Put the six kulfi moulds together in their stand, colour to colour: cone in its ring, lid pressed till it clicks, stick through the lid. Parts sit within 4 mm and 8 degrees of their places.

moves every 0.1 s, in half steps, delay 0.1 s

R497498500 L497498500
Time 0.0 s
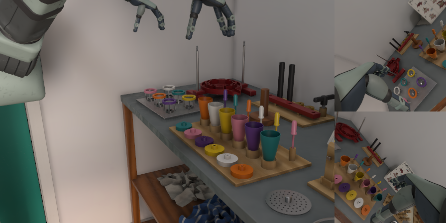C520 R519524453500600500592500539081t513490603i518589604m503590605r489590602e462478388 L480530553500600501408500460080t513510603i518411604m503411605r489410602e393467565

B501498496
B503493484
B505486469
B506479455
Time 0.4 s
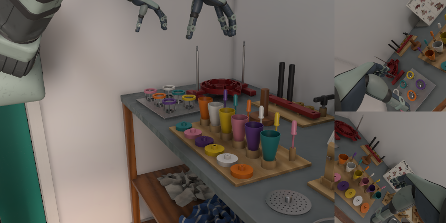C520 R520524442500600500594500533081t513490603i518589604m503590605r489590602e460477382 L488530544500600500406500466080t513510603i518411604m503411605r489410602e400467562

B508473444
B509469436
B510467432
B510467431
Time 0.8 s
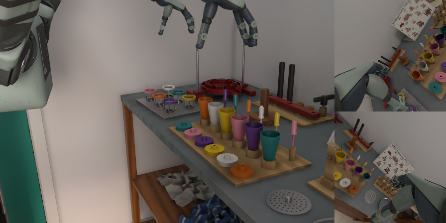C520 R522525407499600500599500516081t513490603i518589604m503590605r489590602e451478357 L508530513500600501401500483080t513510603i518411604m503411605r489410602e427467545

B509470435
B507473442
B506478452
B505484465
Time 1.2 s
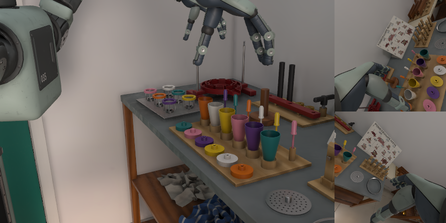C520 R516525369500600501600500496081t513490603i518589604m503590605r489590602e438478336 L522529476500600501400500503080t513510603i518411604m503411605r489410602e448467525

B504491480
hold
hold
hold
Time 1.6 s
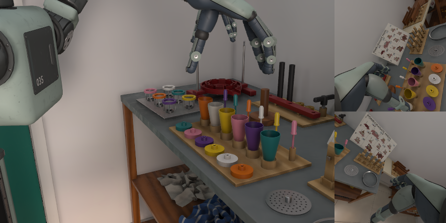C520 R515524366500600500600500494081t513490603i518589604m503590605r489590602e435477332 L524530473500600501400500505080t513510603i518411604m503411605r489410602e451467521

hold
hold
hold
hold
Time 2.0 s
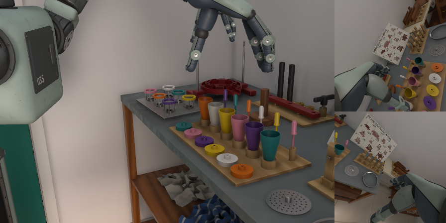C520 R515524365500600500600500494081t513490603i518589604m503590605r489590602e435478332 L524530472500600501400500505080t513510603i518411604m503411605r489410602e452467521

hold
hold
hold
hold
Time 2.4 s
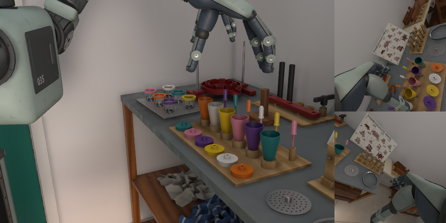C520 R515524366500600500600500494081t513490603i518589604m503590605r489590602e435478332 L524530473500600501400500505080t513510603i518411604m503411605r489410602e452467521

Lr500504501
Li501500500m501500500r500524499
Li502500500r501550481
Lm502500500r502549460
Lr502528457
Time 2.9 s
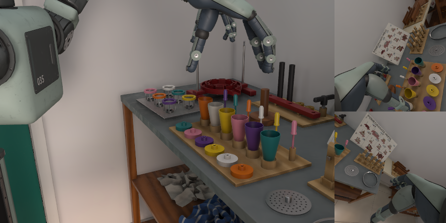C520 R515524365500600500600500494081t513490603i518589604m503590605r489590602e435478332 L524530472500600501400500505080t513510603i519411604m504411605r490451593e452467521

Lr501507473
hold
Lr500500497
R498498494 L498502507t500497501i500505501m500503500
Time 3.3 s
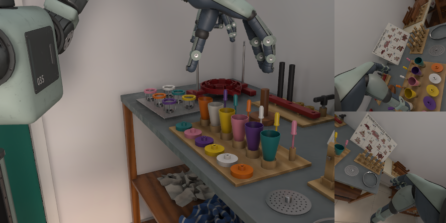C520 R515524365500600500600500494081t513490603i518589604m503590605r489590602e435478332 L524530472500600501400500505080t513511603i520411604m506411605r491467556e452467521

R497498480 L498508524500498500500t500494501i500509501m500506500
R496498464 L498520544t500491501i500508501m500509500
R494498448 L497544564500496500500i500505500m500510500
R495498442 L497562574t500495500i500504500m500505500
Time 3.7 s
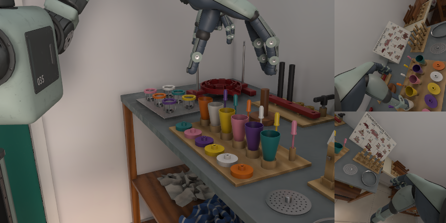C520 R515524359500600500600500494081t513490603i518589604m503590605r489590602e432480329 L524533479500600501400500503071t513503605i520420606m505418605r491467556e451470528

R497498452 L498568576500496500500t500495500i500504500m500504500
R496500468 L500570577500494500500t500488501i500505501m500506500r500500499
R497498485 L500572577t500499500i501500500m500501500
L497570577500496500500t500493500i500503500m500504500
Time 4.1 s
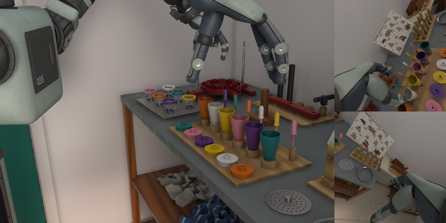C520 R514525350500600501600501494081t513490603i518589604m503590605r489590602e430483326 L525549496500600501400500500056t513494605i520425606m505425605r491467555e450480540

L497570577500494500500t500503499i500499499m500499500
L497572574e488562548
L498572571499496498500e488562544
L498572561t500502500e491552532
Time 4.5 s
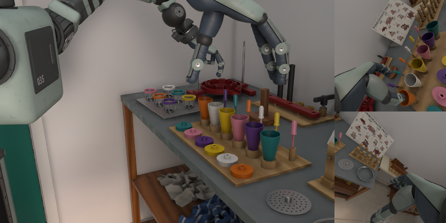C520 R514524350500600500600500494081t513490603i518589604m503590605r489590602e430482326 L525565513500600500400500497058t513496604i520425605m505425605r491467555e447493550

L497564540500498500500e500538517
L497546520e508526507
L498520504e506510501
L497504500e504504499
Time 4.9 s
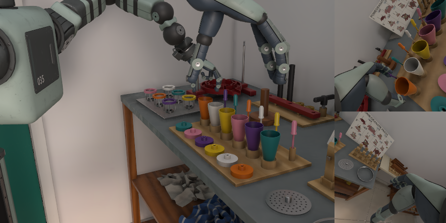C520 R514524350500600500600500494081t513490603i518589604m503590605r489590602e430483326 L525577521500600500400500496060t513497604i520424605m505425605r491467555e446499553

hold
hold
hold
hold
hold
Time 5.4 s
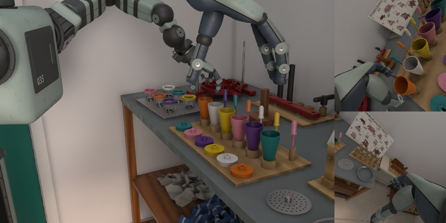C520 R514524350500600500600500494081t513490603i518589604m503590605r489590602e430482326 L525577520500600500400500496060t513497604i520424605m505425605r491467555e446499553

L496496498
hold
R496498501
hold
R497498500
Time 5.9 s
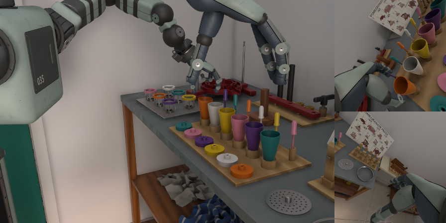C520 R514524350500600500600500494081t513490603i518589604m503590605r489590602e430482326 L525577520500600500400500496060t513497604i520424605m505425605r491467555e446499553

hold
L499510498
L499524498t500498500i500502500m500501500
L500532500t500495500i500506500m500505500
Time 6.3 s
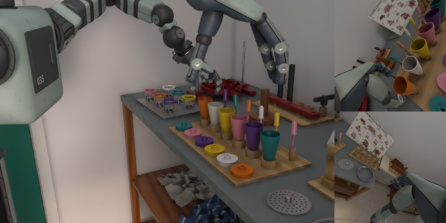C520 R514524350500600500600500494081t513490603i518589604m503590605r489590602e430482326 L525580520500600500400500496058t513496604i520425605m505425605r491467555e447500553

L498530501500498500500t500492500i500509500m500508500
L496522501t500490500i500510500m500510500
L497512500t500495500i500505500m500505500
L497504500t500501500i500500501m500505500
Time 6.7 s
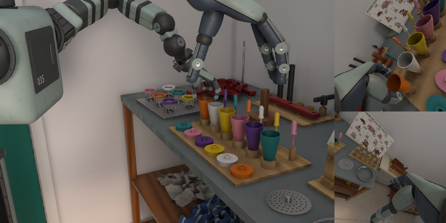C520 R514524350500600500600500494081t513490603i518589604m503590605r489590602e430482326 L525585520500600500400500495043t513490604i520434605m505433605r491467555e449501553

Lt500497500i500501500m500501500
Lt500491499i500504499m500503499r500499498
Lt501485498i499506499m500504498r500500497
Lt501487499m500505499
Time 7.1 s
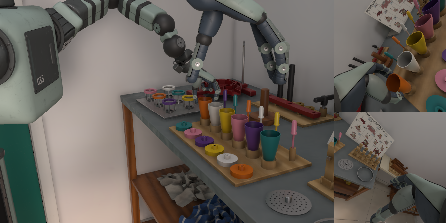C520 R514524350500600500600500494081t513490603i518589604m503590605r489590602e430482326 L525585520500600500400500495041t513488604i520434605m505434605r491466553e449501553

Lt501487499i499507500m500507499r500500498
Li500508499r500500498
Lr500500498
Lt501487498r500500498
L498480501
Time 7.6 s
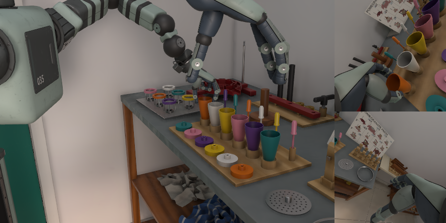C520 R514524350500600500600500494081t513490603i518589604m503590605r489590602e430482326 L525585520500600500400500495040t513488605i520436605m505435605r491466550e449501553

L497458502i499506500r500499498
L487446512500498500500
L476444528500494500500
L461456548500488500500i499507499r500499499
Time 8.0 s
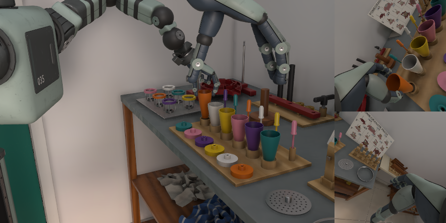C520 R514524350499600500600501494081t513490603i518589604m503590605r489590602e430482326 L523576522500600500400500494040t513488605i520435606m506435605r491465548e442499555

L448474568500484500500e428554540
L440486577500482500500e428606543
L439492579501482502500
L447494569501484502500e456606515
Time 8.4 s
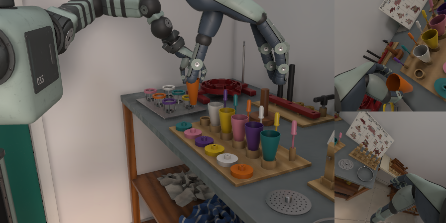C520 R514524350500600500600500494081t513490603i518589604m503590605r489590602e430482326 L512570538500600499402500481040t513488605i520435606m506435605r491465548e427520564

L458494551501488502500e468570504
L463496544501490502500e474544499
L466494542503490500500e473522500
L463494547503488500500e464504502
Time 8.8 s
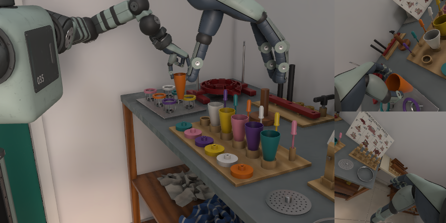C520 R514524350499600500600501494081t513490603i518589604m503590605r489590602e430483326 L503569550500600500404500472040t513488605i520435606m506435605r491465548e420533564

L457492554501488502500e457496502
L456490555501488502500e456494500
L452490563503484500500e452496498
L444490573502482499500e446498495
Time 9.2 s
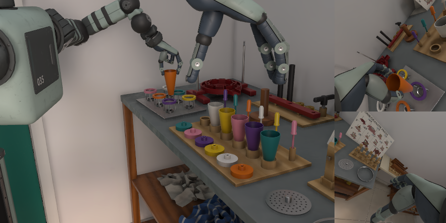C520 R514524350500600500600500494081t513490603i518589604m503590605r489590602e430482326 L495568561500600500407500464040t513488605i520435606m506435605r491465548e409532564

L447498566502484499500e445502493
L460508547500488500500e458498494
L476510528501494502500e475498496
hold
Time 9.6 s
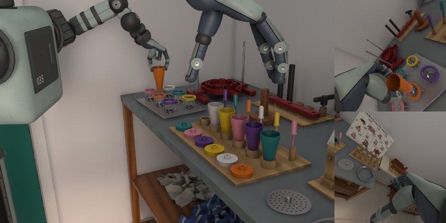C520 R514524350500600500600500494081t513490603i518589604m503590605r489590602e430482326 L486569574500600499411500454040t513488605i520435606m506435605r491465548e400532563

L498500501
hold
L499498498
hold
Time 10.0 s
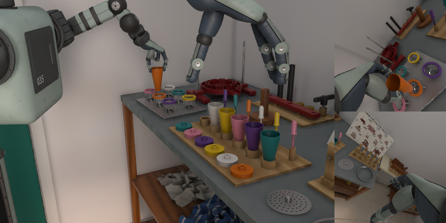C520 R514524350500600500600500494081t513490603i518589604m503590605r489590602e430482326 L486569574500600500411500454040t513488605i520435606m506435605r491465548e400532563

hold
hold
L501504494499498498500
L504516492496498498500e497492500
L502546493e486490498
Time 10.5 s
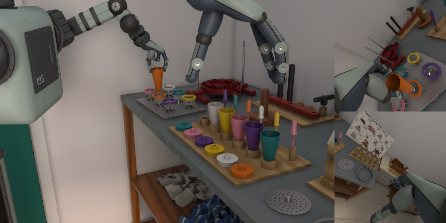C520 R514524350500600500600500494081t513490603i518589604m503590605r489590602e430482326 L486571573500600499411500454040t513488605i520435606m506435605r491465548e400532563

L498570497
L497560500
L497536500
L497518500
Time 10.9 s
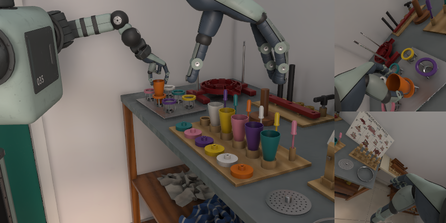C520 R514524350500600500600500494081t513490603i518589604m503590605r489590602e430482326 L486584573500600498411499454040t513488605i520435606m506435605r491464548e397532562

hold
hold
hold
Lt500493499i500503499m500503499
L499500498t500499500i500501500m500501500
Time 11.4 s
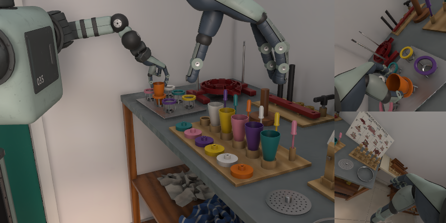C520 R514524350500600500600500494081t513490603i518589604m503590605r489590602e430482326 L486585573500600498411499454040t513488605i520435606m506435605r491465548e396532562

Lt500501500i500499500m500499500
L497498500
L497496500t500501500i500499500m500499500
L499492498i500499500m500499500
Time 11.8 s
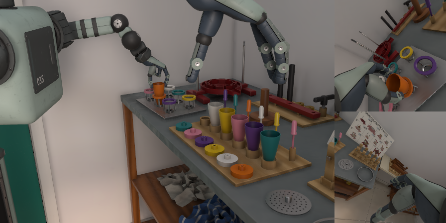C520 R514524350500600500600500494081t513490603i518589604m503590605r489590602e430482326 L486585573500600498411499454044t513490605i520434606m506433605r491464548e396532562

L499474496500502500500t500504500i500495500m500495500
L505458489t500507500i500491500m500492500r500501504
L519458471500506500500t500506500
L533468451500510500500t500500499i500499500m500499500r500501505
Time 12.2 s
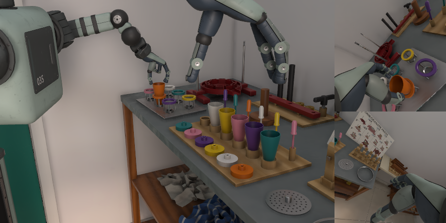C520 R514524350500600500600500494081t513490603i518589604m503590605r489590602e430482326 L488578570500600498410499456057t513496605i520426606m506426605r491465551e399531563

L546482431500514500500t500501500i500498500m500498500r500501504
L554494418500516500500
L556498414502518499500r500500502
L554498415502518499500
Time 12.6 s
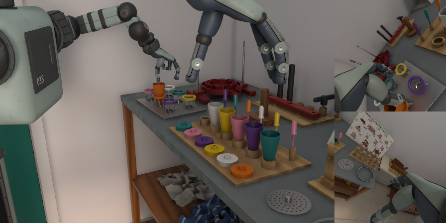C520 R514524350500600500600501494081t513490603i518589604m503590605r489590602e430482326 L498576556500600498406499465059t513497605i520424606m506425605r491466554e412527565

L556498414500518500500
L556498414500518500500
L556498414500518500500
L556498414500518500500
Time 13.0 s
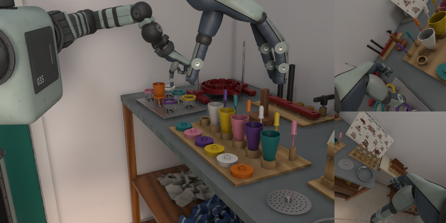C520 R514524350500600500600500494081t513490603i518589604m503590605r489590602e430482326 L512576534499600499402499480060t513497605i520424606m506424605r491466555e430522563

L556498414502518499500
L556498417502518499500
L556500417499518498500
L552502419499516498500
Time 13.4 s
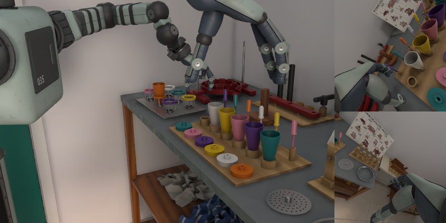C520 R514524350500600500600500494081t513490603i518589604m503590605r489590602e430483326 L523576517500600500400500493060t513497605i520424606m506424605r491466555e448517556

L539510439500512500500
L523516461500508500500e538506477
L509512481e519508489
Le508508497
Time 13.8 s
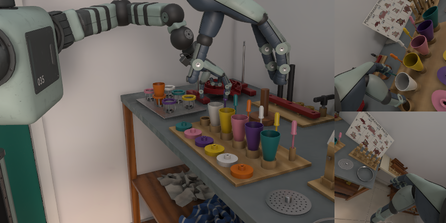C520 R514524350500600500600500494081t513490603i518589604m503590605r489590602e430483326 L531579505499600500400499501060t513497605i520424606m506424605r491466555e457517551

L498498501
hold
hold
hold
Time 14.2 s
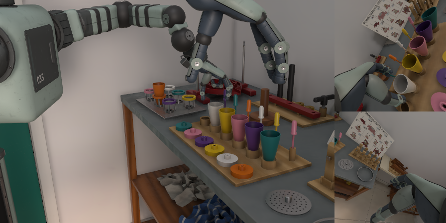C520 R514524350500600500600500494081t513490603i518589604m503590605r489590602e430482326 L531579505500600500400500501060t513497605i520424606m506424605r491466555e457517551

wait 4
L498498501
hold
hold
hold
L498500494
L500504490
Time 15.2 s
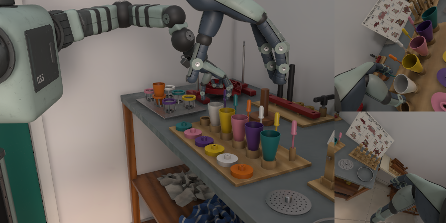C520 R514524350500600500600500494081t513490603i518589604m503590605r489590602e430482326 L531579505500600500400500501060t513497605i520424606m506424605r491466555e458517551

L500514493
L499520498t500499500m500502500
L497522500t500495500i500503500m500505500
L497518500t500492500i500507500m500508500
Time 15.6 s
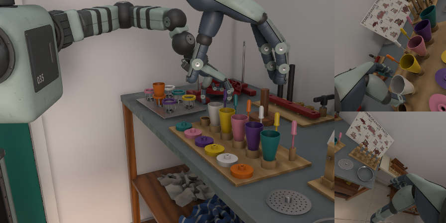C520 R514524350500600500600500494081t513490603i518589604m503590605r489590602e430482326 L531582504500600500400500501059t513497605i520424606m506425605r491466555e458519551

L498514501t500490500i500510500m500510500
L498510501t500491500i500510500m500505500
Lt500497500i500504500m500505500
Lt500499500m500502500
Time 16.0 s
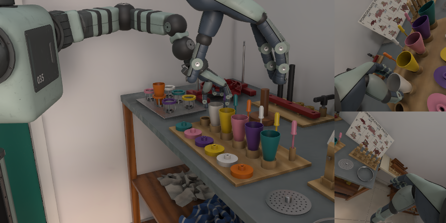C520 R514524350500600500600500494081t513490603i518589604m503590605r489590602e430482326 L531585504500600500400500501043t512489605i521434606m506433606r491466555e459519551

Lt501494499i499503499m500504499r500500499
L497496500t501488498i499505499m500505498r500500497
L497476500t501486498i499505499m500506498
L497452502t501486498i499507499m500507498
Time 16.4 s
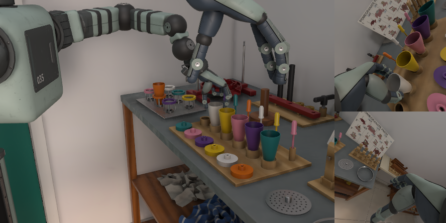C520 R514524350500600500600500494081t513490603i518589604m503590605r489590602e430482326 L531585504499600500400499501041t513488604i520434605m506435605r491466553e458519551

L491440519502498499500t500487498r500500498
L484440539500494500500r500500498
L471456566500490500500r500500498
L462472587500488500500
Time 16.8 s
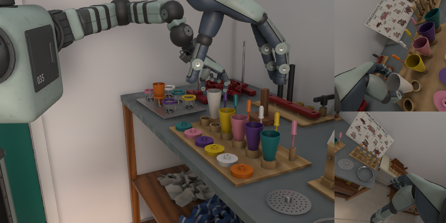C520 R514524350500600500600500494081t513490603i518589604m503590605r489590602e430482326 L529572510500600500400500497040t513488604i520435605m506435605r491466551e452515555

L461484598500486500500r500499498
L462492600500484500500
L461496598500484500500
L459498597501486502500r500499498
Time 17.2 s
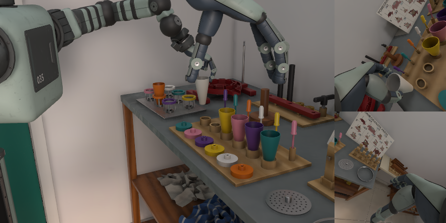C520 R514524350500600500600500494081t513490603i518589604m503590605r489590602e430482326 L521569532500600500401500486040t513488604i520435605m506435605r491465549e436518562

L461496598501486502500
L459496600500484500500
L461496598502484499500
L459496600502484499500
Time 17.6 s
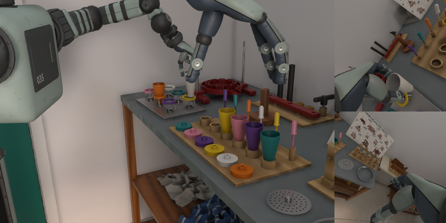C520 R514524350500600500600500494081t513490603i518589604m503590605r489590602e430482326 L513569554500600500403500475040t513488604i520435605m506435605r491464547e423523564

L461496598500484500500
L461496598501486502500
L461496596501486502500
L461496596500484500500
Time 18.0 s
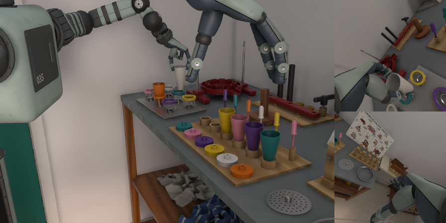C520 R514524350500600500600500494081t513490603i518589604m503590605r489590602e430482326 L505568577499600500407499464040t513488604i520435605m506435605r491464547e416526565

L459496597502484499500
L461498593502486499500
L469508572500488500500
L480516547503492500500
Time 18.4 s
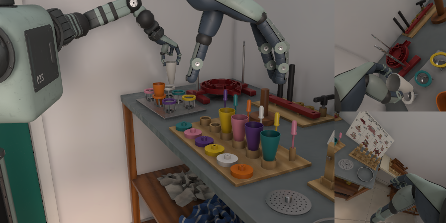C520 R514524350500600500600500494081t513490603i518589604m503590605r489590602e430482326 L497569599500600499412500453040t513488604i520435605m506435605r491464547e414526565

L489512523503496500500
hold
hold
hold
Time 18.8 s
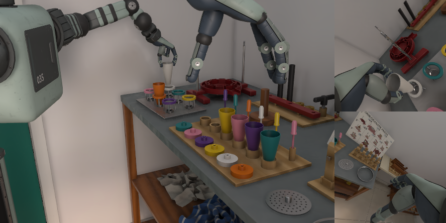C520 R514524350500600500600500494081t513490603i518589604m503590605r489590602e430482326 L496571603500600500413500451040t513488604i520435605m506435605r491464547e414527565

hold
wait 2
L499498496
hold
L499498496
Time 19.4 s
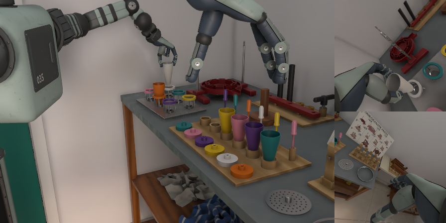C520 R514524350500600500600500494081t513490603i518589604m503590605r489590602e430482326 L496571602500600500413500451040t513488604i520435605m506435605r491464547e414527565

hold
hold
hold
L498512497
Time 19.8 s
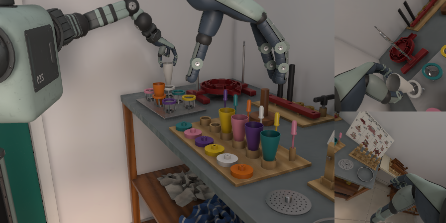C520 R514524350500600500600500494081t513490603i518589604m503590605r489590602e430482326 L496571602500600500413500451040t513488604i520435605m506435605r491464547e414527565

L499530496
L500542497499500498500
L499548498
L497544500
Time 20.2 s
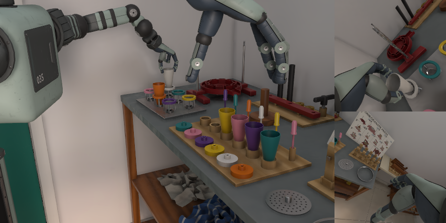C520 R514524350500600500600500494081t513490603i518589604m503590605r489590602e430482326 L497580602500600500413500451040t513488604i520435605m506435605r491464547e412528564

L497532500500500500500
L496516498
hold
hold
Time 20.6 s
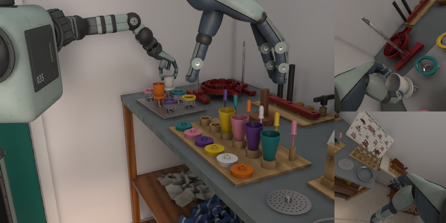C520 R514524350500600500600500494081t513490603i518589604m503590605r489590602e430482326 L496585602500600500413500451040t513488604i520435605m506435605r491464547e412528564

hold
L499498498t500493500i500503500m500504500
L499500498t500501500i500501500m500501500
Li500499500m500499500
hold
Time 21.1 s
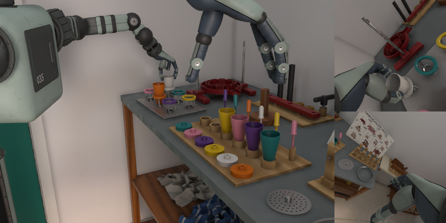C520 R514524350500600500600500494081t513490603i518589604m503590605r489590602e430482326 L497585602500600500413500451044t512490604i520434605m506434605r491464547e412528564

L499496498t500499500i500499500m500499500
L499492498t500501500i500498500m500499500
L499474496t500505500i500494500m500494500
L502456486t500508500i500492500m500491500r500501504
L513456463500504500500t500506500m500493500r500502505
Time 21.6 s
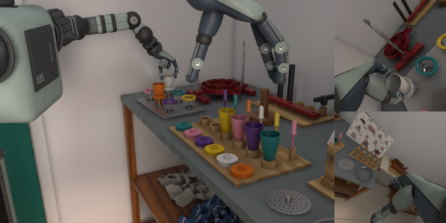C520 R514524350500600500600500494081t513490603i518589604m503590605r489590602e430482326 L497581601500600500413500451051t512493604i520429605m506430605r491464547e412528564

L521468437500506500500t501500500i499500500m500499500r500501506
L530482416500506500500t500501500i500499500m500499500r500501505
L536492404500508500500
L537498398500508500500t500501500i500498500
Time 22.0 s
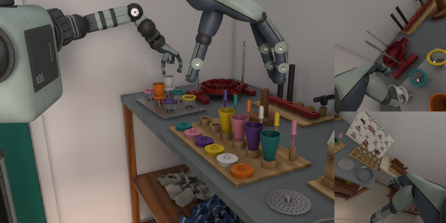C520 R514524350500600500600500494081t513490603i518589604m503590605r489590602e430482326 L503576584500600500410500456059t512497604i520425605m506425605r491466555e414527565

L535498400500508500500
L535498400500508500500
L538498400500508500500
L538498400500508500500
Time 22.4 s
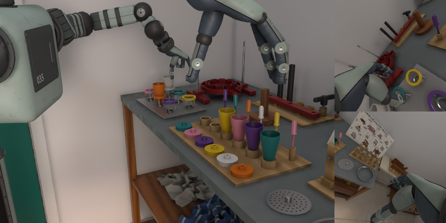C520 R514524350500600500600500494081t513490603i518589604m503590605r489590602e430482326 L511576561500600500408500461060t513497604i520424605m506425605r491467555e422524564

L535498400499508498500
L535500400499508498500e566484489
L535498400500508500500e576484482
L537498401498508501500
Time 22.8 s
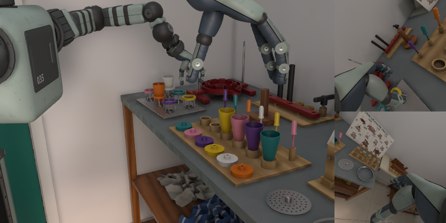C520 R514524350500600500600500494081t513490603i518589604m503590605r489590602e430483326 L518576542500600500406500466060t513497604i520424605m506425605r491467555e437520561

L538498400498508501500
L537498401500508500500
L535498400500508500500
L535498400500508500500
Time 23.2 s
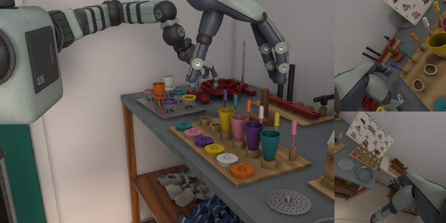C520 R514524350500600500600500494081t513490603i518589604m503590605r489590602e430482326 L526576519499600500404499472060t513497604i520424605m506425605r491467555e455514553

L537498401499508498500
L535498402499508498500
L533502406500508500500
L526510427500506500500
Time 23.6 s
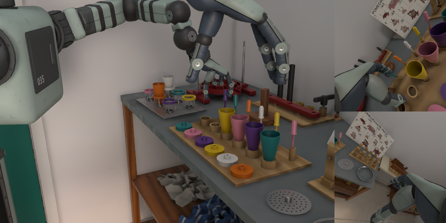C520 R514524350500600500600500494081t513490603i518589604m503590605r489590602e430482326 L535576494499600500402499479060t513497604i520424605m506425605r491467555e470510538

L516518454
L506512478499502498500
hold
hold
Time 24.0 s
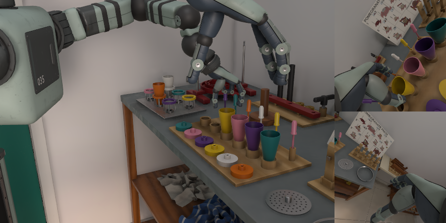C520 R514524350500600500600500494081t513490603i518589604m503590605r489590602e430482326 L538579487500600500402500481060t513497604i520424605m506425605r491467555e474511533

hold
L498500501
hold
hold
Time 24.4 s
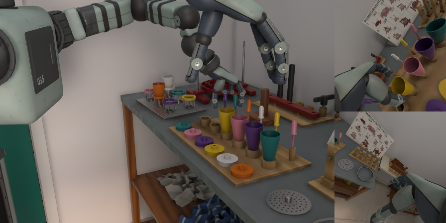C520 R514524350500600500600500494081t513490603i518589604m503590605r489590602e430482326 L537579488500600500402500481060t513497604i520424605m506425605r491467555e474511534

L498498501
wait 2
L497498502
L498498504
L498498504
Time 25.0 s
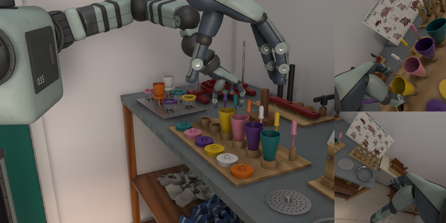C520 R514524350500600500600500494081t513490603i518589604m503590605r489590602e430482326 L537579488500600500402500481060t513497604i520424605m506425605r491467555e474511534

hold
hold
L497510502
L495520504t500498500i500501500m500502500
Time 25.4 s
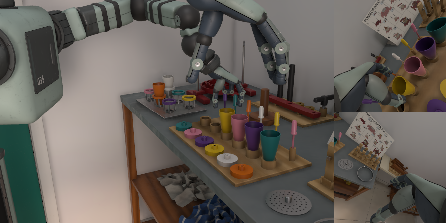C520 R514524350500600500600500494081t513490603i518589604m503590605r489590602e430482326 L537580488500600500402500481060t513497604i520424605m506425605r491467555e474511534

L497524502t500494500i500505500m500505500
L498522501t500491500i500508500m500508500
L498516501t500489500i500510500m500510500
L497508502t500496500i500505500m500505500
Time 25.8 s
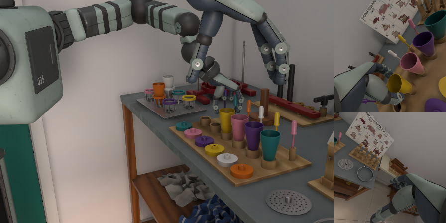C520 R514524350500600500600500494081t513490603i518589604m503590605r489590602e430482326 L537585488500600500402500481043t513489605i520433605m506433605r491467555e474513534

L497502502t500501500
Lt500496500
Lt501490499i500503500m500503499r500499498
L500496500t501486498i500505499m499505498r500500497
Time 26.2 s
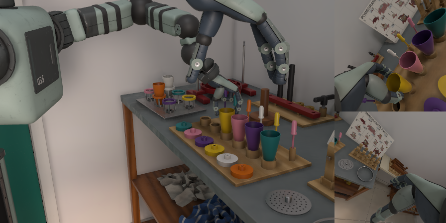C520 R514524350500600500600500494081t513490603i518589604m503590605r489590602e430482326 L537585489500600500402500481041t513488604i520433606m506434605r491466554e474514534

L500476500i499506499
L497452502t500487498i499508499m500508499r500500498
L491442519m500507499r500500498
L486442538500498500500r500500498
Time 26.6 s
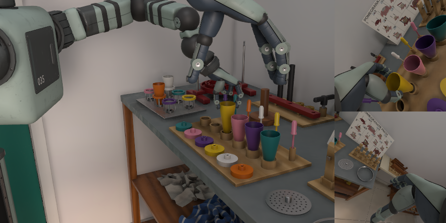C520 R514524350500600500600501494081t513490603i518589604m503590605r489590602e430482326 L537577490500600500402500481040t512487604i520434605m505435605r491466551e472509536

L477454564500494500500r500500498e458474538
L470470587500494500500
L467482596500494500500r500499498
L466492599500494500500
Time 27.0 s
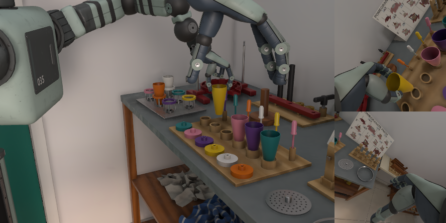C520 R514524350500600500600500494081t513490603i518589604m503590605r489590602e430483326 L531570508500600500403500476040t512487604i520434605m505435605r491466549e460507547

L466496599500494500500
L466496599501492502500r500499499
L466496599501492502500
L467494596500494500500
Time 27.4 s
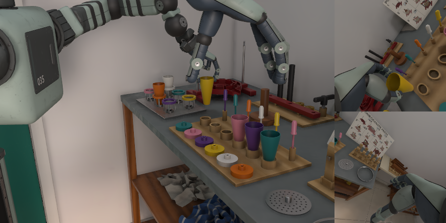C520 R514524350500600500600500494081t513490603i518589604m503590605r489590602e430483326 L525569530500600500404500471040t512487604i520434605m505435605r491465548e445512558

L465496598500494500500
L466496599502492499500
L468496598502492499500
L469500592500494500500
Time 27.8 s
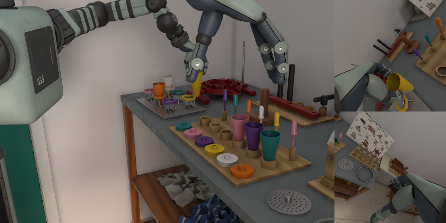C520 R514524350500600500600500494081t513490603i518589604m503590605r489590602e430483326 L518568553500600500406500466040t512487604i520434605m505435605r491464548e431519563

L475508571500494500500
L483514547
L489510523
hold
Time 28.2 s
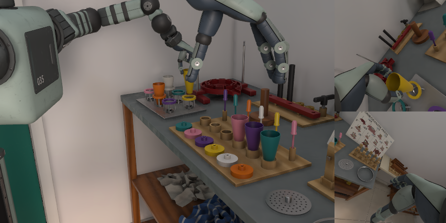C520 R514524350500600500600500494081t513490603i518589604m503590605r489590602e430483326 L515570565500600500407500464040t512487604i520434605m505435605r491464548e425523564

L499498498
hold
hold
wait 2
L499498496
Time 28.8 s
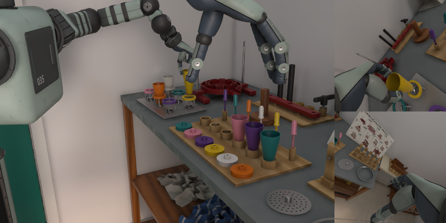C520 R514524350500600500600500494081t513490603i518589604m503590605r489590602e430482326 L515570565500600500407500464040t512487604i520434605m505435605r491464548e425523564

L498498494
hold
hold
hold
L496514498
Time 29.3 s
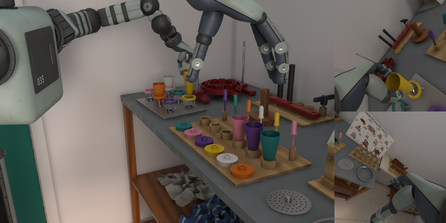C520 R514524350500600500600500494081t513490603i518589604m503590605r489590602e430483326 L515570564500600500407500464040t512487604i520434605m505435605r491464548e425523564

L495530496
L495544496
L496552498
L497544500
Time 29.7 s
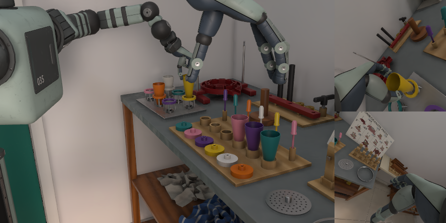C520 R514524350500600500600500494081t513490603i518589604m503590605r489590602e430483326 L514578563500600500407500464040t512487604i520434605m505435605r491464548e424525564

L497532500
L496516498
hold
L499498498
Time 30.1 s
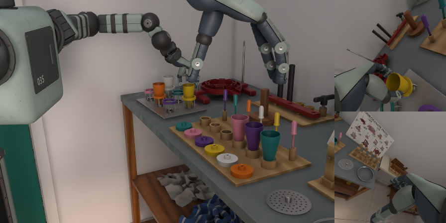C520 R514524350500600500600500494081t513490603i518589604m503590605r489590602e430482326 L514585563500600500407500464040t512487604i520434605m505435605r491464548e424525564

hold
Lt501490499i499506499m500505499
Lt500497500i500502500m500502500
L497500500t500501500i500499500m500499500
hold
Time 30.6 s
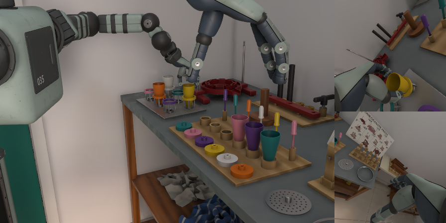C520 R514524350500600500600500494081t513490603i518589604m503590605r489590602e430483326 L514585563500600500407500464041t512488605i520434605m505434605r491464548e424525564

L499498498i500499500m500499500
L499496498t500501500i500499500m500499500
L499492498t500503500i500497500m500497500
L499474496t500507500i500494500m500493500r500501502
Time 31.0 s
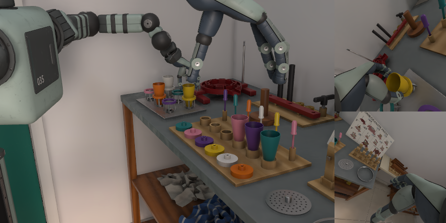C520 R514524350500600500600500494081t513490603i518589604m503590605r489590602e430483326 L514584563500600500407500464045t512490604i520431605m505432605r491464548e424525564

L501458487t500507500i500493500m500493500r500501504
L510458466500504500500m500495500r500501505
L521466440500508500500t501501500i500499500m500499500r500501505
L527482418500510500500t501501500i500499500m500498500
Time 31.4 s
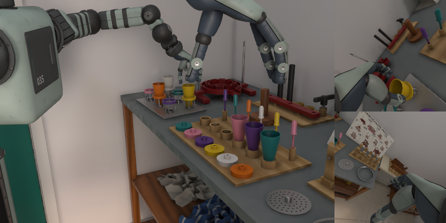C520 R514524350500600500600500494081t513490603i518589604m503590605r489590602e430482326 L517576556500600500406500466058t512496604i520425605m505426605r491466553e428522564

L532492405500512500500r500500502
L533498399500512500500m500499500e564472483
L531498400500512500500r500500501e568478477
L531500400500512500500e570472471
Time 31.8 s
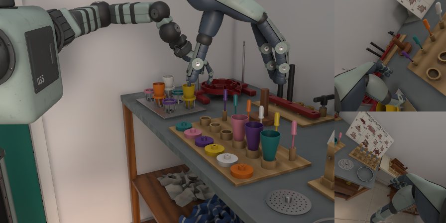C520 R514524350500600500600500494081t513490603i518589604m503590605r489590602e430482326 L524576534500600500403500475060t513497604i520424605m505424605r491466555e441516560

L532498402500512500500e571472465
L534496401499512498500
L531498400500512500500
L532498402500512500500
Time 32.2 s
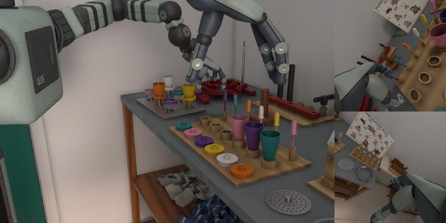C520 R514524350500600500600500494081t513490603i518589604m503590605r489590602e430482326 L531576512500600500401500484060t513497604i520424605m505424605r491466555e456510551

L532498402500512500500
L532498402499512498500e565488437
L532498402499512498500e561496435
L531500403500512500500e556498431
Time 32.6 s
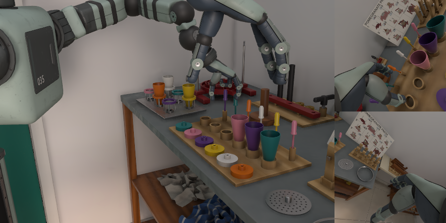C520 R514524350500600500600500494081t513490603i518589604m503590605r489590602e430482326 L538576490500600500400500493060t513497604i520424605m505424605r491466555e471507537

L530502406500512500500
L524510428499510498500
L514516455499506498500
L503512480
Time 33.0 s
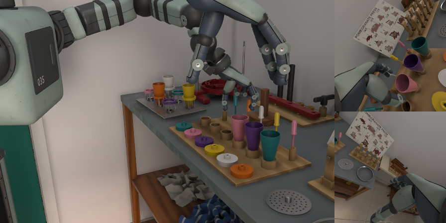C520 R514524349500600500600500494081t513490603i518589604m503590605r489590602e430483326 L543578473500600500400500500060t513497604i520424605m505424605r491466555e479507525

L499502496
hold
hold
hold
hold
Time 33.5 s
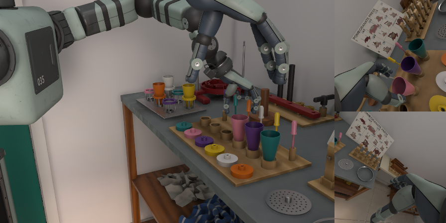C520 R514524350500600500600500494081t513490603i518589604m503590605r489590602e430483326 L543579472500600500400500501060t513497604i520424605m505424605r491466555e479508524

hold
L498500504
L498500507
hold
hold
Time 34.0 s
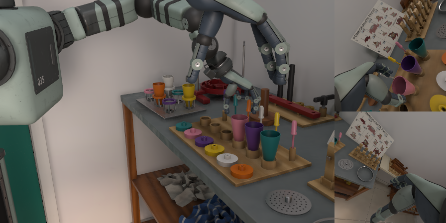C520 R514524350500600500600500494081t513490603i518589604m503590605r489590602e430483326 L543579473500600500400500501060t513497604i520424605m505424605r491466555e479508525

hold
L497508502
L496520505t500498500i500502500m500502500
L496526505t500495500i500505500m500505500
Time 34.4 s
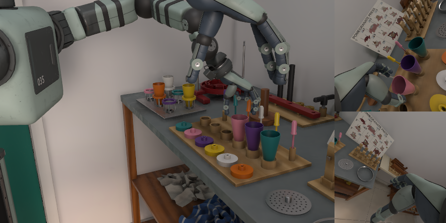C520 R514524350500600500600500494081t513490603i518589604m503590605r489590602e430483326 L543581474500600500400500501059t513497604i520425605m505425605r491466555e479509525

L497524502t500491500i500508500m500508500
L498516501t500489500i500510500m500510500
L497508500t500498500i500501500m500501500
Lt500494500i500503500m500502500r500500499
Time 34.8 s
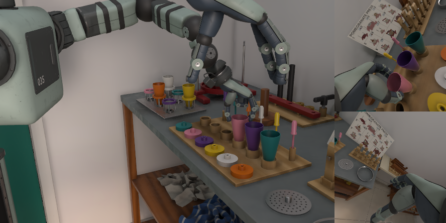C520 R514524350500600500600500494081t513490603i518589604m503590605r489590602e430483326 L543585474500600500400500501045t513490605i520431605m505432605r491466555e480511525

Lt501489499i499505500m500503499r500500497
Lt501488499i499506500m500505499
Lt501487498i499508499m500507499
Li499509499r500500498
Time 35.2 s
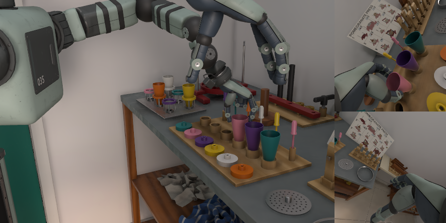C520 R514524350500600500600500494081t513490603i518589604m503590605r489590602e430483326 L543585474500600500400500501041t513487605i520433605m505434605r491466552e480511525

Lm500507499r500500498
Lr500500498
hold
L498494501r500499498
L497474502
L495452506
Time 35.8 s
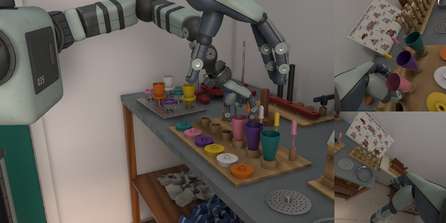C520 R514524350500600500600500494081t513490603i518589604m503590605r489590602e430483326 L543584474500600500400500501041t513487605i520433605m505434605r491466549e479509525

L487440522500498500500t500487498i500507499r500499498e484478519
L475440541500496500500
L460456564500492500500
L450474584500490500500
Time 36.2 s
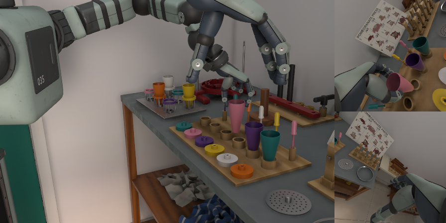C520 R514524350500600500600500494081t513490603i518589604m503590605r489590602e430482326 L540572480500600500400500498041t513487605i520434605m505434605r491464547e473504533

L446482592500490500500
L444484593500490500500
L444484593500490500500
L444484593500490500500
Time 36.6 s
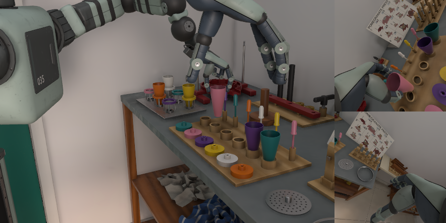C520 R514524350500600500600500494081t513490603i518589604m503590605r489590602e430482326 L527568503501600500401501489041t512487604i520434605m505434605r491464547e457506549

L444484593501490502500
L445484590500490503500
L445484590498490501500
L446484592500490500500
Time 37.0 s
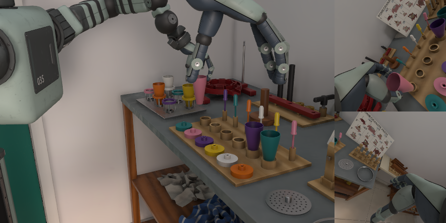C520 R514524350500600500600501494081t513490603i518589604m503590605r489590602e430482326 L515564524500600499402500482041t512487604i520434605m505434605r491464547e439513560

L446484592501488502500
L448486585501490502500
L460488564502492499500
L474490542502494499500t502487498i499507499r500499500e474518505
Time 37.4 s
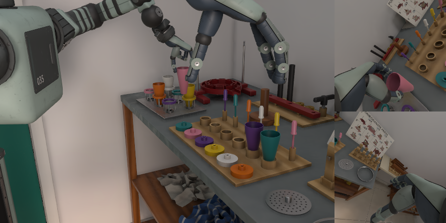C520 R514524350500600500600500494081t513490603i518589604m503590605r489590602e430482326 L506562542500600499403500475041t512487604i520434605m505434605r491464547e424522564

Re500496500 L481492531503496500500e477496502
Re498498501 L481492529503496500500e477490502
Re503506500 L479492533
L479488535500496500500
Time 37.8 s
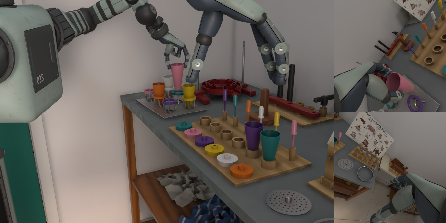C520 R514524350499600500600501494081t513490603i518589604m503590605r489590602e430482326 L502561548500600500404500472041t513487604i520433605m505434605r491464547e419523565

Re503502500 L472488546500494500500e467500499
L457486569502492499500e449502498
L445486587500490500500e438502496
Re500498500 L443486591500490500500e441490494
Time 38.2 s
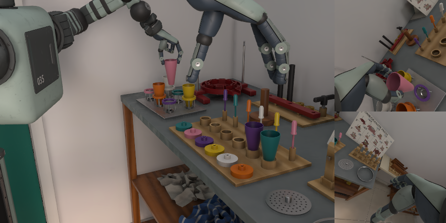C520 R514524350499600500600501494081t513490603i518589604m503590605r489590602e430482326 L495559561500600500405500467041t513487604i520433605m505434605r491463547e408523564

L443494591501490502500e443480490
L445500590503488500500e443472487
L448514585502490499500e448476486
L452534577502492499500e459490488
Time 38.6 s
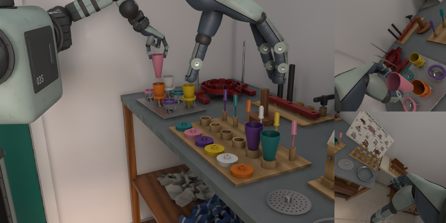C520 R514524350500600500600500494081t513490603i518589604m503590605r489590602e430482326 L484559582500600500408500460041t513487604i520433605m505434605r491463547e396518562

L464548559500492500500e475508493
L480554530500496500500
L491542512
L496518501
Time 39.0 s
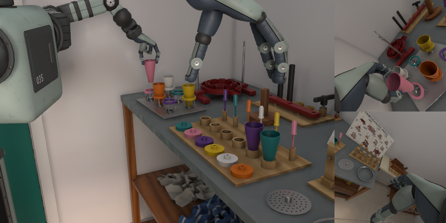C520 R514524350500600500600500494081t513490603i518589604m503590605r489590602e430482326 L477570593500600500410500456041t513487604i520433605m505434605r491463547e391520561

hold
hold
L499498498
hold
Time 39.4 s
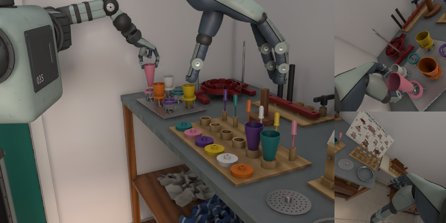C520 R514524350500600500600500494081t513490603i518589604m503590605r489590602e430482326 L477571593500600500410500456041t513487604i520433605m505434605r491463547e391520561

hold
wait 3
L498496494
hold
hold
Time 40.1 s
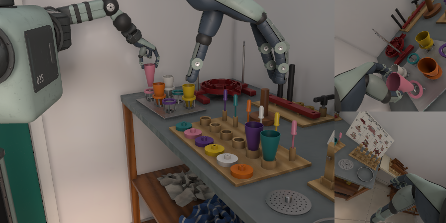C520 R514524350500600500600500494081t513490603i518589604m503590605r489590602e430482326 L478571592500600500410500456041t513487604i520433605m505434605r491463547e391520561

hold
L496514498
L495532496502500499500
L495550496
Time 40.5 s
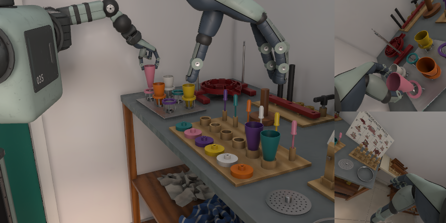C520 R514524350500600500600500494081t513490603i518589604m503590605r489590602e430482326 L477574592500600500410500456041t513487604i520433605m505434605r491463547e390521560

L496558498t500487498m500505499
L497550500
L497534500
L499516498
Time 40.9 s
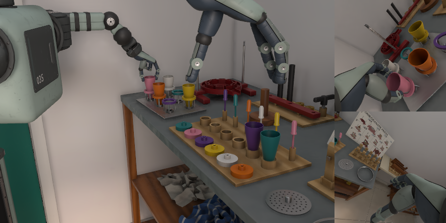C520 R514524350500600500600500494081t513490603i518589604m503590605r489590602e430482326 L477586592500600501410500456041t513487604i520433605m505434605r491463547e390522560

hold
hold
L497500500t500490499i499505500m500504499
Lt500497500i500502500m500501500
Lt500501500i500499500m500499500
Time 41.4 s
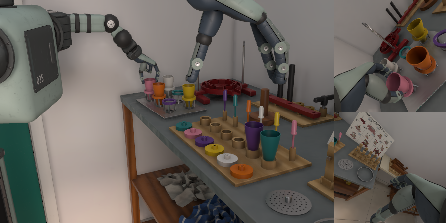C520 R514524350500600500600500494081t513490603i518589604m503590605r489590602e430482326 L477586592500600501410501456041t513487605i520433605m505434605r491463547e390523560

L498498497
Li500499500m500499500
L499492498t500501500i500499500m500499500
L500474497t500503500i500497500m500497500
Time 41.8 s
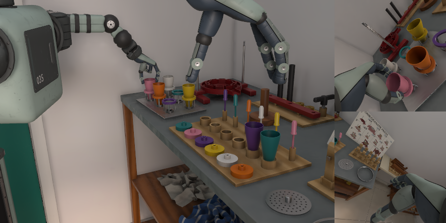C520 R514524350500600500600500494081t513490603i518589604m503590605r489590602e430482326 L477586592500600501410500456045t513489605i520431605m505432605r491463547e390523560

L503454490t500507500i500494500m500494500r500501502
L515448469500502500500t500507500i500494500m500493500r500502505
L527454445500504500500t500501500i499500500m500499500r500502506
L540468426500506500500t500501500i500499500m500498500r500501505
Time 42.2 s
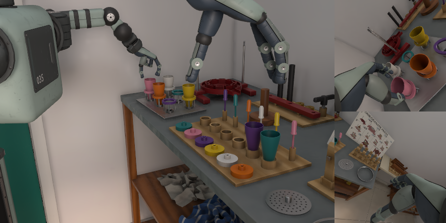C520 R514524350500600500600500494081t513490603i518589604m503590605r489590602e430482326 L480577587500600501410501457057t512496605i520426605m505426605r491465550e391521561

L547482416500508500500t500502500i500498500m500498500r500501503
L552494409500508500500t500502500r500500502
L551500408500508500500
L550500409500508500500r500500501
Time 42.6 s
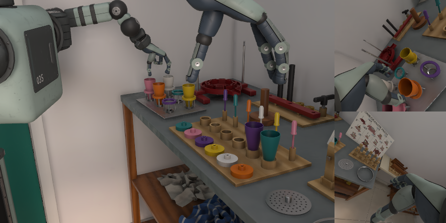C520 R514524350500600500600500494081t513490603i518589604m503590605r489590602e430482326 L490574568500600501407500462059t512497605i520424606m505425605r491466555e401521563

L550500409499508498500
L550502409499508498500
L549502407498508501500
L549500407498508501500
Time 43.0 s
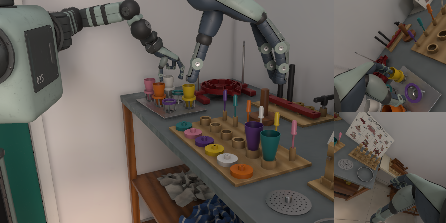C520 R514524350500600500600500494081t513490603i518589604m503590605r489590602e430482326 L501574548501600500405501468060t512497605i520424605m505424605r491466555e418522565

L550500409500508500500
L550502409500508500500
L551502408500508500500
L551500408500508500500
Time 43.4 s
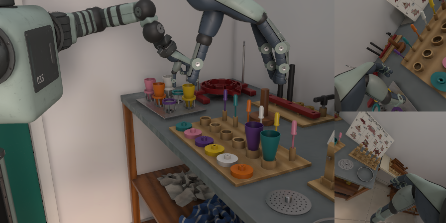C520 R514524350500600500600500494081t513490603i518589604m503590605r489590602e430482326 L512575528500600500404500474060t512497605i520424605m505424605r491466555e440522561

Re501500502 L549500407500508500500e597484456
L549502407497508500500e588468450
L550500409499506498500e585464443
L550500409500506500500e580458434
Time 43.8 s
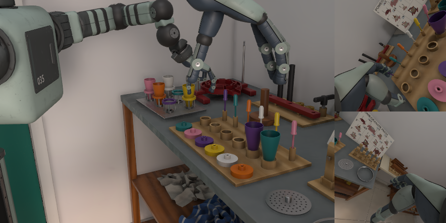C520 R514524350500600500600501494081t513490603i518589604m503590605r489590602e430482326 L523575507500600500402500479060t512497605i520424605m505424605r491466555e460516549

L549502407500508500500e573454427
L550500409500508500500e565460423
L550498409499508498500
L548500410499508498500
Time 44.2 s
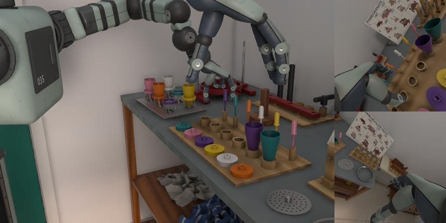C520 R514524350500600500600500494081t513490603i518589604m503590605r489590602e430482326 L534575486500600500401500485060t512497605i520424605m505424605r491466555e475508532

L548502413498508501500
L549502412500508500500
L547504416499508498500
L534512435499506498500
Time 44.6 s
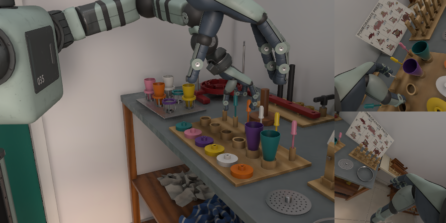C520 R514524350500600500600500494081t513490603i518589604m503590605r489590602e430482326 L545576466499600500400499491060t512497605i520424605m505424605r491466555e484508514

L519518459
L509512481499502498500
hold
hold
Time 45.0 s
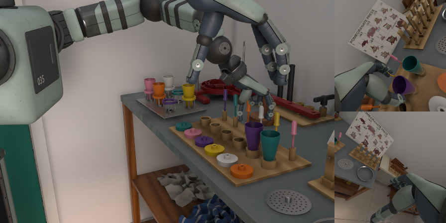C520 R514524350500600500600500494081t513490603i518589604m503590605r489590602e430482326 L549579457500600500400500493060t512497605i520424605m505424605r491466555e486509508

L498500504500500500500
hold
hold
hold
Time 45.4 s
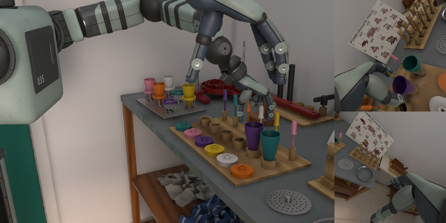C520 R514524350500600500600500494081t513490603i518589604m503590605r489590602e430482326 L550579458500600500400500493060t512497605i520424605m505424605r491466555e486509508

L497498502
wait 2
L498498504
L496498505
hold
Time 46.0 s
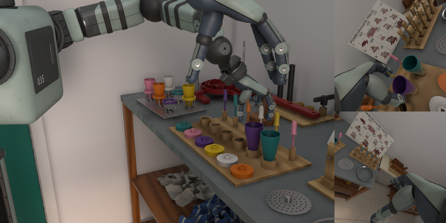C520 R514524350500600500600500494081t513490603i518589604m503590605r489590602e430482326 L549579458500600500400500493060t512497605i520424605m505424605r491466555e486509508

hold
hold
L498510501e503514498
L497522500t500499500i500501500m500502500e505522496
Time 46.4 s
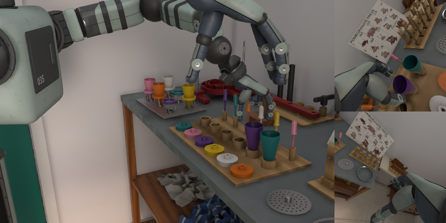C520 R514524350500600500600500494081t513490603i518589604m503590605r489590602e430483326 L549580458500600500400500493060t512497605i520424605m505424605r491466555e486510508

L497526500t500495500i500505500m500505500
L498522501t500492500i500508500m500508500
L498516501t500490500i500510500m500510500
L498508501t500491500i500504500m500505500
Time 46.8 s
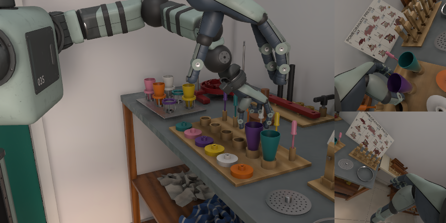C520 R514524350500600500600500494081t513490603i518589604m503590605r489590602e430483326 L549585458500600500400500493043t512489605i520433606m505433606r491466555e487513508

Lt500501500m500505500
Lt500497499i499502499m500502499
Lt501492499i499505500m500504499r500500498
L497496502t501486498i499506499m500504498
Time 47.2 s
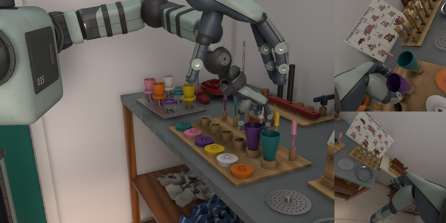C520 R514524350500600500600500494081t513490603i518589604m503590605r489590602e430483326 L549585458500600500400500493042t513489604i520433605m505434605r491466555e487514508

L497476502m500505499r500500497
L496454505t501486498i500507499m500507499
L489442515r500500498
L479442533r500500498
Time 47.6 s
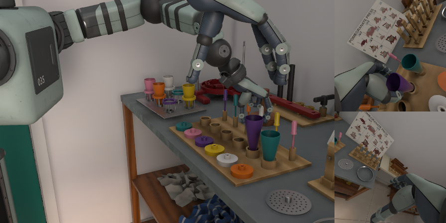C520 R514524350500600500600501494081t513490603i518589604m503590605r489590602e430483326 L549577459500600500400500493040t513488604i520434605m505435605r491466552e485509510

L465454558i499507499r500500498
L455470578500502500500e465490580
L450482587r500499498e458502588
L446490589
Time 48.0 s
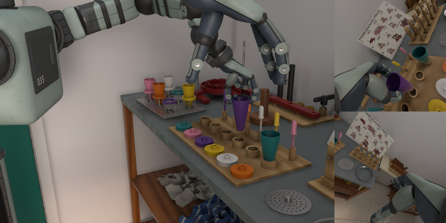C520 R514524350500600500600500494081t513490603i518589604m503590605r489590602e430482326 L540570475500600500400500494040t513488604i520434605m505435605r491466550e478506527

L445496587
L446498589500502500500r500499498
L448498588
L447498586
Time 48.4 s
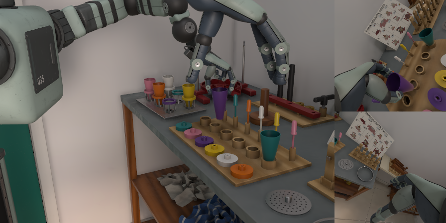C520 R514524350500600500600501494081t513490603i518589604m503590605r489590602e430482326 L529569495501600500400501495040t513488604i520434605m505435605r491464547e463507545

L445496587501502502500
L446496589
L448498588
L447498586498502501500
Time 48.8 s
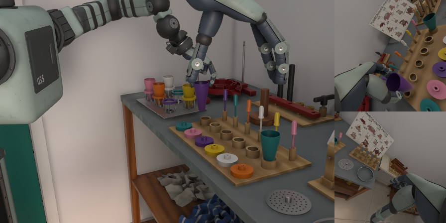C520 R514524350500600500600500494081t513490603i518589604m503590605r489590602e430482326 L518569515500600500400500496040t513488604i520434605m505435605r491464547e443513558

L447496586
L448496588
L448498588
L447496586502502499500
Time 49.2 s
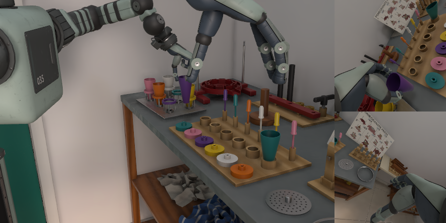C520 R514524350500600500600500494081t513490603i518589604m503590605r489590602e430482326 L507568535500600499400500497040t513488604i520434605m505435605r491464547e423523564

L447498586
L450502581e439528498
L461508561e455518496
L472516540
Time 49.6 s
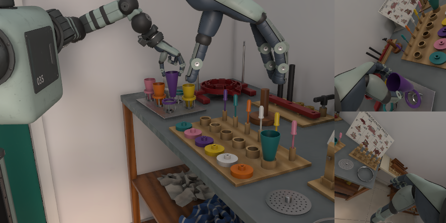C520 R514524350500600500600500494081t513490603i518589604m503590605r489590602e430483326 L497569552500600500400500498040t513488604i520434605m505435605r491464547e409531564

L487512519
hold
hold
hold
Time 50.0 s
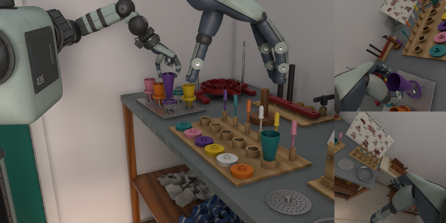C520 R514524350500600500600501494081t513490603i518589604m503590605r489590602e430483326 L496571555500600500400500498040t513488604i520434605m505435605r491464547e407532564

hold
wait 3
L499498496
hold
hold
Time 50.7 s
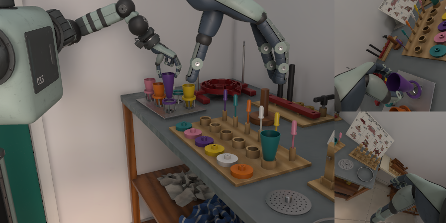C520 R514524350500600500600500494081t513490603i518589604m503590605r489590602e430483326 L496571554500600500400500498040t513488604i520434605m505435605r491464547e407532564

hold
L497514500501502502500
L497530500502502503500
L497544500
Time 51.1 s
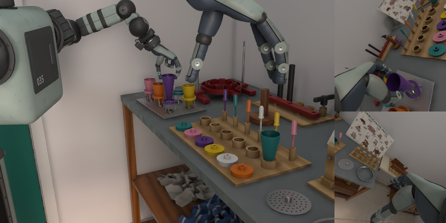C520 R514524350500600500600500494081t513490603i518589604m503590605r489590602e430483326 L496576554499600501400499499040t513488604i520434605m505435605r491464547e407532564

L497550500
L497544500
L497532500
L499516498
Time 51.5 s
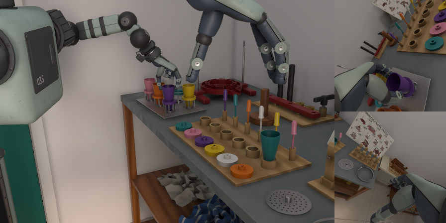C520 R514524350500600500600500494081t513490603i518589604m503590605r489590602e430483326 L496584554499600501400499499040t513488604i520434605m505435605r491464547e405533563

hold
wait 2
L497498500t500493499i500503500m500503499
L497500500t501500500i500501500m500501500
Lt500501500i500499500m500499500
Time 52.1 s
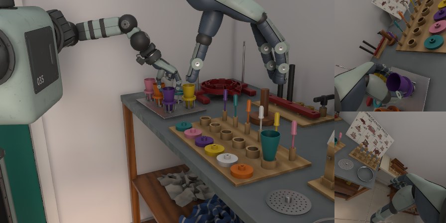C520 R514524350500600500600500494081t513490603i518589604m503590605r489590602e430483326 L496585554499600501400499499041t512488604i520434605m505435605r491464547e405534563

L499498498
L499496498t499500500i500499500m500499500
L499492498t500501500i500499500m500499500
L501474494t500505500i500495500m500494500
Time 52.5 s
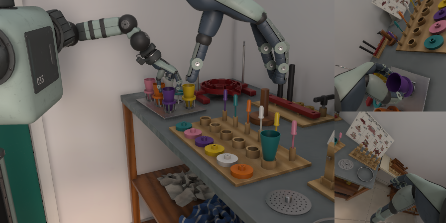C520 R514524350500600500600500494081t513490603i518589604m503590605r489590602e430483326 L496585554499600501400499499044t512490604i520432605m505434605r491464547e405533563

L505456486t500508500i500492500m500491500r500501504
L515454469t500506500i500494500r500502505
L526462451t500499500i499500500m500499500r500502505
L539478432t500501500i500499500m500499500r500501505
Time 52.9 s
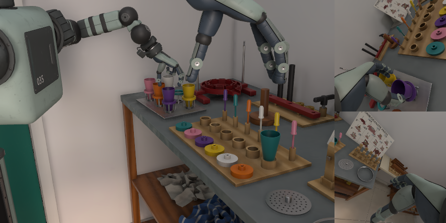C520 R514524350500600500600500494081t513490603i518589604m503590605r489590602e430483326 L498577549499600501400499499058t512497604i520425605m505425605r491466551e411530564

L546490417m500499500
L548498410i500498500m500498500
L547500408
L547500408499502498500
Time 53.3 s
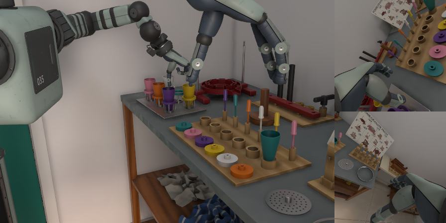C520 R514524350500600500600501494081t513490603i518589604m503590605r489590602e430483326 L508575531498600501400499499060t512497604i520425605m505425605r491467555e429521563

L548498410
L548498410
L549498412
L548500413500502500500
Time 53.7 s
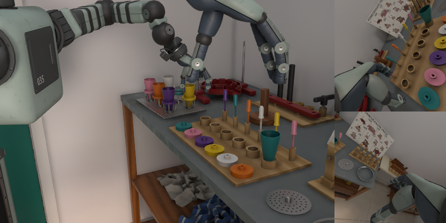C520 R514524350500600500600500494081t513490603i518589604m503590605r489590602e430483326 L519575511499600501400499500060t512497604i520424605m505424605r491467555e450513555

L546500411e586482442
L546500411
L548498413499502498500
L549498412
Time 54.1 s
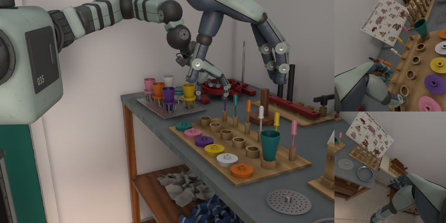C520 R514524350500600500600500494081t513490603i518589604m503590605r489590602e430482326 L530575491499600501400499501060t512497604i520424605m505424605r491467555e468508540

L546498411
L546498411
L548500413
L548500413499502498500e545508410
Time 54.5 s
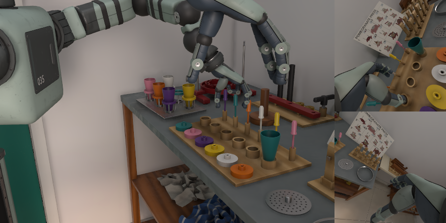C520 R514524350500600500600500494081t513490603i518589604m503590605r489590602e430482326 L540576470499600500400499501060t512497604i520424605m505424605r491467555e481506521

L548500413e539512407
L546502414e531512403
L544502418e524514401
L534510438
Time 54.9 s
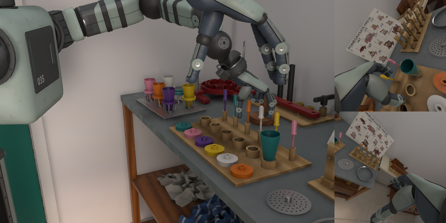C520 R514524350500600500600500494081t513490603i518589604m503590605r489590602e430483326 L552576448499600500400499502060t512497604i520424605m505424605r491467555e487509500

L522516462
L510512483
hold
hold
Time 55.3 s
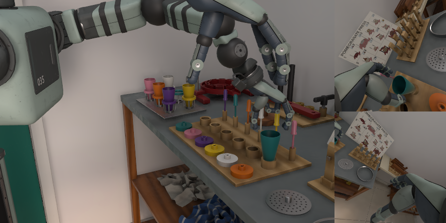C520 R514524350500600500600500494081t513490603i518589604m503590605r489590602e430482326 L555579442499600500400499502060t512497604i520424605m505424605r491467555e488511493

hold
hold
hold
hold
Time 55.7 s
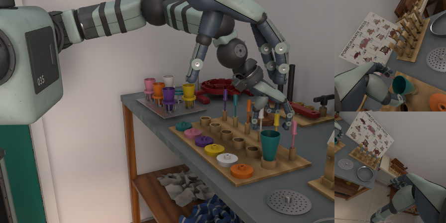C520 R514524350500600500600500494081t513490603i518589604m503590605r489590602e430483326 L555579442500600500400500502060t512497604i520424605m505424605r491467555e488511493

L496500505
L498500507
hold
hold
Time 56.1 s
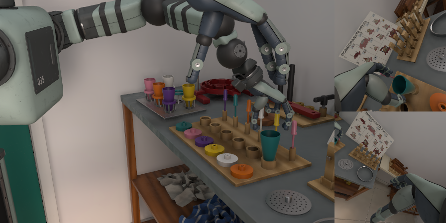C520 R514524350500600500600500494081t513490603i518589604m503590605r489590602e430483326 L555579443500600500400500502060t512497604i520424605m505424605r491467555e488511493

hold
L498510501
L498522501t500498500i500502500m500502500
L498526501t500494500i500506500m500505500
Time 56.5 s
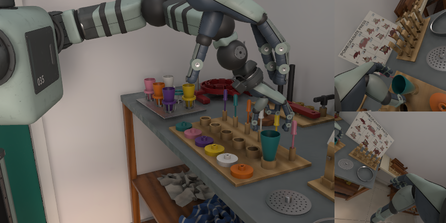C520 R514524350500600500600500494081t513490603i518589604m503590605r489590602e430483326 L555582443500600500400500502059t512497604i520425605m505425605r491467555e488512493

L497522502t500491500i500509500m500508500
L497514502t500489500i500510500m500510500
L498508504t500495500i500505500m500505500
Lt500501500i500499500m500505500
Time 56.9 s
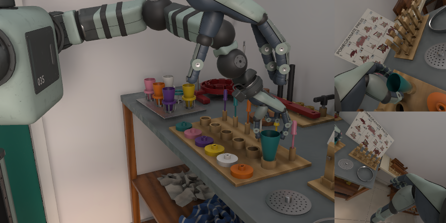C520 R514524350500600500600500494081t513490603i518589604m503590605r489590602e430483326 L556585443500600500400500502043t512490604i520433605m505434606r491467555e489514493

L497502502t501496500i500502500m500501499
Lt501490499i499504500m500503499r500499498
Lt501485498i499507499m500505498r500500497
Lt501487498
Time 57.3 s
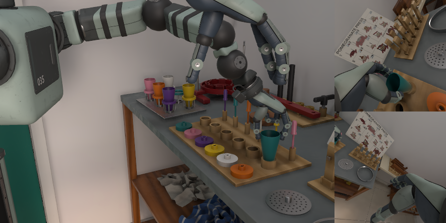C520 R514524350500600500600500494081t513490603i518589604m503590605r489590602e430483326 L556585443500600500400500502041t513488604i520434605m505434605r491466553e489514493

Lt500487498i500508499m500507499r500500498
Lr500500498
Lr500500498
L500494503r500500498
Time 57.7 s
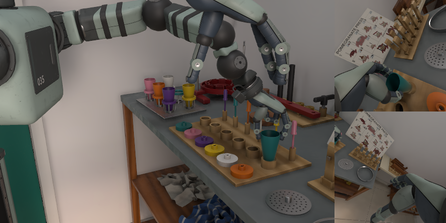C520 R514524350500600500600500494081t513490603i518589604m503590605r489590602e430483326 L555585443500600500400500502040t512488604i520435605m505435605r491466551e489514493

L498474504
L496450505r500499498
L489436523
L480432544500498500500
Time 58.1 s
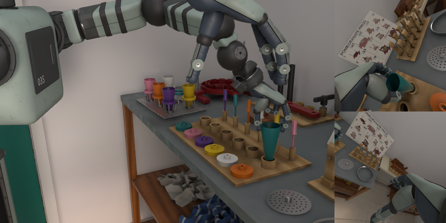C520 R514524349500600501600500494081t513490603i518589604m503590605r489590602e430483326 L555577445500600500400500502040t512488604i521435605m505435605r491465549e488509496

L471442569500494500500r500499499e484472566
L464456589500492500500
L462468600500492500500
L460476601500490500500
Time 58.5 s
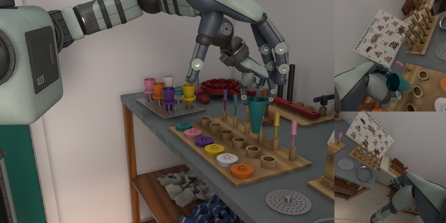C520 R514524350500600500600500494081t513490603i518589604m503590605r489590602e430482326 L548566463500600500400500497040t512488604i521435605m505435605r491465548e483503513

L460486601498490501500
L459490602498492501500e457506584
L459490602501492502500
L459492602501490502500e445494570
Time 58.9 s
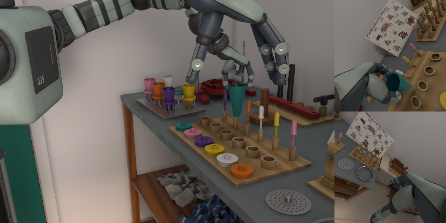C520 R514524350500600500600500494081t513490603i518589604m503590605r489590602e430483326 L540564486500600500401500490040t512488604i521435605m505435605r491465548e472502533

L460492601500490500500
L460492601500492500500
L460494601500492500500
L460492601500490500500
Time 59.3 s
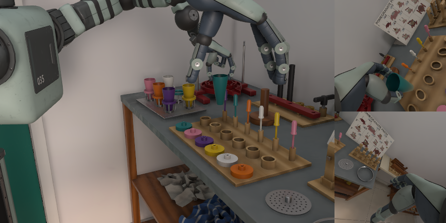C520 R514524350500600500600500494081t513490603i518589604m503590605r489590602e430482326 L532562509500600499401500483040t512488604i521435605m505435605r491465548e458504548

L460492601501490502500
L459492600501492502500
L459494600500492500500
L459494600500490500500
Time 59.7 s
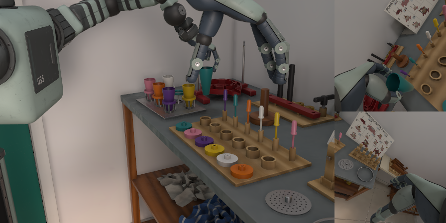C520 R514524350500600500600500494081t513490603i518589604m503590605r489590602e430482326 L523560534500600499403500475040t512488604i521435605m505435605r491465548e442510558

L460492601500490500500t502487498i499507499r500499499
L460492601500492500500
L460492601500492500500
L459492600503490500500
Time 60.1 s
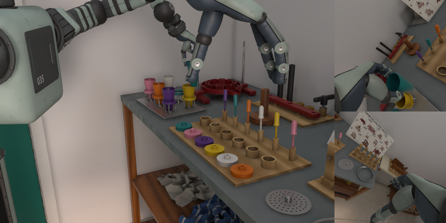C520 R514524350500600500600500494081t513490603i518589604m503590605r489590602e430482326 L516559555500600499405500469040t513488604i520435605m505435605r491464547e429518563

L459498600503490500500
L461504598500490500500
L464520586500492500500
L470540571503494500500
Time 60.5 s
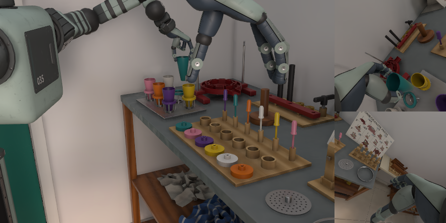C520 R514524350500600500600500494081t513490603i518589604m503590605r489590602e430482326 L508561576500600499407500463040t513488604i520435605m505435605r491464547e422525564

L479552545503496500500
L488550521
L496530505
hold
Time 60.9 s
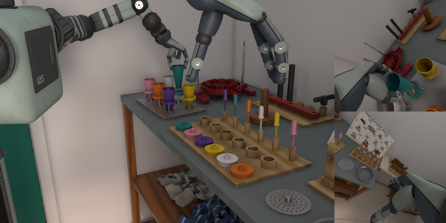C520 R514524350500600500600500494081t513490603i518589604m503590605r489590602e430482326 L506571583500600500408500461040t513488604i520435605m505435605r491464547e418529564

L498498497
Lt500487498
hold
hold
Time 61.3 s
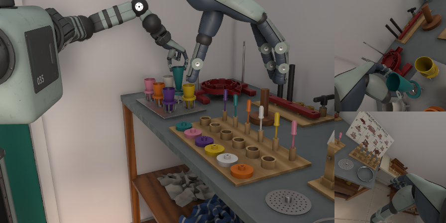C520 R514524350500600500600500494081t513490603i518589604m503590605r489590602e430482326 L505571583500600500408500461040t513488604i520435605m505435605r491464547e418529564

hold
hold
L499498496
L500498493
hold
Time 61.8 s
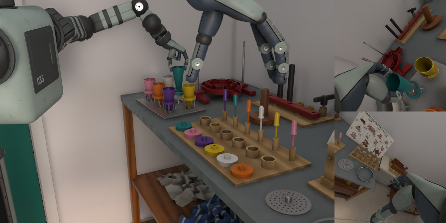C520 R514524350500600500600500494081t513490603i518589604m503590605r489590602e430482326 L506571583500600500408500461040t513488604i520435605m505435605r491464547e418529564

hold
hold
L497504500503500500500
L496514501506500501500e494494502
L494538499e490500500
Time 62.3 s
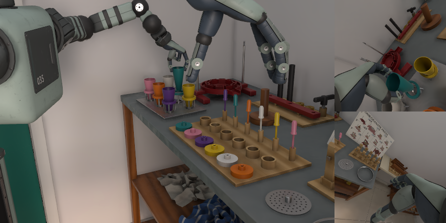C520 R514524350500600500600500494081t513490603i518589604m503590605r489590602e430482326 L506573583499600502408500461040t513488604i520435605m505435605r491464547e417529564

L496558498
L497552500
L497538500
L497518500
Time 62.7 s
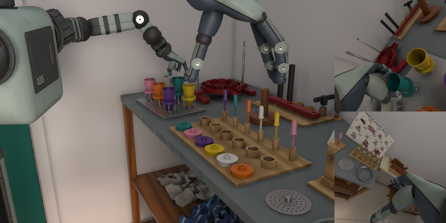C520 R514524350500600500600500494081t513490603i518589604m503590605r489590602e430482326 L506584583499600502408500461040t513488604i520435605m505435605r491464547e415530564

hold
hold
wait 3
L497496500
hold
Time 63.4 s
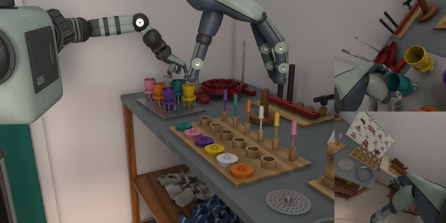C520 R514524350500600500600500494081t513490603i518589604m503590605r489590602e430482326 L505584583499600502408500461040t513488604i520435605m505435605r491464547e415530564

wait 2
Lt500493500i499503500m500503500
L497500500t501500500i500501500m500501500
Lt500501500i500499500m500499500
L499498498
L499496498t499500500i500499500m500499500
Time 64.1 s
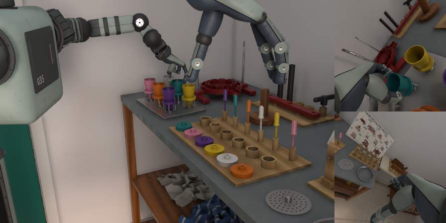C520 R514524350500600500600500494081t513490603i518589604m503590605r489590602e430482326 L505585583499600502408500461044t513490604i520433605m505433605r491464547e415530564

L498490497t500501500i500499500m500499500
L498470491t500504500i500495500m500495500
L499452481t500507500i500492500m500492500r500501504
L501450457500502500500
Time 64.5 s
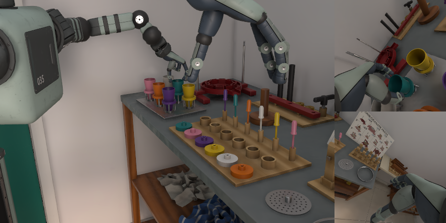C520 R514524350500600500600500494081t513490603i518589604m503590605r489590602e430482326 L505579581500600502408501461052t512494604i520428605m505429606r491464548e415530564

L502462432500504500500t500497500i500503500m500503500r500502508
L502482409500504500500t500491500i500509500m500509500
L503502396498506501500t500488500i500512500m500512500
L502514392498506501500t500488500i500511500
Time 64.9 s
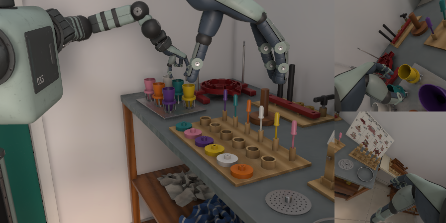C520 R514524350500600500600500494081t513490603i518589604m503590605r489590602e430482326 L506575563499600502406500465041t512488605i520434605m505435606r491466555e417528564

L502520392497506500500t500497500i499505500m500505500
L502522392497506500500t500497500i499503500m500504500
L502524394497506500500t500500499m500502500
L502526394499506498500t501494499i500504499m500503499r500500499
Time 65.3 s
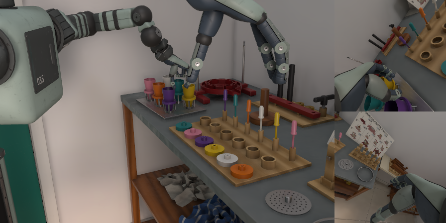C520 R514524350500600500600500494081t513490603i518589604m503590605r489590602e430482326 L506580539500600501405500469029t512483604i520440605m505441606r491466555e426523564

L501530397499506498500t500498500i500501500m500501500r500501500
L503538399497506500500t500498500i500502500m500502499
L501546407498506501500t500494499i500503500m500503499r500500499
L500550433t500500501i500499500m500499500r500499500
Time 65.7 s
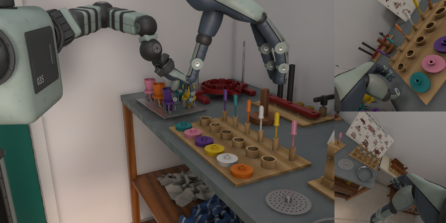C520 R514524350500600500600500494081t513490603i518589604m503590605r489590602e430482326 L507591515499600501404500474021t513477604i520444605m505443604r491466555e444516558

L500546463t500502501
L498528484r500500501
L498508497499500498500t500501500
hold
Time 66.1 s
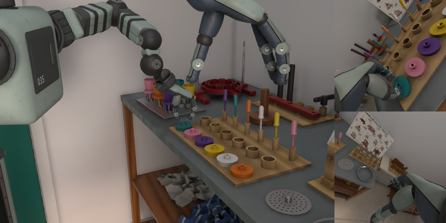C520 R514524350500600500600500494081t513490603i518589604m503590605r489590602e430483326 L507596511500600500404500474026t513480605i520441605m505441605r491466556e451516555

hold
hold
hold
hold
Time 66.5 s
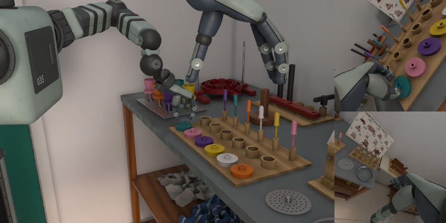C520 R514524350500600500600501494081t513490603i518589604m503590605r489590602e430483326 L507596511500600500404500474026t513480605i520441605m505441605r491466556e450516555

hold
L498500501
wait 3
L497506502
L496516505t500497500i500502500m500501500
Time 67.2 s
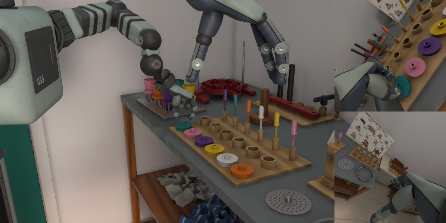C520 R514524350500600500600500494081t513490603i518589604m503590605r489590602e430483326 L507596511500600500403500474026t513480605i520441605m505441605r491466556e450517556

L498520504t500494500i500505500m500505500
L498518501
L497512500t500495500i500505500m500505500
L497506500t500495500i500505500m500505500
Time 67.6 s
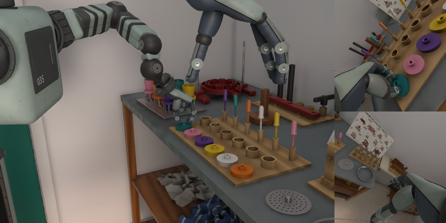C520 R514524350500600500600500494081t513490603i518589604m503590605r489590602e430483326 L507601512500600500404500474017t513475605i520446605m505445605r491466556e450518556

Lt500495500i500505500m500505500
Lt500494500i500505500m500505500
Li500501500m500505500
Lt501493498i500503499m500502499
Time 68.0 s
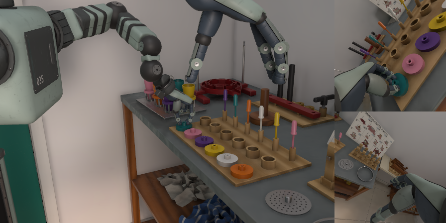C520 R514524350500600500600500494081t513490603i518589604m503590605r489590602e430483326 L506601512500600500404500474010t512473606i520449606m505450606r491466556e450518556

Lt501487495i499506497m500504497r500500498
L498498501t502481493i498509497m499507496
L498476504t502482493i498510496r500500497
L499450508t502485495i498509497m499506497e482494509
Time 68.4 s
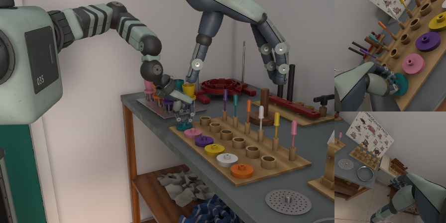C520 R514524350499600500600501494081t513490603i518589604m503590605r489590602e430483326 L506600512500600500403500474008t512471605i520449606m505451605r491466554e449518556

L496428525500498500500t502488496i499508498m500505498r500500498e465492516
L496418548500496500500r500500498
L497424570500494500500i499508497r500500498
L495440588500492500500r500500498
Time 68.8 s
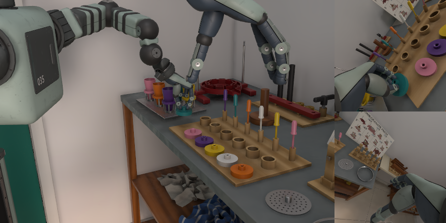C520 R514524350500600500600500494081t513490603i518589604m503590605r489590602e430483326 L506583522500600500404500471008t512471605i520449606m505451605r491466551e437517561

L495454598500490500500r500500498
L494466604500490500500t502486495i498509497m500506497r500499498
L494478606500490500500t502484494i498510497m500507497r500499498
L495484608500490500500t503483494
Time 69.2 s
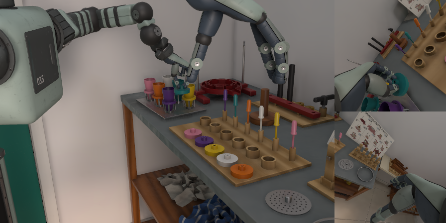C520 R514524350500600500600500494081t513490603i518589604m503590605r489590602e430483326 L506575542500600499406500465008t512471605i520449605m505451605r491465549e423525564

L495486608501490502500r500499499
L495490608503490500500i498511496r500499499
L495496608502490499500
L494502604502490499500
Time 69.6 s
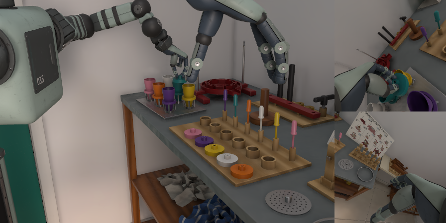C520 R514524350500600500600500494081t513490603i518589604m503590605r489590602e430483326 L506573567500600500409499458007t512470605i521449606m505451605r491464547e418529564

L495512581
L496520552500496500500
L498514524t502486495i497509497m500506497
L498504504503498500500t502489496i497508497m500505498
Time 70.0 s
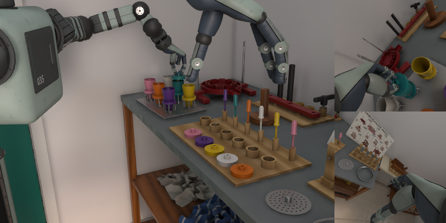C520 R514524350500600500600500494081t513490603i518589604m503590605r489590602e430483326 L506576583500600499411499454007t512470605i521449606m505451605r491464547e417529564

hold
L498496497
Lt502488496m500504498
hold
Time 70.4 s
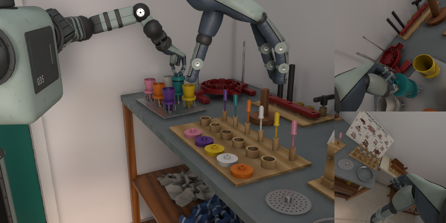C520 R514524350500600500600500494081t513490603i518589604m503590605r489590602e430483326 L506576583499600500412500453008t513471605i520449606m505451605r491464547e417529564

hold
hold
hold
L499498496
hold
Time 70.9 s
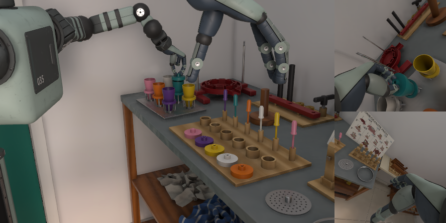C520 R514524350500600500600500494081t513490603i518589604m503590605r489590602e430483326 L506576583500600500412500453008t513471605i520449606m506451605r491464547e417529564

L498498497
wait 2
L497498500
L494500502
L494502505
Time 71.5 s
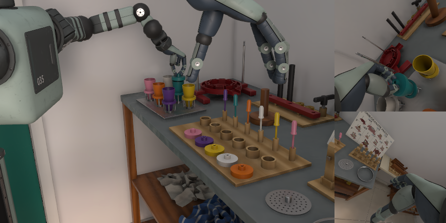C520 R514524350500600500600500494081t513490603i518589604m503590605r489590602e430483326 L506576582500600500412500453008t513471605i520449606m506451605r491464547e417529564

L495506504
L496508501
L496510498
L498510497
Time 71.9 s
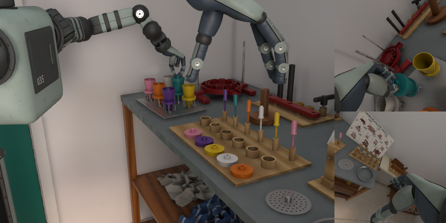C520 R514524350500600500600500494081t513490603i518589604m503590605r489590602e430483326 L505578583500600500412500453008t513471605i520449606m506451605r491464547e416530564

L499510498
L497508500
L494510499
L494514499t502486495
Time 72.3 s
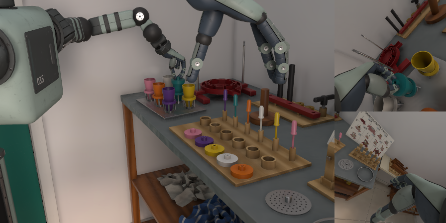C520 R514524350500600500600500494081t513490603i518589604m503590605r489590602e430482326 L505579583500600500412500453008t513472605i520450605m506452605r491464547e416530564

L494520499498500501500t502484495i499509497m499505498
L494524502t502482494i499510497
L492528503
L492532503t502482493i498509497m500506497
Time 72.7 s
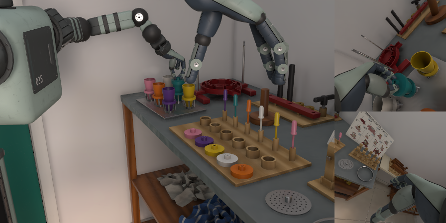C520 R514524349500600501600500494081t513490603i518589604m503590605r489590602e430482326 L505580583501600500412501453008t512471604i520450606m505451605r491464547e416530564

L492536503
L501504504500500500500
hold
hold
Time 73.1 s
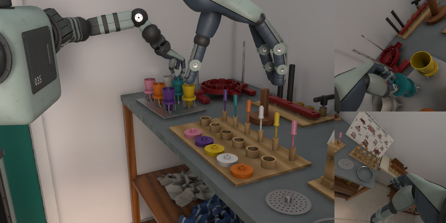C520 R514524350499600500600501494081t513490603i518589604m503590605r489590602e430483326 L506579583502600500412502453007t512470604i520449606m505451605r491464547e416531564

hold
hold
hold
Lt503484494
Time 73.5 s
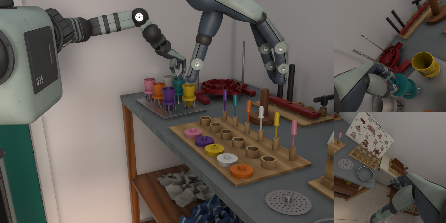C520 R514524350500600500600500494081t513490603i518589604m503590605r489590602e430483326 L506579583502600500412502453007t512470604i520449606m505451605r491464547e416531564

L494502499500500503500t501492498i499505499m500503499
L492498499t500501500i500499500m500499500
L494496499500500503500
Li500499500m500499500
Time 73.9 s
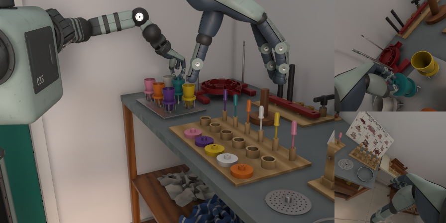C520 R514524350499600500600501494081t513490603i518589604m503590605r489590602e430483326 L505579583500600500412500453011t512472604i520448606m505450605r491464547e416530564

Lt500500499i500499500m500499500
L498492497t500501500i500498500m500498500
L499476488t500505500i500495500m500494500r500500501
L501462474500502500500t501508500i500494499m500493500r500501504
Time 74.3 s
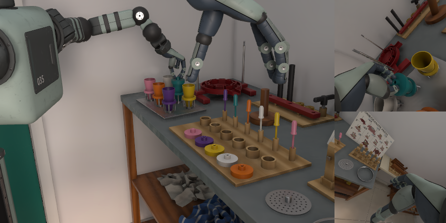C520 R514524350500600500600500494081t513490603i518589604m503590605r489590602e430483326 L505577582500600500412500453015t512474604i520445606m505447605r491464547e416530564

L505468446500506500500m500494500r500501504
L508484420500508500500r500501505
L509502404500508500500r500501504
L509516394500510500500r500501504
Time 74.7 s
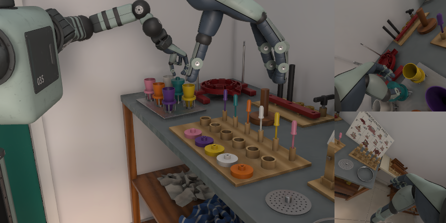C520 R514524350500600500600500494081t513490603i518589604m503590605r489590602e430482326 L507574567500600500409500458026t513480604i520441605m505441605r491466553e418528564

L509524394500510500500
L509526397499510498500
L509526397499510498500
L509526397500510500500
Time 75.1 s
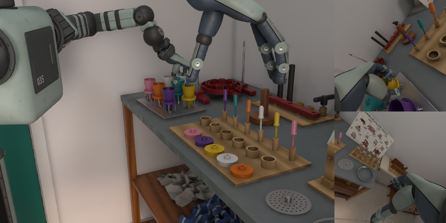C520 R514524350500600500600500494081t513490603i518589604m503590605r489590602e430482326 L508580543500600500406500465027t513480604i520441605m505441605r491466555e425524564

L510526396500510500500
L510528396500510500500
L510528396500512500500
L510526398497512500500
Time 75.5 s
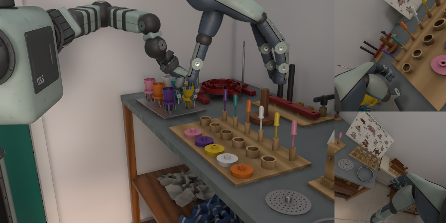C520 R514524350500600500600500494081t513490603i518589604m503590605r489590602e430482326 L511587520500600501404500473027t513480604i520441605m505441605r491466555e443515559

L510526398497510500500e592478450
L508528402500508500500e597488439
L508532422500506500500
L505532449500506500500
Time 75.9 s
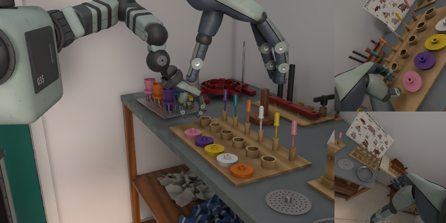C520 R514524350500600500600500494081t513490603i518589604m503590605r489590602e430482326 L512594499499600500402500479027t513480604i520441605m505441605r491466555e463512546

L499518476
L496504495499500498500
hold
hold
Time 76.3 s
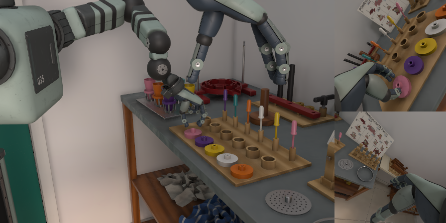C520 R514524350500600500600500494081t513490603i518589604m503590605r489590602e430482326 L512596496500600500402500481027t513480604i520441605m505441605r491466555e466513544

hold
hold
hold
L498498501
L498498504
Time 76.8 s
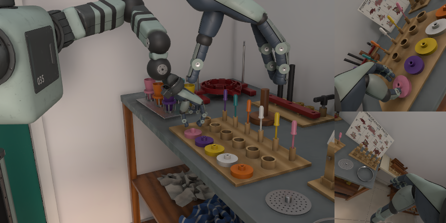C520 R514524350500600500600501494081t513490603i518589604m503590605r489590602e430482326 L513596496500600500402500481027t513480604i520441605m505441605r491466555e465513544

hold
hold
L498500501
hold
hold
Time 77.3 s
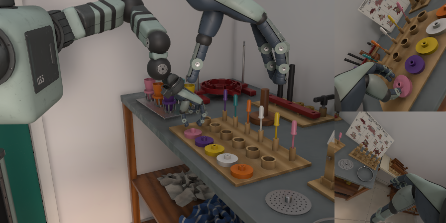C520 R514524350500600500600500494081t513490603i518589604m503590605r489590602e430482326 L513596497500600500402500481027t513480604i520441605m505441605r491466555e465513545

L497506500
L499514498m500501500
L500516500t500496500i500504500m500504500
L498516501
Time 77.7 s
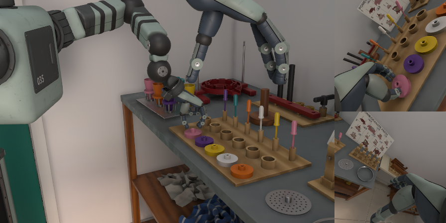C520 R514524350500600500600500494081t513490603i518589604m503590605r489590602e430482326 L513599497500600500402500481025t513480604i520441605m505443605r491466555e466514544

L496512501i500504500m500504500
L497506500t500497500i500504500m500504500
Li500504500m500504500
L498500501t500497500i500504500m500504500
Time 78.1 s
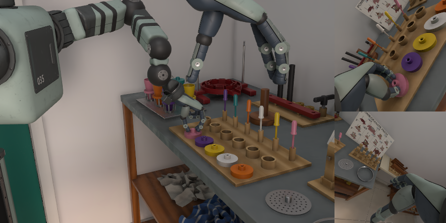C520 R514524350500600500600500494081t513490603i518589604m503590605r489590602e430482326 L513601497500600500402500481015t513475604i520448605m505448605r491466555e466515544

L498500501t500497500i500504500m500504500
Lt500497500i500504500m500504500
Lt500502500i500505500m500504500
Li499500500m500505500
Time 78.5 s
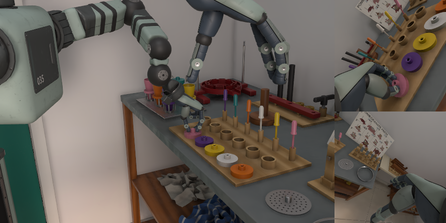C520 R514524350500600500600500494081t513490603i518589604m503590605r489590602e430482326 L513601497500600500402500481011t512476604i520451605m505453605r491466555e466515544

Lm500505500
Lt500497500i500501500m500500499
Lt501490498i500505499m500501499r500500499
Lt501485496i499507498m500503498r500500497
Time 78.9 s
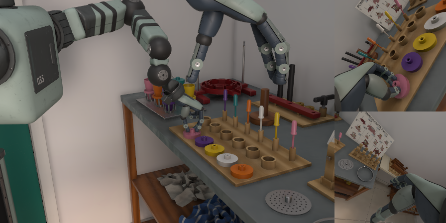C520 R514524350500600500600500494081t513490603i518589604m503590605r489590602e430482326 L513601497500600500402500481010t513476604i520452605m505454605r491466555e466515544

Li499507497m500506497
Li498508497m499507496
Lr500500498
L497500500m499507497r500500498
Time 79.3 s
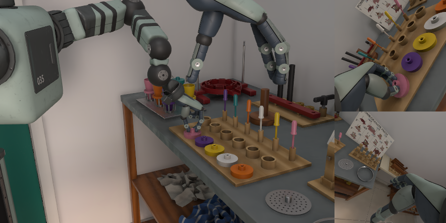C520 R514524350500600500600500494081t513490603i518589604m503590605r489590602e430482326 L513601497500600500402500481008t512474604i520452605m505455604r491466552e466515544

Lt502487496r500500498
hold
Lm500505497r500499498
hold
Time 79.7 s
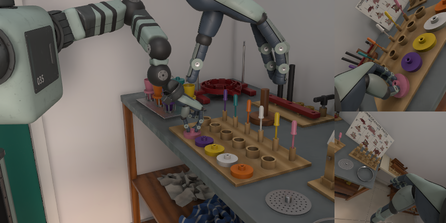C520 R514524350500600500600500494081t513490603i518589604m503590605r489590602e430482326 L513601497500600500402500481008t513475604i520452605m504455605r491466550e466515544

L498490501
L496468505t501487496r500499498
L493444518500498500500
L483428537500496500500
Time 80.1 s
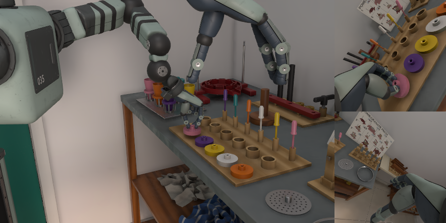C520 R514524350499600500600501494081t513490603i518589604m503590605r489590602e430482326 L512593499500600500402500480008t513474604i520452605m504455604r491465547e463512546

L473428557500494500500
L467438574500492500500
L467454584500492500500t501485495i499509497m500506497r500499500
L466466589500492500500
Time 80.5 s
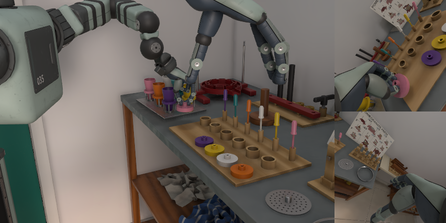C520 R514524350500600500600500494081t513490603i518589604m503590605r489590602e430482326 L506581514500600500403500475008t513474604i520452605m505455604r491464547e444511558

L463472592501490502500t501484495i498510497m500507497
L461478593501490502500t502485495i497510496
L461482593500490500500t502485495i497512495
L461486593500490500500
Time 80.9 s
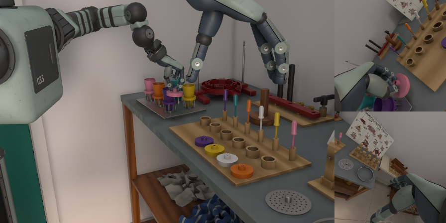C520 R514524350500600500600500494081t513490603i518589604m503590605r489590602e430482326 L498575538500600500406500467005t512473604i520452606m505457604r491464547e422526564

L460490594500490500500e426552497
L459492597503490500500e434534494
L459492597503488500500e438518493
L461492596500488500500e442504493
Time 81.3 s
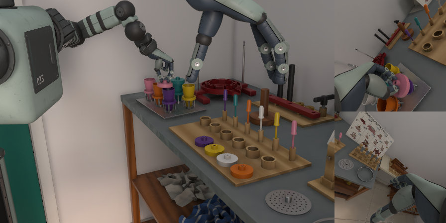C520 R514524350499600500600501494081t513490603i518589604m503590605r489590602e430483326 L490574559500600499409500459005t512473604i521452606m505457604r491464547e407535563

L461494596500490500500e447492492
L459494597503490500500t503484495i497512495e450482492
L461496596503490500500e458472494
L461502593503490500500
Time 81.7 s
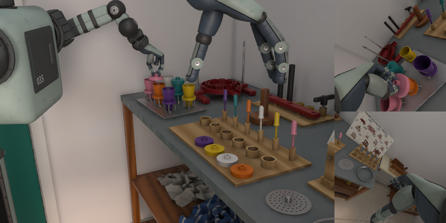C520 R514524350500600500600500494081t513490603i518589604m503590605r489590602e430482326 L482573581500600500412499452005t512473604i521452606m505457604r491464547e396531562

L465508580502490499500
L474516559
L483518535500496500500
L492508513t504487496m500503499
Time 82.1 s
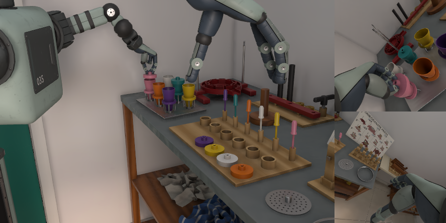C520 R514524350500600500600500494081t513490603i518589604m503590605r489590602e430483326 L477576592500600499414500449005t512473604i521452606m505457604r491464547e392532561

L497500502t504489497i497510496m500502499
hold
hold
Lm500501500
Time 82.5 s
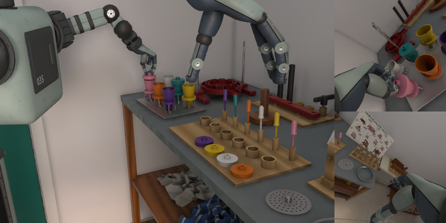C520 R514524350500600500600501494081t513490603i518589604m503590605r489590602e430483326 L477577593500600500414500448006t513474604i521452606m505457604r491464547e392532561

hold
hold
hold
hold
L499496496
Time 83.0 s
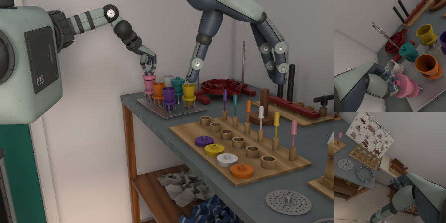C520 R514524350500600500600500494081t513490603i518589604m503590605r489590602e430483326 L477577593500600500414500448006t513474604i521452606m505457605r491464547e392532561

Lt503487496i497511496m500502499
hold
Li497512495
L499498498
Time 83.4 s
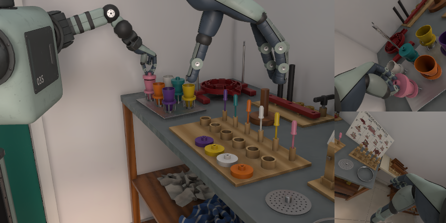C520 R514524350500600500600500494081t513490603i518589604m503590605r489590602e430483326 L477576592500600500414500448006t513473604i521452606m505457604r491464547e392532561

hold
L498500501
L498502507
L499502508
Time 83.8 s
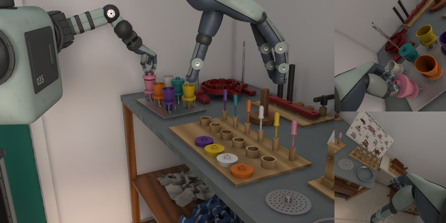C520 R514524350500600500600500494081t513490603i518589604m503590605r489590602e430483326 L477577593500600500414500449006t513474604i521452606m505457604r491464547e393532561

L499504506t503486496i496513495
L498508501t503485495
L499510498
L498510497
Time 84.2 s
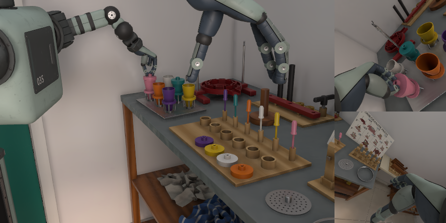C520 R514524350500600500600500494081t513490603i518589604m503590605r489590602e430483326 L478579594500600500414500448006t514473604i519451606m505458604r491464547e393532561

L496508498t502489497i499512496m501500500
L497510500t501489497i499512495
L497512500
L494516499t500486496i498512495
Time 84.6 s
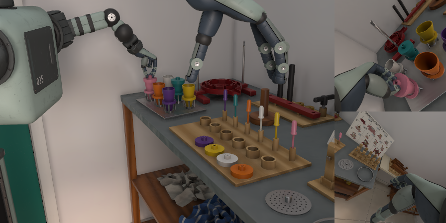C520 R514524350500600500600500494081t513490603i518589604m503590605r489590602e430482326 L478580594501600500414501448006t514474605i520452606m505458604r491464547e392532561

L496520501t501484495i498512495
L496524501t501482494m499500500
L496528501t500482494i498510497m499504498
L494532502
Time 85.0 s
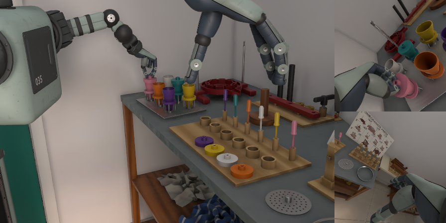C520 R514524349500600501600500494081t513490603i518589604m503590605r489590602e430482326 L478580594501600500414501448006t514474605i521452606m505458604r491464547e392532560

L494538502
L501504504498500501500
hold
L504506505i497511495
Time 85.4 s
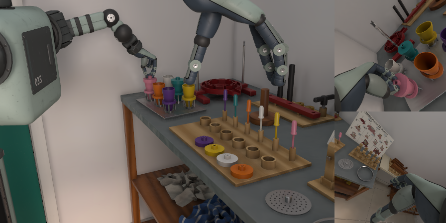C520 R514524350499600500600501494081t513490603i518589604m503590605r489590602e430483326 L478580594502600500414501448004t513473604i521452606m505459603r491464547e392532561

hold
Li497510496
Lm500504498
L497504500t501490497i499507498m500502499
L494500499501500502500t500498500i500501500m500501500
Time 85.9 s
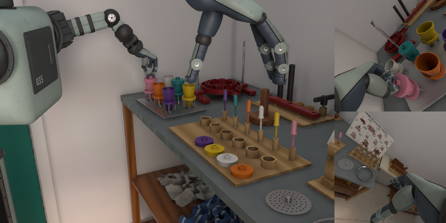C520 R514524350500600500600500494081t513490603i518589604m503590605r489590602e430483326 L478580594501600500414501448005t513473604i520451606m505459604r491464547e393532561

L493498498500500503500t500501500i500500499m500499500
Li500500499
Lt500501500i500499500m500499500
L497496500m500498500
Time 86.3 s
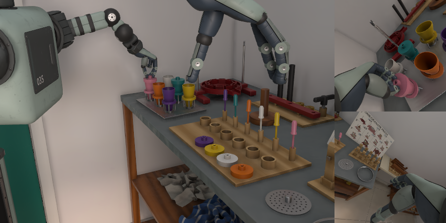C520 R514524350500600500600500494081t513490603i518589604m503590605r489590602e430483326 L478580594500600500414500448008t513475605i521450606m505458604r491464547e392532561

L499488496t500504500i499496500m500495500
L503470488t500507500i499493499m500487501r500501503
L509458471500502500500i499492499m500486501r500502505
L520460443500506500500r500502506
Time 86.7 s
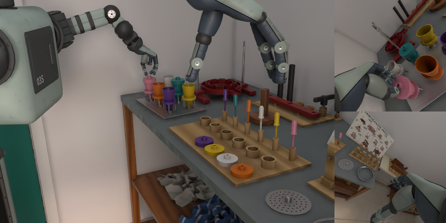C520 R514524350500600500600500494081t513490603i518589604m503590605r489590602e430482326 L479575591500600500414500449023t512480605i520443605m505447604r491465550e393531561

L531472420502508499500t500501500m501495501e512478506
L536488407500510500500t500499500r500501503
L537504401498510501500
L538512403500508500500m500499500
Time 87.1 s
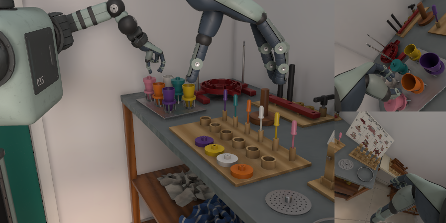C520 R514524350500600500600500494081t513490603i518589604m503590605r489590602e430483326 L487572568500600500410500456027t512481605i520441605m506442605r492467555e398528563

L536516404500508500500i500501500r500500501
L535520405500510500500
L536522404500510500500
L536522404499510498500
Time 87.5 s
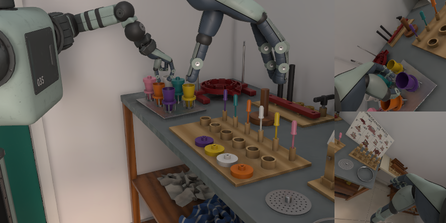C520 R514524350500600500600500494081t513490603i518589604m503590605r489590602e430483326 L494577550500600500408500461026t512480605i520441605m505441605r491467555e410526564

L536522404499510498500
L538522403500508500500
L538522403500508500500
L536520404500510500500
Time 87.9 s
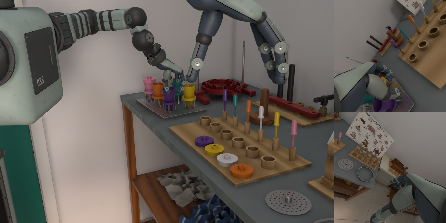C520 R514524350500600500600500494081t513490603i518589604m503590605r489590602e430483326 L503583525500600500405500469026t512480605i520441605m505441605r491466555e431523563

L535520405500510500500
L535522402499510498500e610476457
L537522401497508500500e609460442
L538522403500508500500e607460429
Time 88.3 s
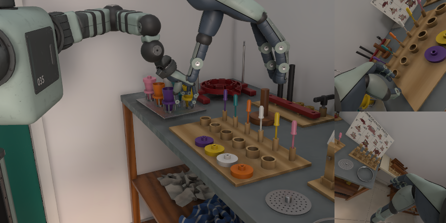C520 R514524350500600500600500494081t513490603i518589604m503590605r489590602e430482326 L510587506500600500403500475026t512480605i520441605m505441605r491466555e454518553

L536522404500510500500e597460419
L535522405500510500500e584472416
L532524415500508500500
L521528437499506498500
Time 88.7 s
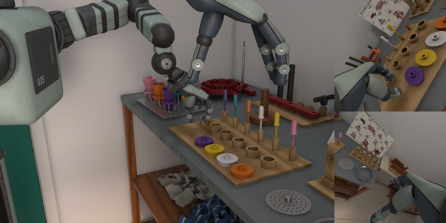C520 R514524350500600500600500494081t513490603i518589604m503590605r489590602e430483326 L518593484499600500402500482026t512480605i520441605m505441605r491466555e474512535

L513526463499504498500
L504514485
hold
hold
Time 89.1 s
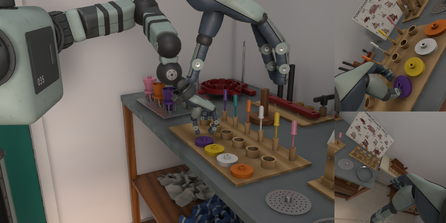C520 R514524350500600500600500494081t513490603i518589604m503590605r489590602e430483326 L520596481500600500401500483026t512480605i520441605m505441605r491466555e477514530

hold
hold
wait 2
L498498504
hold
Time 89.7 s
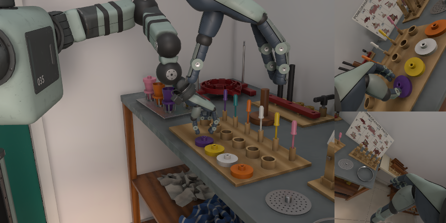C520 R514524350500600500600500494081t513490603i518589604m503590605r489590602e430483326 L520596481500600500401500483026t512480605i520441605m505441605r491466555e477514531

hold
L498500501
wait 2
L498506501
L497514500t500498500m500501500
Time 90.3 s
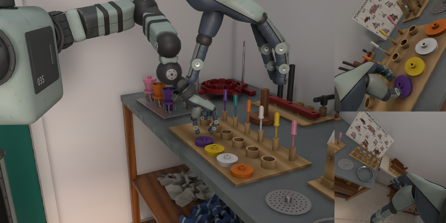C520 R514524350500600500600500494081t513490603i518589604m503590605r489590602e430483326 L520596481500600500401500483026t512480605i520441605m505441605r491466555e477515531

L497518500t500495500i500504500m500504500
L497518500t500494500m500505500
L497514500t500495500i500505500m500505500
L498508501t500495500i500505500m500505500
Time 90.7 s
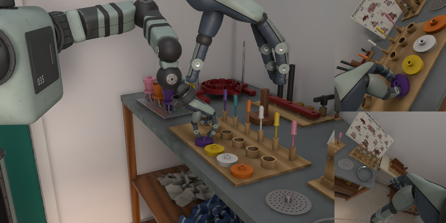C520 R514524350500600500600500494081t513490603i518589604m503590605r489590602e430483326 L519600481500600500401500483018t513476605i520445605m505445605r491466555e478517530

Lt500495500i500505500m500505500
Lt500495500i500505500m500505500
Li501500500m500505500
Li500502499m500501499
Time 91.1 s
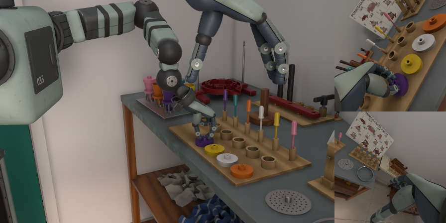C520 R514524350500600500600500494081t513490603i518589604m503590605r489590602e430483326 L520601481500600500401500483011t513473605i520448606m505451606r491466555e478517530

Lt501489496i499505498m500503498r500500499
Lt502483493i498508497m499506496r500500497
Lt502481493i498509497m499508496
Lt502483494
Lr500500498
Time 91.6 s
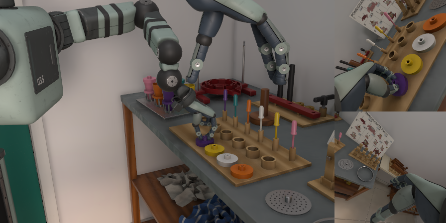C520 R514524350500600500600500494081t513490603i518589604m503590605r489590602e430483326 L520601481500600500401500483008t512471604i520449605m505451605r492466553e478517530

Lr500500498
hold
L494482512r500500498
L487460529500498500500
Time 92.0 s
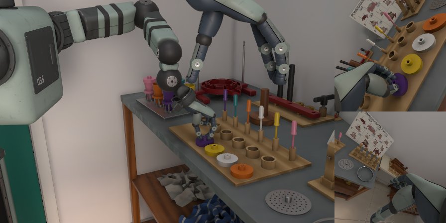C520 R514524350500600500600501494081t513490603i518589604m503590605r489590602e430483326 L519600482500600500401500483008t513470604i520449605m505451605r492466551e477516531

L480448557500494500500i499510497r500499498
L470450581500492500500e436486572
L464456596500492500500
L463462599500490500500r500499498
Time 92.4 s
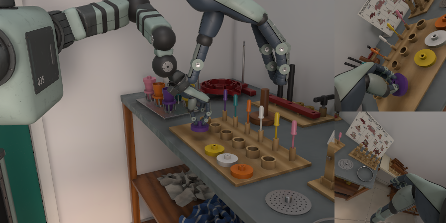C520 R514524350500600501600500494081t513490603i518589604m503590605r489590602e430483326 L515590495500600500402500479007t513470604i521450605m505451605r491466549e463512546

L465464598500490500500
L465466598500492500500
L463466599500490500500
L463466599500490500500
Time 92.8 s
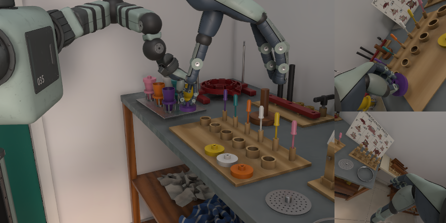C520 R514524350500600500600501494081t513490603i518589604m503590605r489590602e430483326 L507581520500600500404500470007t513470604i521450605m505451605r491465547e440516560

L463466599500490500500
L463468599501490502500
L465474598501492502500
L467480596500492500500
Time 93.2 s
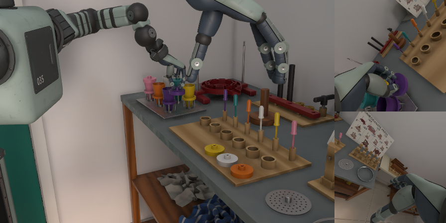C520 R514524350500600500600500494081t513490603i518589604m503590605r489590602e430483326 L500575540500600500406500465007t513470604i521450605m505451605r491465547e419527564

L471498576500492500500e449526498
L480514550503494500500e464508499
L491514524
L496504505
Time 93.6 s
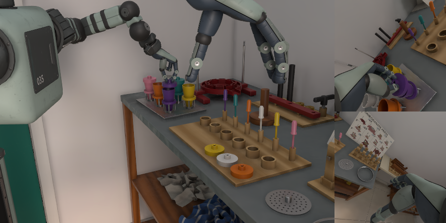C520 R514524350500600500600500494081t513490603i518589604m503590605r489590602e430483326 L496576555500600500408500460007t513470604i521450605m505451605r491465547e411531564

hold
hold
hold
hold
hold
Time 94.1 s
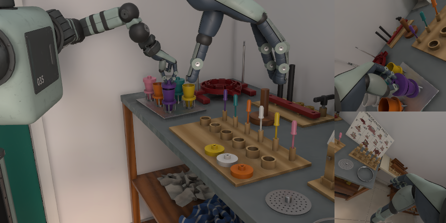C520 R514524350500600500600500494081t513490603i518589604m503590605r489590602e430483326 L496576555500600500408500460007t513470604i521450605m505451605r491465547e410531564

Li497510496r500499500
L499498496
hold
hold
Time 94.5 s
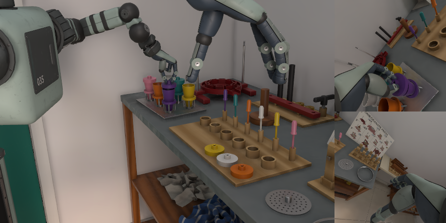C520 R514524350500600500600500494081t513490603i518589604m503590605r489590602e430483326 L496576554500600500408500460007t513470604i520450605m505451605r491464547e411531564

hold
L497500500
L494502499
L494504499
L497508500
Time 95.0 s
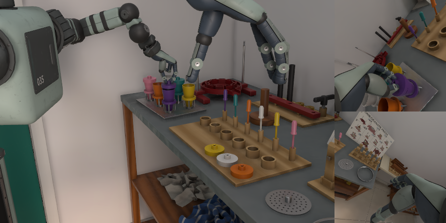C520 R514524350500600500600500494081t513490603i518589604m503590605r489590602e430483326 L495577554500600500408500460007t513470604i520450605m505451605r491464547e410532564

L499510498
L499508498
L497508500
L497510500
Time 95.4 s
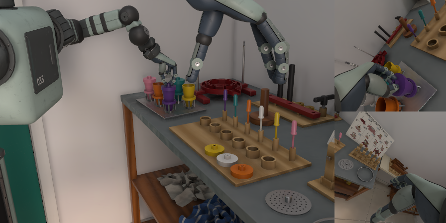C520 R514524350500600500600500494081t513490603i518589604m503590605r489590602e430483326 L495579554500600500408500460007t513470604i520450605m505451605r491464547e410532564

L497510500
L497510500
L496516501
L496520501498500501500
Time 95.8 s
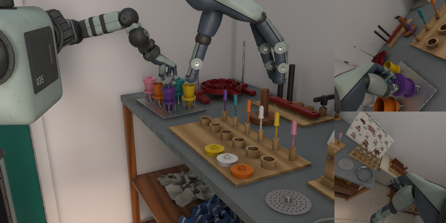C520 R514524350500600500600500494081t513490603i518589604m503590605r489590602e430483326 L495580554501600501408501460007t513471604i520450605m504451605r491464547e409532564

L497524502t501484494
L495528504
L494532505t502483493i499508497
L494538505
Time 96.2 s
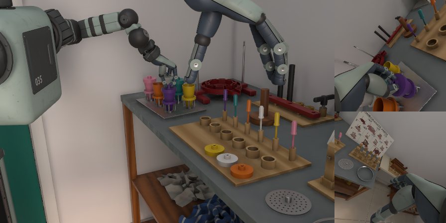C520 R514524349500600501600500494081t513490603i518589604m503590605r489590602e430483326 L496580554502600500408502460007t513471604i520450605m504451604r491464547e409532564

L502502503500500500500
hold
hold
L496504501
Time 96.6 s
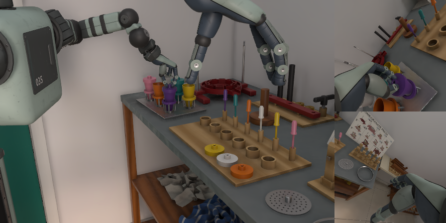C520 R514524350499600500600501494081t513490603i518589604m503590605r489590602e430483326 L496580555501600500408501460007t513471604i521450605m505451605r491464547e409532564

L497504500500500500500
hold
L496502501t501491498i499504499m500504499
L493498500500500503500t500499500i500500501m500500501
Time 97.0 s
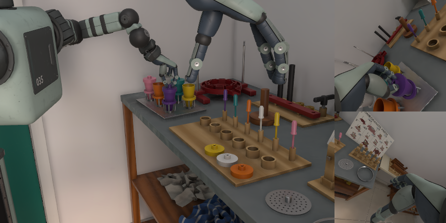C520 R514524350500600500600500494081t513490603i518589604m503590605r489590602e430483326 L496580554501600500408501460007t513470604i521450605m505451605r491464547e409532564

L493498498t500501500i500499500m500499500
L496496498
Lt500501499i500499499m500499499
Lm500498500
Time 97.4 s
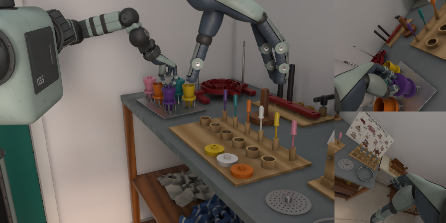C520 R514524350500600500600500494081t513490603i518589604m503590605r489590602e430483326 L495580554500600500408500460011t513473604i521448605m504450605r491464547e409532564

L498486494t500505500i500495500m500494500
L502466486t500507500i499493500m500492500r500501504
L511460467500504500500t500506501r500502505
L521466440501508502500m501497500r500502506
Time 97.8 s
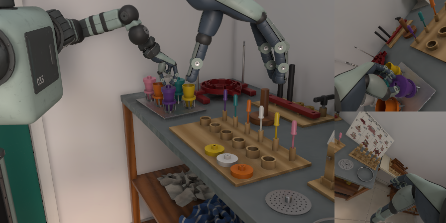C520 R514524350500600500600500494081t513490603i518589604m503590605r489590602e430483326 L496575552500600500408500460022t513478604i521443605m505443605r492465549e413530564

L528478417501510502500r500501504
L533494406500510500500r500500503
L533508404500510500500r500500502
L532514405499510498500
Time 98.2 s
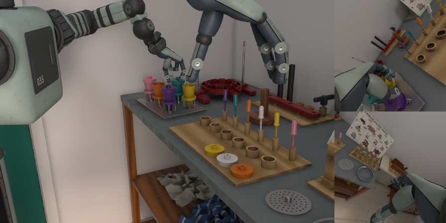C520 R514524350500600500600501494081t513490603i518589604m503590605r489590602e430483326 L502572534500600500405500467026t512480605i520441605m505441605r492466554e429520563

L531520403499510498500
L531524400500510500500e599450459
L533524404500510500500e598446448
L533522406499510498500
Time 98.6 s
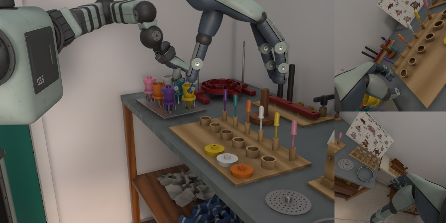C520 R514524350500600500600500494081t513490603i518589604m503590605r489590602e430483326 L510578510500600500403500476026t512480605i520441605m505441605r492466555e451510554

L530522406499510498500
L530524406500510500500
L532524405500510500500
L533524406500510500500e572506420
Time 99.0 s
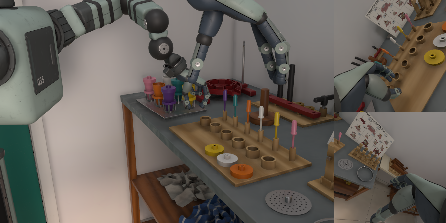C520 R514524350500600500600500494081t513490603i518589604m503590605r489590602e430483326 L516583491500600500402500482026t512480605i520441605m505441605r492466555e469505537

L531528408499510498500e562518425
L529536411499510498500
L524540428500508500500
L514542452500506500500
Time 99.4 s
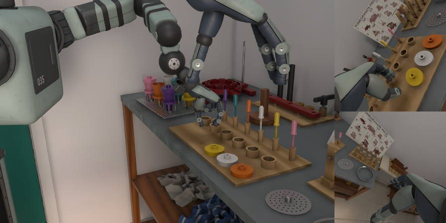C520 R514524350500600500600500494081t513490603i518589604m503590605r489590602e430483326 L523590471500600500401500490026t512480605i520441605m505441605r492466555e482509521

L506532478
L501514494
L498502501
hold
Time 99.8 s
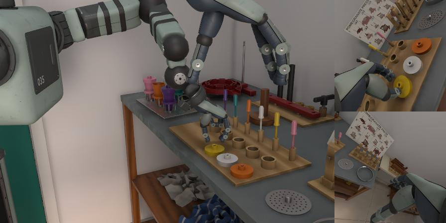C520 R514524350500600500600500494081t513490603i518589604m503590605r489590602e430483326 L525596466500600500400500491026t512480605i520441605m505441605r492466555e483512517

hold
hold
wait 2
L498498504
hold
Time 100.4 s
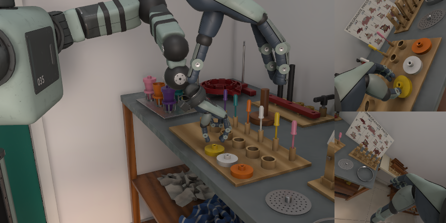C520 R514524350500600500600500494081t513490603i518589604m503590605r489590602e430483326 L525596466500600500400500491026t512480605i520441605m505441605r492466555e483512517

hold
hold
L497508502
L497516502t500498500i500501500m500501500
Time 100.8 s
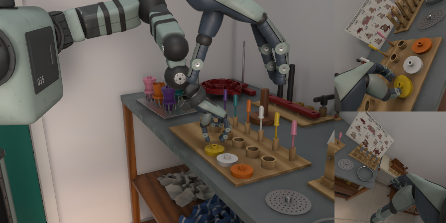C520 R514524350500600500600500494081t513490603i518589604m503590605r489590602e430483326 L525597466500600500400500491026t512480605i520441605m505441605r492466555e483512518

L498520504t500495500i500504500m500504500
L500518503t500495500
L498512501t500495500i500504500m500504500
L497506500t500495500i500504500m500504500
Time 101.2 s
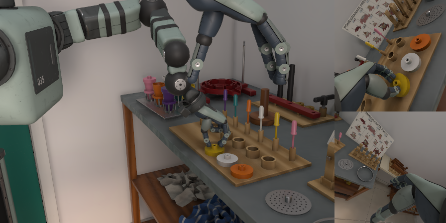C520 R514524350500600500600500494081t513490603i518589604m503590605r489590602e430483326 L525601466500600500400500491017t513475605i520445605m505445605r492466555e484515517

Lt500496500i500504500m500504500
L497500502t500495500i500504500m500504500
Lt500495500i500499500m500504500
Lt500499500m500504501
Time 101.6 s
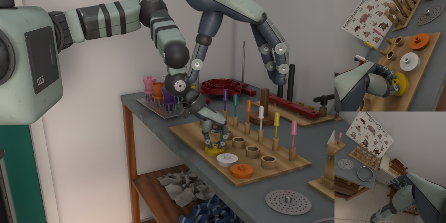C520 R514524350500600500600500494081t513490603i518589604m503590605r489590602e430483326 L525601466500600500400500491010t512472605i521447606m505450605r492466555e484515517

Lt500497499i499502500m499500500
L499498506t501491497i499505499m500503498
L497486520t501484495i499508498m500505497r500500497
L494470539500498500500t502481493i498510497m500508496
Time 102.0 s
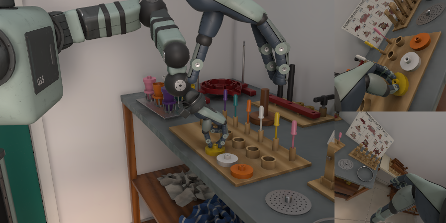C520 R514524350499600500600501494081t513490603i518589604m503590605r489590602e430483326 L525599469500600500400500491008t512469605i520447606m506450605r492466554e483514519

L488464568500494500500t502483493e466484562
L486464589499492498500r500500498e452490580
L485468598499492498500t502486495i499509497r500500498e443490581
L485470601500492500500t502489496i499508497m499506497r500500498e435494580
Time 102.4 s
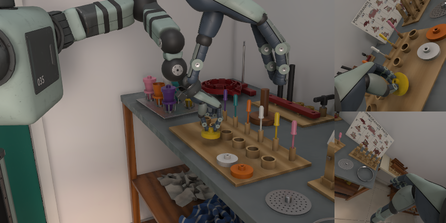C520 R514524350500600500600500494081t513490603i518589604m503590605r489590602e430483326 L522592488500600500401500485007t512469604i520447606m506451605r492466551e473511535

L486470599500492500500r500500498e432498573
L485472598500490500500i499507498r500499498e429502565
L485470598500490500500m500505498r500499498e423510561
L486470599501492502500
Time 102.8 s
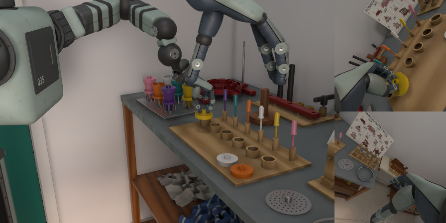C520 R514524350499600500600501494081t513490603i518589604m503590605r489590602e430483326 L520586508500600500402500479006t512469604i521447606m505453604r492465549e456511551

L486470599501492502500i498509497m500502499r500499498
L486472599500492500500
L487472597500492500500t502488496m500503499r500499499
L487472597500492500500
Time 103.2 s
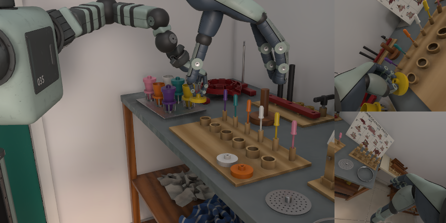C520 R514524350500600500600500494081t513490603i518589604m503590605r489590602e430483326 L518579533500600500404500472006t512469604i521447606m505453604r492464547e439516560

L486474599500490500500t502487496i498510497
L485476598500490500500t502488496i498509497
L485480598500492500500t502487496i498510497
L487488594502492499500t503485494i498511496m500504498
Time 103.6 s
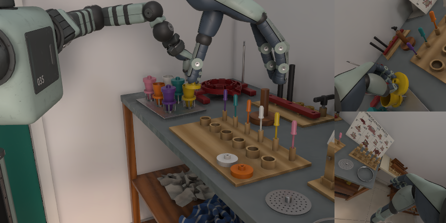C520 R514524350500600500600500494081t513490603i518589604m503590605r489590602e430483326 L516574552500600499406500467006t512468604i521447606m505453604r492464547e428522564

L489502573503494500500
L491512549501496502500t503484494i497512496m500505498
L494510522t503487496i497511497m500503499
L498502504502498499500t502490497i497510497m500502499
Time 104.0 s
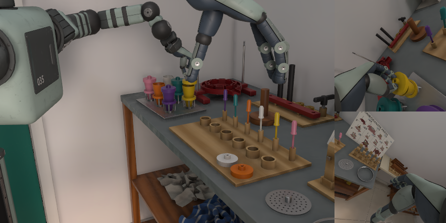C520 R514524350500600500600500494081t513490603i518589604m503590605r489590602e430483326 L514576564499600500407499464005t512468604i521447606m505453604r492464547e425524564

hold
hold
hold
hold
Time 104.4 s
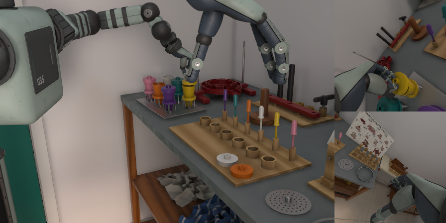C520 R514524350500600500600500494081t513490603i518589604m503590605r489590602e430483326 L515576564500600500407500463005t512468604i520447606m505454604r492464547e425524564

hold
L498496497
L499496496
L499498496
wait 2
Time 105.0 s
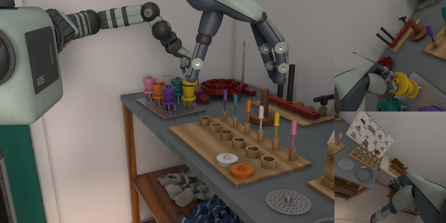C520 R514524350500600500600500494081t513490603i518589604m503590605r489590602e430483326 L515576564500600500407500463005t512468604i520447606m505454604r492464547e425524564

L497498500
L496498501
L492500503
L492504503i498511496m500501500
L496508501
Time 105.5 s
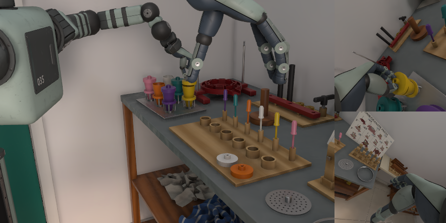C520 R514524350500600500600500494081t513490603i518589604m503590605r489590602e430483326 L514576564500600500407500463005t512468604i520447606m505454604r492464547e424525564

L497510500
L497510500
L497510500
L497510500
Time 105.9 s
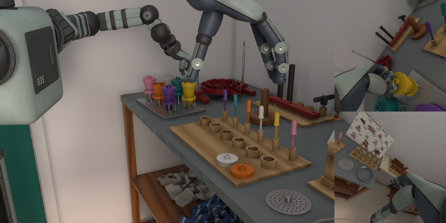C520 R514524350500600500600500494081t513490603i518589604m503590605r489590602e430483326 L514579564500600500407500463005t512468605i520447606m505453604r492464547e424525564

L497508500
L496510498t503488496
L496516501t503486495i498511497
L496520501t503484494i498512496m500502499
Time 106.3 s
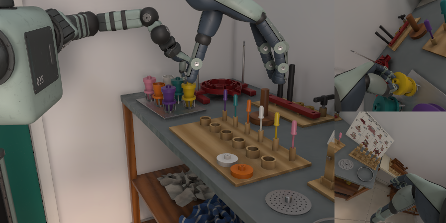C520 R514524350500600500600500494081t513490603i518589604m503590605r489590602e430483326 L514579564501600501407501463005t512469605i520448605m505454604r492464547e423525564

L496524501
L495528504
L495532504t503483493i498510497m500505498
L492536503
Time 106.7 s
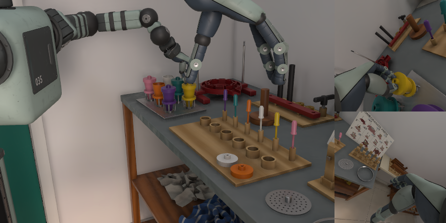C520 R514524349500600501600500494081t513490603i518589604m503590605r489590602e430483326 L514580564502600500407502463005t512468604i520447606m505453604r492464547e424525564

L501504504500500500500
hold
hold
L497504500
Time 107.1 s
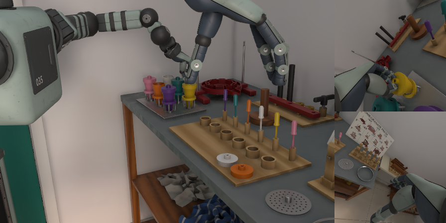C520 R514524350499600500600501494081t513490603i518589604m503590605r489590602e430483326 L515580564502600500407502463005t512468604i520447606m505454604r492464547e423526564

hold
hold
L494502499500500503500t502485495i499510497m500504498
L492500499t501493498i499504499m500502499
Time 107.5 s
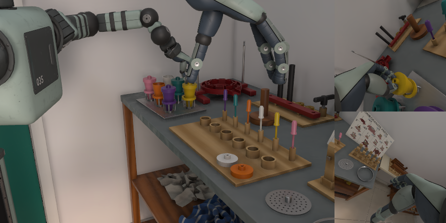C520 R514524350500600500600500494081t513490603i518589604m503590605r489590602e430483326 L514580564502600500407502463005t512468604i520447606m505454604r492464547e424526564

L493498498500500503500t500501500i499500500m500499500
Li499499500
L497498500m500499500
L499494498t500500499i500499500m500499500
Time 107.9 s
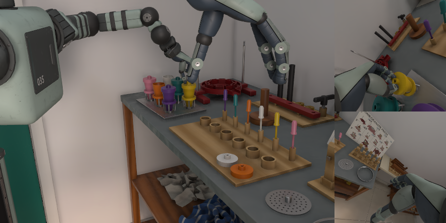C520 R514524350500600500600500494081t513490603i518589604m503590605r489590602e430483326 L514580564500600500407500463008t512470604i520445606m505453604r492464547e424525564

L498476491t500502500i500498500m500497500
L502458479500502500500t500507500i500495500m500492501r500501501
L507456452500506500500t501510500i500493499m500490500r500501504
L513462426500508500500t501508500i500496499m500492500r500502505
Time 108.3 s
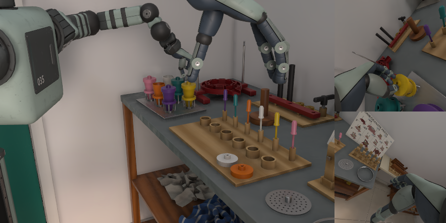C520 R514524350500600500600500494081t513490603i518589604m503590605r489590602e430483326 L514574561500600500407500464016t512474604i520442606m505448605r492464547e426523564

L514480411500508500500i500500499m501496500r500502505
L515494402500508500500i500502500m501498501r500501505
L515504399500508500500
L515510399499510498500
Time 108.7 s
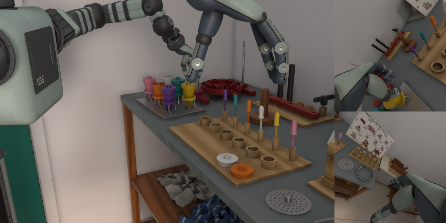C520 R514524350500600500600500494081t513490603i518589604m503590605r489590602e430483326 L517571541500600501405500470026t512480604i520440605m505441605r492467554e435516561

L515514399499510498500
L515518402500508500500
L515520402500508500500
L513522403500510500500e574482456
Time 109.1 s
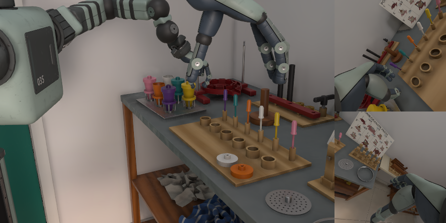C520 R514524350500600500600500494081t513490603i518589604m503590605r489590602e430483326 L521575516500600501403500478026t512480604i520441605m506441605r492466555e450508554

R497500500 L515524402500510500500
L515524405497508500500
L515524405499508498500
L515524405500508500500
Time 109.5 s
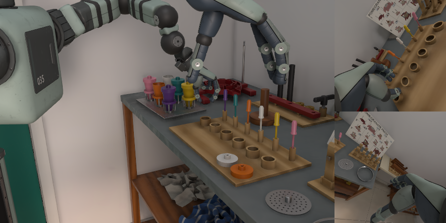C520 R514524350500600500600500494081t513490603i518589604m503590605r489590602e430483326 L524581494500600500401500484026t512480604i520441605m506441605r492466555e466505541

L516524404500510500500
L516524404500510500500e559512422
L515524405499508498500
L513526406499508498500
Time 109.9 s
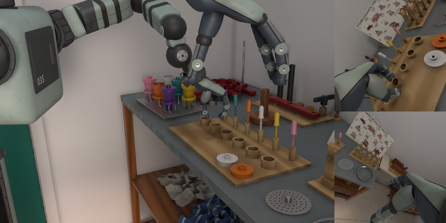C520 R514525350500600500600501494081t513490603i518589604m503590605r489590602e430483326 L528587472500600500400500491026t512480604i520441605m506441605r492466555e479506523

L513526406500508500500
L514528411500508500500
L510530433499506498500
L505528456499504498500e514528462
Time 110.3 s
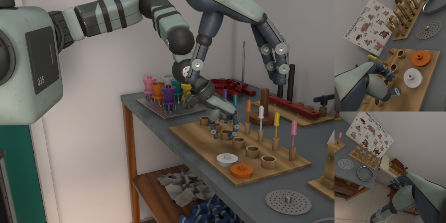C520 R514524350500600500600500494081t513490603i518589604m503590605r489590602e430483326 L530593454500600500400500496026t512480604i520441605m506441605r492466555e486510506

L501518482500502500500
hold
hold
hold
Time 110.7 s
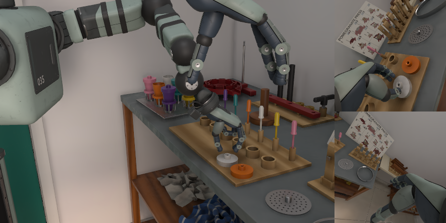C520 R514524350500600500600500494081t513490603i518589604m503590605r489590602e430483326 L531596450500600500400500498026t512480604i520441605m506441605r492466555e487512504

hold
hold
hold
L498498504
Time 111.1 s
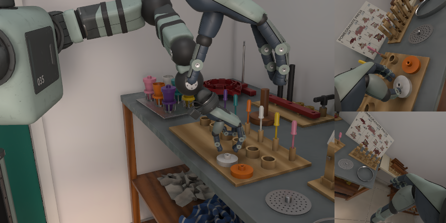C520 R514524350500600500600500494081t513490603i518589604m503590605r489590602e430483326 L531596450500600500400500498026t512480604i520441605m506441605r492466555e487512504

L498498507
hold
hold
L500508503
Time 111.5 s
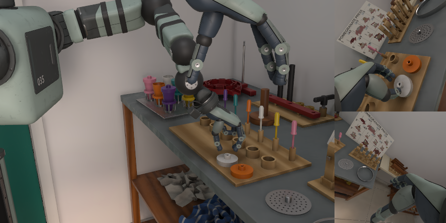C520 R514524350500600500600500494081t513490603i518589604m503590605r489590602e430483326 L531596451500600500400500498026t512480604i520441605m506441605r492466555e487512504

L500516503t500499500i500502500m500502500
L497518502t500496500i500505500m500505500
L497518502m500505500
L497512502t500496500i500505500m500505500
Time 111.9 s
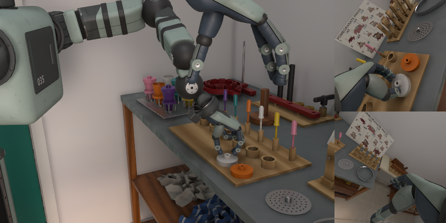C520 R514524350500600500600500494081t513490603i518589604m503590605r489590602e430483326 L531600451500600500400500498019t512477604i520445605m506445605r492466555e488514504

L498506501t500497500i500505500m500505500
Lt500497500i500505500m500505500
Lt500497500i500505500m500505500
Lt500501500i500506500m500505500
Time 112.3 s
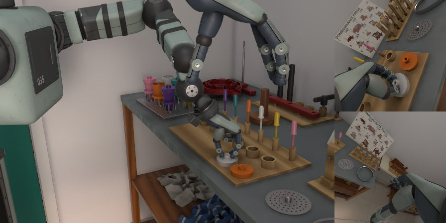C520 R514524350500600500600500494081t513490603i518589604m503590605r489590602e430483326 L531601451500600500400500498012t512475604i520450606m506451605r492466555e488515504

Li500501500m500506500
Lm500506500
L496496505t501492498i499504498m499502498
L493478515t502485496i498507498m499502497r500500498
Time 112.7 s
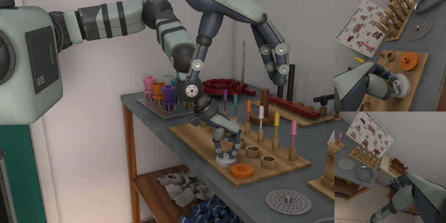C520 R514525350500600500600500494081t513490603i518589604m503590605r489590602e430483326 L531600452500600500400500498008t512475604i520452605m505456605r492466555e488514504

L491456529500498500500i499507498m499502497
L484446556500494500500i498508497r500500497
L478448581500492500500t502491497i498511496e470468574
L475456595500492500500t502491498m500501500r500500498e461478588
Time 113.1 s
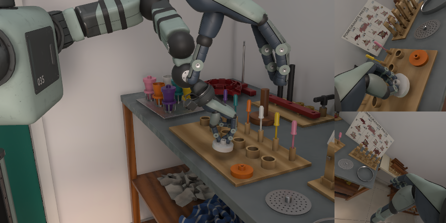C520 R514524350500600501600500494081t513490603i518589604m503590605r489590602e430483326 L528591463500600500400500494005t512472603i520451606m505457603r492466552e483507515

L475462598500492500500r500500498e455486588
L473468599500490500500e448488585
L473470599500490500500r500500498
L473474599500490500500
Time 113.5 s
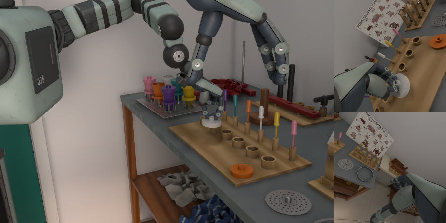C520 R514524350500600500600501494081t513490603i518589604m503590605r489590602e430483326 L523583485500600500401500487005t511472604i521452606m505457604r492466550e472504535

L472476600500492500500t504490497r500499498
L472478600500492500500
L472480600500490500500
L473482602501490502500
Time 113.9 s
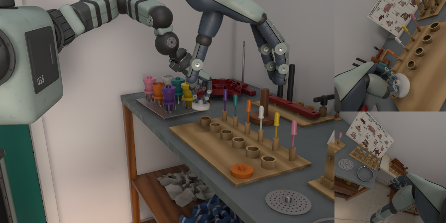C520 R514524350500600500600500494081t513490603i518589604m503590605r489590602e430483326 L518578507500600500402500480005t511472604i521451606m505457604r492465548e454507551

L475482601501490502500r500499499
L473482599500490500500i497511496
L473482599500492500500t504488496i497512495r500499499
L472484600500492500500t504487496
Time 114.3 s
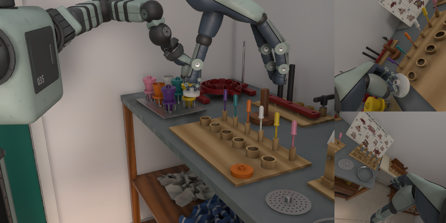C520 R514524350500600500600500494081t513490603i518589604m503590605r489590602e430483326 L513574530500600500404500473005t511472604i521452606m505457604r492464547e435515562

L475484601500490500500t505485495i497513495m500502500
L473486602500490500500
L472486600503490500500
L472486600503490500500i496514494
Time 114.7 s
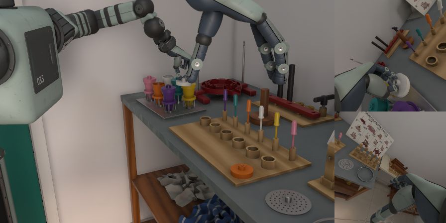C520 R514524350500600500600500494081t513490603i518589604m503590605r489590602e430483326 L508571553500600500406500466004t511471604i522451606m505458604r492464547e422526564

L475488601500490500500
L473492602500490500500
L472494600501490502500
L473496602503490500500
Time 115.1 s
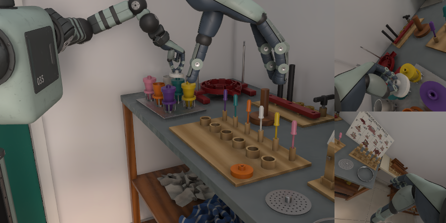C520 R514524350500600500600500494081t513490603i518589604m503590605r489590602e430483326 L502569576500600499409499459004t511471604i521452606m505458604r492464547e416532564

L473500602502490499500
L472510597502490499500
L474518589503492500500
L480528564501494502500
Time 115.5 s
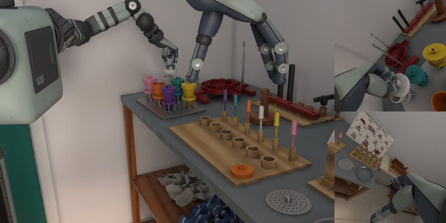C520 R514524350500600500600500494081t513490603i518589604m503590605r489590602e430483326 L497571598500600500412500453004t511472604i521452606m505458604r492464547e415533564

L489532535t506486495i496515494m500500499
L495520514502498499500
hold
hold
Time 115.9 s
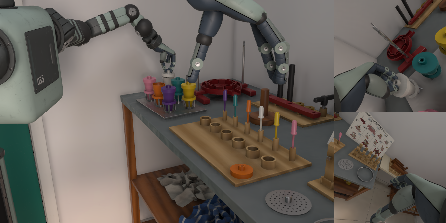C520 R514524350500600500600501494081t513490603i518589604m503590605r489590602e430483326 L496576603500600500413500451003t511471604i523452606m505457604r492464547e414533564

hold
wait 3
L499498496t507486495i494515493m501500501
L500498493
L498498494
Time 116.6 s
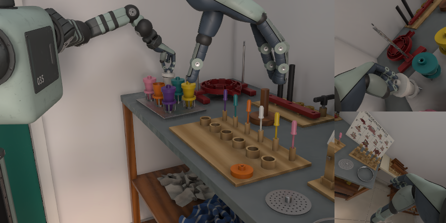C520 R514524350500600500600500494081t513490603i518589604m503590605r489590602e430483326 L496576602500600500413500451004t511471604i523452606m505457604r492464547e414533564

hold
hold
L496498498500500497500
L493500500505500489500
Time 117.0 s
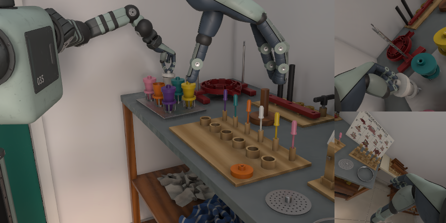C520 R514524350500600500600500494081t513490603i518589604m503590605r489590602e430483326 L496576602500600500413500451004t512471604i522452606m506457605r492464547e414534564

L491502504507500482500
L491504504507500485500e468522494
L493506500t508486495
L496508498
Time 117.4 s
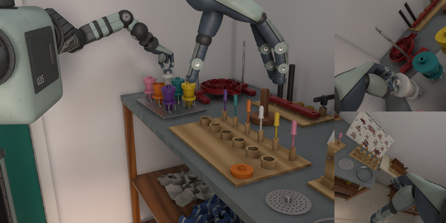C520 R514524350500600500600500494081t513490603i518589604m503590605r489590602e430483326 L495577603510599504413511452004t512471604i522452606m506457605r492464547e407539563

L499510498
L499512498
L496510498i495515494
L494514499500500500500
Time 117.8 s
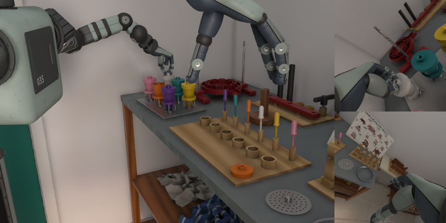C520 R514524350500600500600500494081t513490603i518589604m503590605r489590602e430483326 L495579603510599504413511452004t513471604i522451606m506457605r492464547e407539563

L494518499
L496524501
L496528501
L493532500t501487495i496511496m499505497
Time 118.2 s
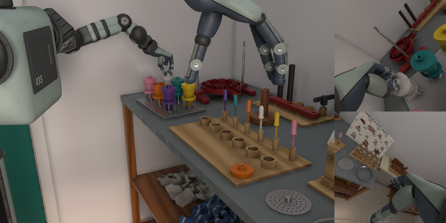C520 R514524349500600501600500494081t513490603i518589604m503590605r489590602e430483326 L495579603511599505413512452004t514470603i523450606m506457605r492464547e407540562

L492536503
L492540503
L492544503
L502504506498500501500
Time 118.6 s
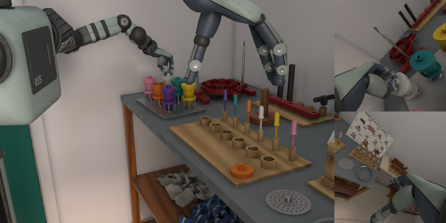C520 R513524349500600501600500494081t513490603i518589604m503590605r489590602e430483326 L495580602513599505413513452003t513469602i522449607m505457604r492464547e406540562

hold
Lt503487496i496514495
hold
hold
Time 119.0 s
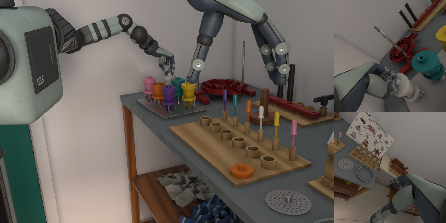C520 R514524350499600500600501494081t513490603i518589604m503590605r489590602e430483326 L496579603512599504413512452001t511469602i522449607m505460603r492464547e407539563

hold
Lm500501500
Lt503491497i497510497
L494500499500500503500t501497499i499503499m500501500
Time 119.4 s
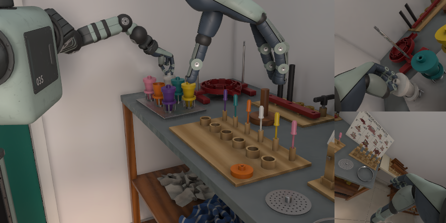C520 R514524350500600500600500494081t513490603i518589604m503590605r489590602e430483326 L496579603512599504413513452001t511468603i523449607m505460603r492464547e407539563

L494494499501500504500t500501500i500499500m500500499
Lm500499500
L497494500t500501500m500498500
L496494498i499500500m500498500
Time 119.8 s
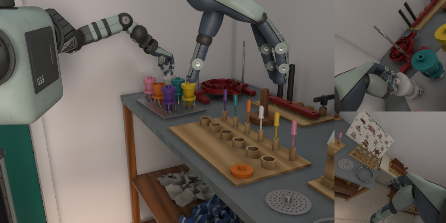C520 R514524350499600500600501494081t513490603i518589604m503590605r489590602e430483326 L495579603510599504413511452004t511470603i523447607m505459603r492464547e407539563

L498490494t500503500i499497499m500496500
L501472487t501508500i499493498m500488501r500501503
L505456474500502500500t501510501i499493499m500485502r500501504
L514456445500506500500i498496500m500488502r500501504
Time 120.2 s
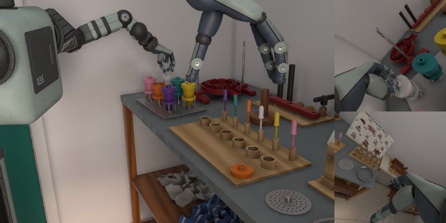C520 R514524350500600500600500494081t513490603i518589604m503590605r489590602e430483326 L496574600510599504413511452019t512477603i522442605m505448604r492465549e408538563

L521464417498508501500m500493501r500501505
L525480402500508503500t501501501r500501504
L527494395500508503500r500501503
L527504395498508501500r500500502
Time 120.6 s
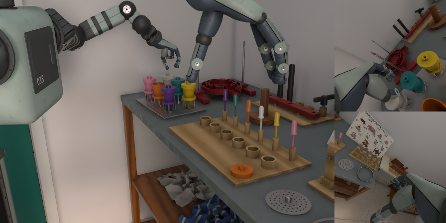C520 R514524350500600500600500494081t513490603i518589604m503590605r489590602e430483326 L501569580509600504410510457027t512481604i520440606m505442605r492466554e410536563

L526510397498510501500
L525514395500510503500i500501500
L525514395500510503500
L526514397498508501500
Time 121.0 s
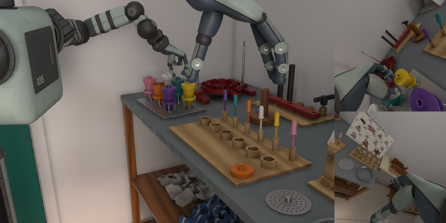C520 R514524350500600500600500494081t513490603i518589604m503590605r489590602e430483326 L508573554507600503407508465026t513481605i520441606m505442605r492466555e416531564

L526516397498508501500
L526516397498510501500
L527514398498510501500
L527514398498508501500
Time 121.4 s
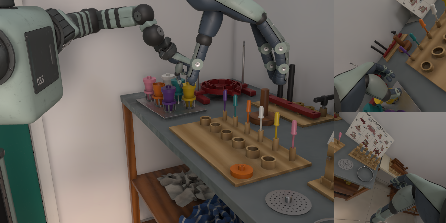C520 R514524350500600500600500494081t513490603i518589604m503590605r489590602e430483326 L513576534506600502405506471026t513481605i520441606m505442605r492466555e431520563

L526514397498508501500
L526514397498508501500
L527514398501508502500
L526514397501510502500
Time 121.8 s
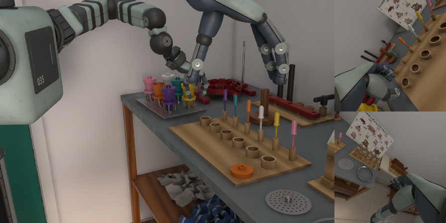C520 R514524350500600500600500494081t513490603i518589604m503590605r489590602e430483326 L518580511505600502403505476026t513481605i520441606m505442605r492466555e453508552

L526514397498510501500e590480426
L526516397498508501500e584488421
L526516397498508501500e577494416
L527514398498510501500
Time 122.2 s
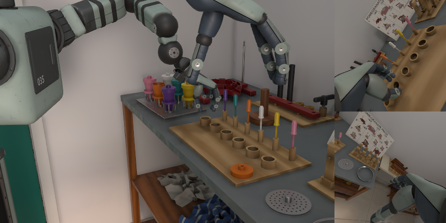C520 R514524350500600500600500494081t513490603i518589604m503590605r489590602e430483326 L524584487503600501402503483026t513481605i520441606m505442605r492466555e472504535

L525514399498510501500
L525516399500508500500
L525516399501508502500
L527516398500510503500e536520411
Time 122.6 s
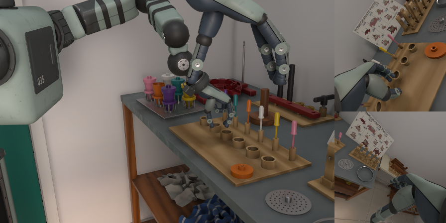C520 R514524350500600500600500494081t513490603i518589604m503590605r489590602e430483326 L530588464502600501401502490026t513481605i520441606m505442605r492466555e483505514

L527516398498510501500e528526417
L527516401498508501500
L524518408498508501500
L518524430500506500500
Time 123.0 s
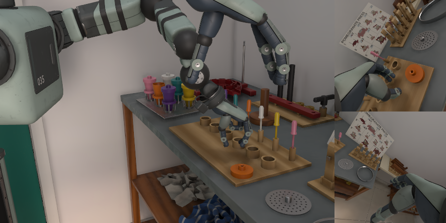C520 R514524350500600500600500494081t513490603i518589604m503590605r489590602e430483326 L536593441500600500400500497026t513481605i520441606m505442605r492466555e488510494

L510524456500504500500
L503516480
hold
hold
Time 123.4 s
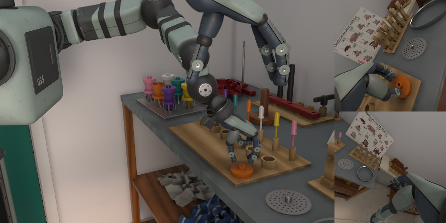C520 R514524350500600500600500494081t513490603i518589604m503590605r489590602e430483326 L537596435500600500400500499026t513481605i520441606m505442605r492466555e489513488

hold
L498498501
hold
hold
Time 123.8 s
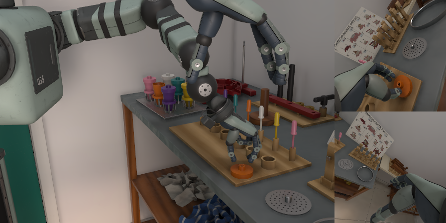C520 R514524350500600500600500494081t513490603i518589604m503590605r489590602e430483326 L537596435500600500400500499026t513481605i520441606m505442605r492466555e489513488

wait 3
L498498504
L498498507
hold
hold
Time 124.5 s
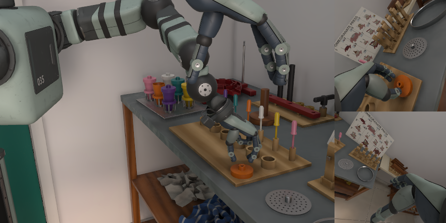C520 R514524350500600500600500494081t513490603i518589604m503590605r489590602e430483326 L537596436500600500400500499026t513481605i520441606m505442605r492466555e489513489

hold
L498508501
L498516501t500498500i500503500m501501501
L498520501t500494500i500507500m501504501
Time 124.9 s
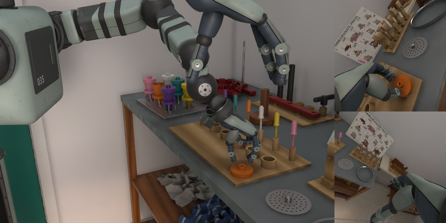C520 R514524350500600500600500494081t513490603i518589604m503590605r489590602e430483326 L537598436500600500400500499026t513480605i520441606m505442605r492466555e489514488

L498518501m500505500
L497512502t500495500i500507500m500506500
L497506502t500495500i500507500m500506500
Lt500495500i500507500m500505500
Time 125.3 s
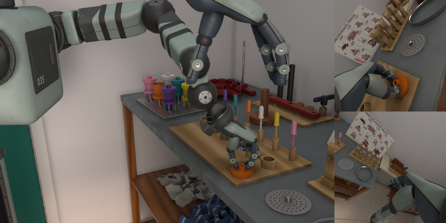C520 R514524350500600500600500494081t513490603i518589604m503590605r489590602e430483326 L537601436500600500400500498014t513475605i520449606m505447606r492466555e489516488

Lt500500499i500501499m500506500
Lt500500499m500506499
Lm500506499
Lt500495499i499505499m500501499
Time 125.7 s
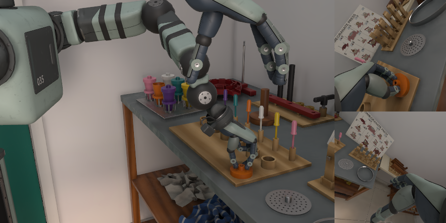C520 R514524350500600500600500494081t513490603i518589604m503590605r489590602e430483326 L537601436500600500400500498010t513476605i521450606m506455605r492466555e489516488

Lt501487497i498508498m499502498r500500498
Lt502481495i498511497m499505497
Lt502481494i498511496m499506497r500500497
Lm500506497
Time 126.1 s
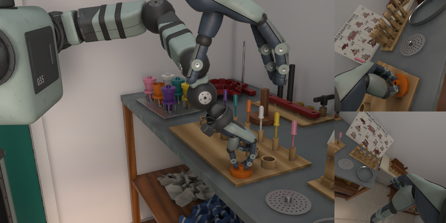C520 R514524350500600500600500494081t513490603i518589604m503590605r489590602e430483326 L537601436500600500400500499007t512473605i521451606m505455604r492466553e489516488

Lr500500498
L497498502i497511496r500500498
L493480515r500500498
L486462532500498500500
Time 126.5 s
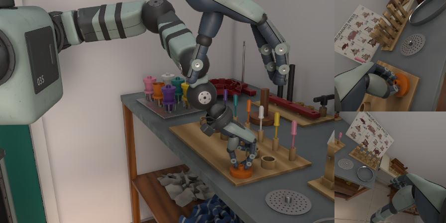C520 R514525350499600500600501494081t513490603i518589604m503590605r489590602e430483326 L537599437500600500400500499005t511472604i520451606m505456604r492466551e489514489

L475454561500494500500t503489496i498510496m500502499r500500498e494472559
L464458583500492500500
L461464596499490498500i498511496r500499498
L461472598500490500500t504486496i497511496
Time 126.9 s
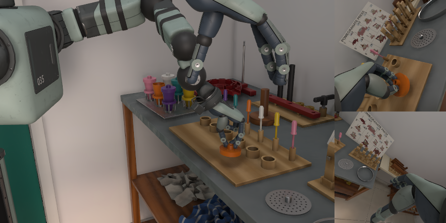C520 R514524350500600500600500494081t513490603i518589604m503590605r489590602e430482326 L530591453500600500400500493005t511472604i521451606m505457604r492466549e486507505

L461476598500490500500t504488496r500499499
L461476598500490500500t504489497i497510497m500501500r500499499
L461476598501492502500e455492588
L461476598501492502500t503489497i498511496r500499499
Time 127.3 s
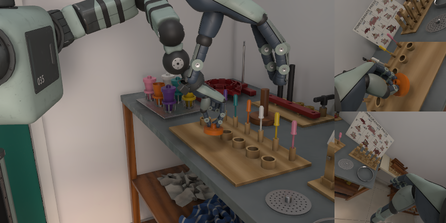C520 R514525350500600501600501494081t513490603i518589604m503590605r489590602e430483326 L522585475500600500401500486006t512472604i521450607m505456604r492464547e478503525

L461476598500490500500
L459476597500490500500
L459476597500490500500
L461476598500490500500
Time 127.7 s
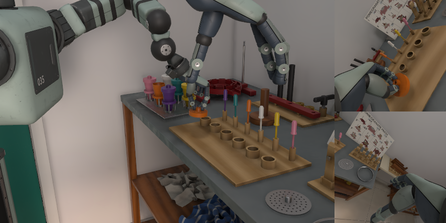C520 R514524350500600500600500494081t513490603i518589604m503590605r489590602e430483326 L513579500501600500403501477006t512472604i521451606m505456604r492464547e462503544

L461478598500490500500t504488496
L461478598501492502500i497511496
L459480597501492502500
L461480596500490500500t504486496m500502499
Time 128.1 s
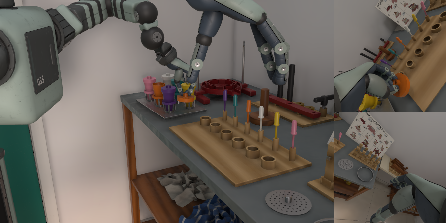C520 R514524350500600500600500494081t513490603i518589604m503590605r489590602e430483326 L506575520500600500404500472005t512472604i522451606m505456604r492464547e440511559

L461480598500490500500t504485495i496513495m500503499
L461482596500490500500t505484494m500503498
L464486589500490500500e432556508
L466488582501492502500i497514494e438528503
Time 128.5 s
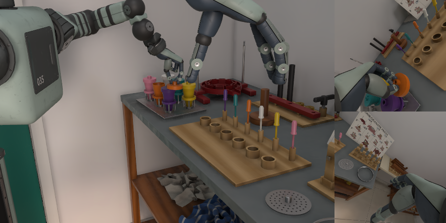C520 R514524350500600500600500494081t513490603i518589604m503590605r489590602e430482326 L499571541501600499406500465005t512471604i521451606m506456604r492464547e420527564

L464490583503492500500e440516499
L462492590503490500500e439516498
L461496596500490500500e441508494
L461504596500490500500e442496493
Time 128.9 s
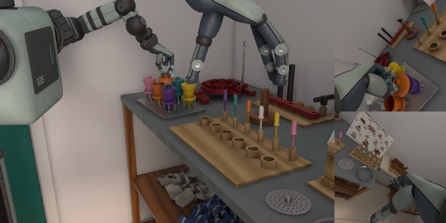C520 R514524350500600500600500494081t513490603i518589604m503590605r489590602e430482326 L490570563500600499409500458004t512471604i522451606m506457604r492464547e406530564

L464516583503492500500e450488492
L477528554e468492494
L489526525502498499500i495515494m499502500e482498496
L494514509
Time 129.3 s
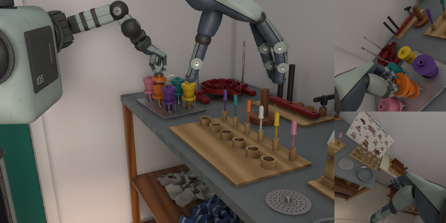C520 R514524350500600500600501494081t513490603i518589604m503590605r489590602e430483326 L487576573500600500410500455004t512471604i522451606m505457604r492464547e398529562

hold
hold
hold
hold
Lt506485495i495516493m500501499
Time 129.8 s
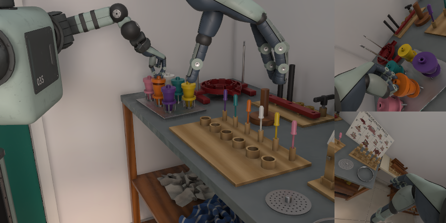C520 R514524350500600500600500494081t513490603i518589604m503590605r489590602e430483326 L486576574500600500411500455004t512471604i522451606m505458604r492464547e397529562

hold
L500498493
hold
Lm501500500
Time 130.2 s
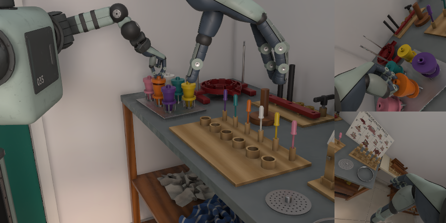C520 R514524350500600500600500494081t513490603i518589604m503590605r489590602e430483326 L487576573500600500411500455004t512471604i522451606m505458604r492464547e398529562

hold
hold
hold
L497500502
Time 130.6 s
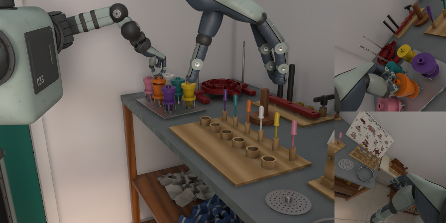C520 R514524350500600500600500494081t513490603i518589604m503590605r489590602e430483326 L487576573500600500411500455004t513471604i522451606m505457604r492464547e398529562

L498504504
L500508503t506484494i495516493m500499501
L497510500
L496510498
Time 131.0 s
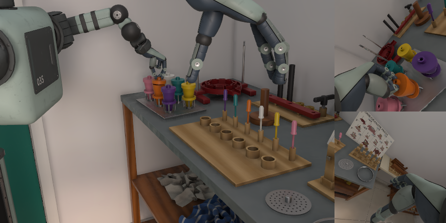C520 R514524350500600500600500494081t513490603i518589604m503590605r489590602e430483326 L487578574500600500411500455005t513471604i520450606m505458604r492464547e397529562

L497510500t505488496i498513495m500497501
L499510498t504489497i499512496
L499510498t503489496i498514495
L497510500
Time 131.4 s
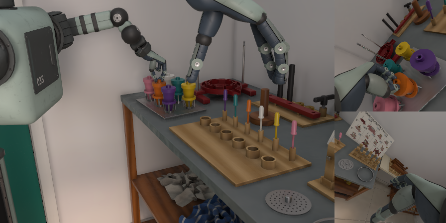C520 R514524350500600500600500494081t513490603i518589604m503590605r489590602e430483326 L487580574500600500411500455006t514472604i521450606m505456605r492464547e397530562

L496512501t503487496m500501500
L494518499t503485495
L496522501t503483494i497514494m500502499
L494526502
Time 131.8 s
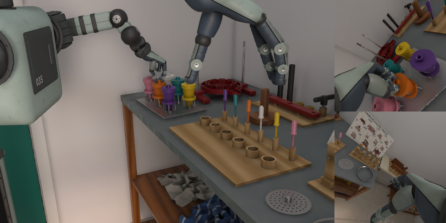C520 R514524350500600501600500494081t513490603i518589604m503590605r489590602e430483326 L487580574502600500411502455006t514473604i520451606m505456605r492464547e397530562

L493530500t501483494i498512496m499505497
L494534502i498512496
L501502504500500500500
hold
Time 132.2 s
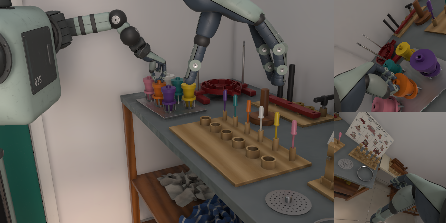C520 R514525350500600501600500494081t513490603i518589604m503590605r489590602e430483326 L487580574503600500411502455003t512471604i521450606m504460602r492464547e396530562

hold
hold
Lt504485495
hold
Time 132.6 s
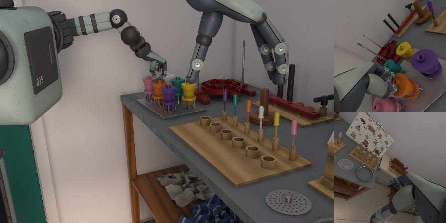C520 R514524350500600500600500494081t513490603i518589604m503590605r489590602e430483326 L487580574502600500411502455003t511471604i521450606m504460602r492464547e396530562

Lt503490497i498509497
L496500498500500503500t501497499i499503499m500501500
L495498496499500506500t500501500i500499500m500499500
hold
L496496498i500499500m500499500
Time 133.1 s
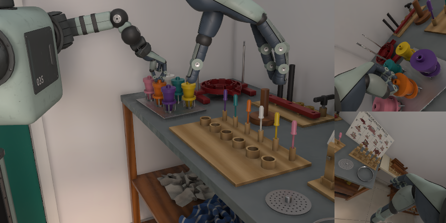C520 R514524350500600500600501494081t513490603i518589604m503590605r489590602e430483326 L487580574500600500411500455005t511472604i522449606m504459603r492464547e397529562

Lt500501500i500499500m500498500
L500492497t500503499i499497499m500496500
L507472492t501507500i499492499m500488501r500501503
L517456485500502500500t501509500i499492499m500486502r500501504
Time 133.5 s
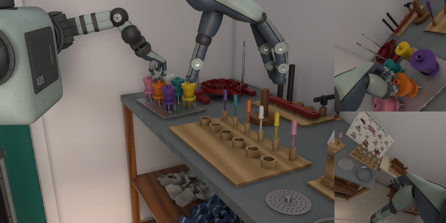C520 R514524350500600500600500494081t513490603i518589604m503590605r489590602e430483326 L487579574500600500411500455010t511474603i521447606m504456603r492464547e398529563

L538452467500504497500t501506501i499495500m501488502r500501504
L558456450502506496500t501501501i499501500m501495502r500501505
L571470441502508496500t501498501r500501504
L576484434500508497500r500501503
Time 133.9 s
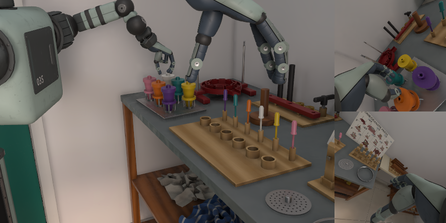C520 R514524350500600500600500494081t513490603i518589604m503590605r489590602e430483326 L497569565502600501409502458026t512480604i520441606m505443605r492465553e411526565

L577494433500508497500r500501502
L577498433502508496500
L576502434502508496500r500500501
L576504434502508496500
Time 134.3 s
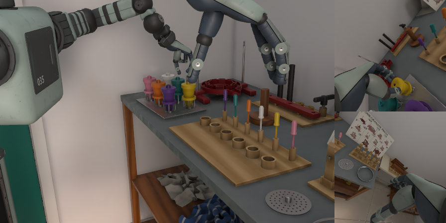C520 R514524350500600500600500494081t513490603i518589604m503590605r489590602e430483326 L516568548504600502407504465023t513479605i520443606m505443606r492467555e429522563

L577504436501508494500
L576506434502508496500
L576506434502508496500
L572508440501506494500
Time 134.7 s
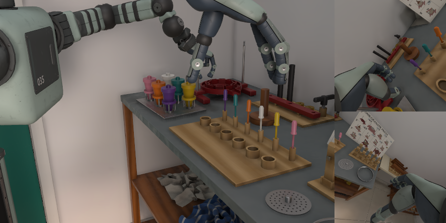C520 R514524350500600500600500494081t513490603i518589604m503590605r489590602e430483326 L532570535507600503405507470023t513479605i520443606m505443606r492466556e447518557

L553514454502506496500e553506471
L531520472
L513512488
hold
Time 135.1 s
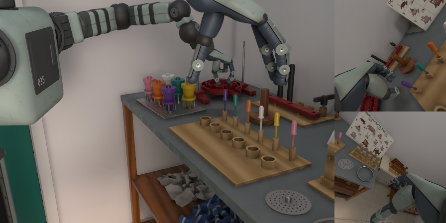C520 R514524350500600500600500494081t513490603i518589604m503590605r489590602e430483326 L542573526509600503404509473023t513479605i520443606m505443606r492466556e456519552

hold
hold
hold
hold
hold
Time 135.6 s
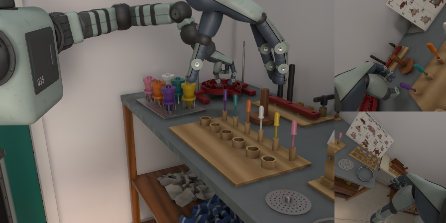C520 R514524350500600500600500494081t513490603i518589604m503590605r489590602e430483326 L542573526509600503404509473023t513479605i520443606m505443606r492466556e456519552

hold
L497498502
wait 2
L499500498
L499502496
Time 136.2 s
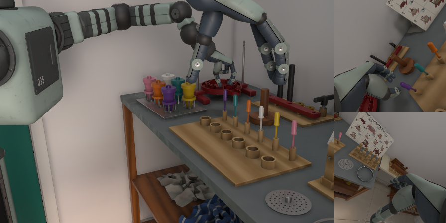C520 R514524350500600500600500494081t513490603i518589604m503590605r489590602e430483326 L542573527509600503404509473023t513479605i520443606m505443606r492466556e456519553

L500508493
L498518494
L498526497t500497500i500502500m500502500
L498530501t500494500i500506500m500506500
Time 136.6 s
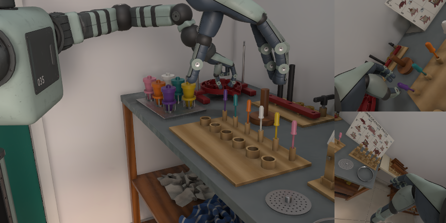C520 R514524350500600500600500494081t513490603i518589604m503590605r489590602e430483326 L543577525509600503404509473023t513479605i520443606m505443606r492466556e456521552

L498528501
L497522500t500494500i500506500m500506500
L497512500t500494500i500506500m500506500
L497504500t500494500i500506500m500506500
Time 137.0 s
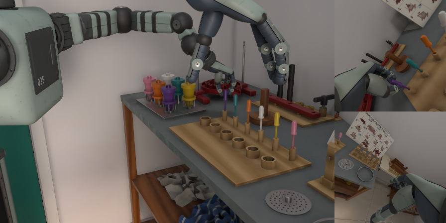C520 R514524350500600500600500494081t513490603i518589604m503590605r489590602e430483326 L543582525509600503404509473009t513472605i520449606m505450606r492466556e456522552

Lt500499499i500503499
Lt500492497i499504498m500503498r500500499
Lt501485494i499506497m500505496r500500497
Lt502480493i498508497m500507496
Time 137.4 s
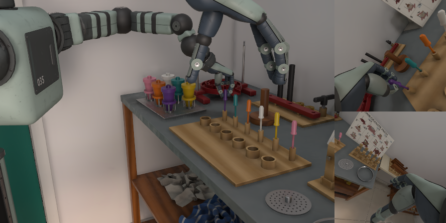C520 R514524350500600500600500494081t513490603i518589604m503590605r489590602e430483326 L543583525509600503404509473005t513471605i520452605m505453606r492466555e456522552

Lt502482493r500500498
Lm499508496r500500498
Lt502484494r500500498
Lr500500498
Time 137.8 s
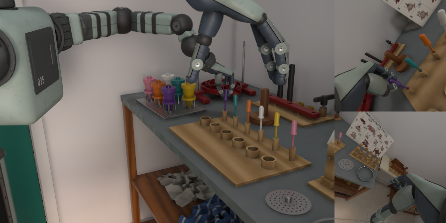C520 R514524350500600500600500494081t513490603i518589604m503590605r489590602e430483326 L543583525509600503404509473004t513468604i520451606m505453605r492466552e456522552

hold
Li498510496r500500498
Le503494498
L499500498e506480495
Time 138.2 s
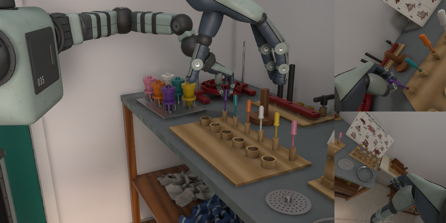C520 R514524350500600500600500494081t513490603i518589604m503590605r489590602e430483326 L543583526509600503404509473004t513469604i520452605m505453605r492466550e456522552

L498500497499500498500r500499498e508468494
L498500497e508464491
Le506466491
L499500498e511464487
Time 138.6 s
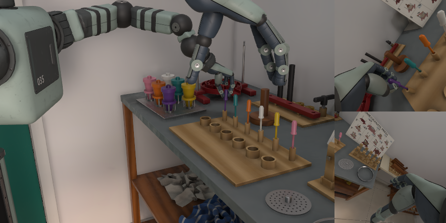C520 R514524350500600500600500494081t513490603i518589604m503590605r489590602e430483326 L543583525509600503404510473003t513469604i520452605m505453605r492465548e457514551

Lr500499499e509462486
L498500497e510460483
L498500497500502500500e513462481
L500500497e515462477
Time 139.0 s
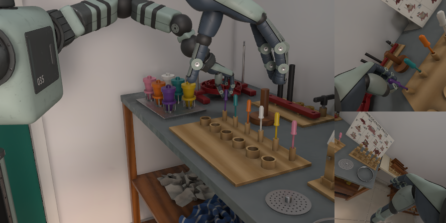C520 R514524350500600500600500494081t513490603i518589604m503590605r489590602e430483326 L542583526509600503404510473003t512469604i520452605m505453605r492464547e459506548

L500500497e514458472
L499500496e516458468
Le518458464
Le520460460
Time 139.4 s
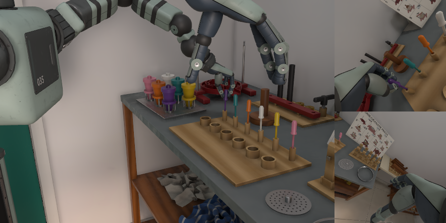C520 R514524350500600500600500494081t513490603i518589604m503590605r489590602e430483326 L542583526509600503404510473004t512469604i520452605m505453605r492464547e462496541

Le520460456
Le522464452
L498502497498500501500e524468448
Le524470445
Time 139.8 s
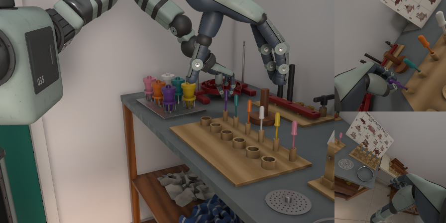C520 R514524350500600500600500494081t513490603i518589604m503590605r489590602e430483326 L543583526509600503404510473004t512469604i520452605m505453605r492464547e466487531

Le525476442
Le524480438
Le525486437
Le525492437
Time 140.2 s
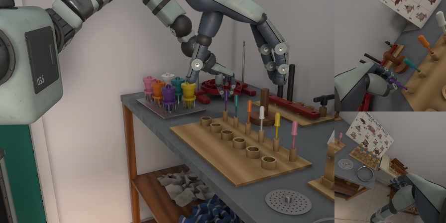C520 R514524350500600500600500494081t513490603i518589604m503590605r489590602e430483326 L543583525509600503404509473004t512469604i520452605m505453605r492464547e470482518

Le524498435
Le524504435
L498502501e526508434
Le524514435
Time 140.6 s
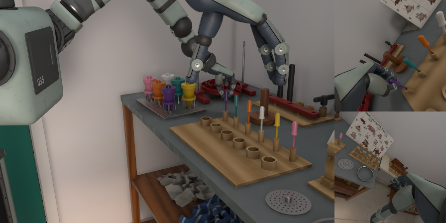C520 R514524350500600500600500494081t513490603i518589604m503590605r489590602e430483326 L543582525509600503404509473004t512469604i520452605m505453605r492464547e475482503

L498500501e521518437
L498484501e508504457
L498460501e490482480
L491442504
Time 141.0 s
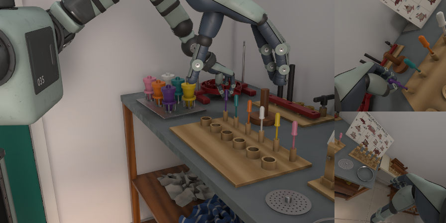C520 R514525350499600500600501494081t513490603i518589604m503590605r489590602e430483326 L543579525509600503404509473004t512469604i520452605m505453605r492464547e476481494

L484434509
L467432519499498498500
L445436530500496500500
L431446541500494500500
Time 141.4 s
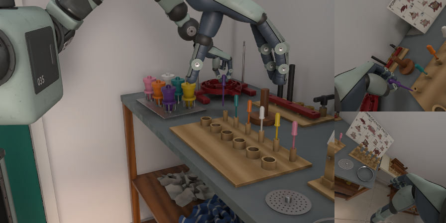C520 R514524350500600500600500494081t513490603i518589604m503590605r489590602e430483326 L537566528509600503405510472004t512469604i520452605m505453605r492464547e467471494

L423454547500492500500
L420462546498492501500
L418464548498492501500
L418466548500492500500
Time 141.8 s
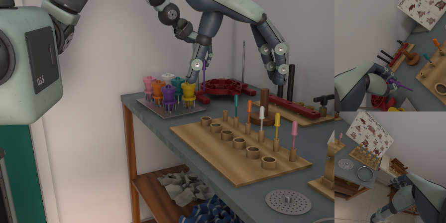C520 R514524350500600500600500494081t513490603i518589604m503590605r489590602e430483326 L521556539509600503406510466003t512469604i520452605m505453605r492464547e455461498

L420470546500494500500e458478511
L434484539500494500500e483492500
L453500527e497500502
L476504515501498502500e502500506
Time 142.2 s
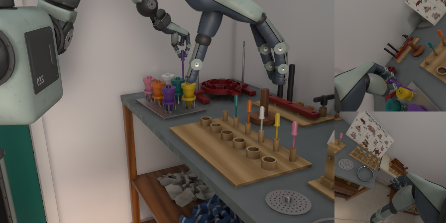C520 R514524350500600500600500494081t513490603i518589604m503590605r489590602e430483326 L505551548509599504408510461003t512469604i520452605m505453605r492464547e449459500

L492502506e502500503
hold
hold
hold
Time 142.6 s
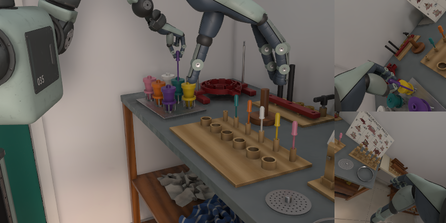C520 R514524350500600500600501494081t513490603i518589604m503590605r489590602e430483326 L503552549509600504408510461003t512469604i520452605m505453605r492464547e449458501

L478500514e502502506
L459504525499500498500e503504515
L455512526t503484494m500507497r500499500e510510520
L461518524e515514521
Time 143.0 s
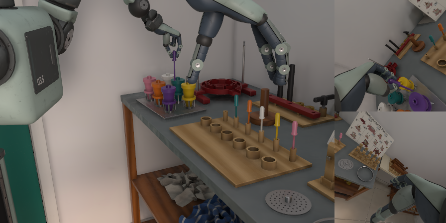C520 R514524350500600500600500494081t513490603i518589604m503590605r489590602e430483326 L497553553509599503409510461004t512469604i520452605m505453605r492464547e449459503

L476514515e513512515
L494508505
L497506500
L497506500
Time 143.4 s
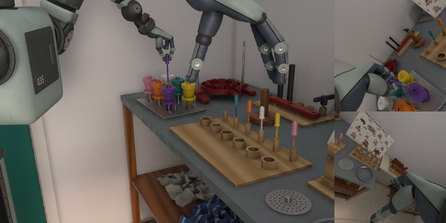C520 R514524350500600500600500494081t513490603i518589604m503590605r489590602e430483326 L494555555509599503408510461004t513469604i520452605m505453605r492463547e451461505

L497508500
L498508501
L498506501
L498502501499500498500
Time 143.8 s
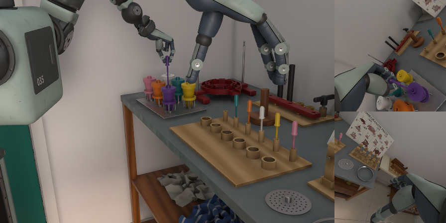C520 R514524350500600500600500494081t513490603i518589604m503590605r489590602e430483326 L494557555509600503408510461004t513469604i520452605m505453605r492463547e452461506

hold
hold
L497520500
L497546500
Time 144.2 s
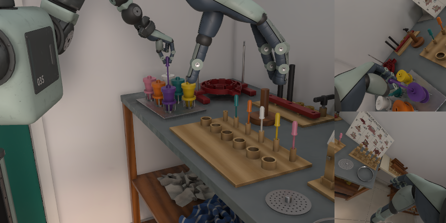C520 R514524350500600500600500494081t513490603i518589604m503590605r489590602e430483326 L494559555510599503409510461004t513469604i520452605m505453605r492463547e453462508

L498564501
L498568504
L497554502
L497534500
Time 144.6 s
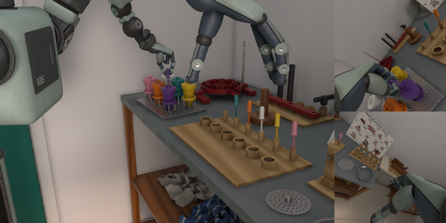C520 R514524350499600500600501494081t513490603i518589604m503590605r489590602e430483326 L494573556510599503408510461004t513469604i520452605m505453605r492463547e458470517

L496516498
hold
hold
hold
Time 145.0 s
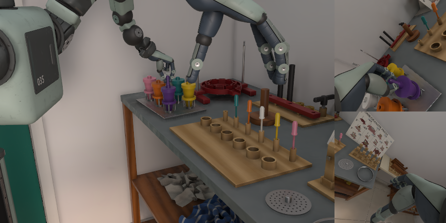C520 R514524350500600500600500494081t513490603i518589604m503590605r489590602e430483326 L494575555510599503408510461004t513469604i520452605m505453605r492463547e459471519

L498500501t502487496i499507498m500505498
L498502501t501496499i500502499m500502499
Lt500501500i499500500m500499500
L497500500i499499500
Lt500501500m500499500
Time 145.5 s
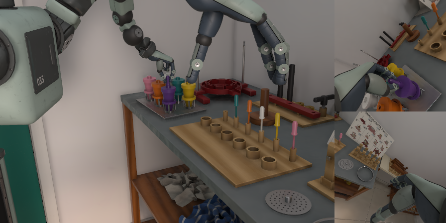C520 R514524350500600500600500494081t513490603i518589604m503590605r489590602e430483326 L494575555510599503408510461006t513471605i520451606m505452605r492463547e459471519

L498494501i500499500m500499500
L500474500t500503500i500497500m500497500
L505452496t500507499i500493499m500492499r500501502
L517440483m500492500r500502505
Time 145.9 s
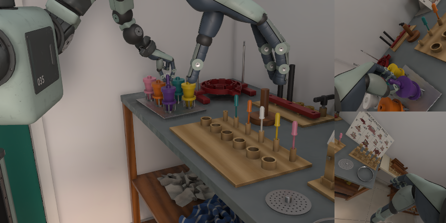C520 R514524350499600500600501494081t513490603i518589604m503590605r489590602e430483326 L495571555510599503408510461011t513473605i519448606m505450605r492463547e457468515

L535444467500504500500t500500499i501500500m500499500r500502505
L558466450501506502500t500501500i501500500m500499500r500502505
L573488441501506502500t500502500i500499500m500498500r500501504
L583504437500508500500t500503501e542522432
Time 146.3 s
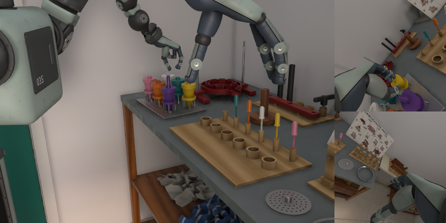C520 R514524350500600500600500494081t513490603i518589604m503590605r489590602e430483326 L507562545509600503407510464020t513477604i520445605m505444605r492466554e459465499

L583514434500508500500r500500502
L580518434500508500500
L579516435499506498500
L579516435500506497500
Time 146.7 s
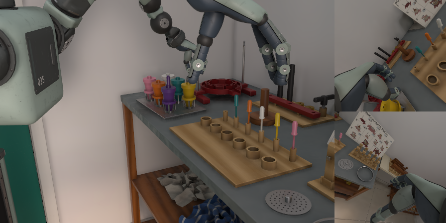C520 R514524350500600500600501494081t513490603i518589604m503590605r489590602e430483326 L523565531509600503405509469023t512479605i520443605m505442605r492466555e467471487

L580518434502508499500
L580518436500508500500
L576520442500506500500
L560524453500506500500
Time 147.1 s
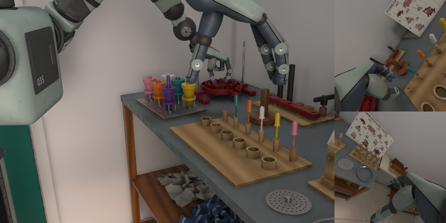C520 R514524350500600500600500494081t513490603i518589604m503590605r489590602e430483326 L541569516509600502404509475023t513479605i520443605m505442605r492466555e473479479

L537526470
L517516485
hold
hold
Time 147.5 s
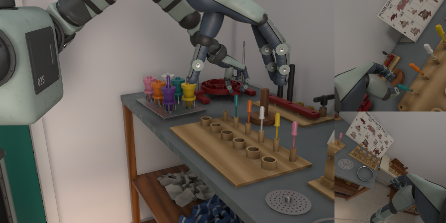C520 R514524350500600500600500494081t513490603i518589604m503590605r489590602e430483326 L549574510509600502403509477023t513479605i520443605m505442605r492466555e476483477

hold
hold
hold
hold
hold
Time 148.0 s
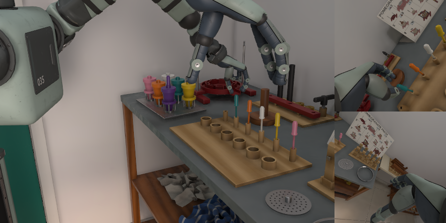C520 R514524350500600500600500494081t513490603i518589604m503590605r489590602e430483326 L549574510509600502403509477023t513479605i520443605m505442605r492466555e476483477

L498500504
hold
L498500504
hold
hold
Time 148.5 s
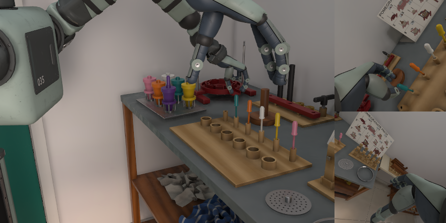C520 R514524350500600500600500494081t513490603i518589604m503590605r489590602e430483326 L549574510509600502403509477023t513479605i520443605m505442605r492466555e476483478

L496512505
L496526505t500497500i500501500m500502500
L496532505t500494500i500504500m500505500
L498530504t500494500
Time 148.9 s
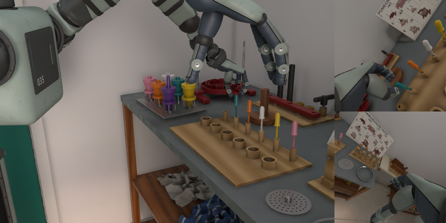C520 R514524350500600500600500494081t513490603i518589604m503590605r489590602e430483326 L548580511509600502403509477017t513475605i520445605m505445605r492466555e478486479

L498522501502500499500t500494500i500504500m500505500
L498510501t500495500i500504500m500505500
L497504502t500495500i500504500m500505500
L497500502t500494500i500504500m500505500
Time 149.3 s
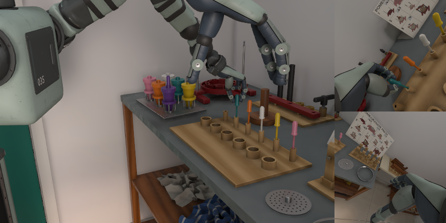C520 R514524350500600500600500494081t513490603i518589604m503590605r489590602e430483326 L548582511509600503403510477008t513470605i520449605m505450605r492466555e479488479

Lt500499500i500499500m500505500
Lt501493497i499503499m500502498
Lt501486495i499506498m500505497r500500498
L498496501
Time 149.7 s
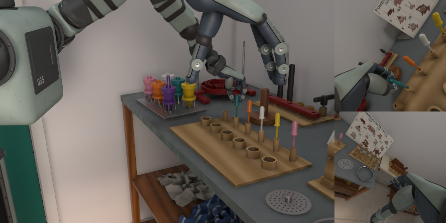C520 R514524350500600500600500494081t513490603i518589604m503590605r489590602e430483326 L548582511509600503403510477005t513468605i520449605m505452605r492466555e479488479

L498476501t501488496i499507498r500500497e495492494
L497452502e487478492
L493438510r500500498e479466498
L485430521m499506497r500500498e475462506
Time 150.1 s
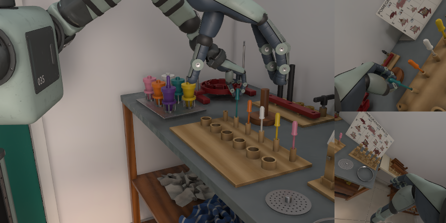C520 R514524350500600500600500494081t513490603i518589604m503590605r489590602e430483326 L548574512510600503403510477004t513468605i520450605m506452605r492466552e476483478

L472432543498496501500t501488495r500500498
L460440564498494501500r500500498
L452456577500492500500t501488495i498508497r500500498
L447468583500492500500t501488495m500504498r500499498
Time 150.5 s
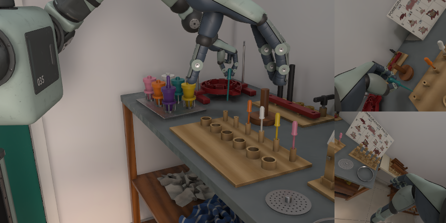C520 R514524350500600500600500494081t513490603i518589604m503590605r489590602e430483326 L540561524509600503404510473003t513467604i520449606m505453604r492466549e470474483

L445476587500492500500t501487495
L445478587500492500500i499509497r500499499
L446478585500490500500r500499499
L444478586500490500500
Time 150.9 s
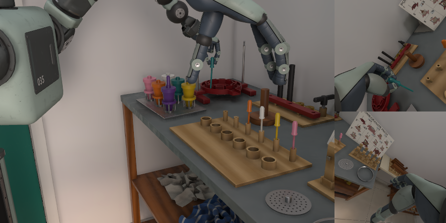C520 R514524350500600500600500494081t513490603i518589604m503590605r489590602e430483326 L529555544509600504406510466003t512467604i521450605m505453604r492465548e465469495

L446480585500492500500
L447480586500492500500t502486495m500505498r500499499
L447480586500492500500i498509497
L448484581500492500500t502485494i497510496
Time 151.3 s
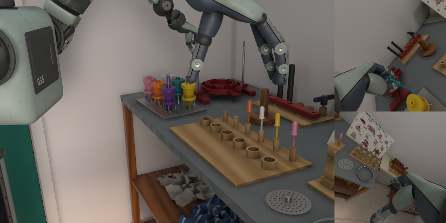C520 R514524350500600500600500494081t513490603i518589604m503590605r489590602e430483326 L517551563509600504409510460003t512467604i521450605m505453605r492464547e460467507

L459494562500494500500
L472506540500496500500
L487506519
L496502505500498500500
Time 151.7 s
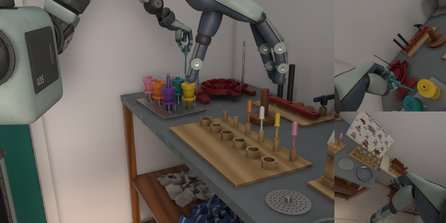C520 R514524350500600500600500494081t513490603i518589604m503590605r489590602e430483326 L511551573509600504410510457003t512467604i520449605m505453605r492464547e457467515

hold
hold
hold
hold
hold
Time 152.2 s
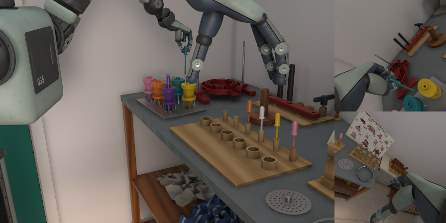C520 R514524350500600500600500494081t513490603i518589604m503590605r489590602e430483326 L511551573509600504410510457003t512467604i520449605m505453605r492464547e457468515

hold
L498498497
hold
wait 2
L488500514
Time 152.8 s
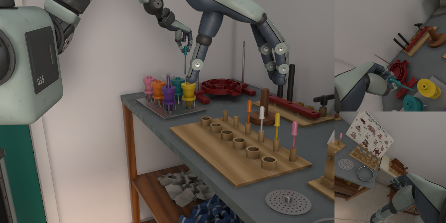C520 R514524350500600500600500494081t513490603i518589604m503590605r489590602e430483326 L511551573509600504410510457003t512467604i520449605m505453605r492464547e457467514

L477502527500500497500
L469504535502500496500
L467506539502500496500
L472512533501500494500
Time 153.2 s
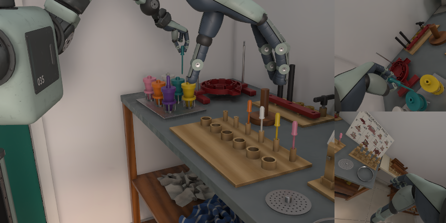C520 R514524350500600500600500494081t513490603i518589604m503590605r489590602e430483326 L506552580511599505411512457003t512467604i520449605m505453605r492464547e454468521

L481516521502500496500
L489512513
L497508502t502486495i498512496
L499504498
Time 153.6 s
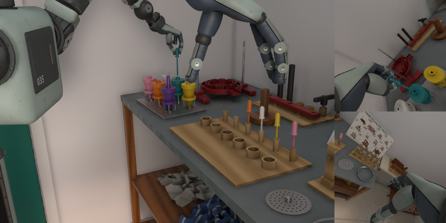C520 R514524350500600500600500494081t513490603i518589604m503590605r489590602e430483326 L503555584512599506411514457003t512467604i520449605m505453605r492464547e453470524

L498506497
L497508500
L497508500
L497504500e508506501
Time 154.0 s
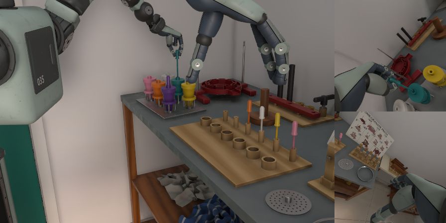C520 R514524350500600500600500494081t513490603i518589604m503590605r489590602e430483326 L504557583513599506411514457003t512467604i520450605m505453605r492464547e454471525

Le507504500
hold
hold
hold
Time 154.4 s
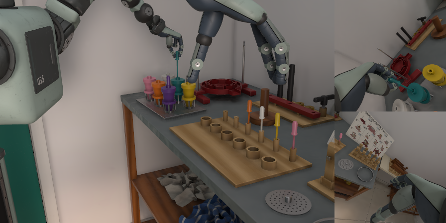C520 R514524350500600500600500494081t513490603i518589604m503590605r489590602e430483326 L504557583512599506411514457003t512467604i520450605m505453605r492464547e455471525

L497522500
L497546500
L498562501
L500566500
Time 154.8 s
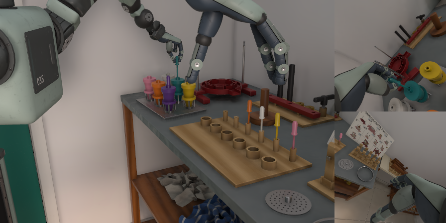C520 R514524350500600500600500494081t513490603i518589604m503590605r489590602e430483326 L504566583512599506411514457003t512467604i520450605m505453605r492464547e457476528

L497554500
L496536501
L497516500
hold
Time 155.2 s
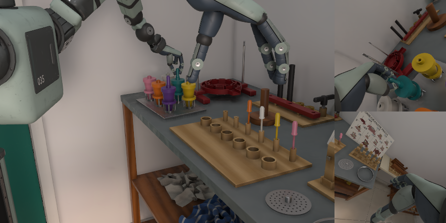C520 R514524350500600500600500494081t513490603i518589604m503590605r489590602e430483326 L504575584513599506411514457003t512467604i520450605m505453605r492464547e459481532

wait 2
L497502500t502489496i498509497m500503499
Lt501496499i499503499m500501500
Lt500501500i500499500m500499500
hold
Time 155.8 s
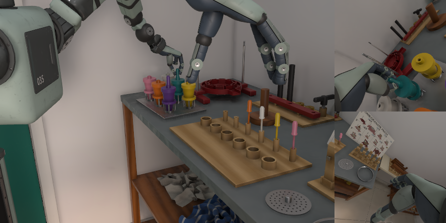C520 R514524350500600500600500494081t513490603i518589604m503590605r489590602e430483326 L504575583513599506411514457005t512468604i520449606m505453605r492464547e459481532

L497500500t500501500m500499500
L499494498t500501500i500499500m500499500
L500474497t500503500i500497500m500496500
L501452494t500508499i500493499m500492500r500501502
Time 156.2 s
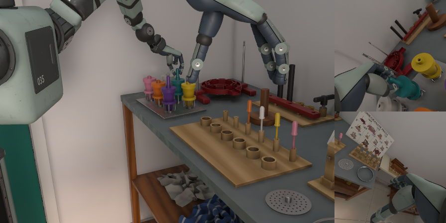C520 R514524350499600500600501494081t513490603i518589604m503590605r489590602e430483326 L504573583512599505411513457009t512470605i520447606m505451605r492464547e459479531

L510446480502502499500t500507500i500495500r500501504
L520452463500504500500t500502500i500501500m500499500r500501504
L535472442498504501500t500502500i499500500m500498500r500501505
L548492423500506500500t501503500i500499499m500497500r500501504
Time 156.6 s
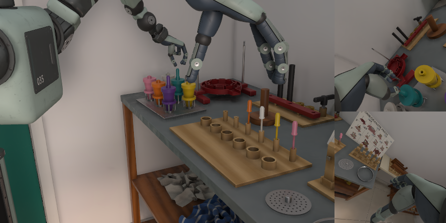C520 R514524350500600500600500494081t513490603i518589604m503590605r489590602e430483326 L510563573512599505410513459019t512476604i520444605m505445605r492465552e459473522

L552504412500508500500i500499499r500501504
L551506410498508501500t500502500i500499500
L551506410498506501500e533504431
L550506413500506500500
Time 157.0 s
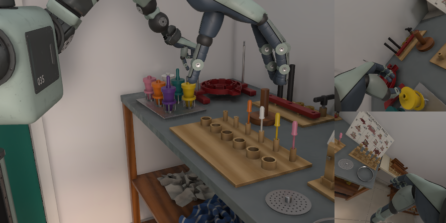C520 R514524350500600500600500494081t513490603i518589604m503590605r489590602e430483326 L522565553512599504407513464024t513479604i520442605m505442605r492466555e465472508

L552508412501508502500i500501500
L552506412501508502500
L552506412498506501500
L554506411498506501500
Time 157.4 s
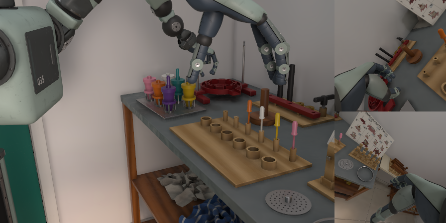C520 R514524350500600500600500494081t513490603i518589604m503590605r489590602e430483326 L532567535511599504406512469023t512479604i520443605m505442605r492466555e470473494

L552508412498508501500
L553506414500508500500
L553506414500506500500
L552508415500506500500
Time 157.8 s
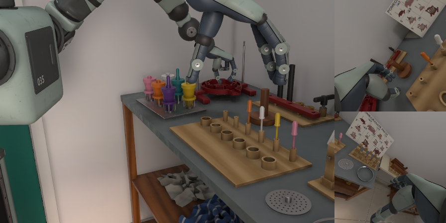C520 R514524350500600500600500494081t513490603i518589604m503590605r489590602e430483326 L544569515510599503404511474023t512479604i520443605m505442605r492466555e472477481

L552510415498508501500
L548512417498508501500e512524476
L537516438e513522488
L523520461500502500500
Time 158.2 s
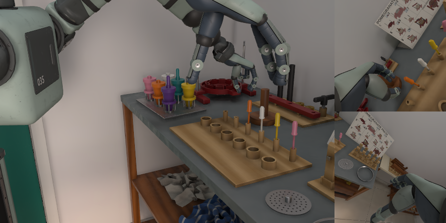C520 R514524350500600500600500494081t513490603i518589604m503590605r489590602e430483326 L555573496509600502403509479023t512479604i520443605m505442605r492466555e474482475

L510514483
L500504497
hold
hold
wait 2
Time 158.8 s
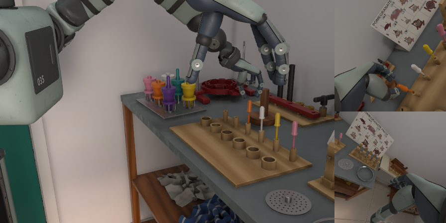C520 R514524350500600500600500494081t513490603i518589604m503590605r489590602e430483326 L556574495509600502403509479023t512479604i520443605m505442605r492466555e475484474

hold
L498498504
L499498506
hold
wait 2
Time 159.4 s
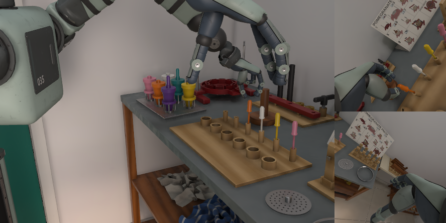C520 R514524350500600500600500494081t513490603i518589604m503590605r489590602e430483326 L556574495509600502403509479023t512479604i520443605m505442605r492466555e476484475

L495514504
L495528506t500499500i500501500m500501500
L498534507t500496500i500504500m500504500
L498530504
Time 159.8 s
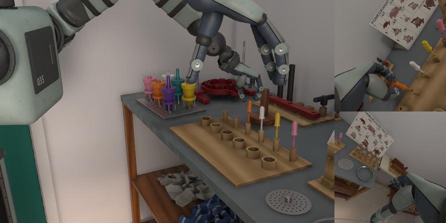C520 R514524350500600500600500494081t513490603i518589604m503590605r489590602e430483326 L556579496509600502403509479021t513478604i520444605m505444605r492466555e478487475

L497522502t500496500i500504500m500504500
L497512502t500496500i500504500m500504500
Li500504500m500504500
Lt500496500i500504500m500504500
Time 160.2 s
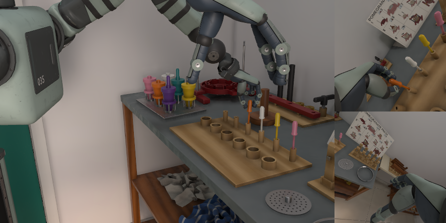C520 R514524350500600500600500494081t513490603i518589604m503590605r489590602e430483326 L555583496509600502403509479011t513473604i520449605m505449605r492466555e479489476

L498498501t500496500i500504500m500504500
Lt500501500i500499500m500504500
Li500499500m500504500
L498494501m500504500
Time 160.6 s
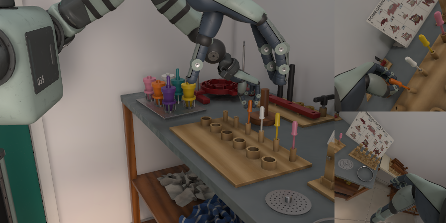C520 R514524350500600500600500494081t513490603i518589604m503590605r489590602e430483326 L556582496509600502403509479008t512473605i520450606m505454605r492466555e479489476

L498474501m500504500
L497452502t501495499i500503499m500500499
L488436511t501488497i499506498m500502498r500500498
L477428522500498500500t502483494i498509497m500505497
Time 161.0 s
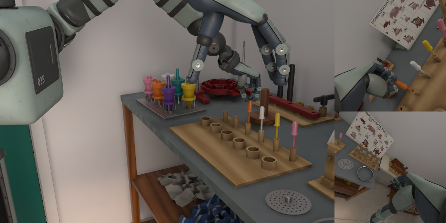C520 R514524350500600500600501494081t513490603i518589604m503590605r489590602e430483326 L554571497509600502403510479000t513466603i519454604m505457604r492466554e475483476

L459430542500496500500t501486495r500500497
L445440560500494500500t499505503i501499502m500499502r500500502
L437454569498494501500t499504503i501501502m500500502
L431466575498492501500t499501502i501503501
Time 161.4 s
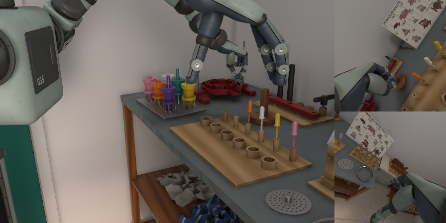C520 R514524350500600500600500494081t513490603i518589604m503590605r489590602e430483326 L544560509509600502404510475000t513466604i520454606m505457605r492466555e466471480

L428474578500492500500t500498500m500499500
L428476578500492500500t500493498i499505498m500504498r500500499
L428476578500492500500t501487495i498507497m500507497r500500497
L428476578500492500500e469478535
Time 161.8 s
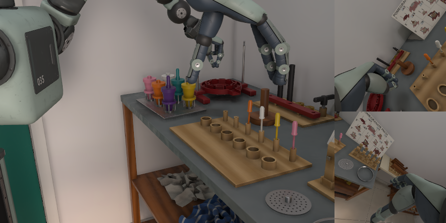C520 R514524350500600500600501494081t513490603i518589604m503590605r489590602e430483326 L527553528510599503406510468000t513464604i520458605m506459605r492466554e458463489

L428476578501492502500t500497499i500501499m500501499r500500498
L430476577501492502500r500500498
L430476577500492500500m499501499r500500498
L428478578498492501500t500498499i499502500m499501500r500499498e470488537
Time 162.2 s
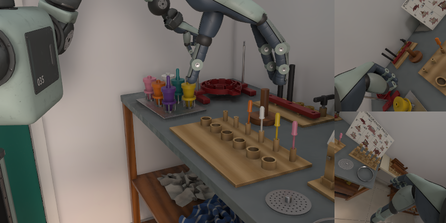C520 R514524350500600500600501494081t513490603i518589604m503590605r489590602e430483326 L513549543509599504408510463000t513464604i520457605m506458605r492466551e450459497

L426480579498490501500e493498520
L428482578500490500500e501502519
L433494571501492502500t500497499m500502499e509510528
L440510567500494500500e507512540
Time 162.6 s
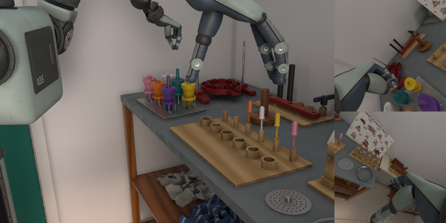C520 R514524350500600500600500494081t513490603i518589604m503590605r489590602e430483326 L498546560508600504410509457000t513465604i520457606m505459605r492465550e448459503

L457526546500496500500e506514542
L478536524e508514534
L490526507500498500500
L496508501
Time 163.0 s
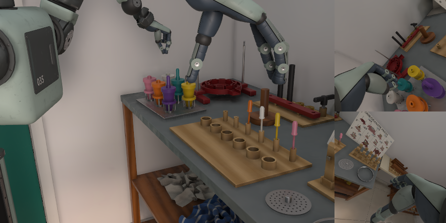C520 R514524350500600500600500494081t513490603i518589604m503590605r489590602e430483326 L492552567508600504411509455000t513465604i520457606m505459605r492465550e449461510

hold
hold
hold
hold
hold
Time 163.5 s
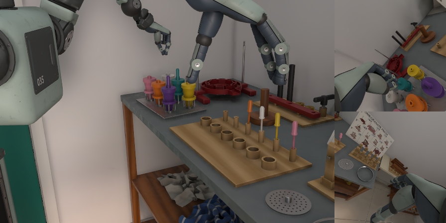C520 R514524350500600500600500494081t513490603i518589604m503590605r489590602e430483326 L492552567508600504411509455000t513465604i520457606m505459605r492465550e449461511

hold
L499498498
hold
L499500498
hold
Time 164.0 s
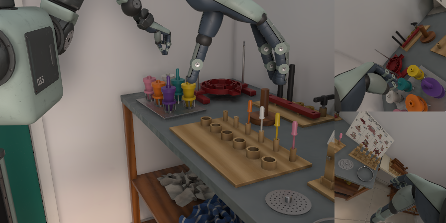C520 R514524350500600500600500494081t513490603i518589604m503590605r489590602e430483326 L492552567508600504411509455000t513465604i520457606m505459605r492465550e449461510

hold
hold
L509492486502502499500t500498499i500501499m500500499r500500501
L525488469502504499500t500504500i500495500m500493500r500501503
L544498448500506500500t499511501i501487501m500486501r500501504
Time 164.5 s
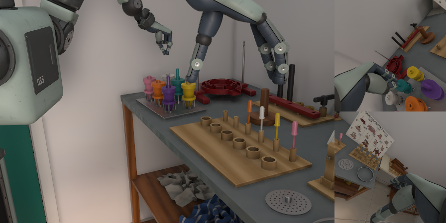C520 R514524350500600500600500494081t513490603i518589604m503590605r489590602e430483326 L496550562509600504410510457000t513466604i520455605m505455605r492466552e450461507

L557512433500506500500t499514501i501486500m500485501r500501504
L564518428500506500500i500490499
L566520427500508500500t500505500
L564522428500508500500i499498500m500499500
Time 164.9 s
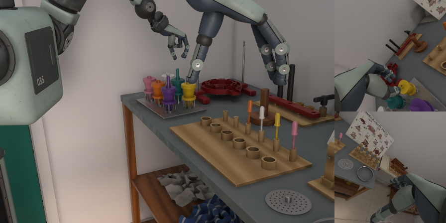C520 R514525350499600500600501494081t513490603i518589604m503590605r489590602e430483326 L511555546509600504408509462023t512478605i520443605m505443605r492467555e458463496

L562520429500508500500
L564520428499508498500
L564522428499508498500
L564522428500508500500
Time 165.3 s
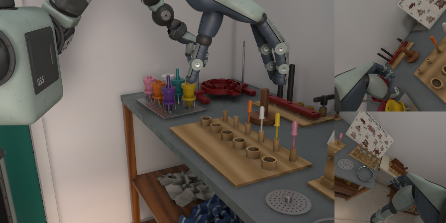C520 R514524350500600500600500494081t513490603i518589604m503590605r489590602e430483326 L525560529509600503406509468023t512478605i520442605m505443605r492467555e464469485

L564520428500508500500
L564520428500508500500
L564522428499508498500e519522481
L565522430500508497500e514516499
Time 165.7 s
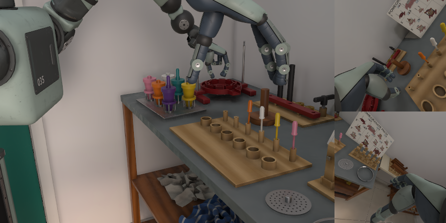C520 R514524350500600500600500494081t513490603i518589604m503590605r489590602e430483326 L538565514509600502404509473023t512478605i520442605m505443605r492467555e469474477

L563520431502508499500e520524493
L562522432500508500500e524530492
L560524433499508498500e526532498
L548526450499506498500e524534499
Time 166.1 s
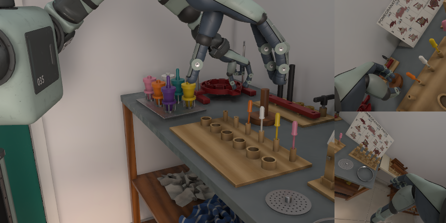C520 R514524350500600500600500494081t513490603i518589604m503590605r489590602e430483326 L552570498509600502403509479023t512478605i520442605m505443605r492467555e473480476

L527526470
L512518486
hold
L497498502
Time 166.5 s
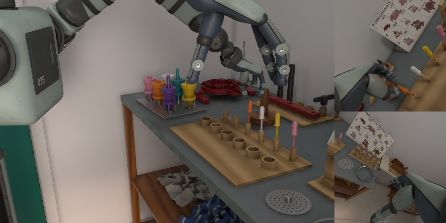C520 R514524350500600500600500494081t513490603i518589604m503590605r489590602e430483326 L557574494509600502402509480023t512478605i520442605m505443605r492467555e476484475

hold
hold
hold
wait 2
L496498505
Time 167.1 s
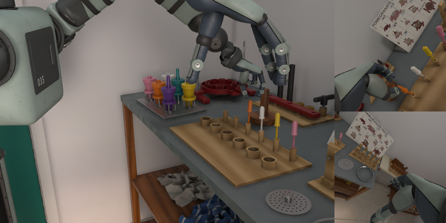C520 R514524350500600500600500494081t513490603i518589604m503590605r489590602e430483326 L557574494509600502402510480023t512478605i520442605m505443605r492467555e476484475

hold
hold
hold
L493502508
L491508512
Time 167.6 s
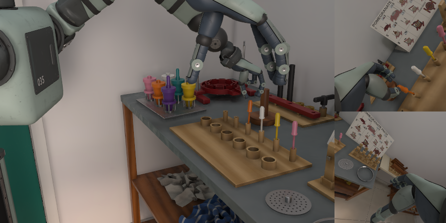C520 R514524350500600500600500494081t513490603i518589604m503590605r489590602e430483326 L556574494509600502402510480023t512478605i520442605m505443605r492467555e476484475

L493516510
L496526505
L498530501
L498526501
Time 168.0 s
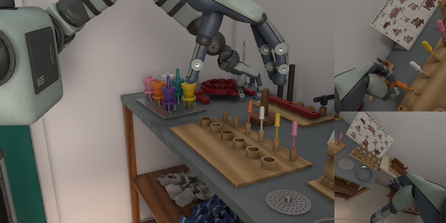C520 R514524350500600500600500494081t513490603i518589604m503590605r489590602e430483326 L555579496509600502402509480023t512478605i520442605m505443605r492467555e477486476

L497518502
L497510502
L498506501
L498502501
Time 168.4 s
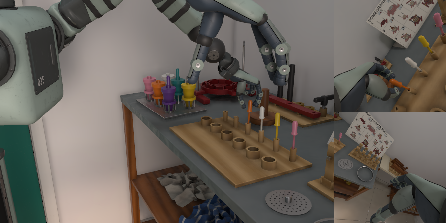C520 R514524350500600500600500494081t513490603i518589604m503590605r489590602e430483326 L555582496509600502402510480023t512478605i520442605m505443605r492467555e479488476

hold
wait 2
L497498500t500495500i500503500m500504500
L499498498t500494500i500505500m500505500
L499498498t500494500i500505500m500505500
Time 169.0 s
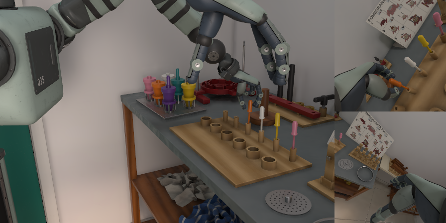C520 R514524350500600500600500494081t513490603i518589604m503590605r489590602e430483326 L556582495509600502402510480019t512476605i520444605m505445605r492467555e479488476

Lt500495500i500505500m500505500
L498500501t500495500i500505500m500505500
Lt500500499i500505500m500506500
Li500505500m500506500
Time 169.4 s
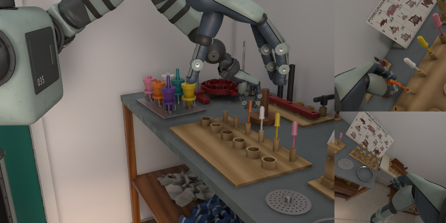C520 R514524350500600500600500494081t513490603i518589604m503590605r489590602e430483326 L556582495509600502402510480008t512472605i520450605m505451606r492467555e479488476

Li500505500m500501500
Li500506500m500499499
Lt501496499i500502499m500503498
Lt501490497i499504497m500507497r500499498
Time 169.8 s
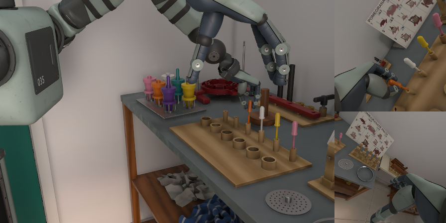C520 R514524350500600500600501494081t513490603i518589604m503590605r489590602e430483326 L556583495509600502402510480007t512474604i520454606m505453605r492467555e479488476

Lt502487496i498505496m500508497r500500497
Li499504497m500506498
Lt501487497m499506498r500500498
L498494501t501488497r500500498
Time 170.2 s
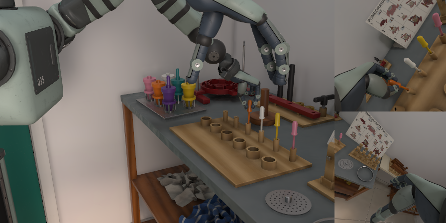C520 R514524350500600500600500494081t513490603i518589604m503590605r489590602e430483326 L556583495509600502402510480004t513472604i520455605m506455605r492466553e479488476

L498474501i498505498r500500498
L497452502
L490436507r500500498
L482432516
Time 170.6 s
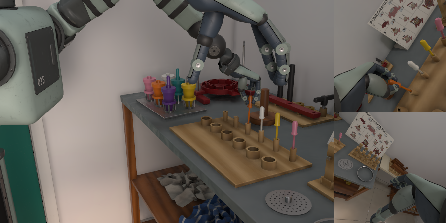C520 R514524350500600500600501494081t513490603i518589604m503590605r489590602e430483326 L555575495509600502402510480004t513471604i520454605m505454606r492466551e475482476

L466434538500496500500
L448440558500494500500t500489496r500499498
L437452569498492501500
L431462575498492501500
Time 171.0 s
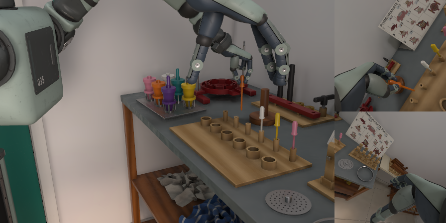C520 R514524350500600500600500494081t513490603i518589604m503590605r489590602e430483326 L545561507509600502403510476004t513471604i520454605m505454606r492465548e466471480

L430468577500492500500
L430470577500492500500m500507496r500499499
L431472575500492500500
L431472575500492500500e468474531
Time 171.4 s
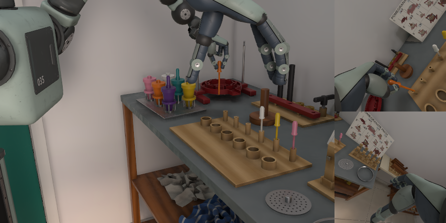C520 R514524350500600500600501494081t513490603i518589604m503590605r489590602e430483326 L532554522510600503405510471004t513472604i520454605m505455605r492465547e458463488

L430472577500492500500
L430472577500492503500
L430474577500490503500
L428478578500490500500e471488531
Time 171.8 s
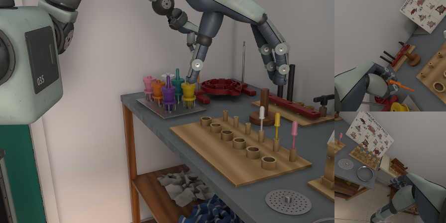C520 R514524350500600500600501494081t513490603i518589604m503590605r489590602e430483326 L517548539509600503407509464004t513472604i520454605m506455605r492464547e449458496

L429484579500492500500t500487496m499507497e491500519
L431488578500492500500e503504520
L433500574500492500500i499506498m499508496e510510527
L438514568501492502500e518516534
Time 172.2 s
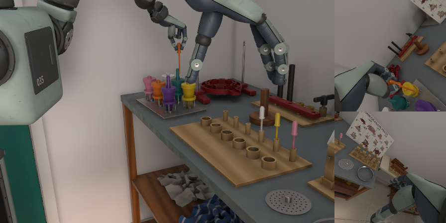C520 R514524350500600500600500494081t513490603i518589604m503590605r489590602e430483326 L502545556509600504410510458004t513471604i520454605m505455606r492464547e448458502

L456530548501494502500e528520531
L475536526e526520528
L487524509500498500500
L496506501
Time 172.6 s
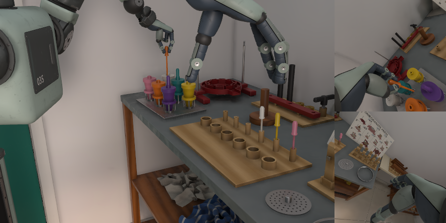C520 R514524350500600500600500494081t513490603i518589604m503590605r489590602e430483326 L494551565508600504411509455004t513471604i520455605m505455605r492464547e452462508

hold
hold
hold
hold
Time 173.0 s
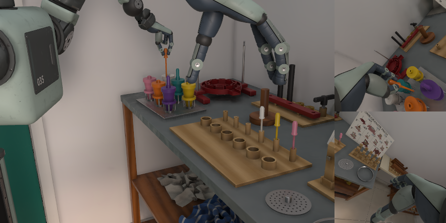C520 R514524350500600500600500494081t513490603i518589604m503590605r489590602e430483326 L494552565508600504411509455004t513471604i520455605m505455605r492464547e452462508

hold
Lt499487495
L499500498
hold
hold
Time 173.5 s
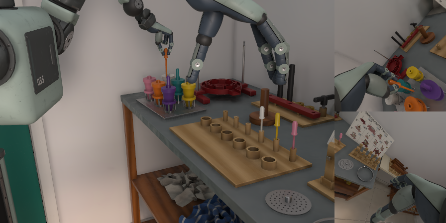C520 R514524350500600500600500494081t513490603i518589604m503590605r489590602e430483326 L494552565508600504411509455004t512471604i520455605m505455605r492464547e452462508

L497498500
Lt500486496m500509496
hold
L492500506t500485495m500509495
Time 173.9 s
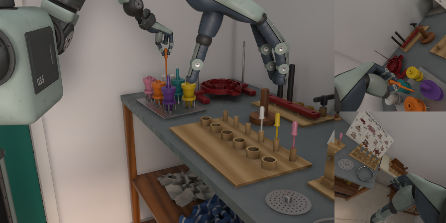C520 R514524350500600500600500494081t513490603i518589604m503590605r489590602e430483326 L494552565508600504411509455004t512472604i520455605m506455606r492464547e452462507

L482500516500500497500
L473502527502500496500t500484494
L466504535503500498500m498510495
L466508532503500498500t501484494
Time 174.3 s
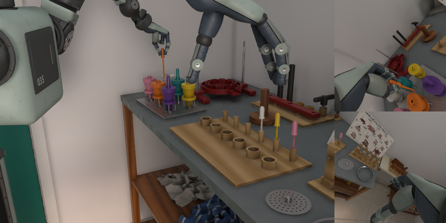C520 R514524350500600500600500494081t513490603i518589604m503590605r489590602e430483326 L489552570510599506412511455004t512471604i520455605m507454606r492464547e449462513

L473512525503500498500
L482512516
L493508508502500499500
L498506501
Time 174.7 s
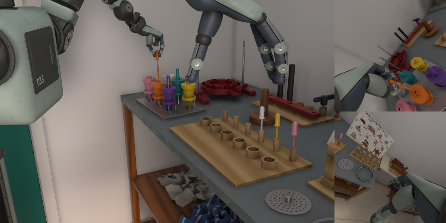C520 R514524350500600500600500494081t513490603i518589604m503590605r489590602e430483326 L485555574511599507412513455004t512471604i520455605m506454606r492464547e448463518

L497506500
L497508500
L497508500m499511494
L497506500
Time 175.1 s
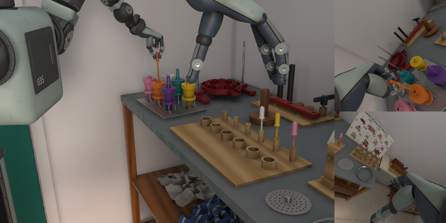C520 R514524350500600500600500494081t513490603i518589604m503590605r489590602e430483326 L485556574511599507412513455004t512471604i520455605m506454606r492464547e448464519

hold
hold
hold
L497522500
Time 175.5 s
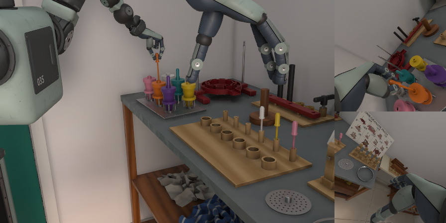C520 R514524350500600500600500494081t513490603i518589604m503590605r489590602e430483326 L485557574511599507412513455004t512472604i520455605m507454606r492464547e448464520

L497548500
L497564500
L500566500
L499554498
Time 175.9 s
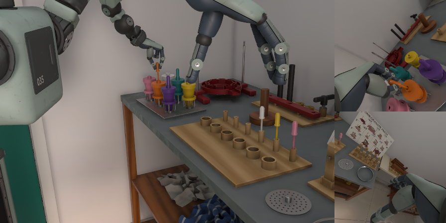C520 R514524350500600500600500494081t513490603i518589604m503590605r489590602e430483326 L486571574511599507412513455004t512472604i520455605m507454606r492464547e451471527

L497536500
L497514500
L497502500t502484494m497512493
hold
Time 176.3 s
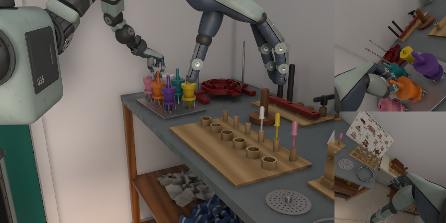C520 R514524350500600500600500494081t513490603i518589604m503590605r489590602e430483326 L485575574511599507412513455004t512471604i520455605m507454606r492464547e452474531

hold
hold
L499500498t501490497i499504499m500506497
Lt500499500i500501500m500501500
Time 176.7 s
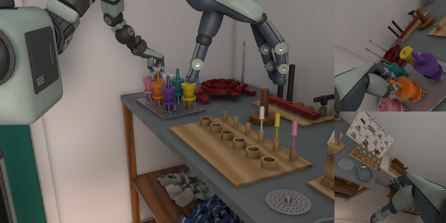C520 R514524350500600500600500494081t513490603i518589604m503590605r489590602e430483326 L486575574511599507412513455003t513471604i520454605m505455605r492464547e452474531

Lt500501500i500500499m500499500
Lm500499500
Lt500501500i500499500
L498494501i500499500m500499500
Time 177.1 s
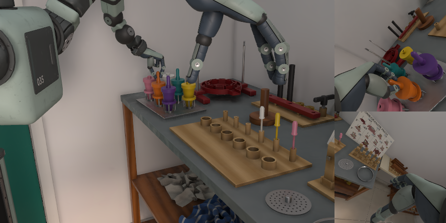C520 R514524350500600500600500494081t513490603i518589604m503590605r489590602e430483326 L486575574511599507412513455008t513473604i521453605m505453605r492464547e453474531

L497472500t500504499i500495500m500496499
L502450496t500508500i499490500m500489500r500501503
L513450481500502500500t500506500i499492500m500491500r500502505
L529460461500504500500t500501500i500497500m500497500r500501507
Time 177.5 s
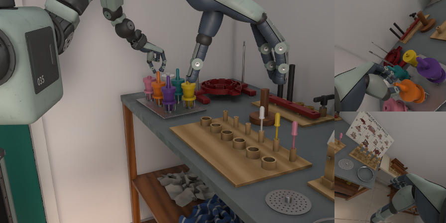C520 R514524350500600500600500494081t513490603i518589604m503590605r489590602e430483326 L487567573511599507411513456022t513479604i520445605m505445605r492466549e452469524

L548478440500506500500t500501500i500498500m500498500r500501505
L560494423498508501500t499500500i500498500r500500503
L567504416498508501500r500500502
L569506415500508500500t500499500e545508422
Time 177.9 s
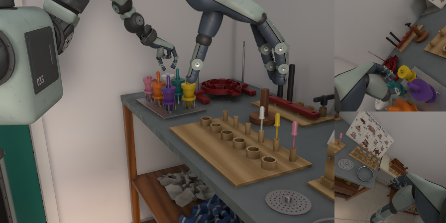C520 R514524350500600500600501494081t513490603i518589604m503590605r489590602e430483326 L500565557511599506409512461024t512480604i520443605m505443605r492466555e458466510

L567506416500508500500e541512420
L566504417498508501500e533514424
L567504416497510500500e529516424
L567504416499510498500e523518426
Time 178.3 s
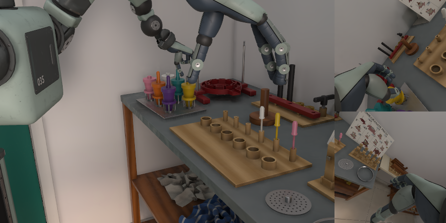C520 R514524350500600500600500494081t513490603i518589604m503590605r489590602e430483326 L515566537511599505406512467023t513479604i520443605m505443605r492466555e465469493

L567506416500508500500
L567506416498508501500
L567506416498508501500e508516454
L567506419500510500500e503506480
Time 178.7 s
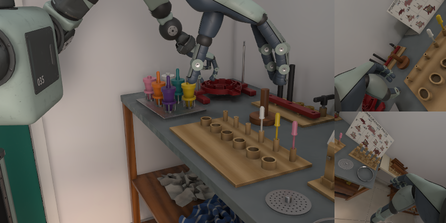C520 R514524350500600500600500494081t513490603i518589604m503590605r489590602e430483326 L530568518510599504404510473023t513479604i520443605m505443605r492466555e468473479

L567504419500510500500e505508489
L567502419499508498500e510514490
L567504419499508498500e516520488
L568506417500508500500e521524495
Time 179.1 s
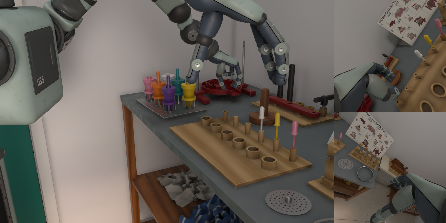C520 R514524350500600500600500494081t513490603i518589604m503590605r489590602e430483326 L545569499510599503403510479023t513479604i520443605m505443605r492466555e470475476

L567506419498508501500e524530495
L564506425498508501500e526538488
L549516442500508500500
L530522460
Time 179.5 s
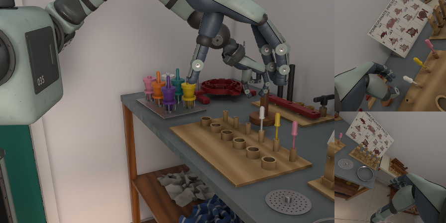C520 R514525350500600500600500494081t513490603i518589604m503590605r489590602e430483326 L559572482509600502401509485023t513479604i520443605m505443605r492466555e475483474

L514514482
hold
hold
hold
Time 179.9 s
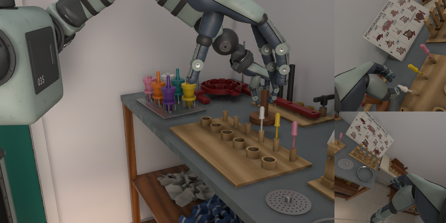C520 R514524350500600500600500494081t513490603i518589604m503590605r489590602e430483326 L561574479509600502401509486023t513479604i520443605m505443605r492466555e476485473

hold
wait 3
L498498504
hold
hold
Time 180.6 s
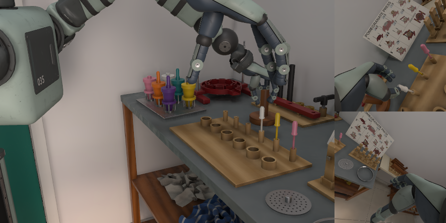C520 R514524350500600500600500494081t513490603i518589604m503590605r489590602e430483326 L561574479509600502401509486023t513479604i520443605m505443605r492466555e476485473

hold
L496502505
L495508506
L495518504
L497526502t500499500i500501500m500502500
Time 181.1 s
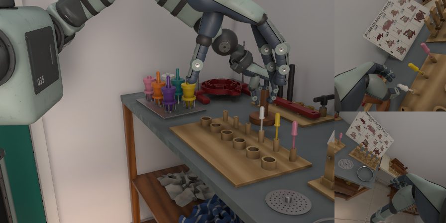C520 R514524350500600500600500494081t513490603i518589604m503590605r489590602e430483326 L561576480509600502401509486023t513479604i520443605m505443605r492466555e477486473

L498528501t500496500i500504500m500505500
L498526501i500504500
L497518502t500496500i500505500m500505500
L497512502t500497500i500505500m500505500
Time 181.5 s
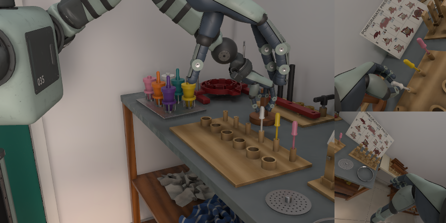C520 R514524350500600500600500494081t513490603i518589604m503590605r489590602e430483326 L561581479509600501401509486016t513475604i520446605m505447605r492466555e479490473

Lt500497500i500505500m500505500
Lt500497500i500505500m500505500
Lt500497500i500505500m500505500
Lt500501500i500505500m500501500
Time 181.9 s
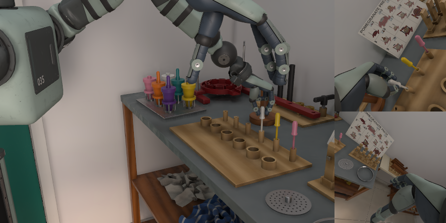C520 R514524350500600500600500494081t513490603i518589604m503590605r489590602e430483326 L561583480509600501401509486007t513473604i520452605m505452606r492466555e479490473

Lt500499500m500501499
Lt500492498i499502499m500504498r500500499
Lt501485496i499504498m500507497r500500497
L497496502t501487496m500506497
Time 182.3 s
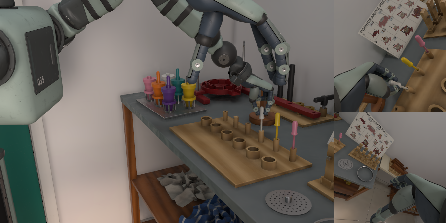C520 R514524350500600500600500494081t513490603i518589604m503590605r489590602e430483326 L561582480509600501401509486005t513472604i520454606m505454605r492466555e479490473

L497476502t501487496i499506498m499507497
L497452502t501488496m499507497r500500498
L494438509r500500498
L487434519r500500498
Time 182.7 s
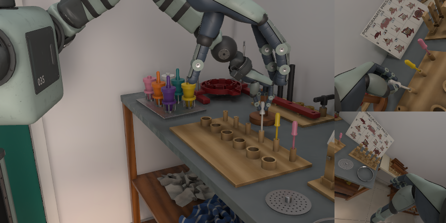C520 R514524350500600500600501494081t513490603i518589604m503590605r489590602e430483326 L560576480509600502401510486004t513471604i521455605m505454606r492466552e476484473

L473438545500496500500
L462448570500494500500r500500498
L454462583498492501500
L451472588498492501500
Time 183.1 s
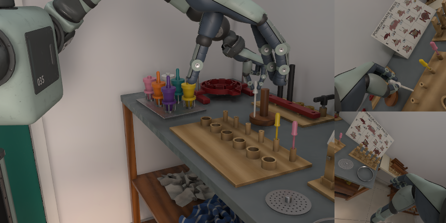C520 R514524350500600500600500494081t513490603i518589604m503590605r489590602e430483326 L554563491509600502402510483004t513471604i521455605m505454606r492466550e469474479

L449478590500492500500r500499498
L450480591500492500500
L448480591500492500500
L448480591500492500500
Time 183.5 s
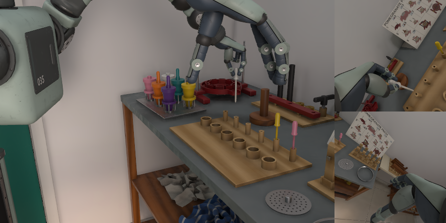C520 R514524350500600500600500494081t513490603i518589604m503590605r489590602e430483326 L544558512509600502403510476004t513471604i521455605m505454606r492465547e463467490

L450482591500492500500r499499499
L449482592500490500500e479488543
L449480592500490500500
L449480590501492502500
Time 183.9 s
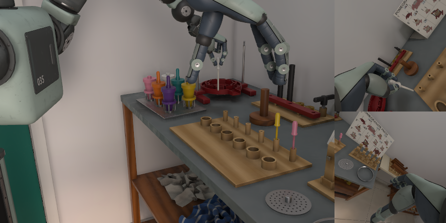C520 R514524350500600500600500494081t513490603i518589604m503590605r489590602e430483326 L533554532509600503405510469004t513471604i521455605m505454606r491464547e457464500

L449480590501492502500
L449480590500492500500
L450480591500492500500
L449482592500490500500
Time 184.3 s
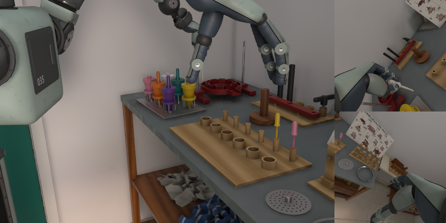C520 R514524350500600500600500494081t513490603i518589604m503590605r489590602e430483326 L521549555509600504408510463004t513471604i521455605m505454606r491464546e451462510

L448482591500490500500
L449480590500492500500
L450482591500492500500e493512535
L450488591500492500500e498516534
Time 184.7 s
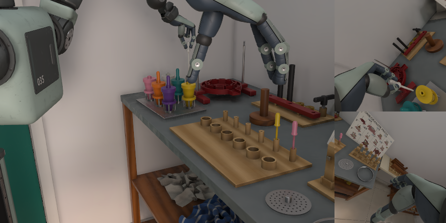C520 R514524350500600500600500494081t513490603i518589604m503590605r489590602e430483326 L510545575509600504410510456004t513471604i521455605m505454606r491464546e446463520

L452502583500492500500e501522539
L458514571500492500500e507526537
L471528549e509526533
L483536525502496499500
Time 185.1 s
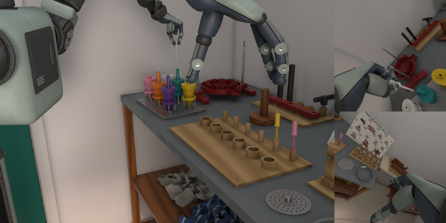C520 R514524350500600500600500494081t513490603i518589604m503590605r489590602e430483326 L502547590508600504413509452004t513471604i521455605m505454606r491464546e446468528

L492524509
hold
hold
hold
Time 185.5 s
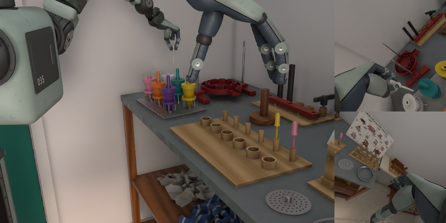C520 R514524350500600500600500494081t513490603i518589604m503590605r489590602e430483326 L501551592509600505413510451004t513471604i521455605m505454606r491464546e447469530

Li498506497
hold
hold
hold
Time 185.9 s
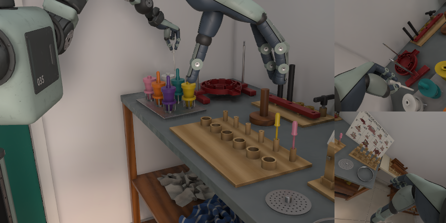C520 R514524350500600500600500494081t513490603i518589604m503590605r489590602e430483326 L501551592509600505413510451003t513471604i520455605m505454606r491464546e447469530

hold
L498498497
hold
hold
hold
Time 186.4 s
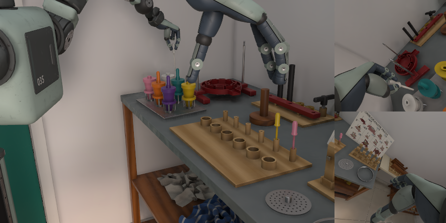C520 R514524350500600500600500494081t513490603i518589604m503590605r489590602e430483326 L501551592509600505413510451003t513471604i520455605m505454606r491464546e447469530

L491498512
L482500526500500503500
L476502535501502504500
L474504539504500505500
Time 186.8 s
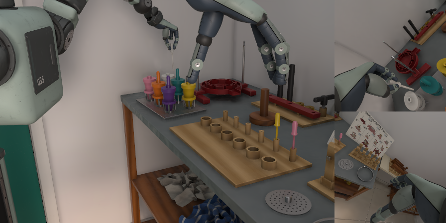C520 R514524350500600500600500494081t513490603i518589604m503590605r489590602e430483326 L498551597507600505413508452003t513471604i520455605m505454606r491464546e445471533

L478510534504500505500
L483512525502500503500
L491510512
L496506501
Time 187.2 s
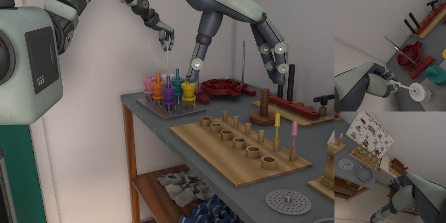C520 R514524350500600500600500494081t513490603i518589604m503590605r489590602e430483326 L495554603504600507413507452003t513471604i520455605m505454606r491464546e445474536

L498504497
L496506498
L497508500
L497508500
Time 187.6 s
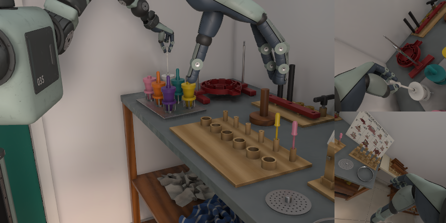C520 R514524350500600500600500494081t513490603i518589604m503590605r489590602e430483326 L495556603504600507413507452003t513471604i520455605m505454606r491464546e445475537

hold
L499500498
hold
hold
hold
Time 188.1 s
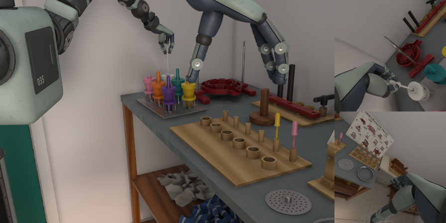C520 R514524350500600500600500494081t513490603i518589604m503590605r489590602e430483326 L495556603504600507413507452003t513471604i520455605m505454606r491464546e446475537

L497520500
L496546498
L499562498
L499566498
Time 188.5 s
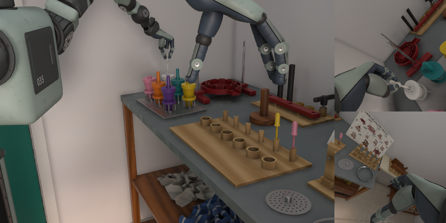C520 R514524350500600500600500494081t513490603i518589604m503590605r489590602e430483326 L495565602504600507413507452003t513471604i520455605m505454606r491464546e447479540

L499552498
L496534498
L496516498
hold
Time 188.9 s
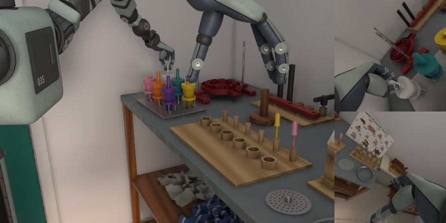C520 R514524350500600500600500494081t513490603i518589604m503590605r489590602e430483326 L495574603504600507413507452003t513471604i520455605m505454606r491464546e449484543

hold
hold
L499498498t500491497i499504499m500505498
L499500498t500497499i499501499m500502499
Lt500501500i500500499m500499500
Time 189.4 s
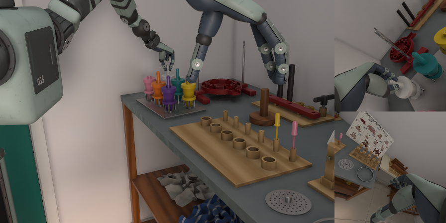C520 R514524350500600500600500494081t513490603i518589604m503590605r489590602e430483326 L495574603504600507413507452004t513471604i521455605m505454606r491464546e449484543

Li500499500
L497498500m500499500
L499492498t500501500i500499500m500499500
L500472497t500503500i500497500m500497500
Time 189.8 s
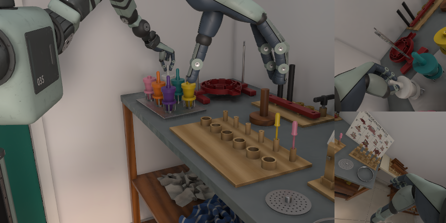C520 R514524350500600500600500494081t513490603i518589604m503590605r489590602e430483326 L495574603504600507413507452007t513472604i521453605m505452606r491464546e449484543

L502450493t500507500i500491500m500491500r500501503
L509444476500502500500m500491499r500501504
L520452456500504500500t499500500i499498500m500498499r501501504
L533470434500504500500t500501500i499498500m500499500r501501505
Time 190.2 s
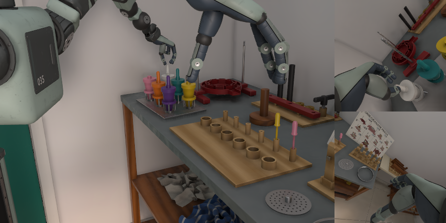C520 R514524350500600500600500494081t513490603i518589604m503590605r489590602e430483326 L497564599504600507412507453021t513478604i521445605m505444605r491465550e449476536

L544490415499506498500t500501500i500497500m500498500r500501505
L549502407499508498500t500501500i500497500
L549504404500508500500r500500502
L549504404500508500500
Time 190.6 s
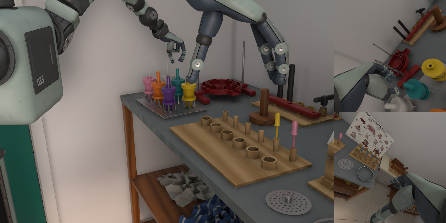C520 R514524350499600500600501494081t513490603i518589604m503590605r489590602e430483326 L507563580505600506410507457023t513479604i520443605m505442605r491466555e455471524

L549504404499508498500
L549504404499506498500
L549504404499506498500
L550504406499508498500
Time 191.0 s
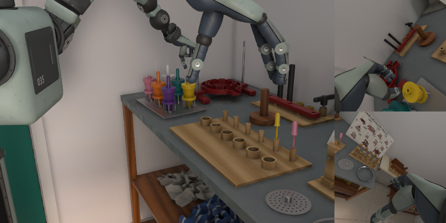C520 R514524350500600500600500494081t513490603i518589604m503590605r489590602e430483326 L518564559506600506408508462023t513479604i520443605m505442605r492466555e461469511

L550504406499508498500
L547506406499508498500
L549504404499508498500
L549504407499508498500
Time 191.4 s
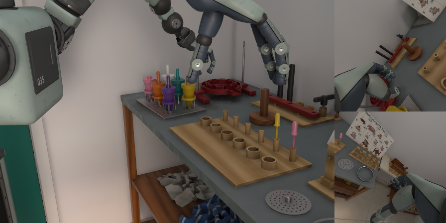C520 R514524350500600500600500494081t513490603i518589604m503590605r489590602e430483326 L529566537507600505406508468023t513479604i520443605m505442605r492466555e465470498

L549504407500508500500
L549504407500506500500
L550504406499506498500
L550504406499508498500
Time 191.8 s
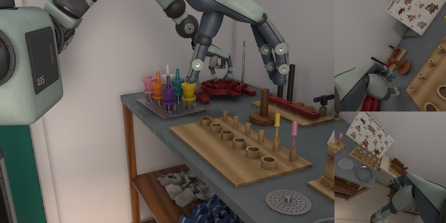C520 R514524350500600500600500494081t513490603i518589604m503590605r489590602e430483326 L540567516508600504404508473023t513479604i520443605m505442605r492466555e469473486

L550506409499508498500
L550504409499508498500
L549506407499508498500
L550506406499508498500e517530470
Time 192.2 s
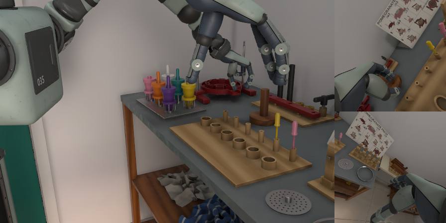C520 R514524350500600500600500494081t513490603i518589604m503590605r489590602e430483326 L552569494509600503403509479023t513479604i520443605m505442605r492466555e472478476

L550504406499508498500e521532485
L549504412499506498500e522536489
L547508416499506498500e524544482
L536516434499506498500e524544485
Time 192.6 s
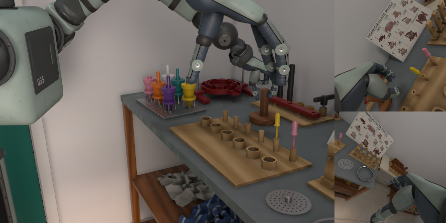C520 R514525350500600500600500494081t513490603i518589604m503590605r489590602e430483326 L563571473509600502402509484023t513479604i520443605m505442605r492466555e476486472

L522520456e522538496
L510514480500502500500e514526502
hold
hold
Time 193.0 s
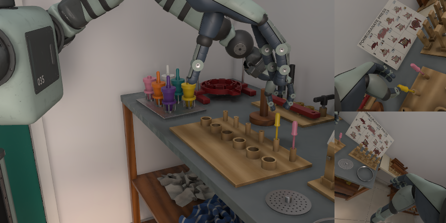C520 R514525350499600500600501494081t513490603i518589604m503590605r489590602e430483326 L568574464509600501401509486023t513479604i520443605m505442605r492466555e479490471

hold
hold
hold
hold
hold
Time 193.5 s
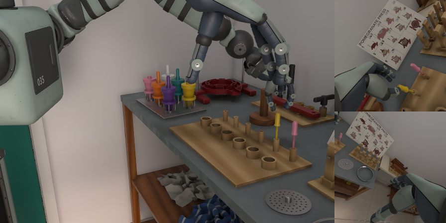C520 R514524350500600500600500494081t513490603i518589604m503590605r489590602e430483326 L568574464509600501401509487023t513479604i520443605m505442605r492466555e478490471

L496498505
L498498507
hold
hold
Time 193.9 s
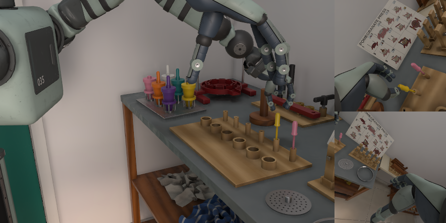C520 R514524350500600500600500494081t513490603i518589604m503590605r489590602e430483326 L568574465509600501401509487023t513479604i520443605m505442605r492466555e479490471

hold
L497502502
L495508504
L495518504
L497526502t500498500i500501500m501501500
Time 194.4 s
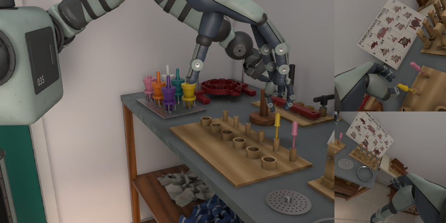C520 R514524350500600500600500494081t513490603i518589604m503590605r489590602e430483326 L567576465509600501401509487023t513479604i520443605m505442605r492466555e479491471

L498528501t500495500i500504500m501505500
L498526501t500495500i500504500
L497520502t500495500i500505500m500505500
L497510502t500496500i500505500m500505500
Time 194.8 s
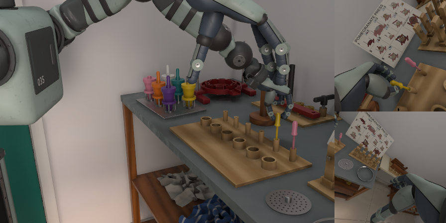C520 R514524350500600500600501494081t513490603i518589604m503590605r489590602e430483326 L567582465509600501401509487014t513474605i520447605m506447605r492466555e481495471

L497504502t500496500i500505500m500505500
Lt500495500i500505500m500505500
Lt500501500i500501500m500505500
Lt500501500m500505500
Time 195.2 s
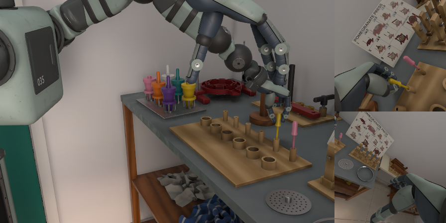C520 R514524350500600500600500494081t513490603i518589604m503590605r489590602e430483326 L567583465509600501401509487007t513471605i520451606m506453606r492466555e481495471

Lt500494498i499504499m499501499
Lt501486496i499506498m499502498r500500498
Lt501484495i499507498m499503498
L498494501t502487496m500504498r500500497
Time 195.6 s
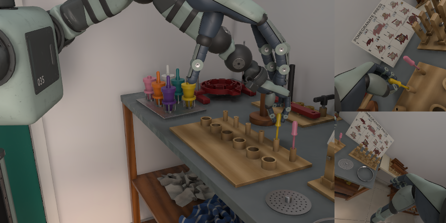C520 R514524350500600500600500494081t513490603i518589604m503590605r489590602e430483326 L567583465509600501401509487003t512469604i521451606m505454605r492466554e481495471

L498474501i498509497
L497450502r500500498
L491436512i497510496r500500498
L485432523500498500500t503488495r500500498
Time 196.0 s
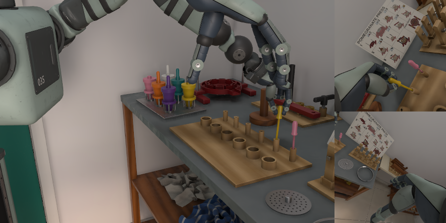C520 R514524350500600500600501494081t513490603i518589604m503590605r489590602e430483326 L567574466509600501401510487003t512468604i521451606m505455604r492466551e478489472

L471438549500496500500r500500498
L459450572500494500500t503487495r500500498
L451462586500494500500i498511496r500499498
L449474592498494501500
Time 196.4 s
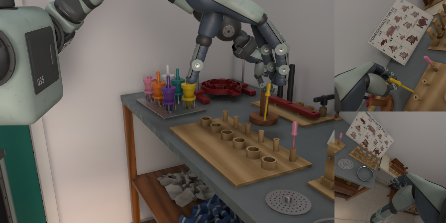C520 R514524350500600500600500494081t513490603i518589604m503590605r489590602e430483326 L559563480510600502402510483002t512468604i520451606m505455604r492466549e471477479

L447480593498492501500t503486495r500499499
L447482593500492500500r500499499
L447482593500494500500
L447482593500494500500
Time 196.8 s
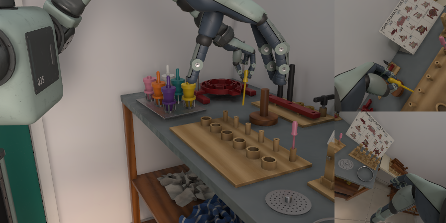C520 R514524350500600500600501494081t513490603i518589604m503590605r489590602e430483326 L547558504510600502403510477002t512468604i520451606m505455604r492464547e464468489

L447482593500492500500t503485495i497512496r500499499
L447484593500492500500i497512495m500503498
L447484593501492502500t503485494i497513495
L449482592501492502500
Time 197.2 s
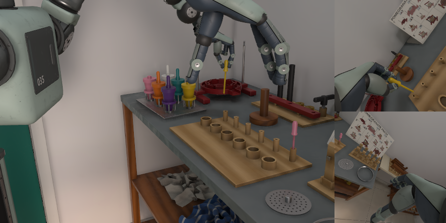C520 R514524350500600500600500494081t513490603i518589604m503590605r489590602e430483326 L537554522509600503405510471002t512468604i520450606m505455604r492463547e457463501

L449482592500494500500
L447482593500494500500
L447484593500492500500
L449486590500492500500
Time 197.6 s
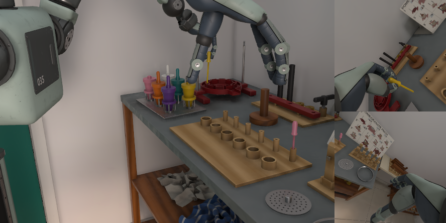C520 R514524350500600500600500494081t513490603i518589604m503590605r489590602e430483326 L526551543509600503406510466002t512468604i520450606m505455604r492463547e448461512

L461498568
L473508547500496500500
L488508524
hold
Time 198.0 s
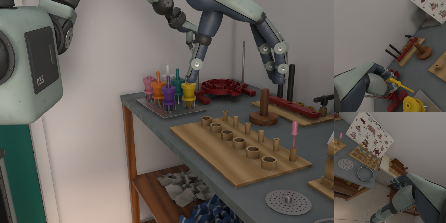C520 R514524350500600500600500494081t513490603i518589604m503590605r489590602e430483326 L520551554509600503408510463002t512468604i520450606m505455604r492463547e445462518

L497500500
hold
hold
Li498514494m500502499
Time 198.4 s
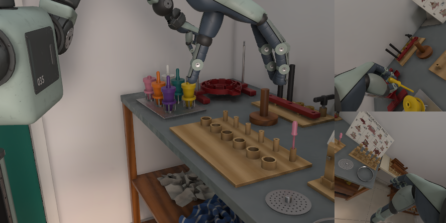C520 R514524350500600500600500494081t513490603i518589604m503590605r489590602e430483326 L520551554509600503408510463002t512468604i520450606m505455604r492463547e445462518

hold
hold
hold
hold
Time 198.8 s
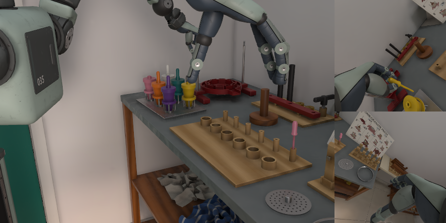C520 R514524350500600500600500494081t513490603i518589604m503590605r489590602e430483326 L520551554509600503408510463002t511468604i521451606m505455604r492463547e445462518

L498498497
hold
hold
hold
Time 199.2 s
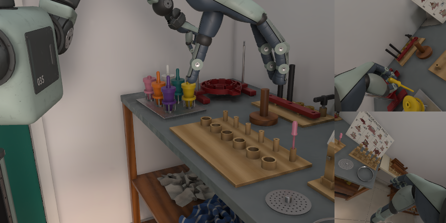C520 R514524350500600500600500494081t513490603i518589604m503590605r489590602e430483326 L520551554509600503408510463002t511468604i521451606m505455604r492463547e445462518

L489500515t505485494
L478500531500500497500e499504508
L472502540499500496500e503506508
L471506541498500494500e507508512
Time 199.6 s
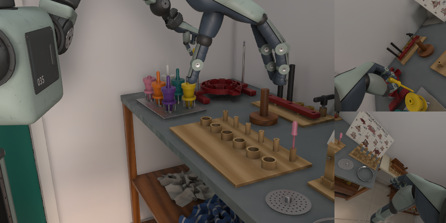C520 R514524350500600500600500494081t513490603i518589604m503590605r489590602e430483326 L516552559511599503408511463002t512468604i521451606m505455604r492463547e445462519

L476512535498500494500e512510513
L482516526499500496500e519512509
L488514514e518512501
L495508504e516508495
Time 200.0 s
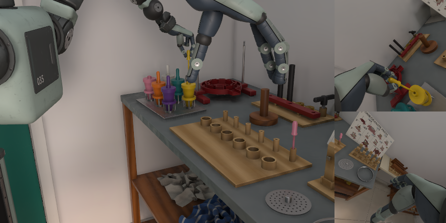C520 R514524350500600500600500494081t513490603i518589604m503590605r489590602e430483326 L513555565514599502408514463002t512468604i521451606m505455604r492463547e447464521

L497504500
L497504500i496514494m500502500
L497508500
L497510500
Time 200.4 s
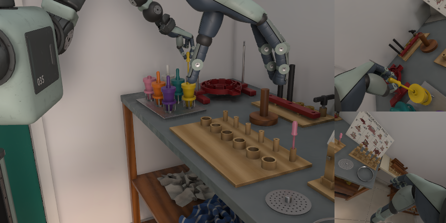C520 R514524350500600500600500494081t513490603i518589604m503590605r489590602e430483326 L513556565514599502408514463002t512468604i519451606m505455604r492463547e449465521

hold
hold
hold
L497520500
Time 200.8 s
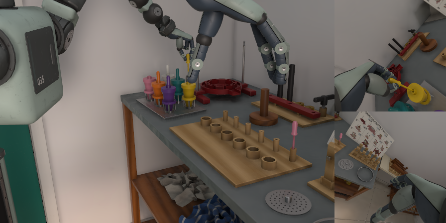C520 R514524350500600500600500494081t513490603i518589604m503590605r489590602e430483326 L513557565514599502408514463002t513469604i519450606m505456604r492463547e449466522

L497546500i499514494m500499500
L499564498
L499568498i498515494
L497554500m500502500
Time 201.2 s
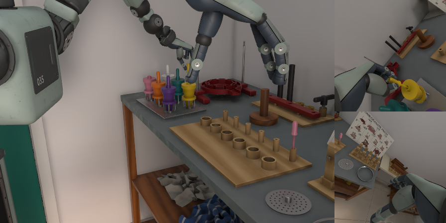C520 R514524350500600500600500494081t513490603i518589604m503590605r489590602e430483326 L513570565513599502408513463002t512468604i522451605m505455605r492463547e454472527

L497534500t504488496i496513495m500501500
L497516500t504490497i496511496m500500501
hold
Li497511496
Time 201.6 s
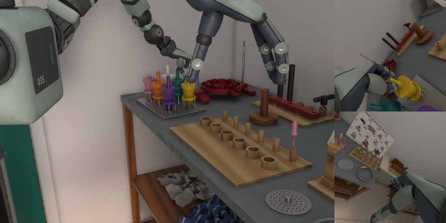C520 R514524350500600500600500494081t513490603i518589604m503590605r489590602e430483326 L513575565514599502408514463003t512469604i521451606m505455605r492463547e456475529

hold
Lt503492498i498508497
L497500500t501497499i499503499
L497502500t500501500i500499500
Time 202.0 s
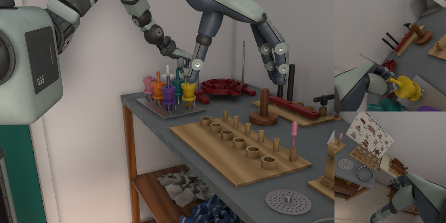C520 R514524350500600500600500494081t513490603i518589604m503590605r489590602e430483326 L513575565514599502408514463003t512469604i521450606m505455606r492463547e456475529

Lm500499500
L497500500t500501500m500498500
Lt500501500i500499500m500498500
L500492500t500503500i500497500m500496500
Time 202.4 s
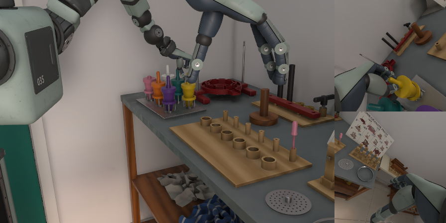C520 R514524350500600500600500494081t513490603i518589604m503590605r489590602e430483326 L513575565514599502408513463007t512471605i521449606m505453606r492463547e456475529

L500470497t501507500i499494499m500491500r500501502
L501450492m500491500r500502505
L509442476500502500500i499497500m500494500r500502506
L520444460t500501500i500501500m500499500r500502505
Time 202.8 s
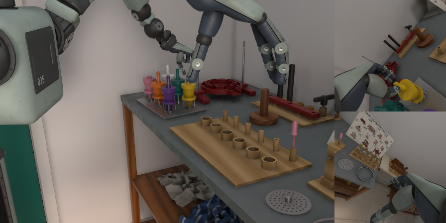C520 R514524350500600500600500494081t513490603i518589604m503590605r489590602e430483326 L515565561514599502408513464021t513477604i520443605m505444605r492466552e453470524

L532466439500504500500t500502500i500499500m500498500r500501504
L542490419500508500500i500499500
L547504408501508502500
L549506407501508502500
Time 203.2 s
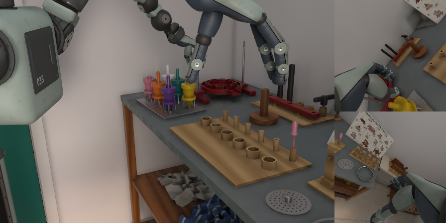C520 R514524350499600500600501494081t513490603i518589604m503590605r489590602e430483326 L525563543513599502406513469023t513479604i520443605m505442605r492467555e457466512

L547508406500508500500r500500501
L549506404500508500500
L549506404500508500500
L549506404500508500500
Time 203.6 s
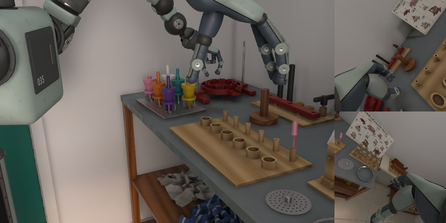C520 R514524350500600500600500494081t513490603i518589604m503590605r489590602e430483326 L536565522513599502404513475023t512479604i520443605m505442606r492467556e463468498

L549506407501508502500
L549506407501508502500
L549506407500508500500
L550506409500508500500
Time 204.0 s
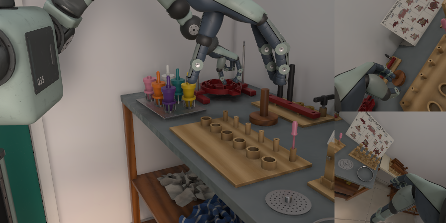C520 R514524350500600500600500494081t513490603i518589604m503590605r489590602e430483326 L545566503512599502403512480023t512479604i520443605m505442606r492467556e468472485

L549506407500508500500
L549506407500508500500
L550508409500508500500
L548508410500508500500e524540472
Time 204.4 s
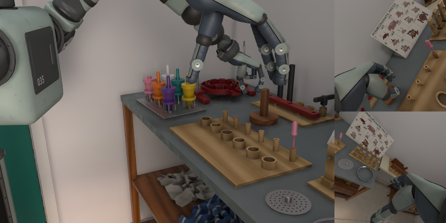C520 R514524350500600500600500494081t513490603i518589604m503590605r489590602e430483326 L558569479511599501401511487023t512479604i520443605m505442606r492467556e472479475

L550506409500506500500e524542475
L550506409500506500500e526548478
L548506410500508500500e529556481
L547510416501508502500
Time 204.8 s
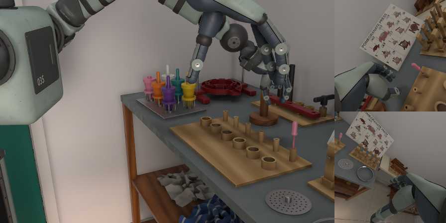C520 R514524350500600500600500494081t513490603i518589604m503590605r489590602e430483326 L567570460510599501401510492023t512479604i520443605m505442606r492467556e477488470

L536516434500506500500
L522522456499504498500
L510512480
L500502497
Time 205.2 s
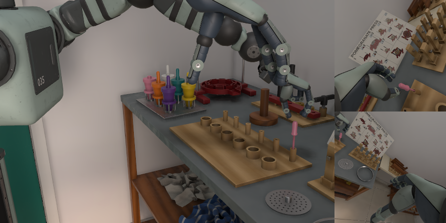C520 R514525350500600500600501494081t513490603i518589604m503590605r489590602e430483326 L573575448509600500401509495023t512479604i520443605m505442606r492467556e481499466

hold
hold
hold
hold
hold
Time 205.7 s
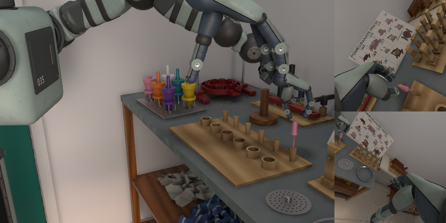C520 R514524350500600500600500494081t513490603i518589604m503590605r489590602e430483326 L573574448510600500401510495023t512479604i520443605m505442606r492467556e481499466

hold
L496498505
hold
L498498504
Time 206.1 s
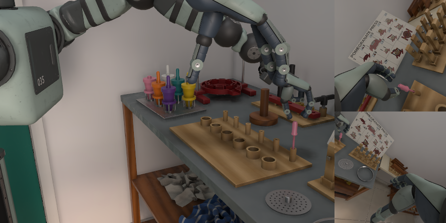C520 R514524350500600500600500494081t513490603i518589604m503590605r489590602e430483326 L573574449510600500401510495023t512479604i520443605m505442606r492467556e481499466

hold
hold
L496514501
L494528499t500498500i500502500m500502500
L494532499t500495500i500505500m500506500
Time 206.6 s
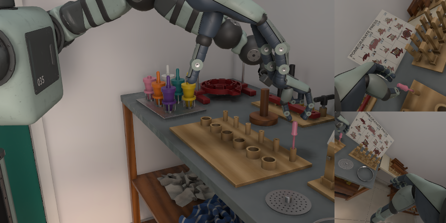C520 R514524350500600500600500494081t513490603i518589604m503590605r489590602e430483326 L573578449510600500401510495023t513478604i520443605m505443605r492467556e481500466

L496530501t500495500i500505500
L497520502t500495500i500506500m500506500
L497512502t500496500i500506500m500506500
Lt500496500i500506500m500506500
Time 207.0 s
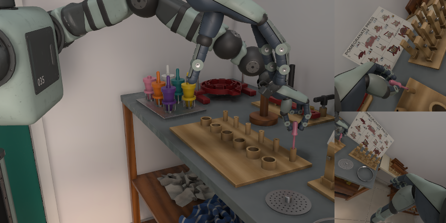C520 R514524350500600500600500494081t513490603i518589604m503590605r489590602e430483326 L573583448510600500401510495010t513473605i520450606m505450606r492467556e482503466

Lt500495500i500506500m500506500
Lt500499500m500502500
Lt501493497i499503498m500503497r500500499
Lt501486495i498505497m499506496r500500497
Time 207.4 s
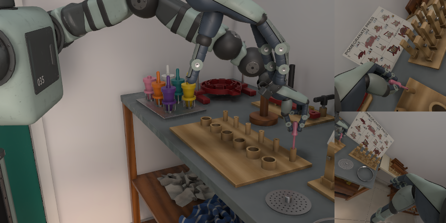C520 R514524350500600500600500494081t513490603i518589604m503590605r489590602e430483326 L573583448510600500401510495005t513472605i520454606m505453605r492466555e482504466

Lt502481493i498507497m499508496
Lt502483494i498508497r500500497
Li498509496
Lm500508496r500500498
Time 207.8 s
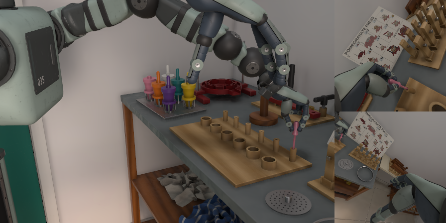C520 R514524350500600500600500494081t513490603i518589604m503590605r489590602e430483326 L573583448510600500401510495003t513470604i520453605m505454605r492466552e482504466

Lr500500498
hold
Lt501484494r500500498
L498494501
L498474501
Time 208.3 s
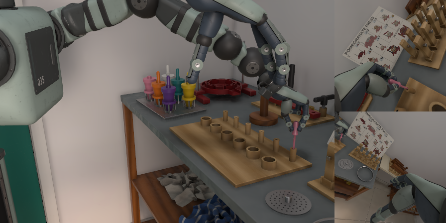C520 R514524350500600500600500494081t513490603i518589604m503590605r489590602e430483326 L573583448510600500401510495004t513470604i520453605m505454605r492466549e482503466

L497452502r500499499
L490438510
L483432520500498500500
L468434544500496500500
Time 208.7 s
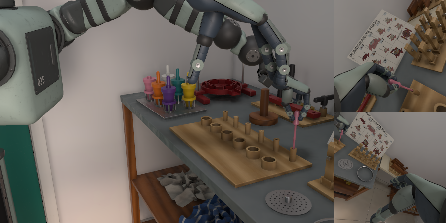C520 R514524350500600500600500494081t513490603i518589604m503590605r489590602e430483326 L572572450510599500401510495004t513470604i520453605m505454605r492466548e479494467

L453442564498494501500r500499499
L447450576498492501500
L442460580500492500500
L440470581501492502500e465444540
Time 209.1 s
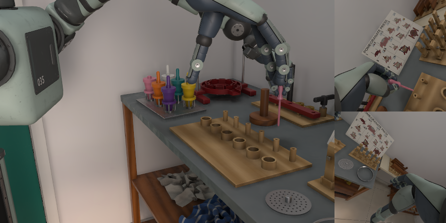C520 R514524350500600500600500494081t513490603i518589604m503590605r489590602e430483326 L562560464510600501401510490004t513470604i520453605m505454605r492465547e470477474

L442474583501492502500
L443478584500490500500
L441480585500490500500
L440482587498490501500
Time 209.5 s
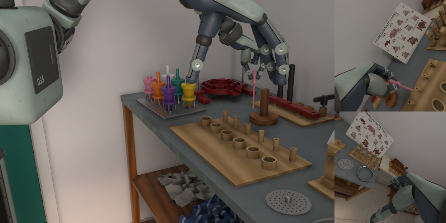C520 R514524350499600500600501494081t513490603i518589604m503590605r489590602e430483326 L550555483510599502402510483004t513470604i520453605m505454605r492465547e462466483

L440484584498492501500
L440486587501492502500
L440486587501490502500
L441488585500490500500
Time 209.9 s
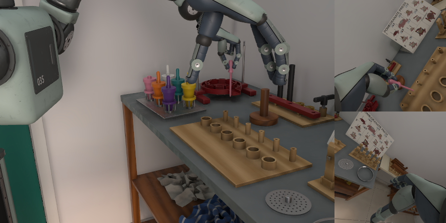C520 R514524350500600500600500494081t513490603i518589604m503590605r489590602e430483326 L537551502509600502403510476004t513470604i520453605m505454605r492465547e453460493

L441490585500492500500
L440490587500492500500
L440488587500490500500
L440490587501490502500
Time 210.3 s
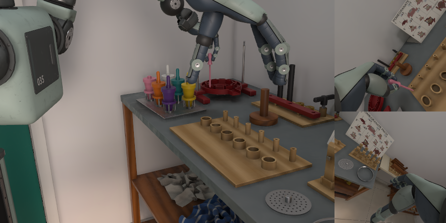C520 R514524350500600500600501494081t513490603i518589604m503590605r489590602e430483326 L524549521510600503405510469004t513470604i520453605m505454605r492465547e443456504

L440490587501490502500e472494516
L441490585500492500500e487494492
L441490585500492500500e499496488
L440490587500490500500e505500494
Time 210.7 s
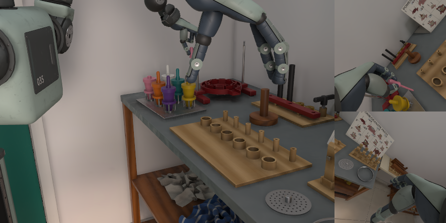C520 R514524350500600500600500494081t513490603i518589604m503590605r489590602e430483326 L511547541509600503408510462004t513470604i520453605m505454605r492465547e438455505

L440490587501490502500e512504499
L439490589501490502500e518508507
L439490589500490500500e522512513
L438492588500490500500e528518521
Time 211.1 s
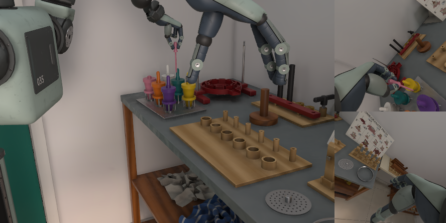C520 R514524350500600500600500494081t513490603i518589604m503590605r489590602e430483326 L499544560508600504411509456004t513470604i520453605m505454605r492465547e441456507

L440496587500490500500e531522532
L443508581500490500500e532528544
L449522570500492500500t500484494r500499499e518528551
L466534548500494500500
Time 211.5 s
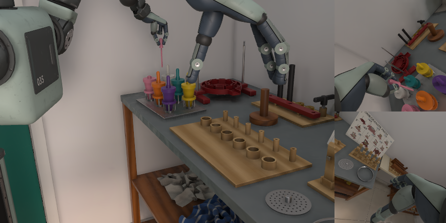C520 R514524350500600500600500494081t513490603i518589604m503590605r489590602e430483326 L486545578508600505414509449004t513470604i520453605m505454605r492464547e447462516

L481540524
L490526507
hold
hold
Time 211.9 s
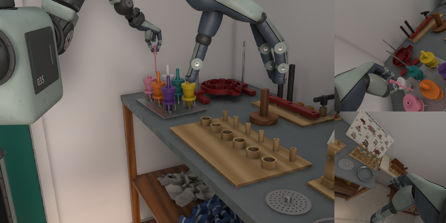C520 R514524350500600500600500494081t513490603i518589604m503590605r489590602e430483326 L483551584508600504415509448004t512470604i520453605m505454605r492464546e447464521

L499498498
hold
hold
hold
hold
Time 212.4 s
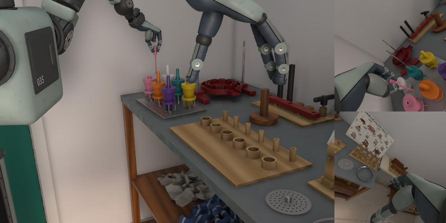C520 R514524350500600500600500494081t513490603i518589604m503590605r489590602e430483326 L483551584508600505415509448004t512470604i520453605m505454605r492464546e447464521

L498498497
hold
hold
hold
L488500511502500499500
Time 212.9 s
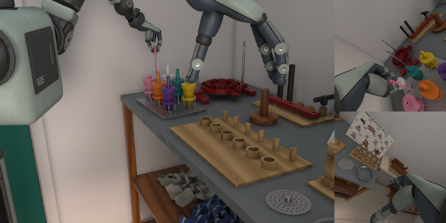C520 R514524350500600500600500494081t513490603i518589604m503590605r489590602e430483326 L483551583508600505415509448004t512470604i520453605m505454605r492464546e447464521

L478500524
L472502533
L470506537e500516530
L474510532503500500500e513522525
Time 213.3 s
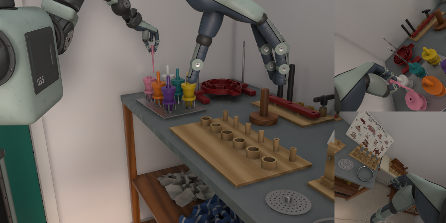C520 R514524350500600500600500494081t513490603i518589604m503590605r489590602e430483326 L478552590508600505415510448004t512470604i520453605m505454605r492464546e445466526

L481514521e510518520
L490512510e502510513
L494508502e502506506
L496504498
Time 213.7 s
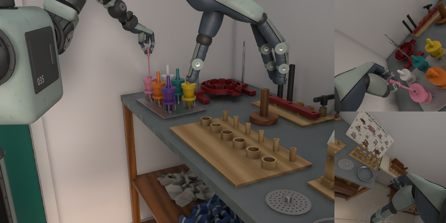C520 R514524350499600500600501494081t513490603i518589604m503590605r489590602e430483326 L476555593508599506415510448004t512470604i520453605m505454605r492464546e446469530

L498506497
L499508498
L497508500
L497504500
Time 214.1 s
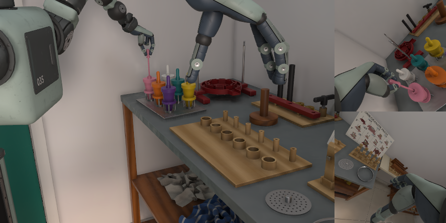C520 R514524350500600500600500494081t513490603i518589604m503590605r489590602e430483326 L476556593508599507415510448004t512470604i520453605m505454605r492464546e447470530

hold
hold
L497522500
L497546500
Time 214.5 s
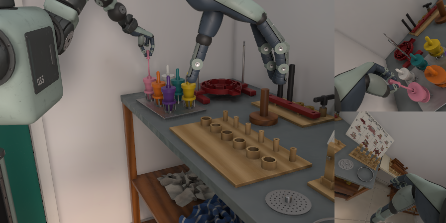C520 R514524350500600500600500494081t513490603i518589604m503590605r489590602e430483326 L476557593508599507415510448004t512470604i520453605m505454605r492464546e447471531

L500562500
L500566500
L497554500
L497534500
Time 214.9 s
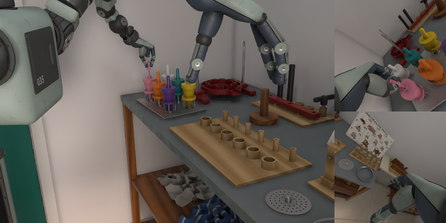C520 R514524350500600500600500494081t513490603i518589604m503590605r489590602e430483326 L476571593508599506415510448004t512470604i520453605m505454605r492464546e448478538

L499516498
hold
hold
hold
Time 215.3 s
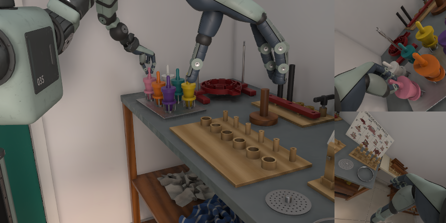C520 R514524350500600500600500494081t513490603i518589604m503590605r489590602e430483326 L476575593508599507415510448004t512470604i520453605m505454605r492464546e449479539

L497500500t500488495i499506498m500505497
Lt500496499i500502499m500502499
Lt500501500i500499500m500499500
hold
L499498498t500501500i499499500
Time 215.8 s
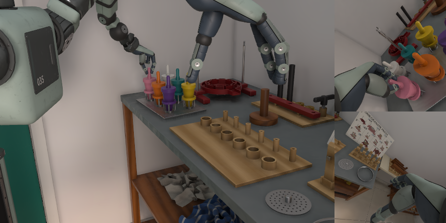C520 R514524350500600500600500494081t513490603i518589604m503590605r489590602e430483326 L476575593508599507415510448007t512472604i520452605m505452605r492464546e449479539

L499494498t500499500i499500500
L496476498t500501500i500499500m500498500
L495454494t500505500i500494500m500493500r500501501
L491432484497500502500t500510499i500489499m500487499r500501504
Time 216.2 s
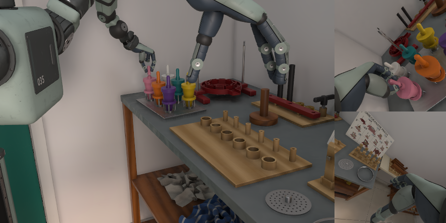C520 R514524350499600500600501494081t513490603i518589604m503590605r489590602e430483326 L476570593508599506415510448011t512473604i520449605m505450605r492464547e448476536

L485420473495500506500t500501500i500498500m500497500r500501505
L478420464493500508500t500501500i500499500m500499500r500500505
L475426456493500508500t500503500i500498500m500498500r500501504
L477448462495500506500t500508500i500493500m500493500r500501504
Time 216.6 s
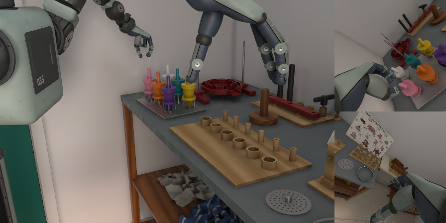C520 R514524350500600500600500494081t513490603i518589604m503590605r489590602e430483326 L471553585503600502415504448021t512478604i520444605m505444605r492465553e446465523

L481474471495500506500t500510500i500490500m500490500r500501503
L489490485t500511500i500489500m500490500
Lt500511500i500489500m500489500
Lt501512500i500489500m500489500
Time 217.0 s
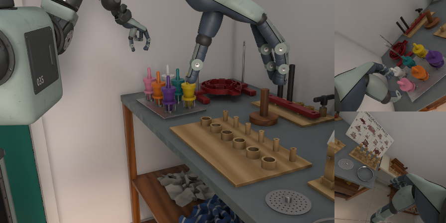C520 R514524350500600500600500494081t513490603i518589604m503590605r489590602e430483326 L469549581500600500415500448046t512490604i520431605m505431605r492466555e446463519

Lt501507500
hold
Lt500501500
hold
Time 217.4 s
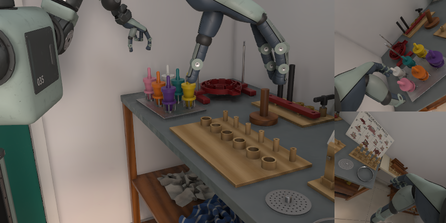C520 R514524350500600500600500494081t513490603i518589604m503590605r489590602e430483326 L469549581500600500415500448061t513497604i520424605m505424605r492466555e446463519

hold
hold
hold
hold
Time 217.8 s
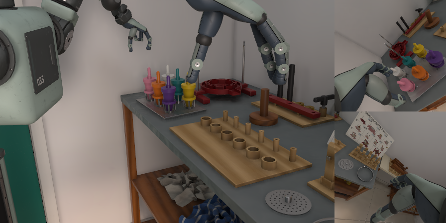C520 R514524350500600500600500494081t513490603i518589604m503590605r489590602e430483326 L469549581500600500415500448061t513498604i520424605m505424605r492466555e446463519

hold
hold
hold
hold
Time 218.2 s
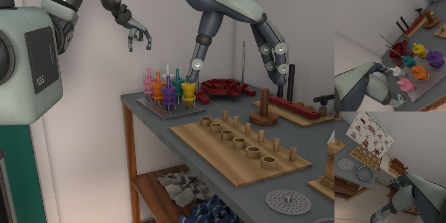C520 R514524350500600500600500494081t513490603i518589604m503590605r489590602e430483326 L469549581500600500415500448061t513498604i520424605m505424605r492466555e446463519

done
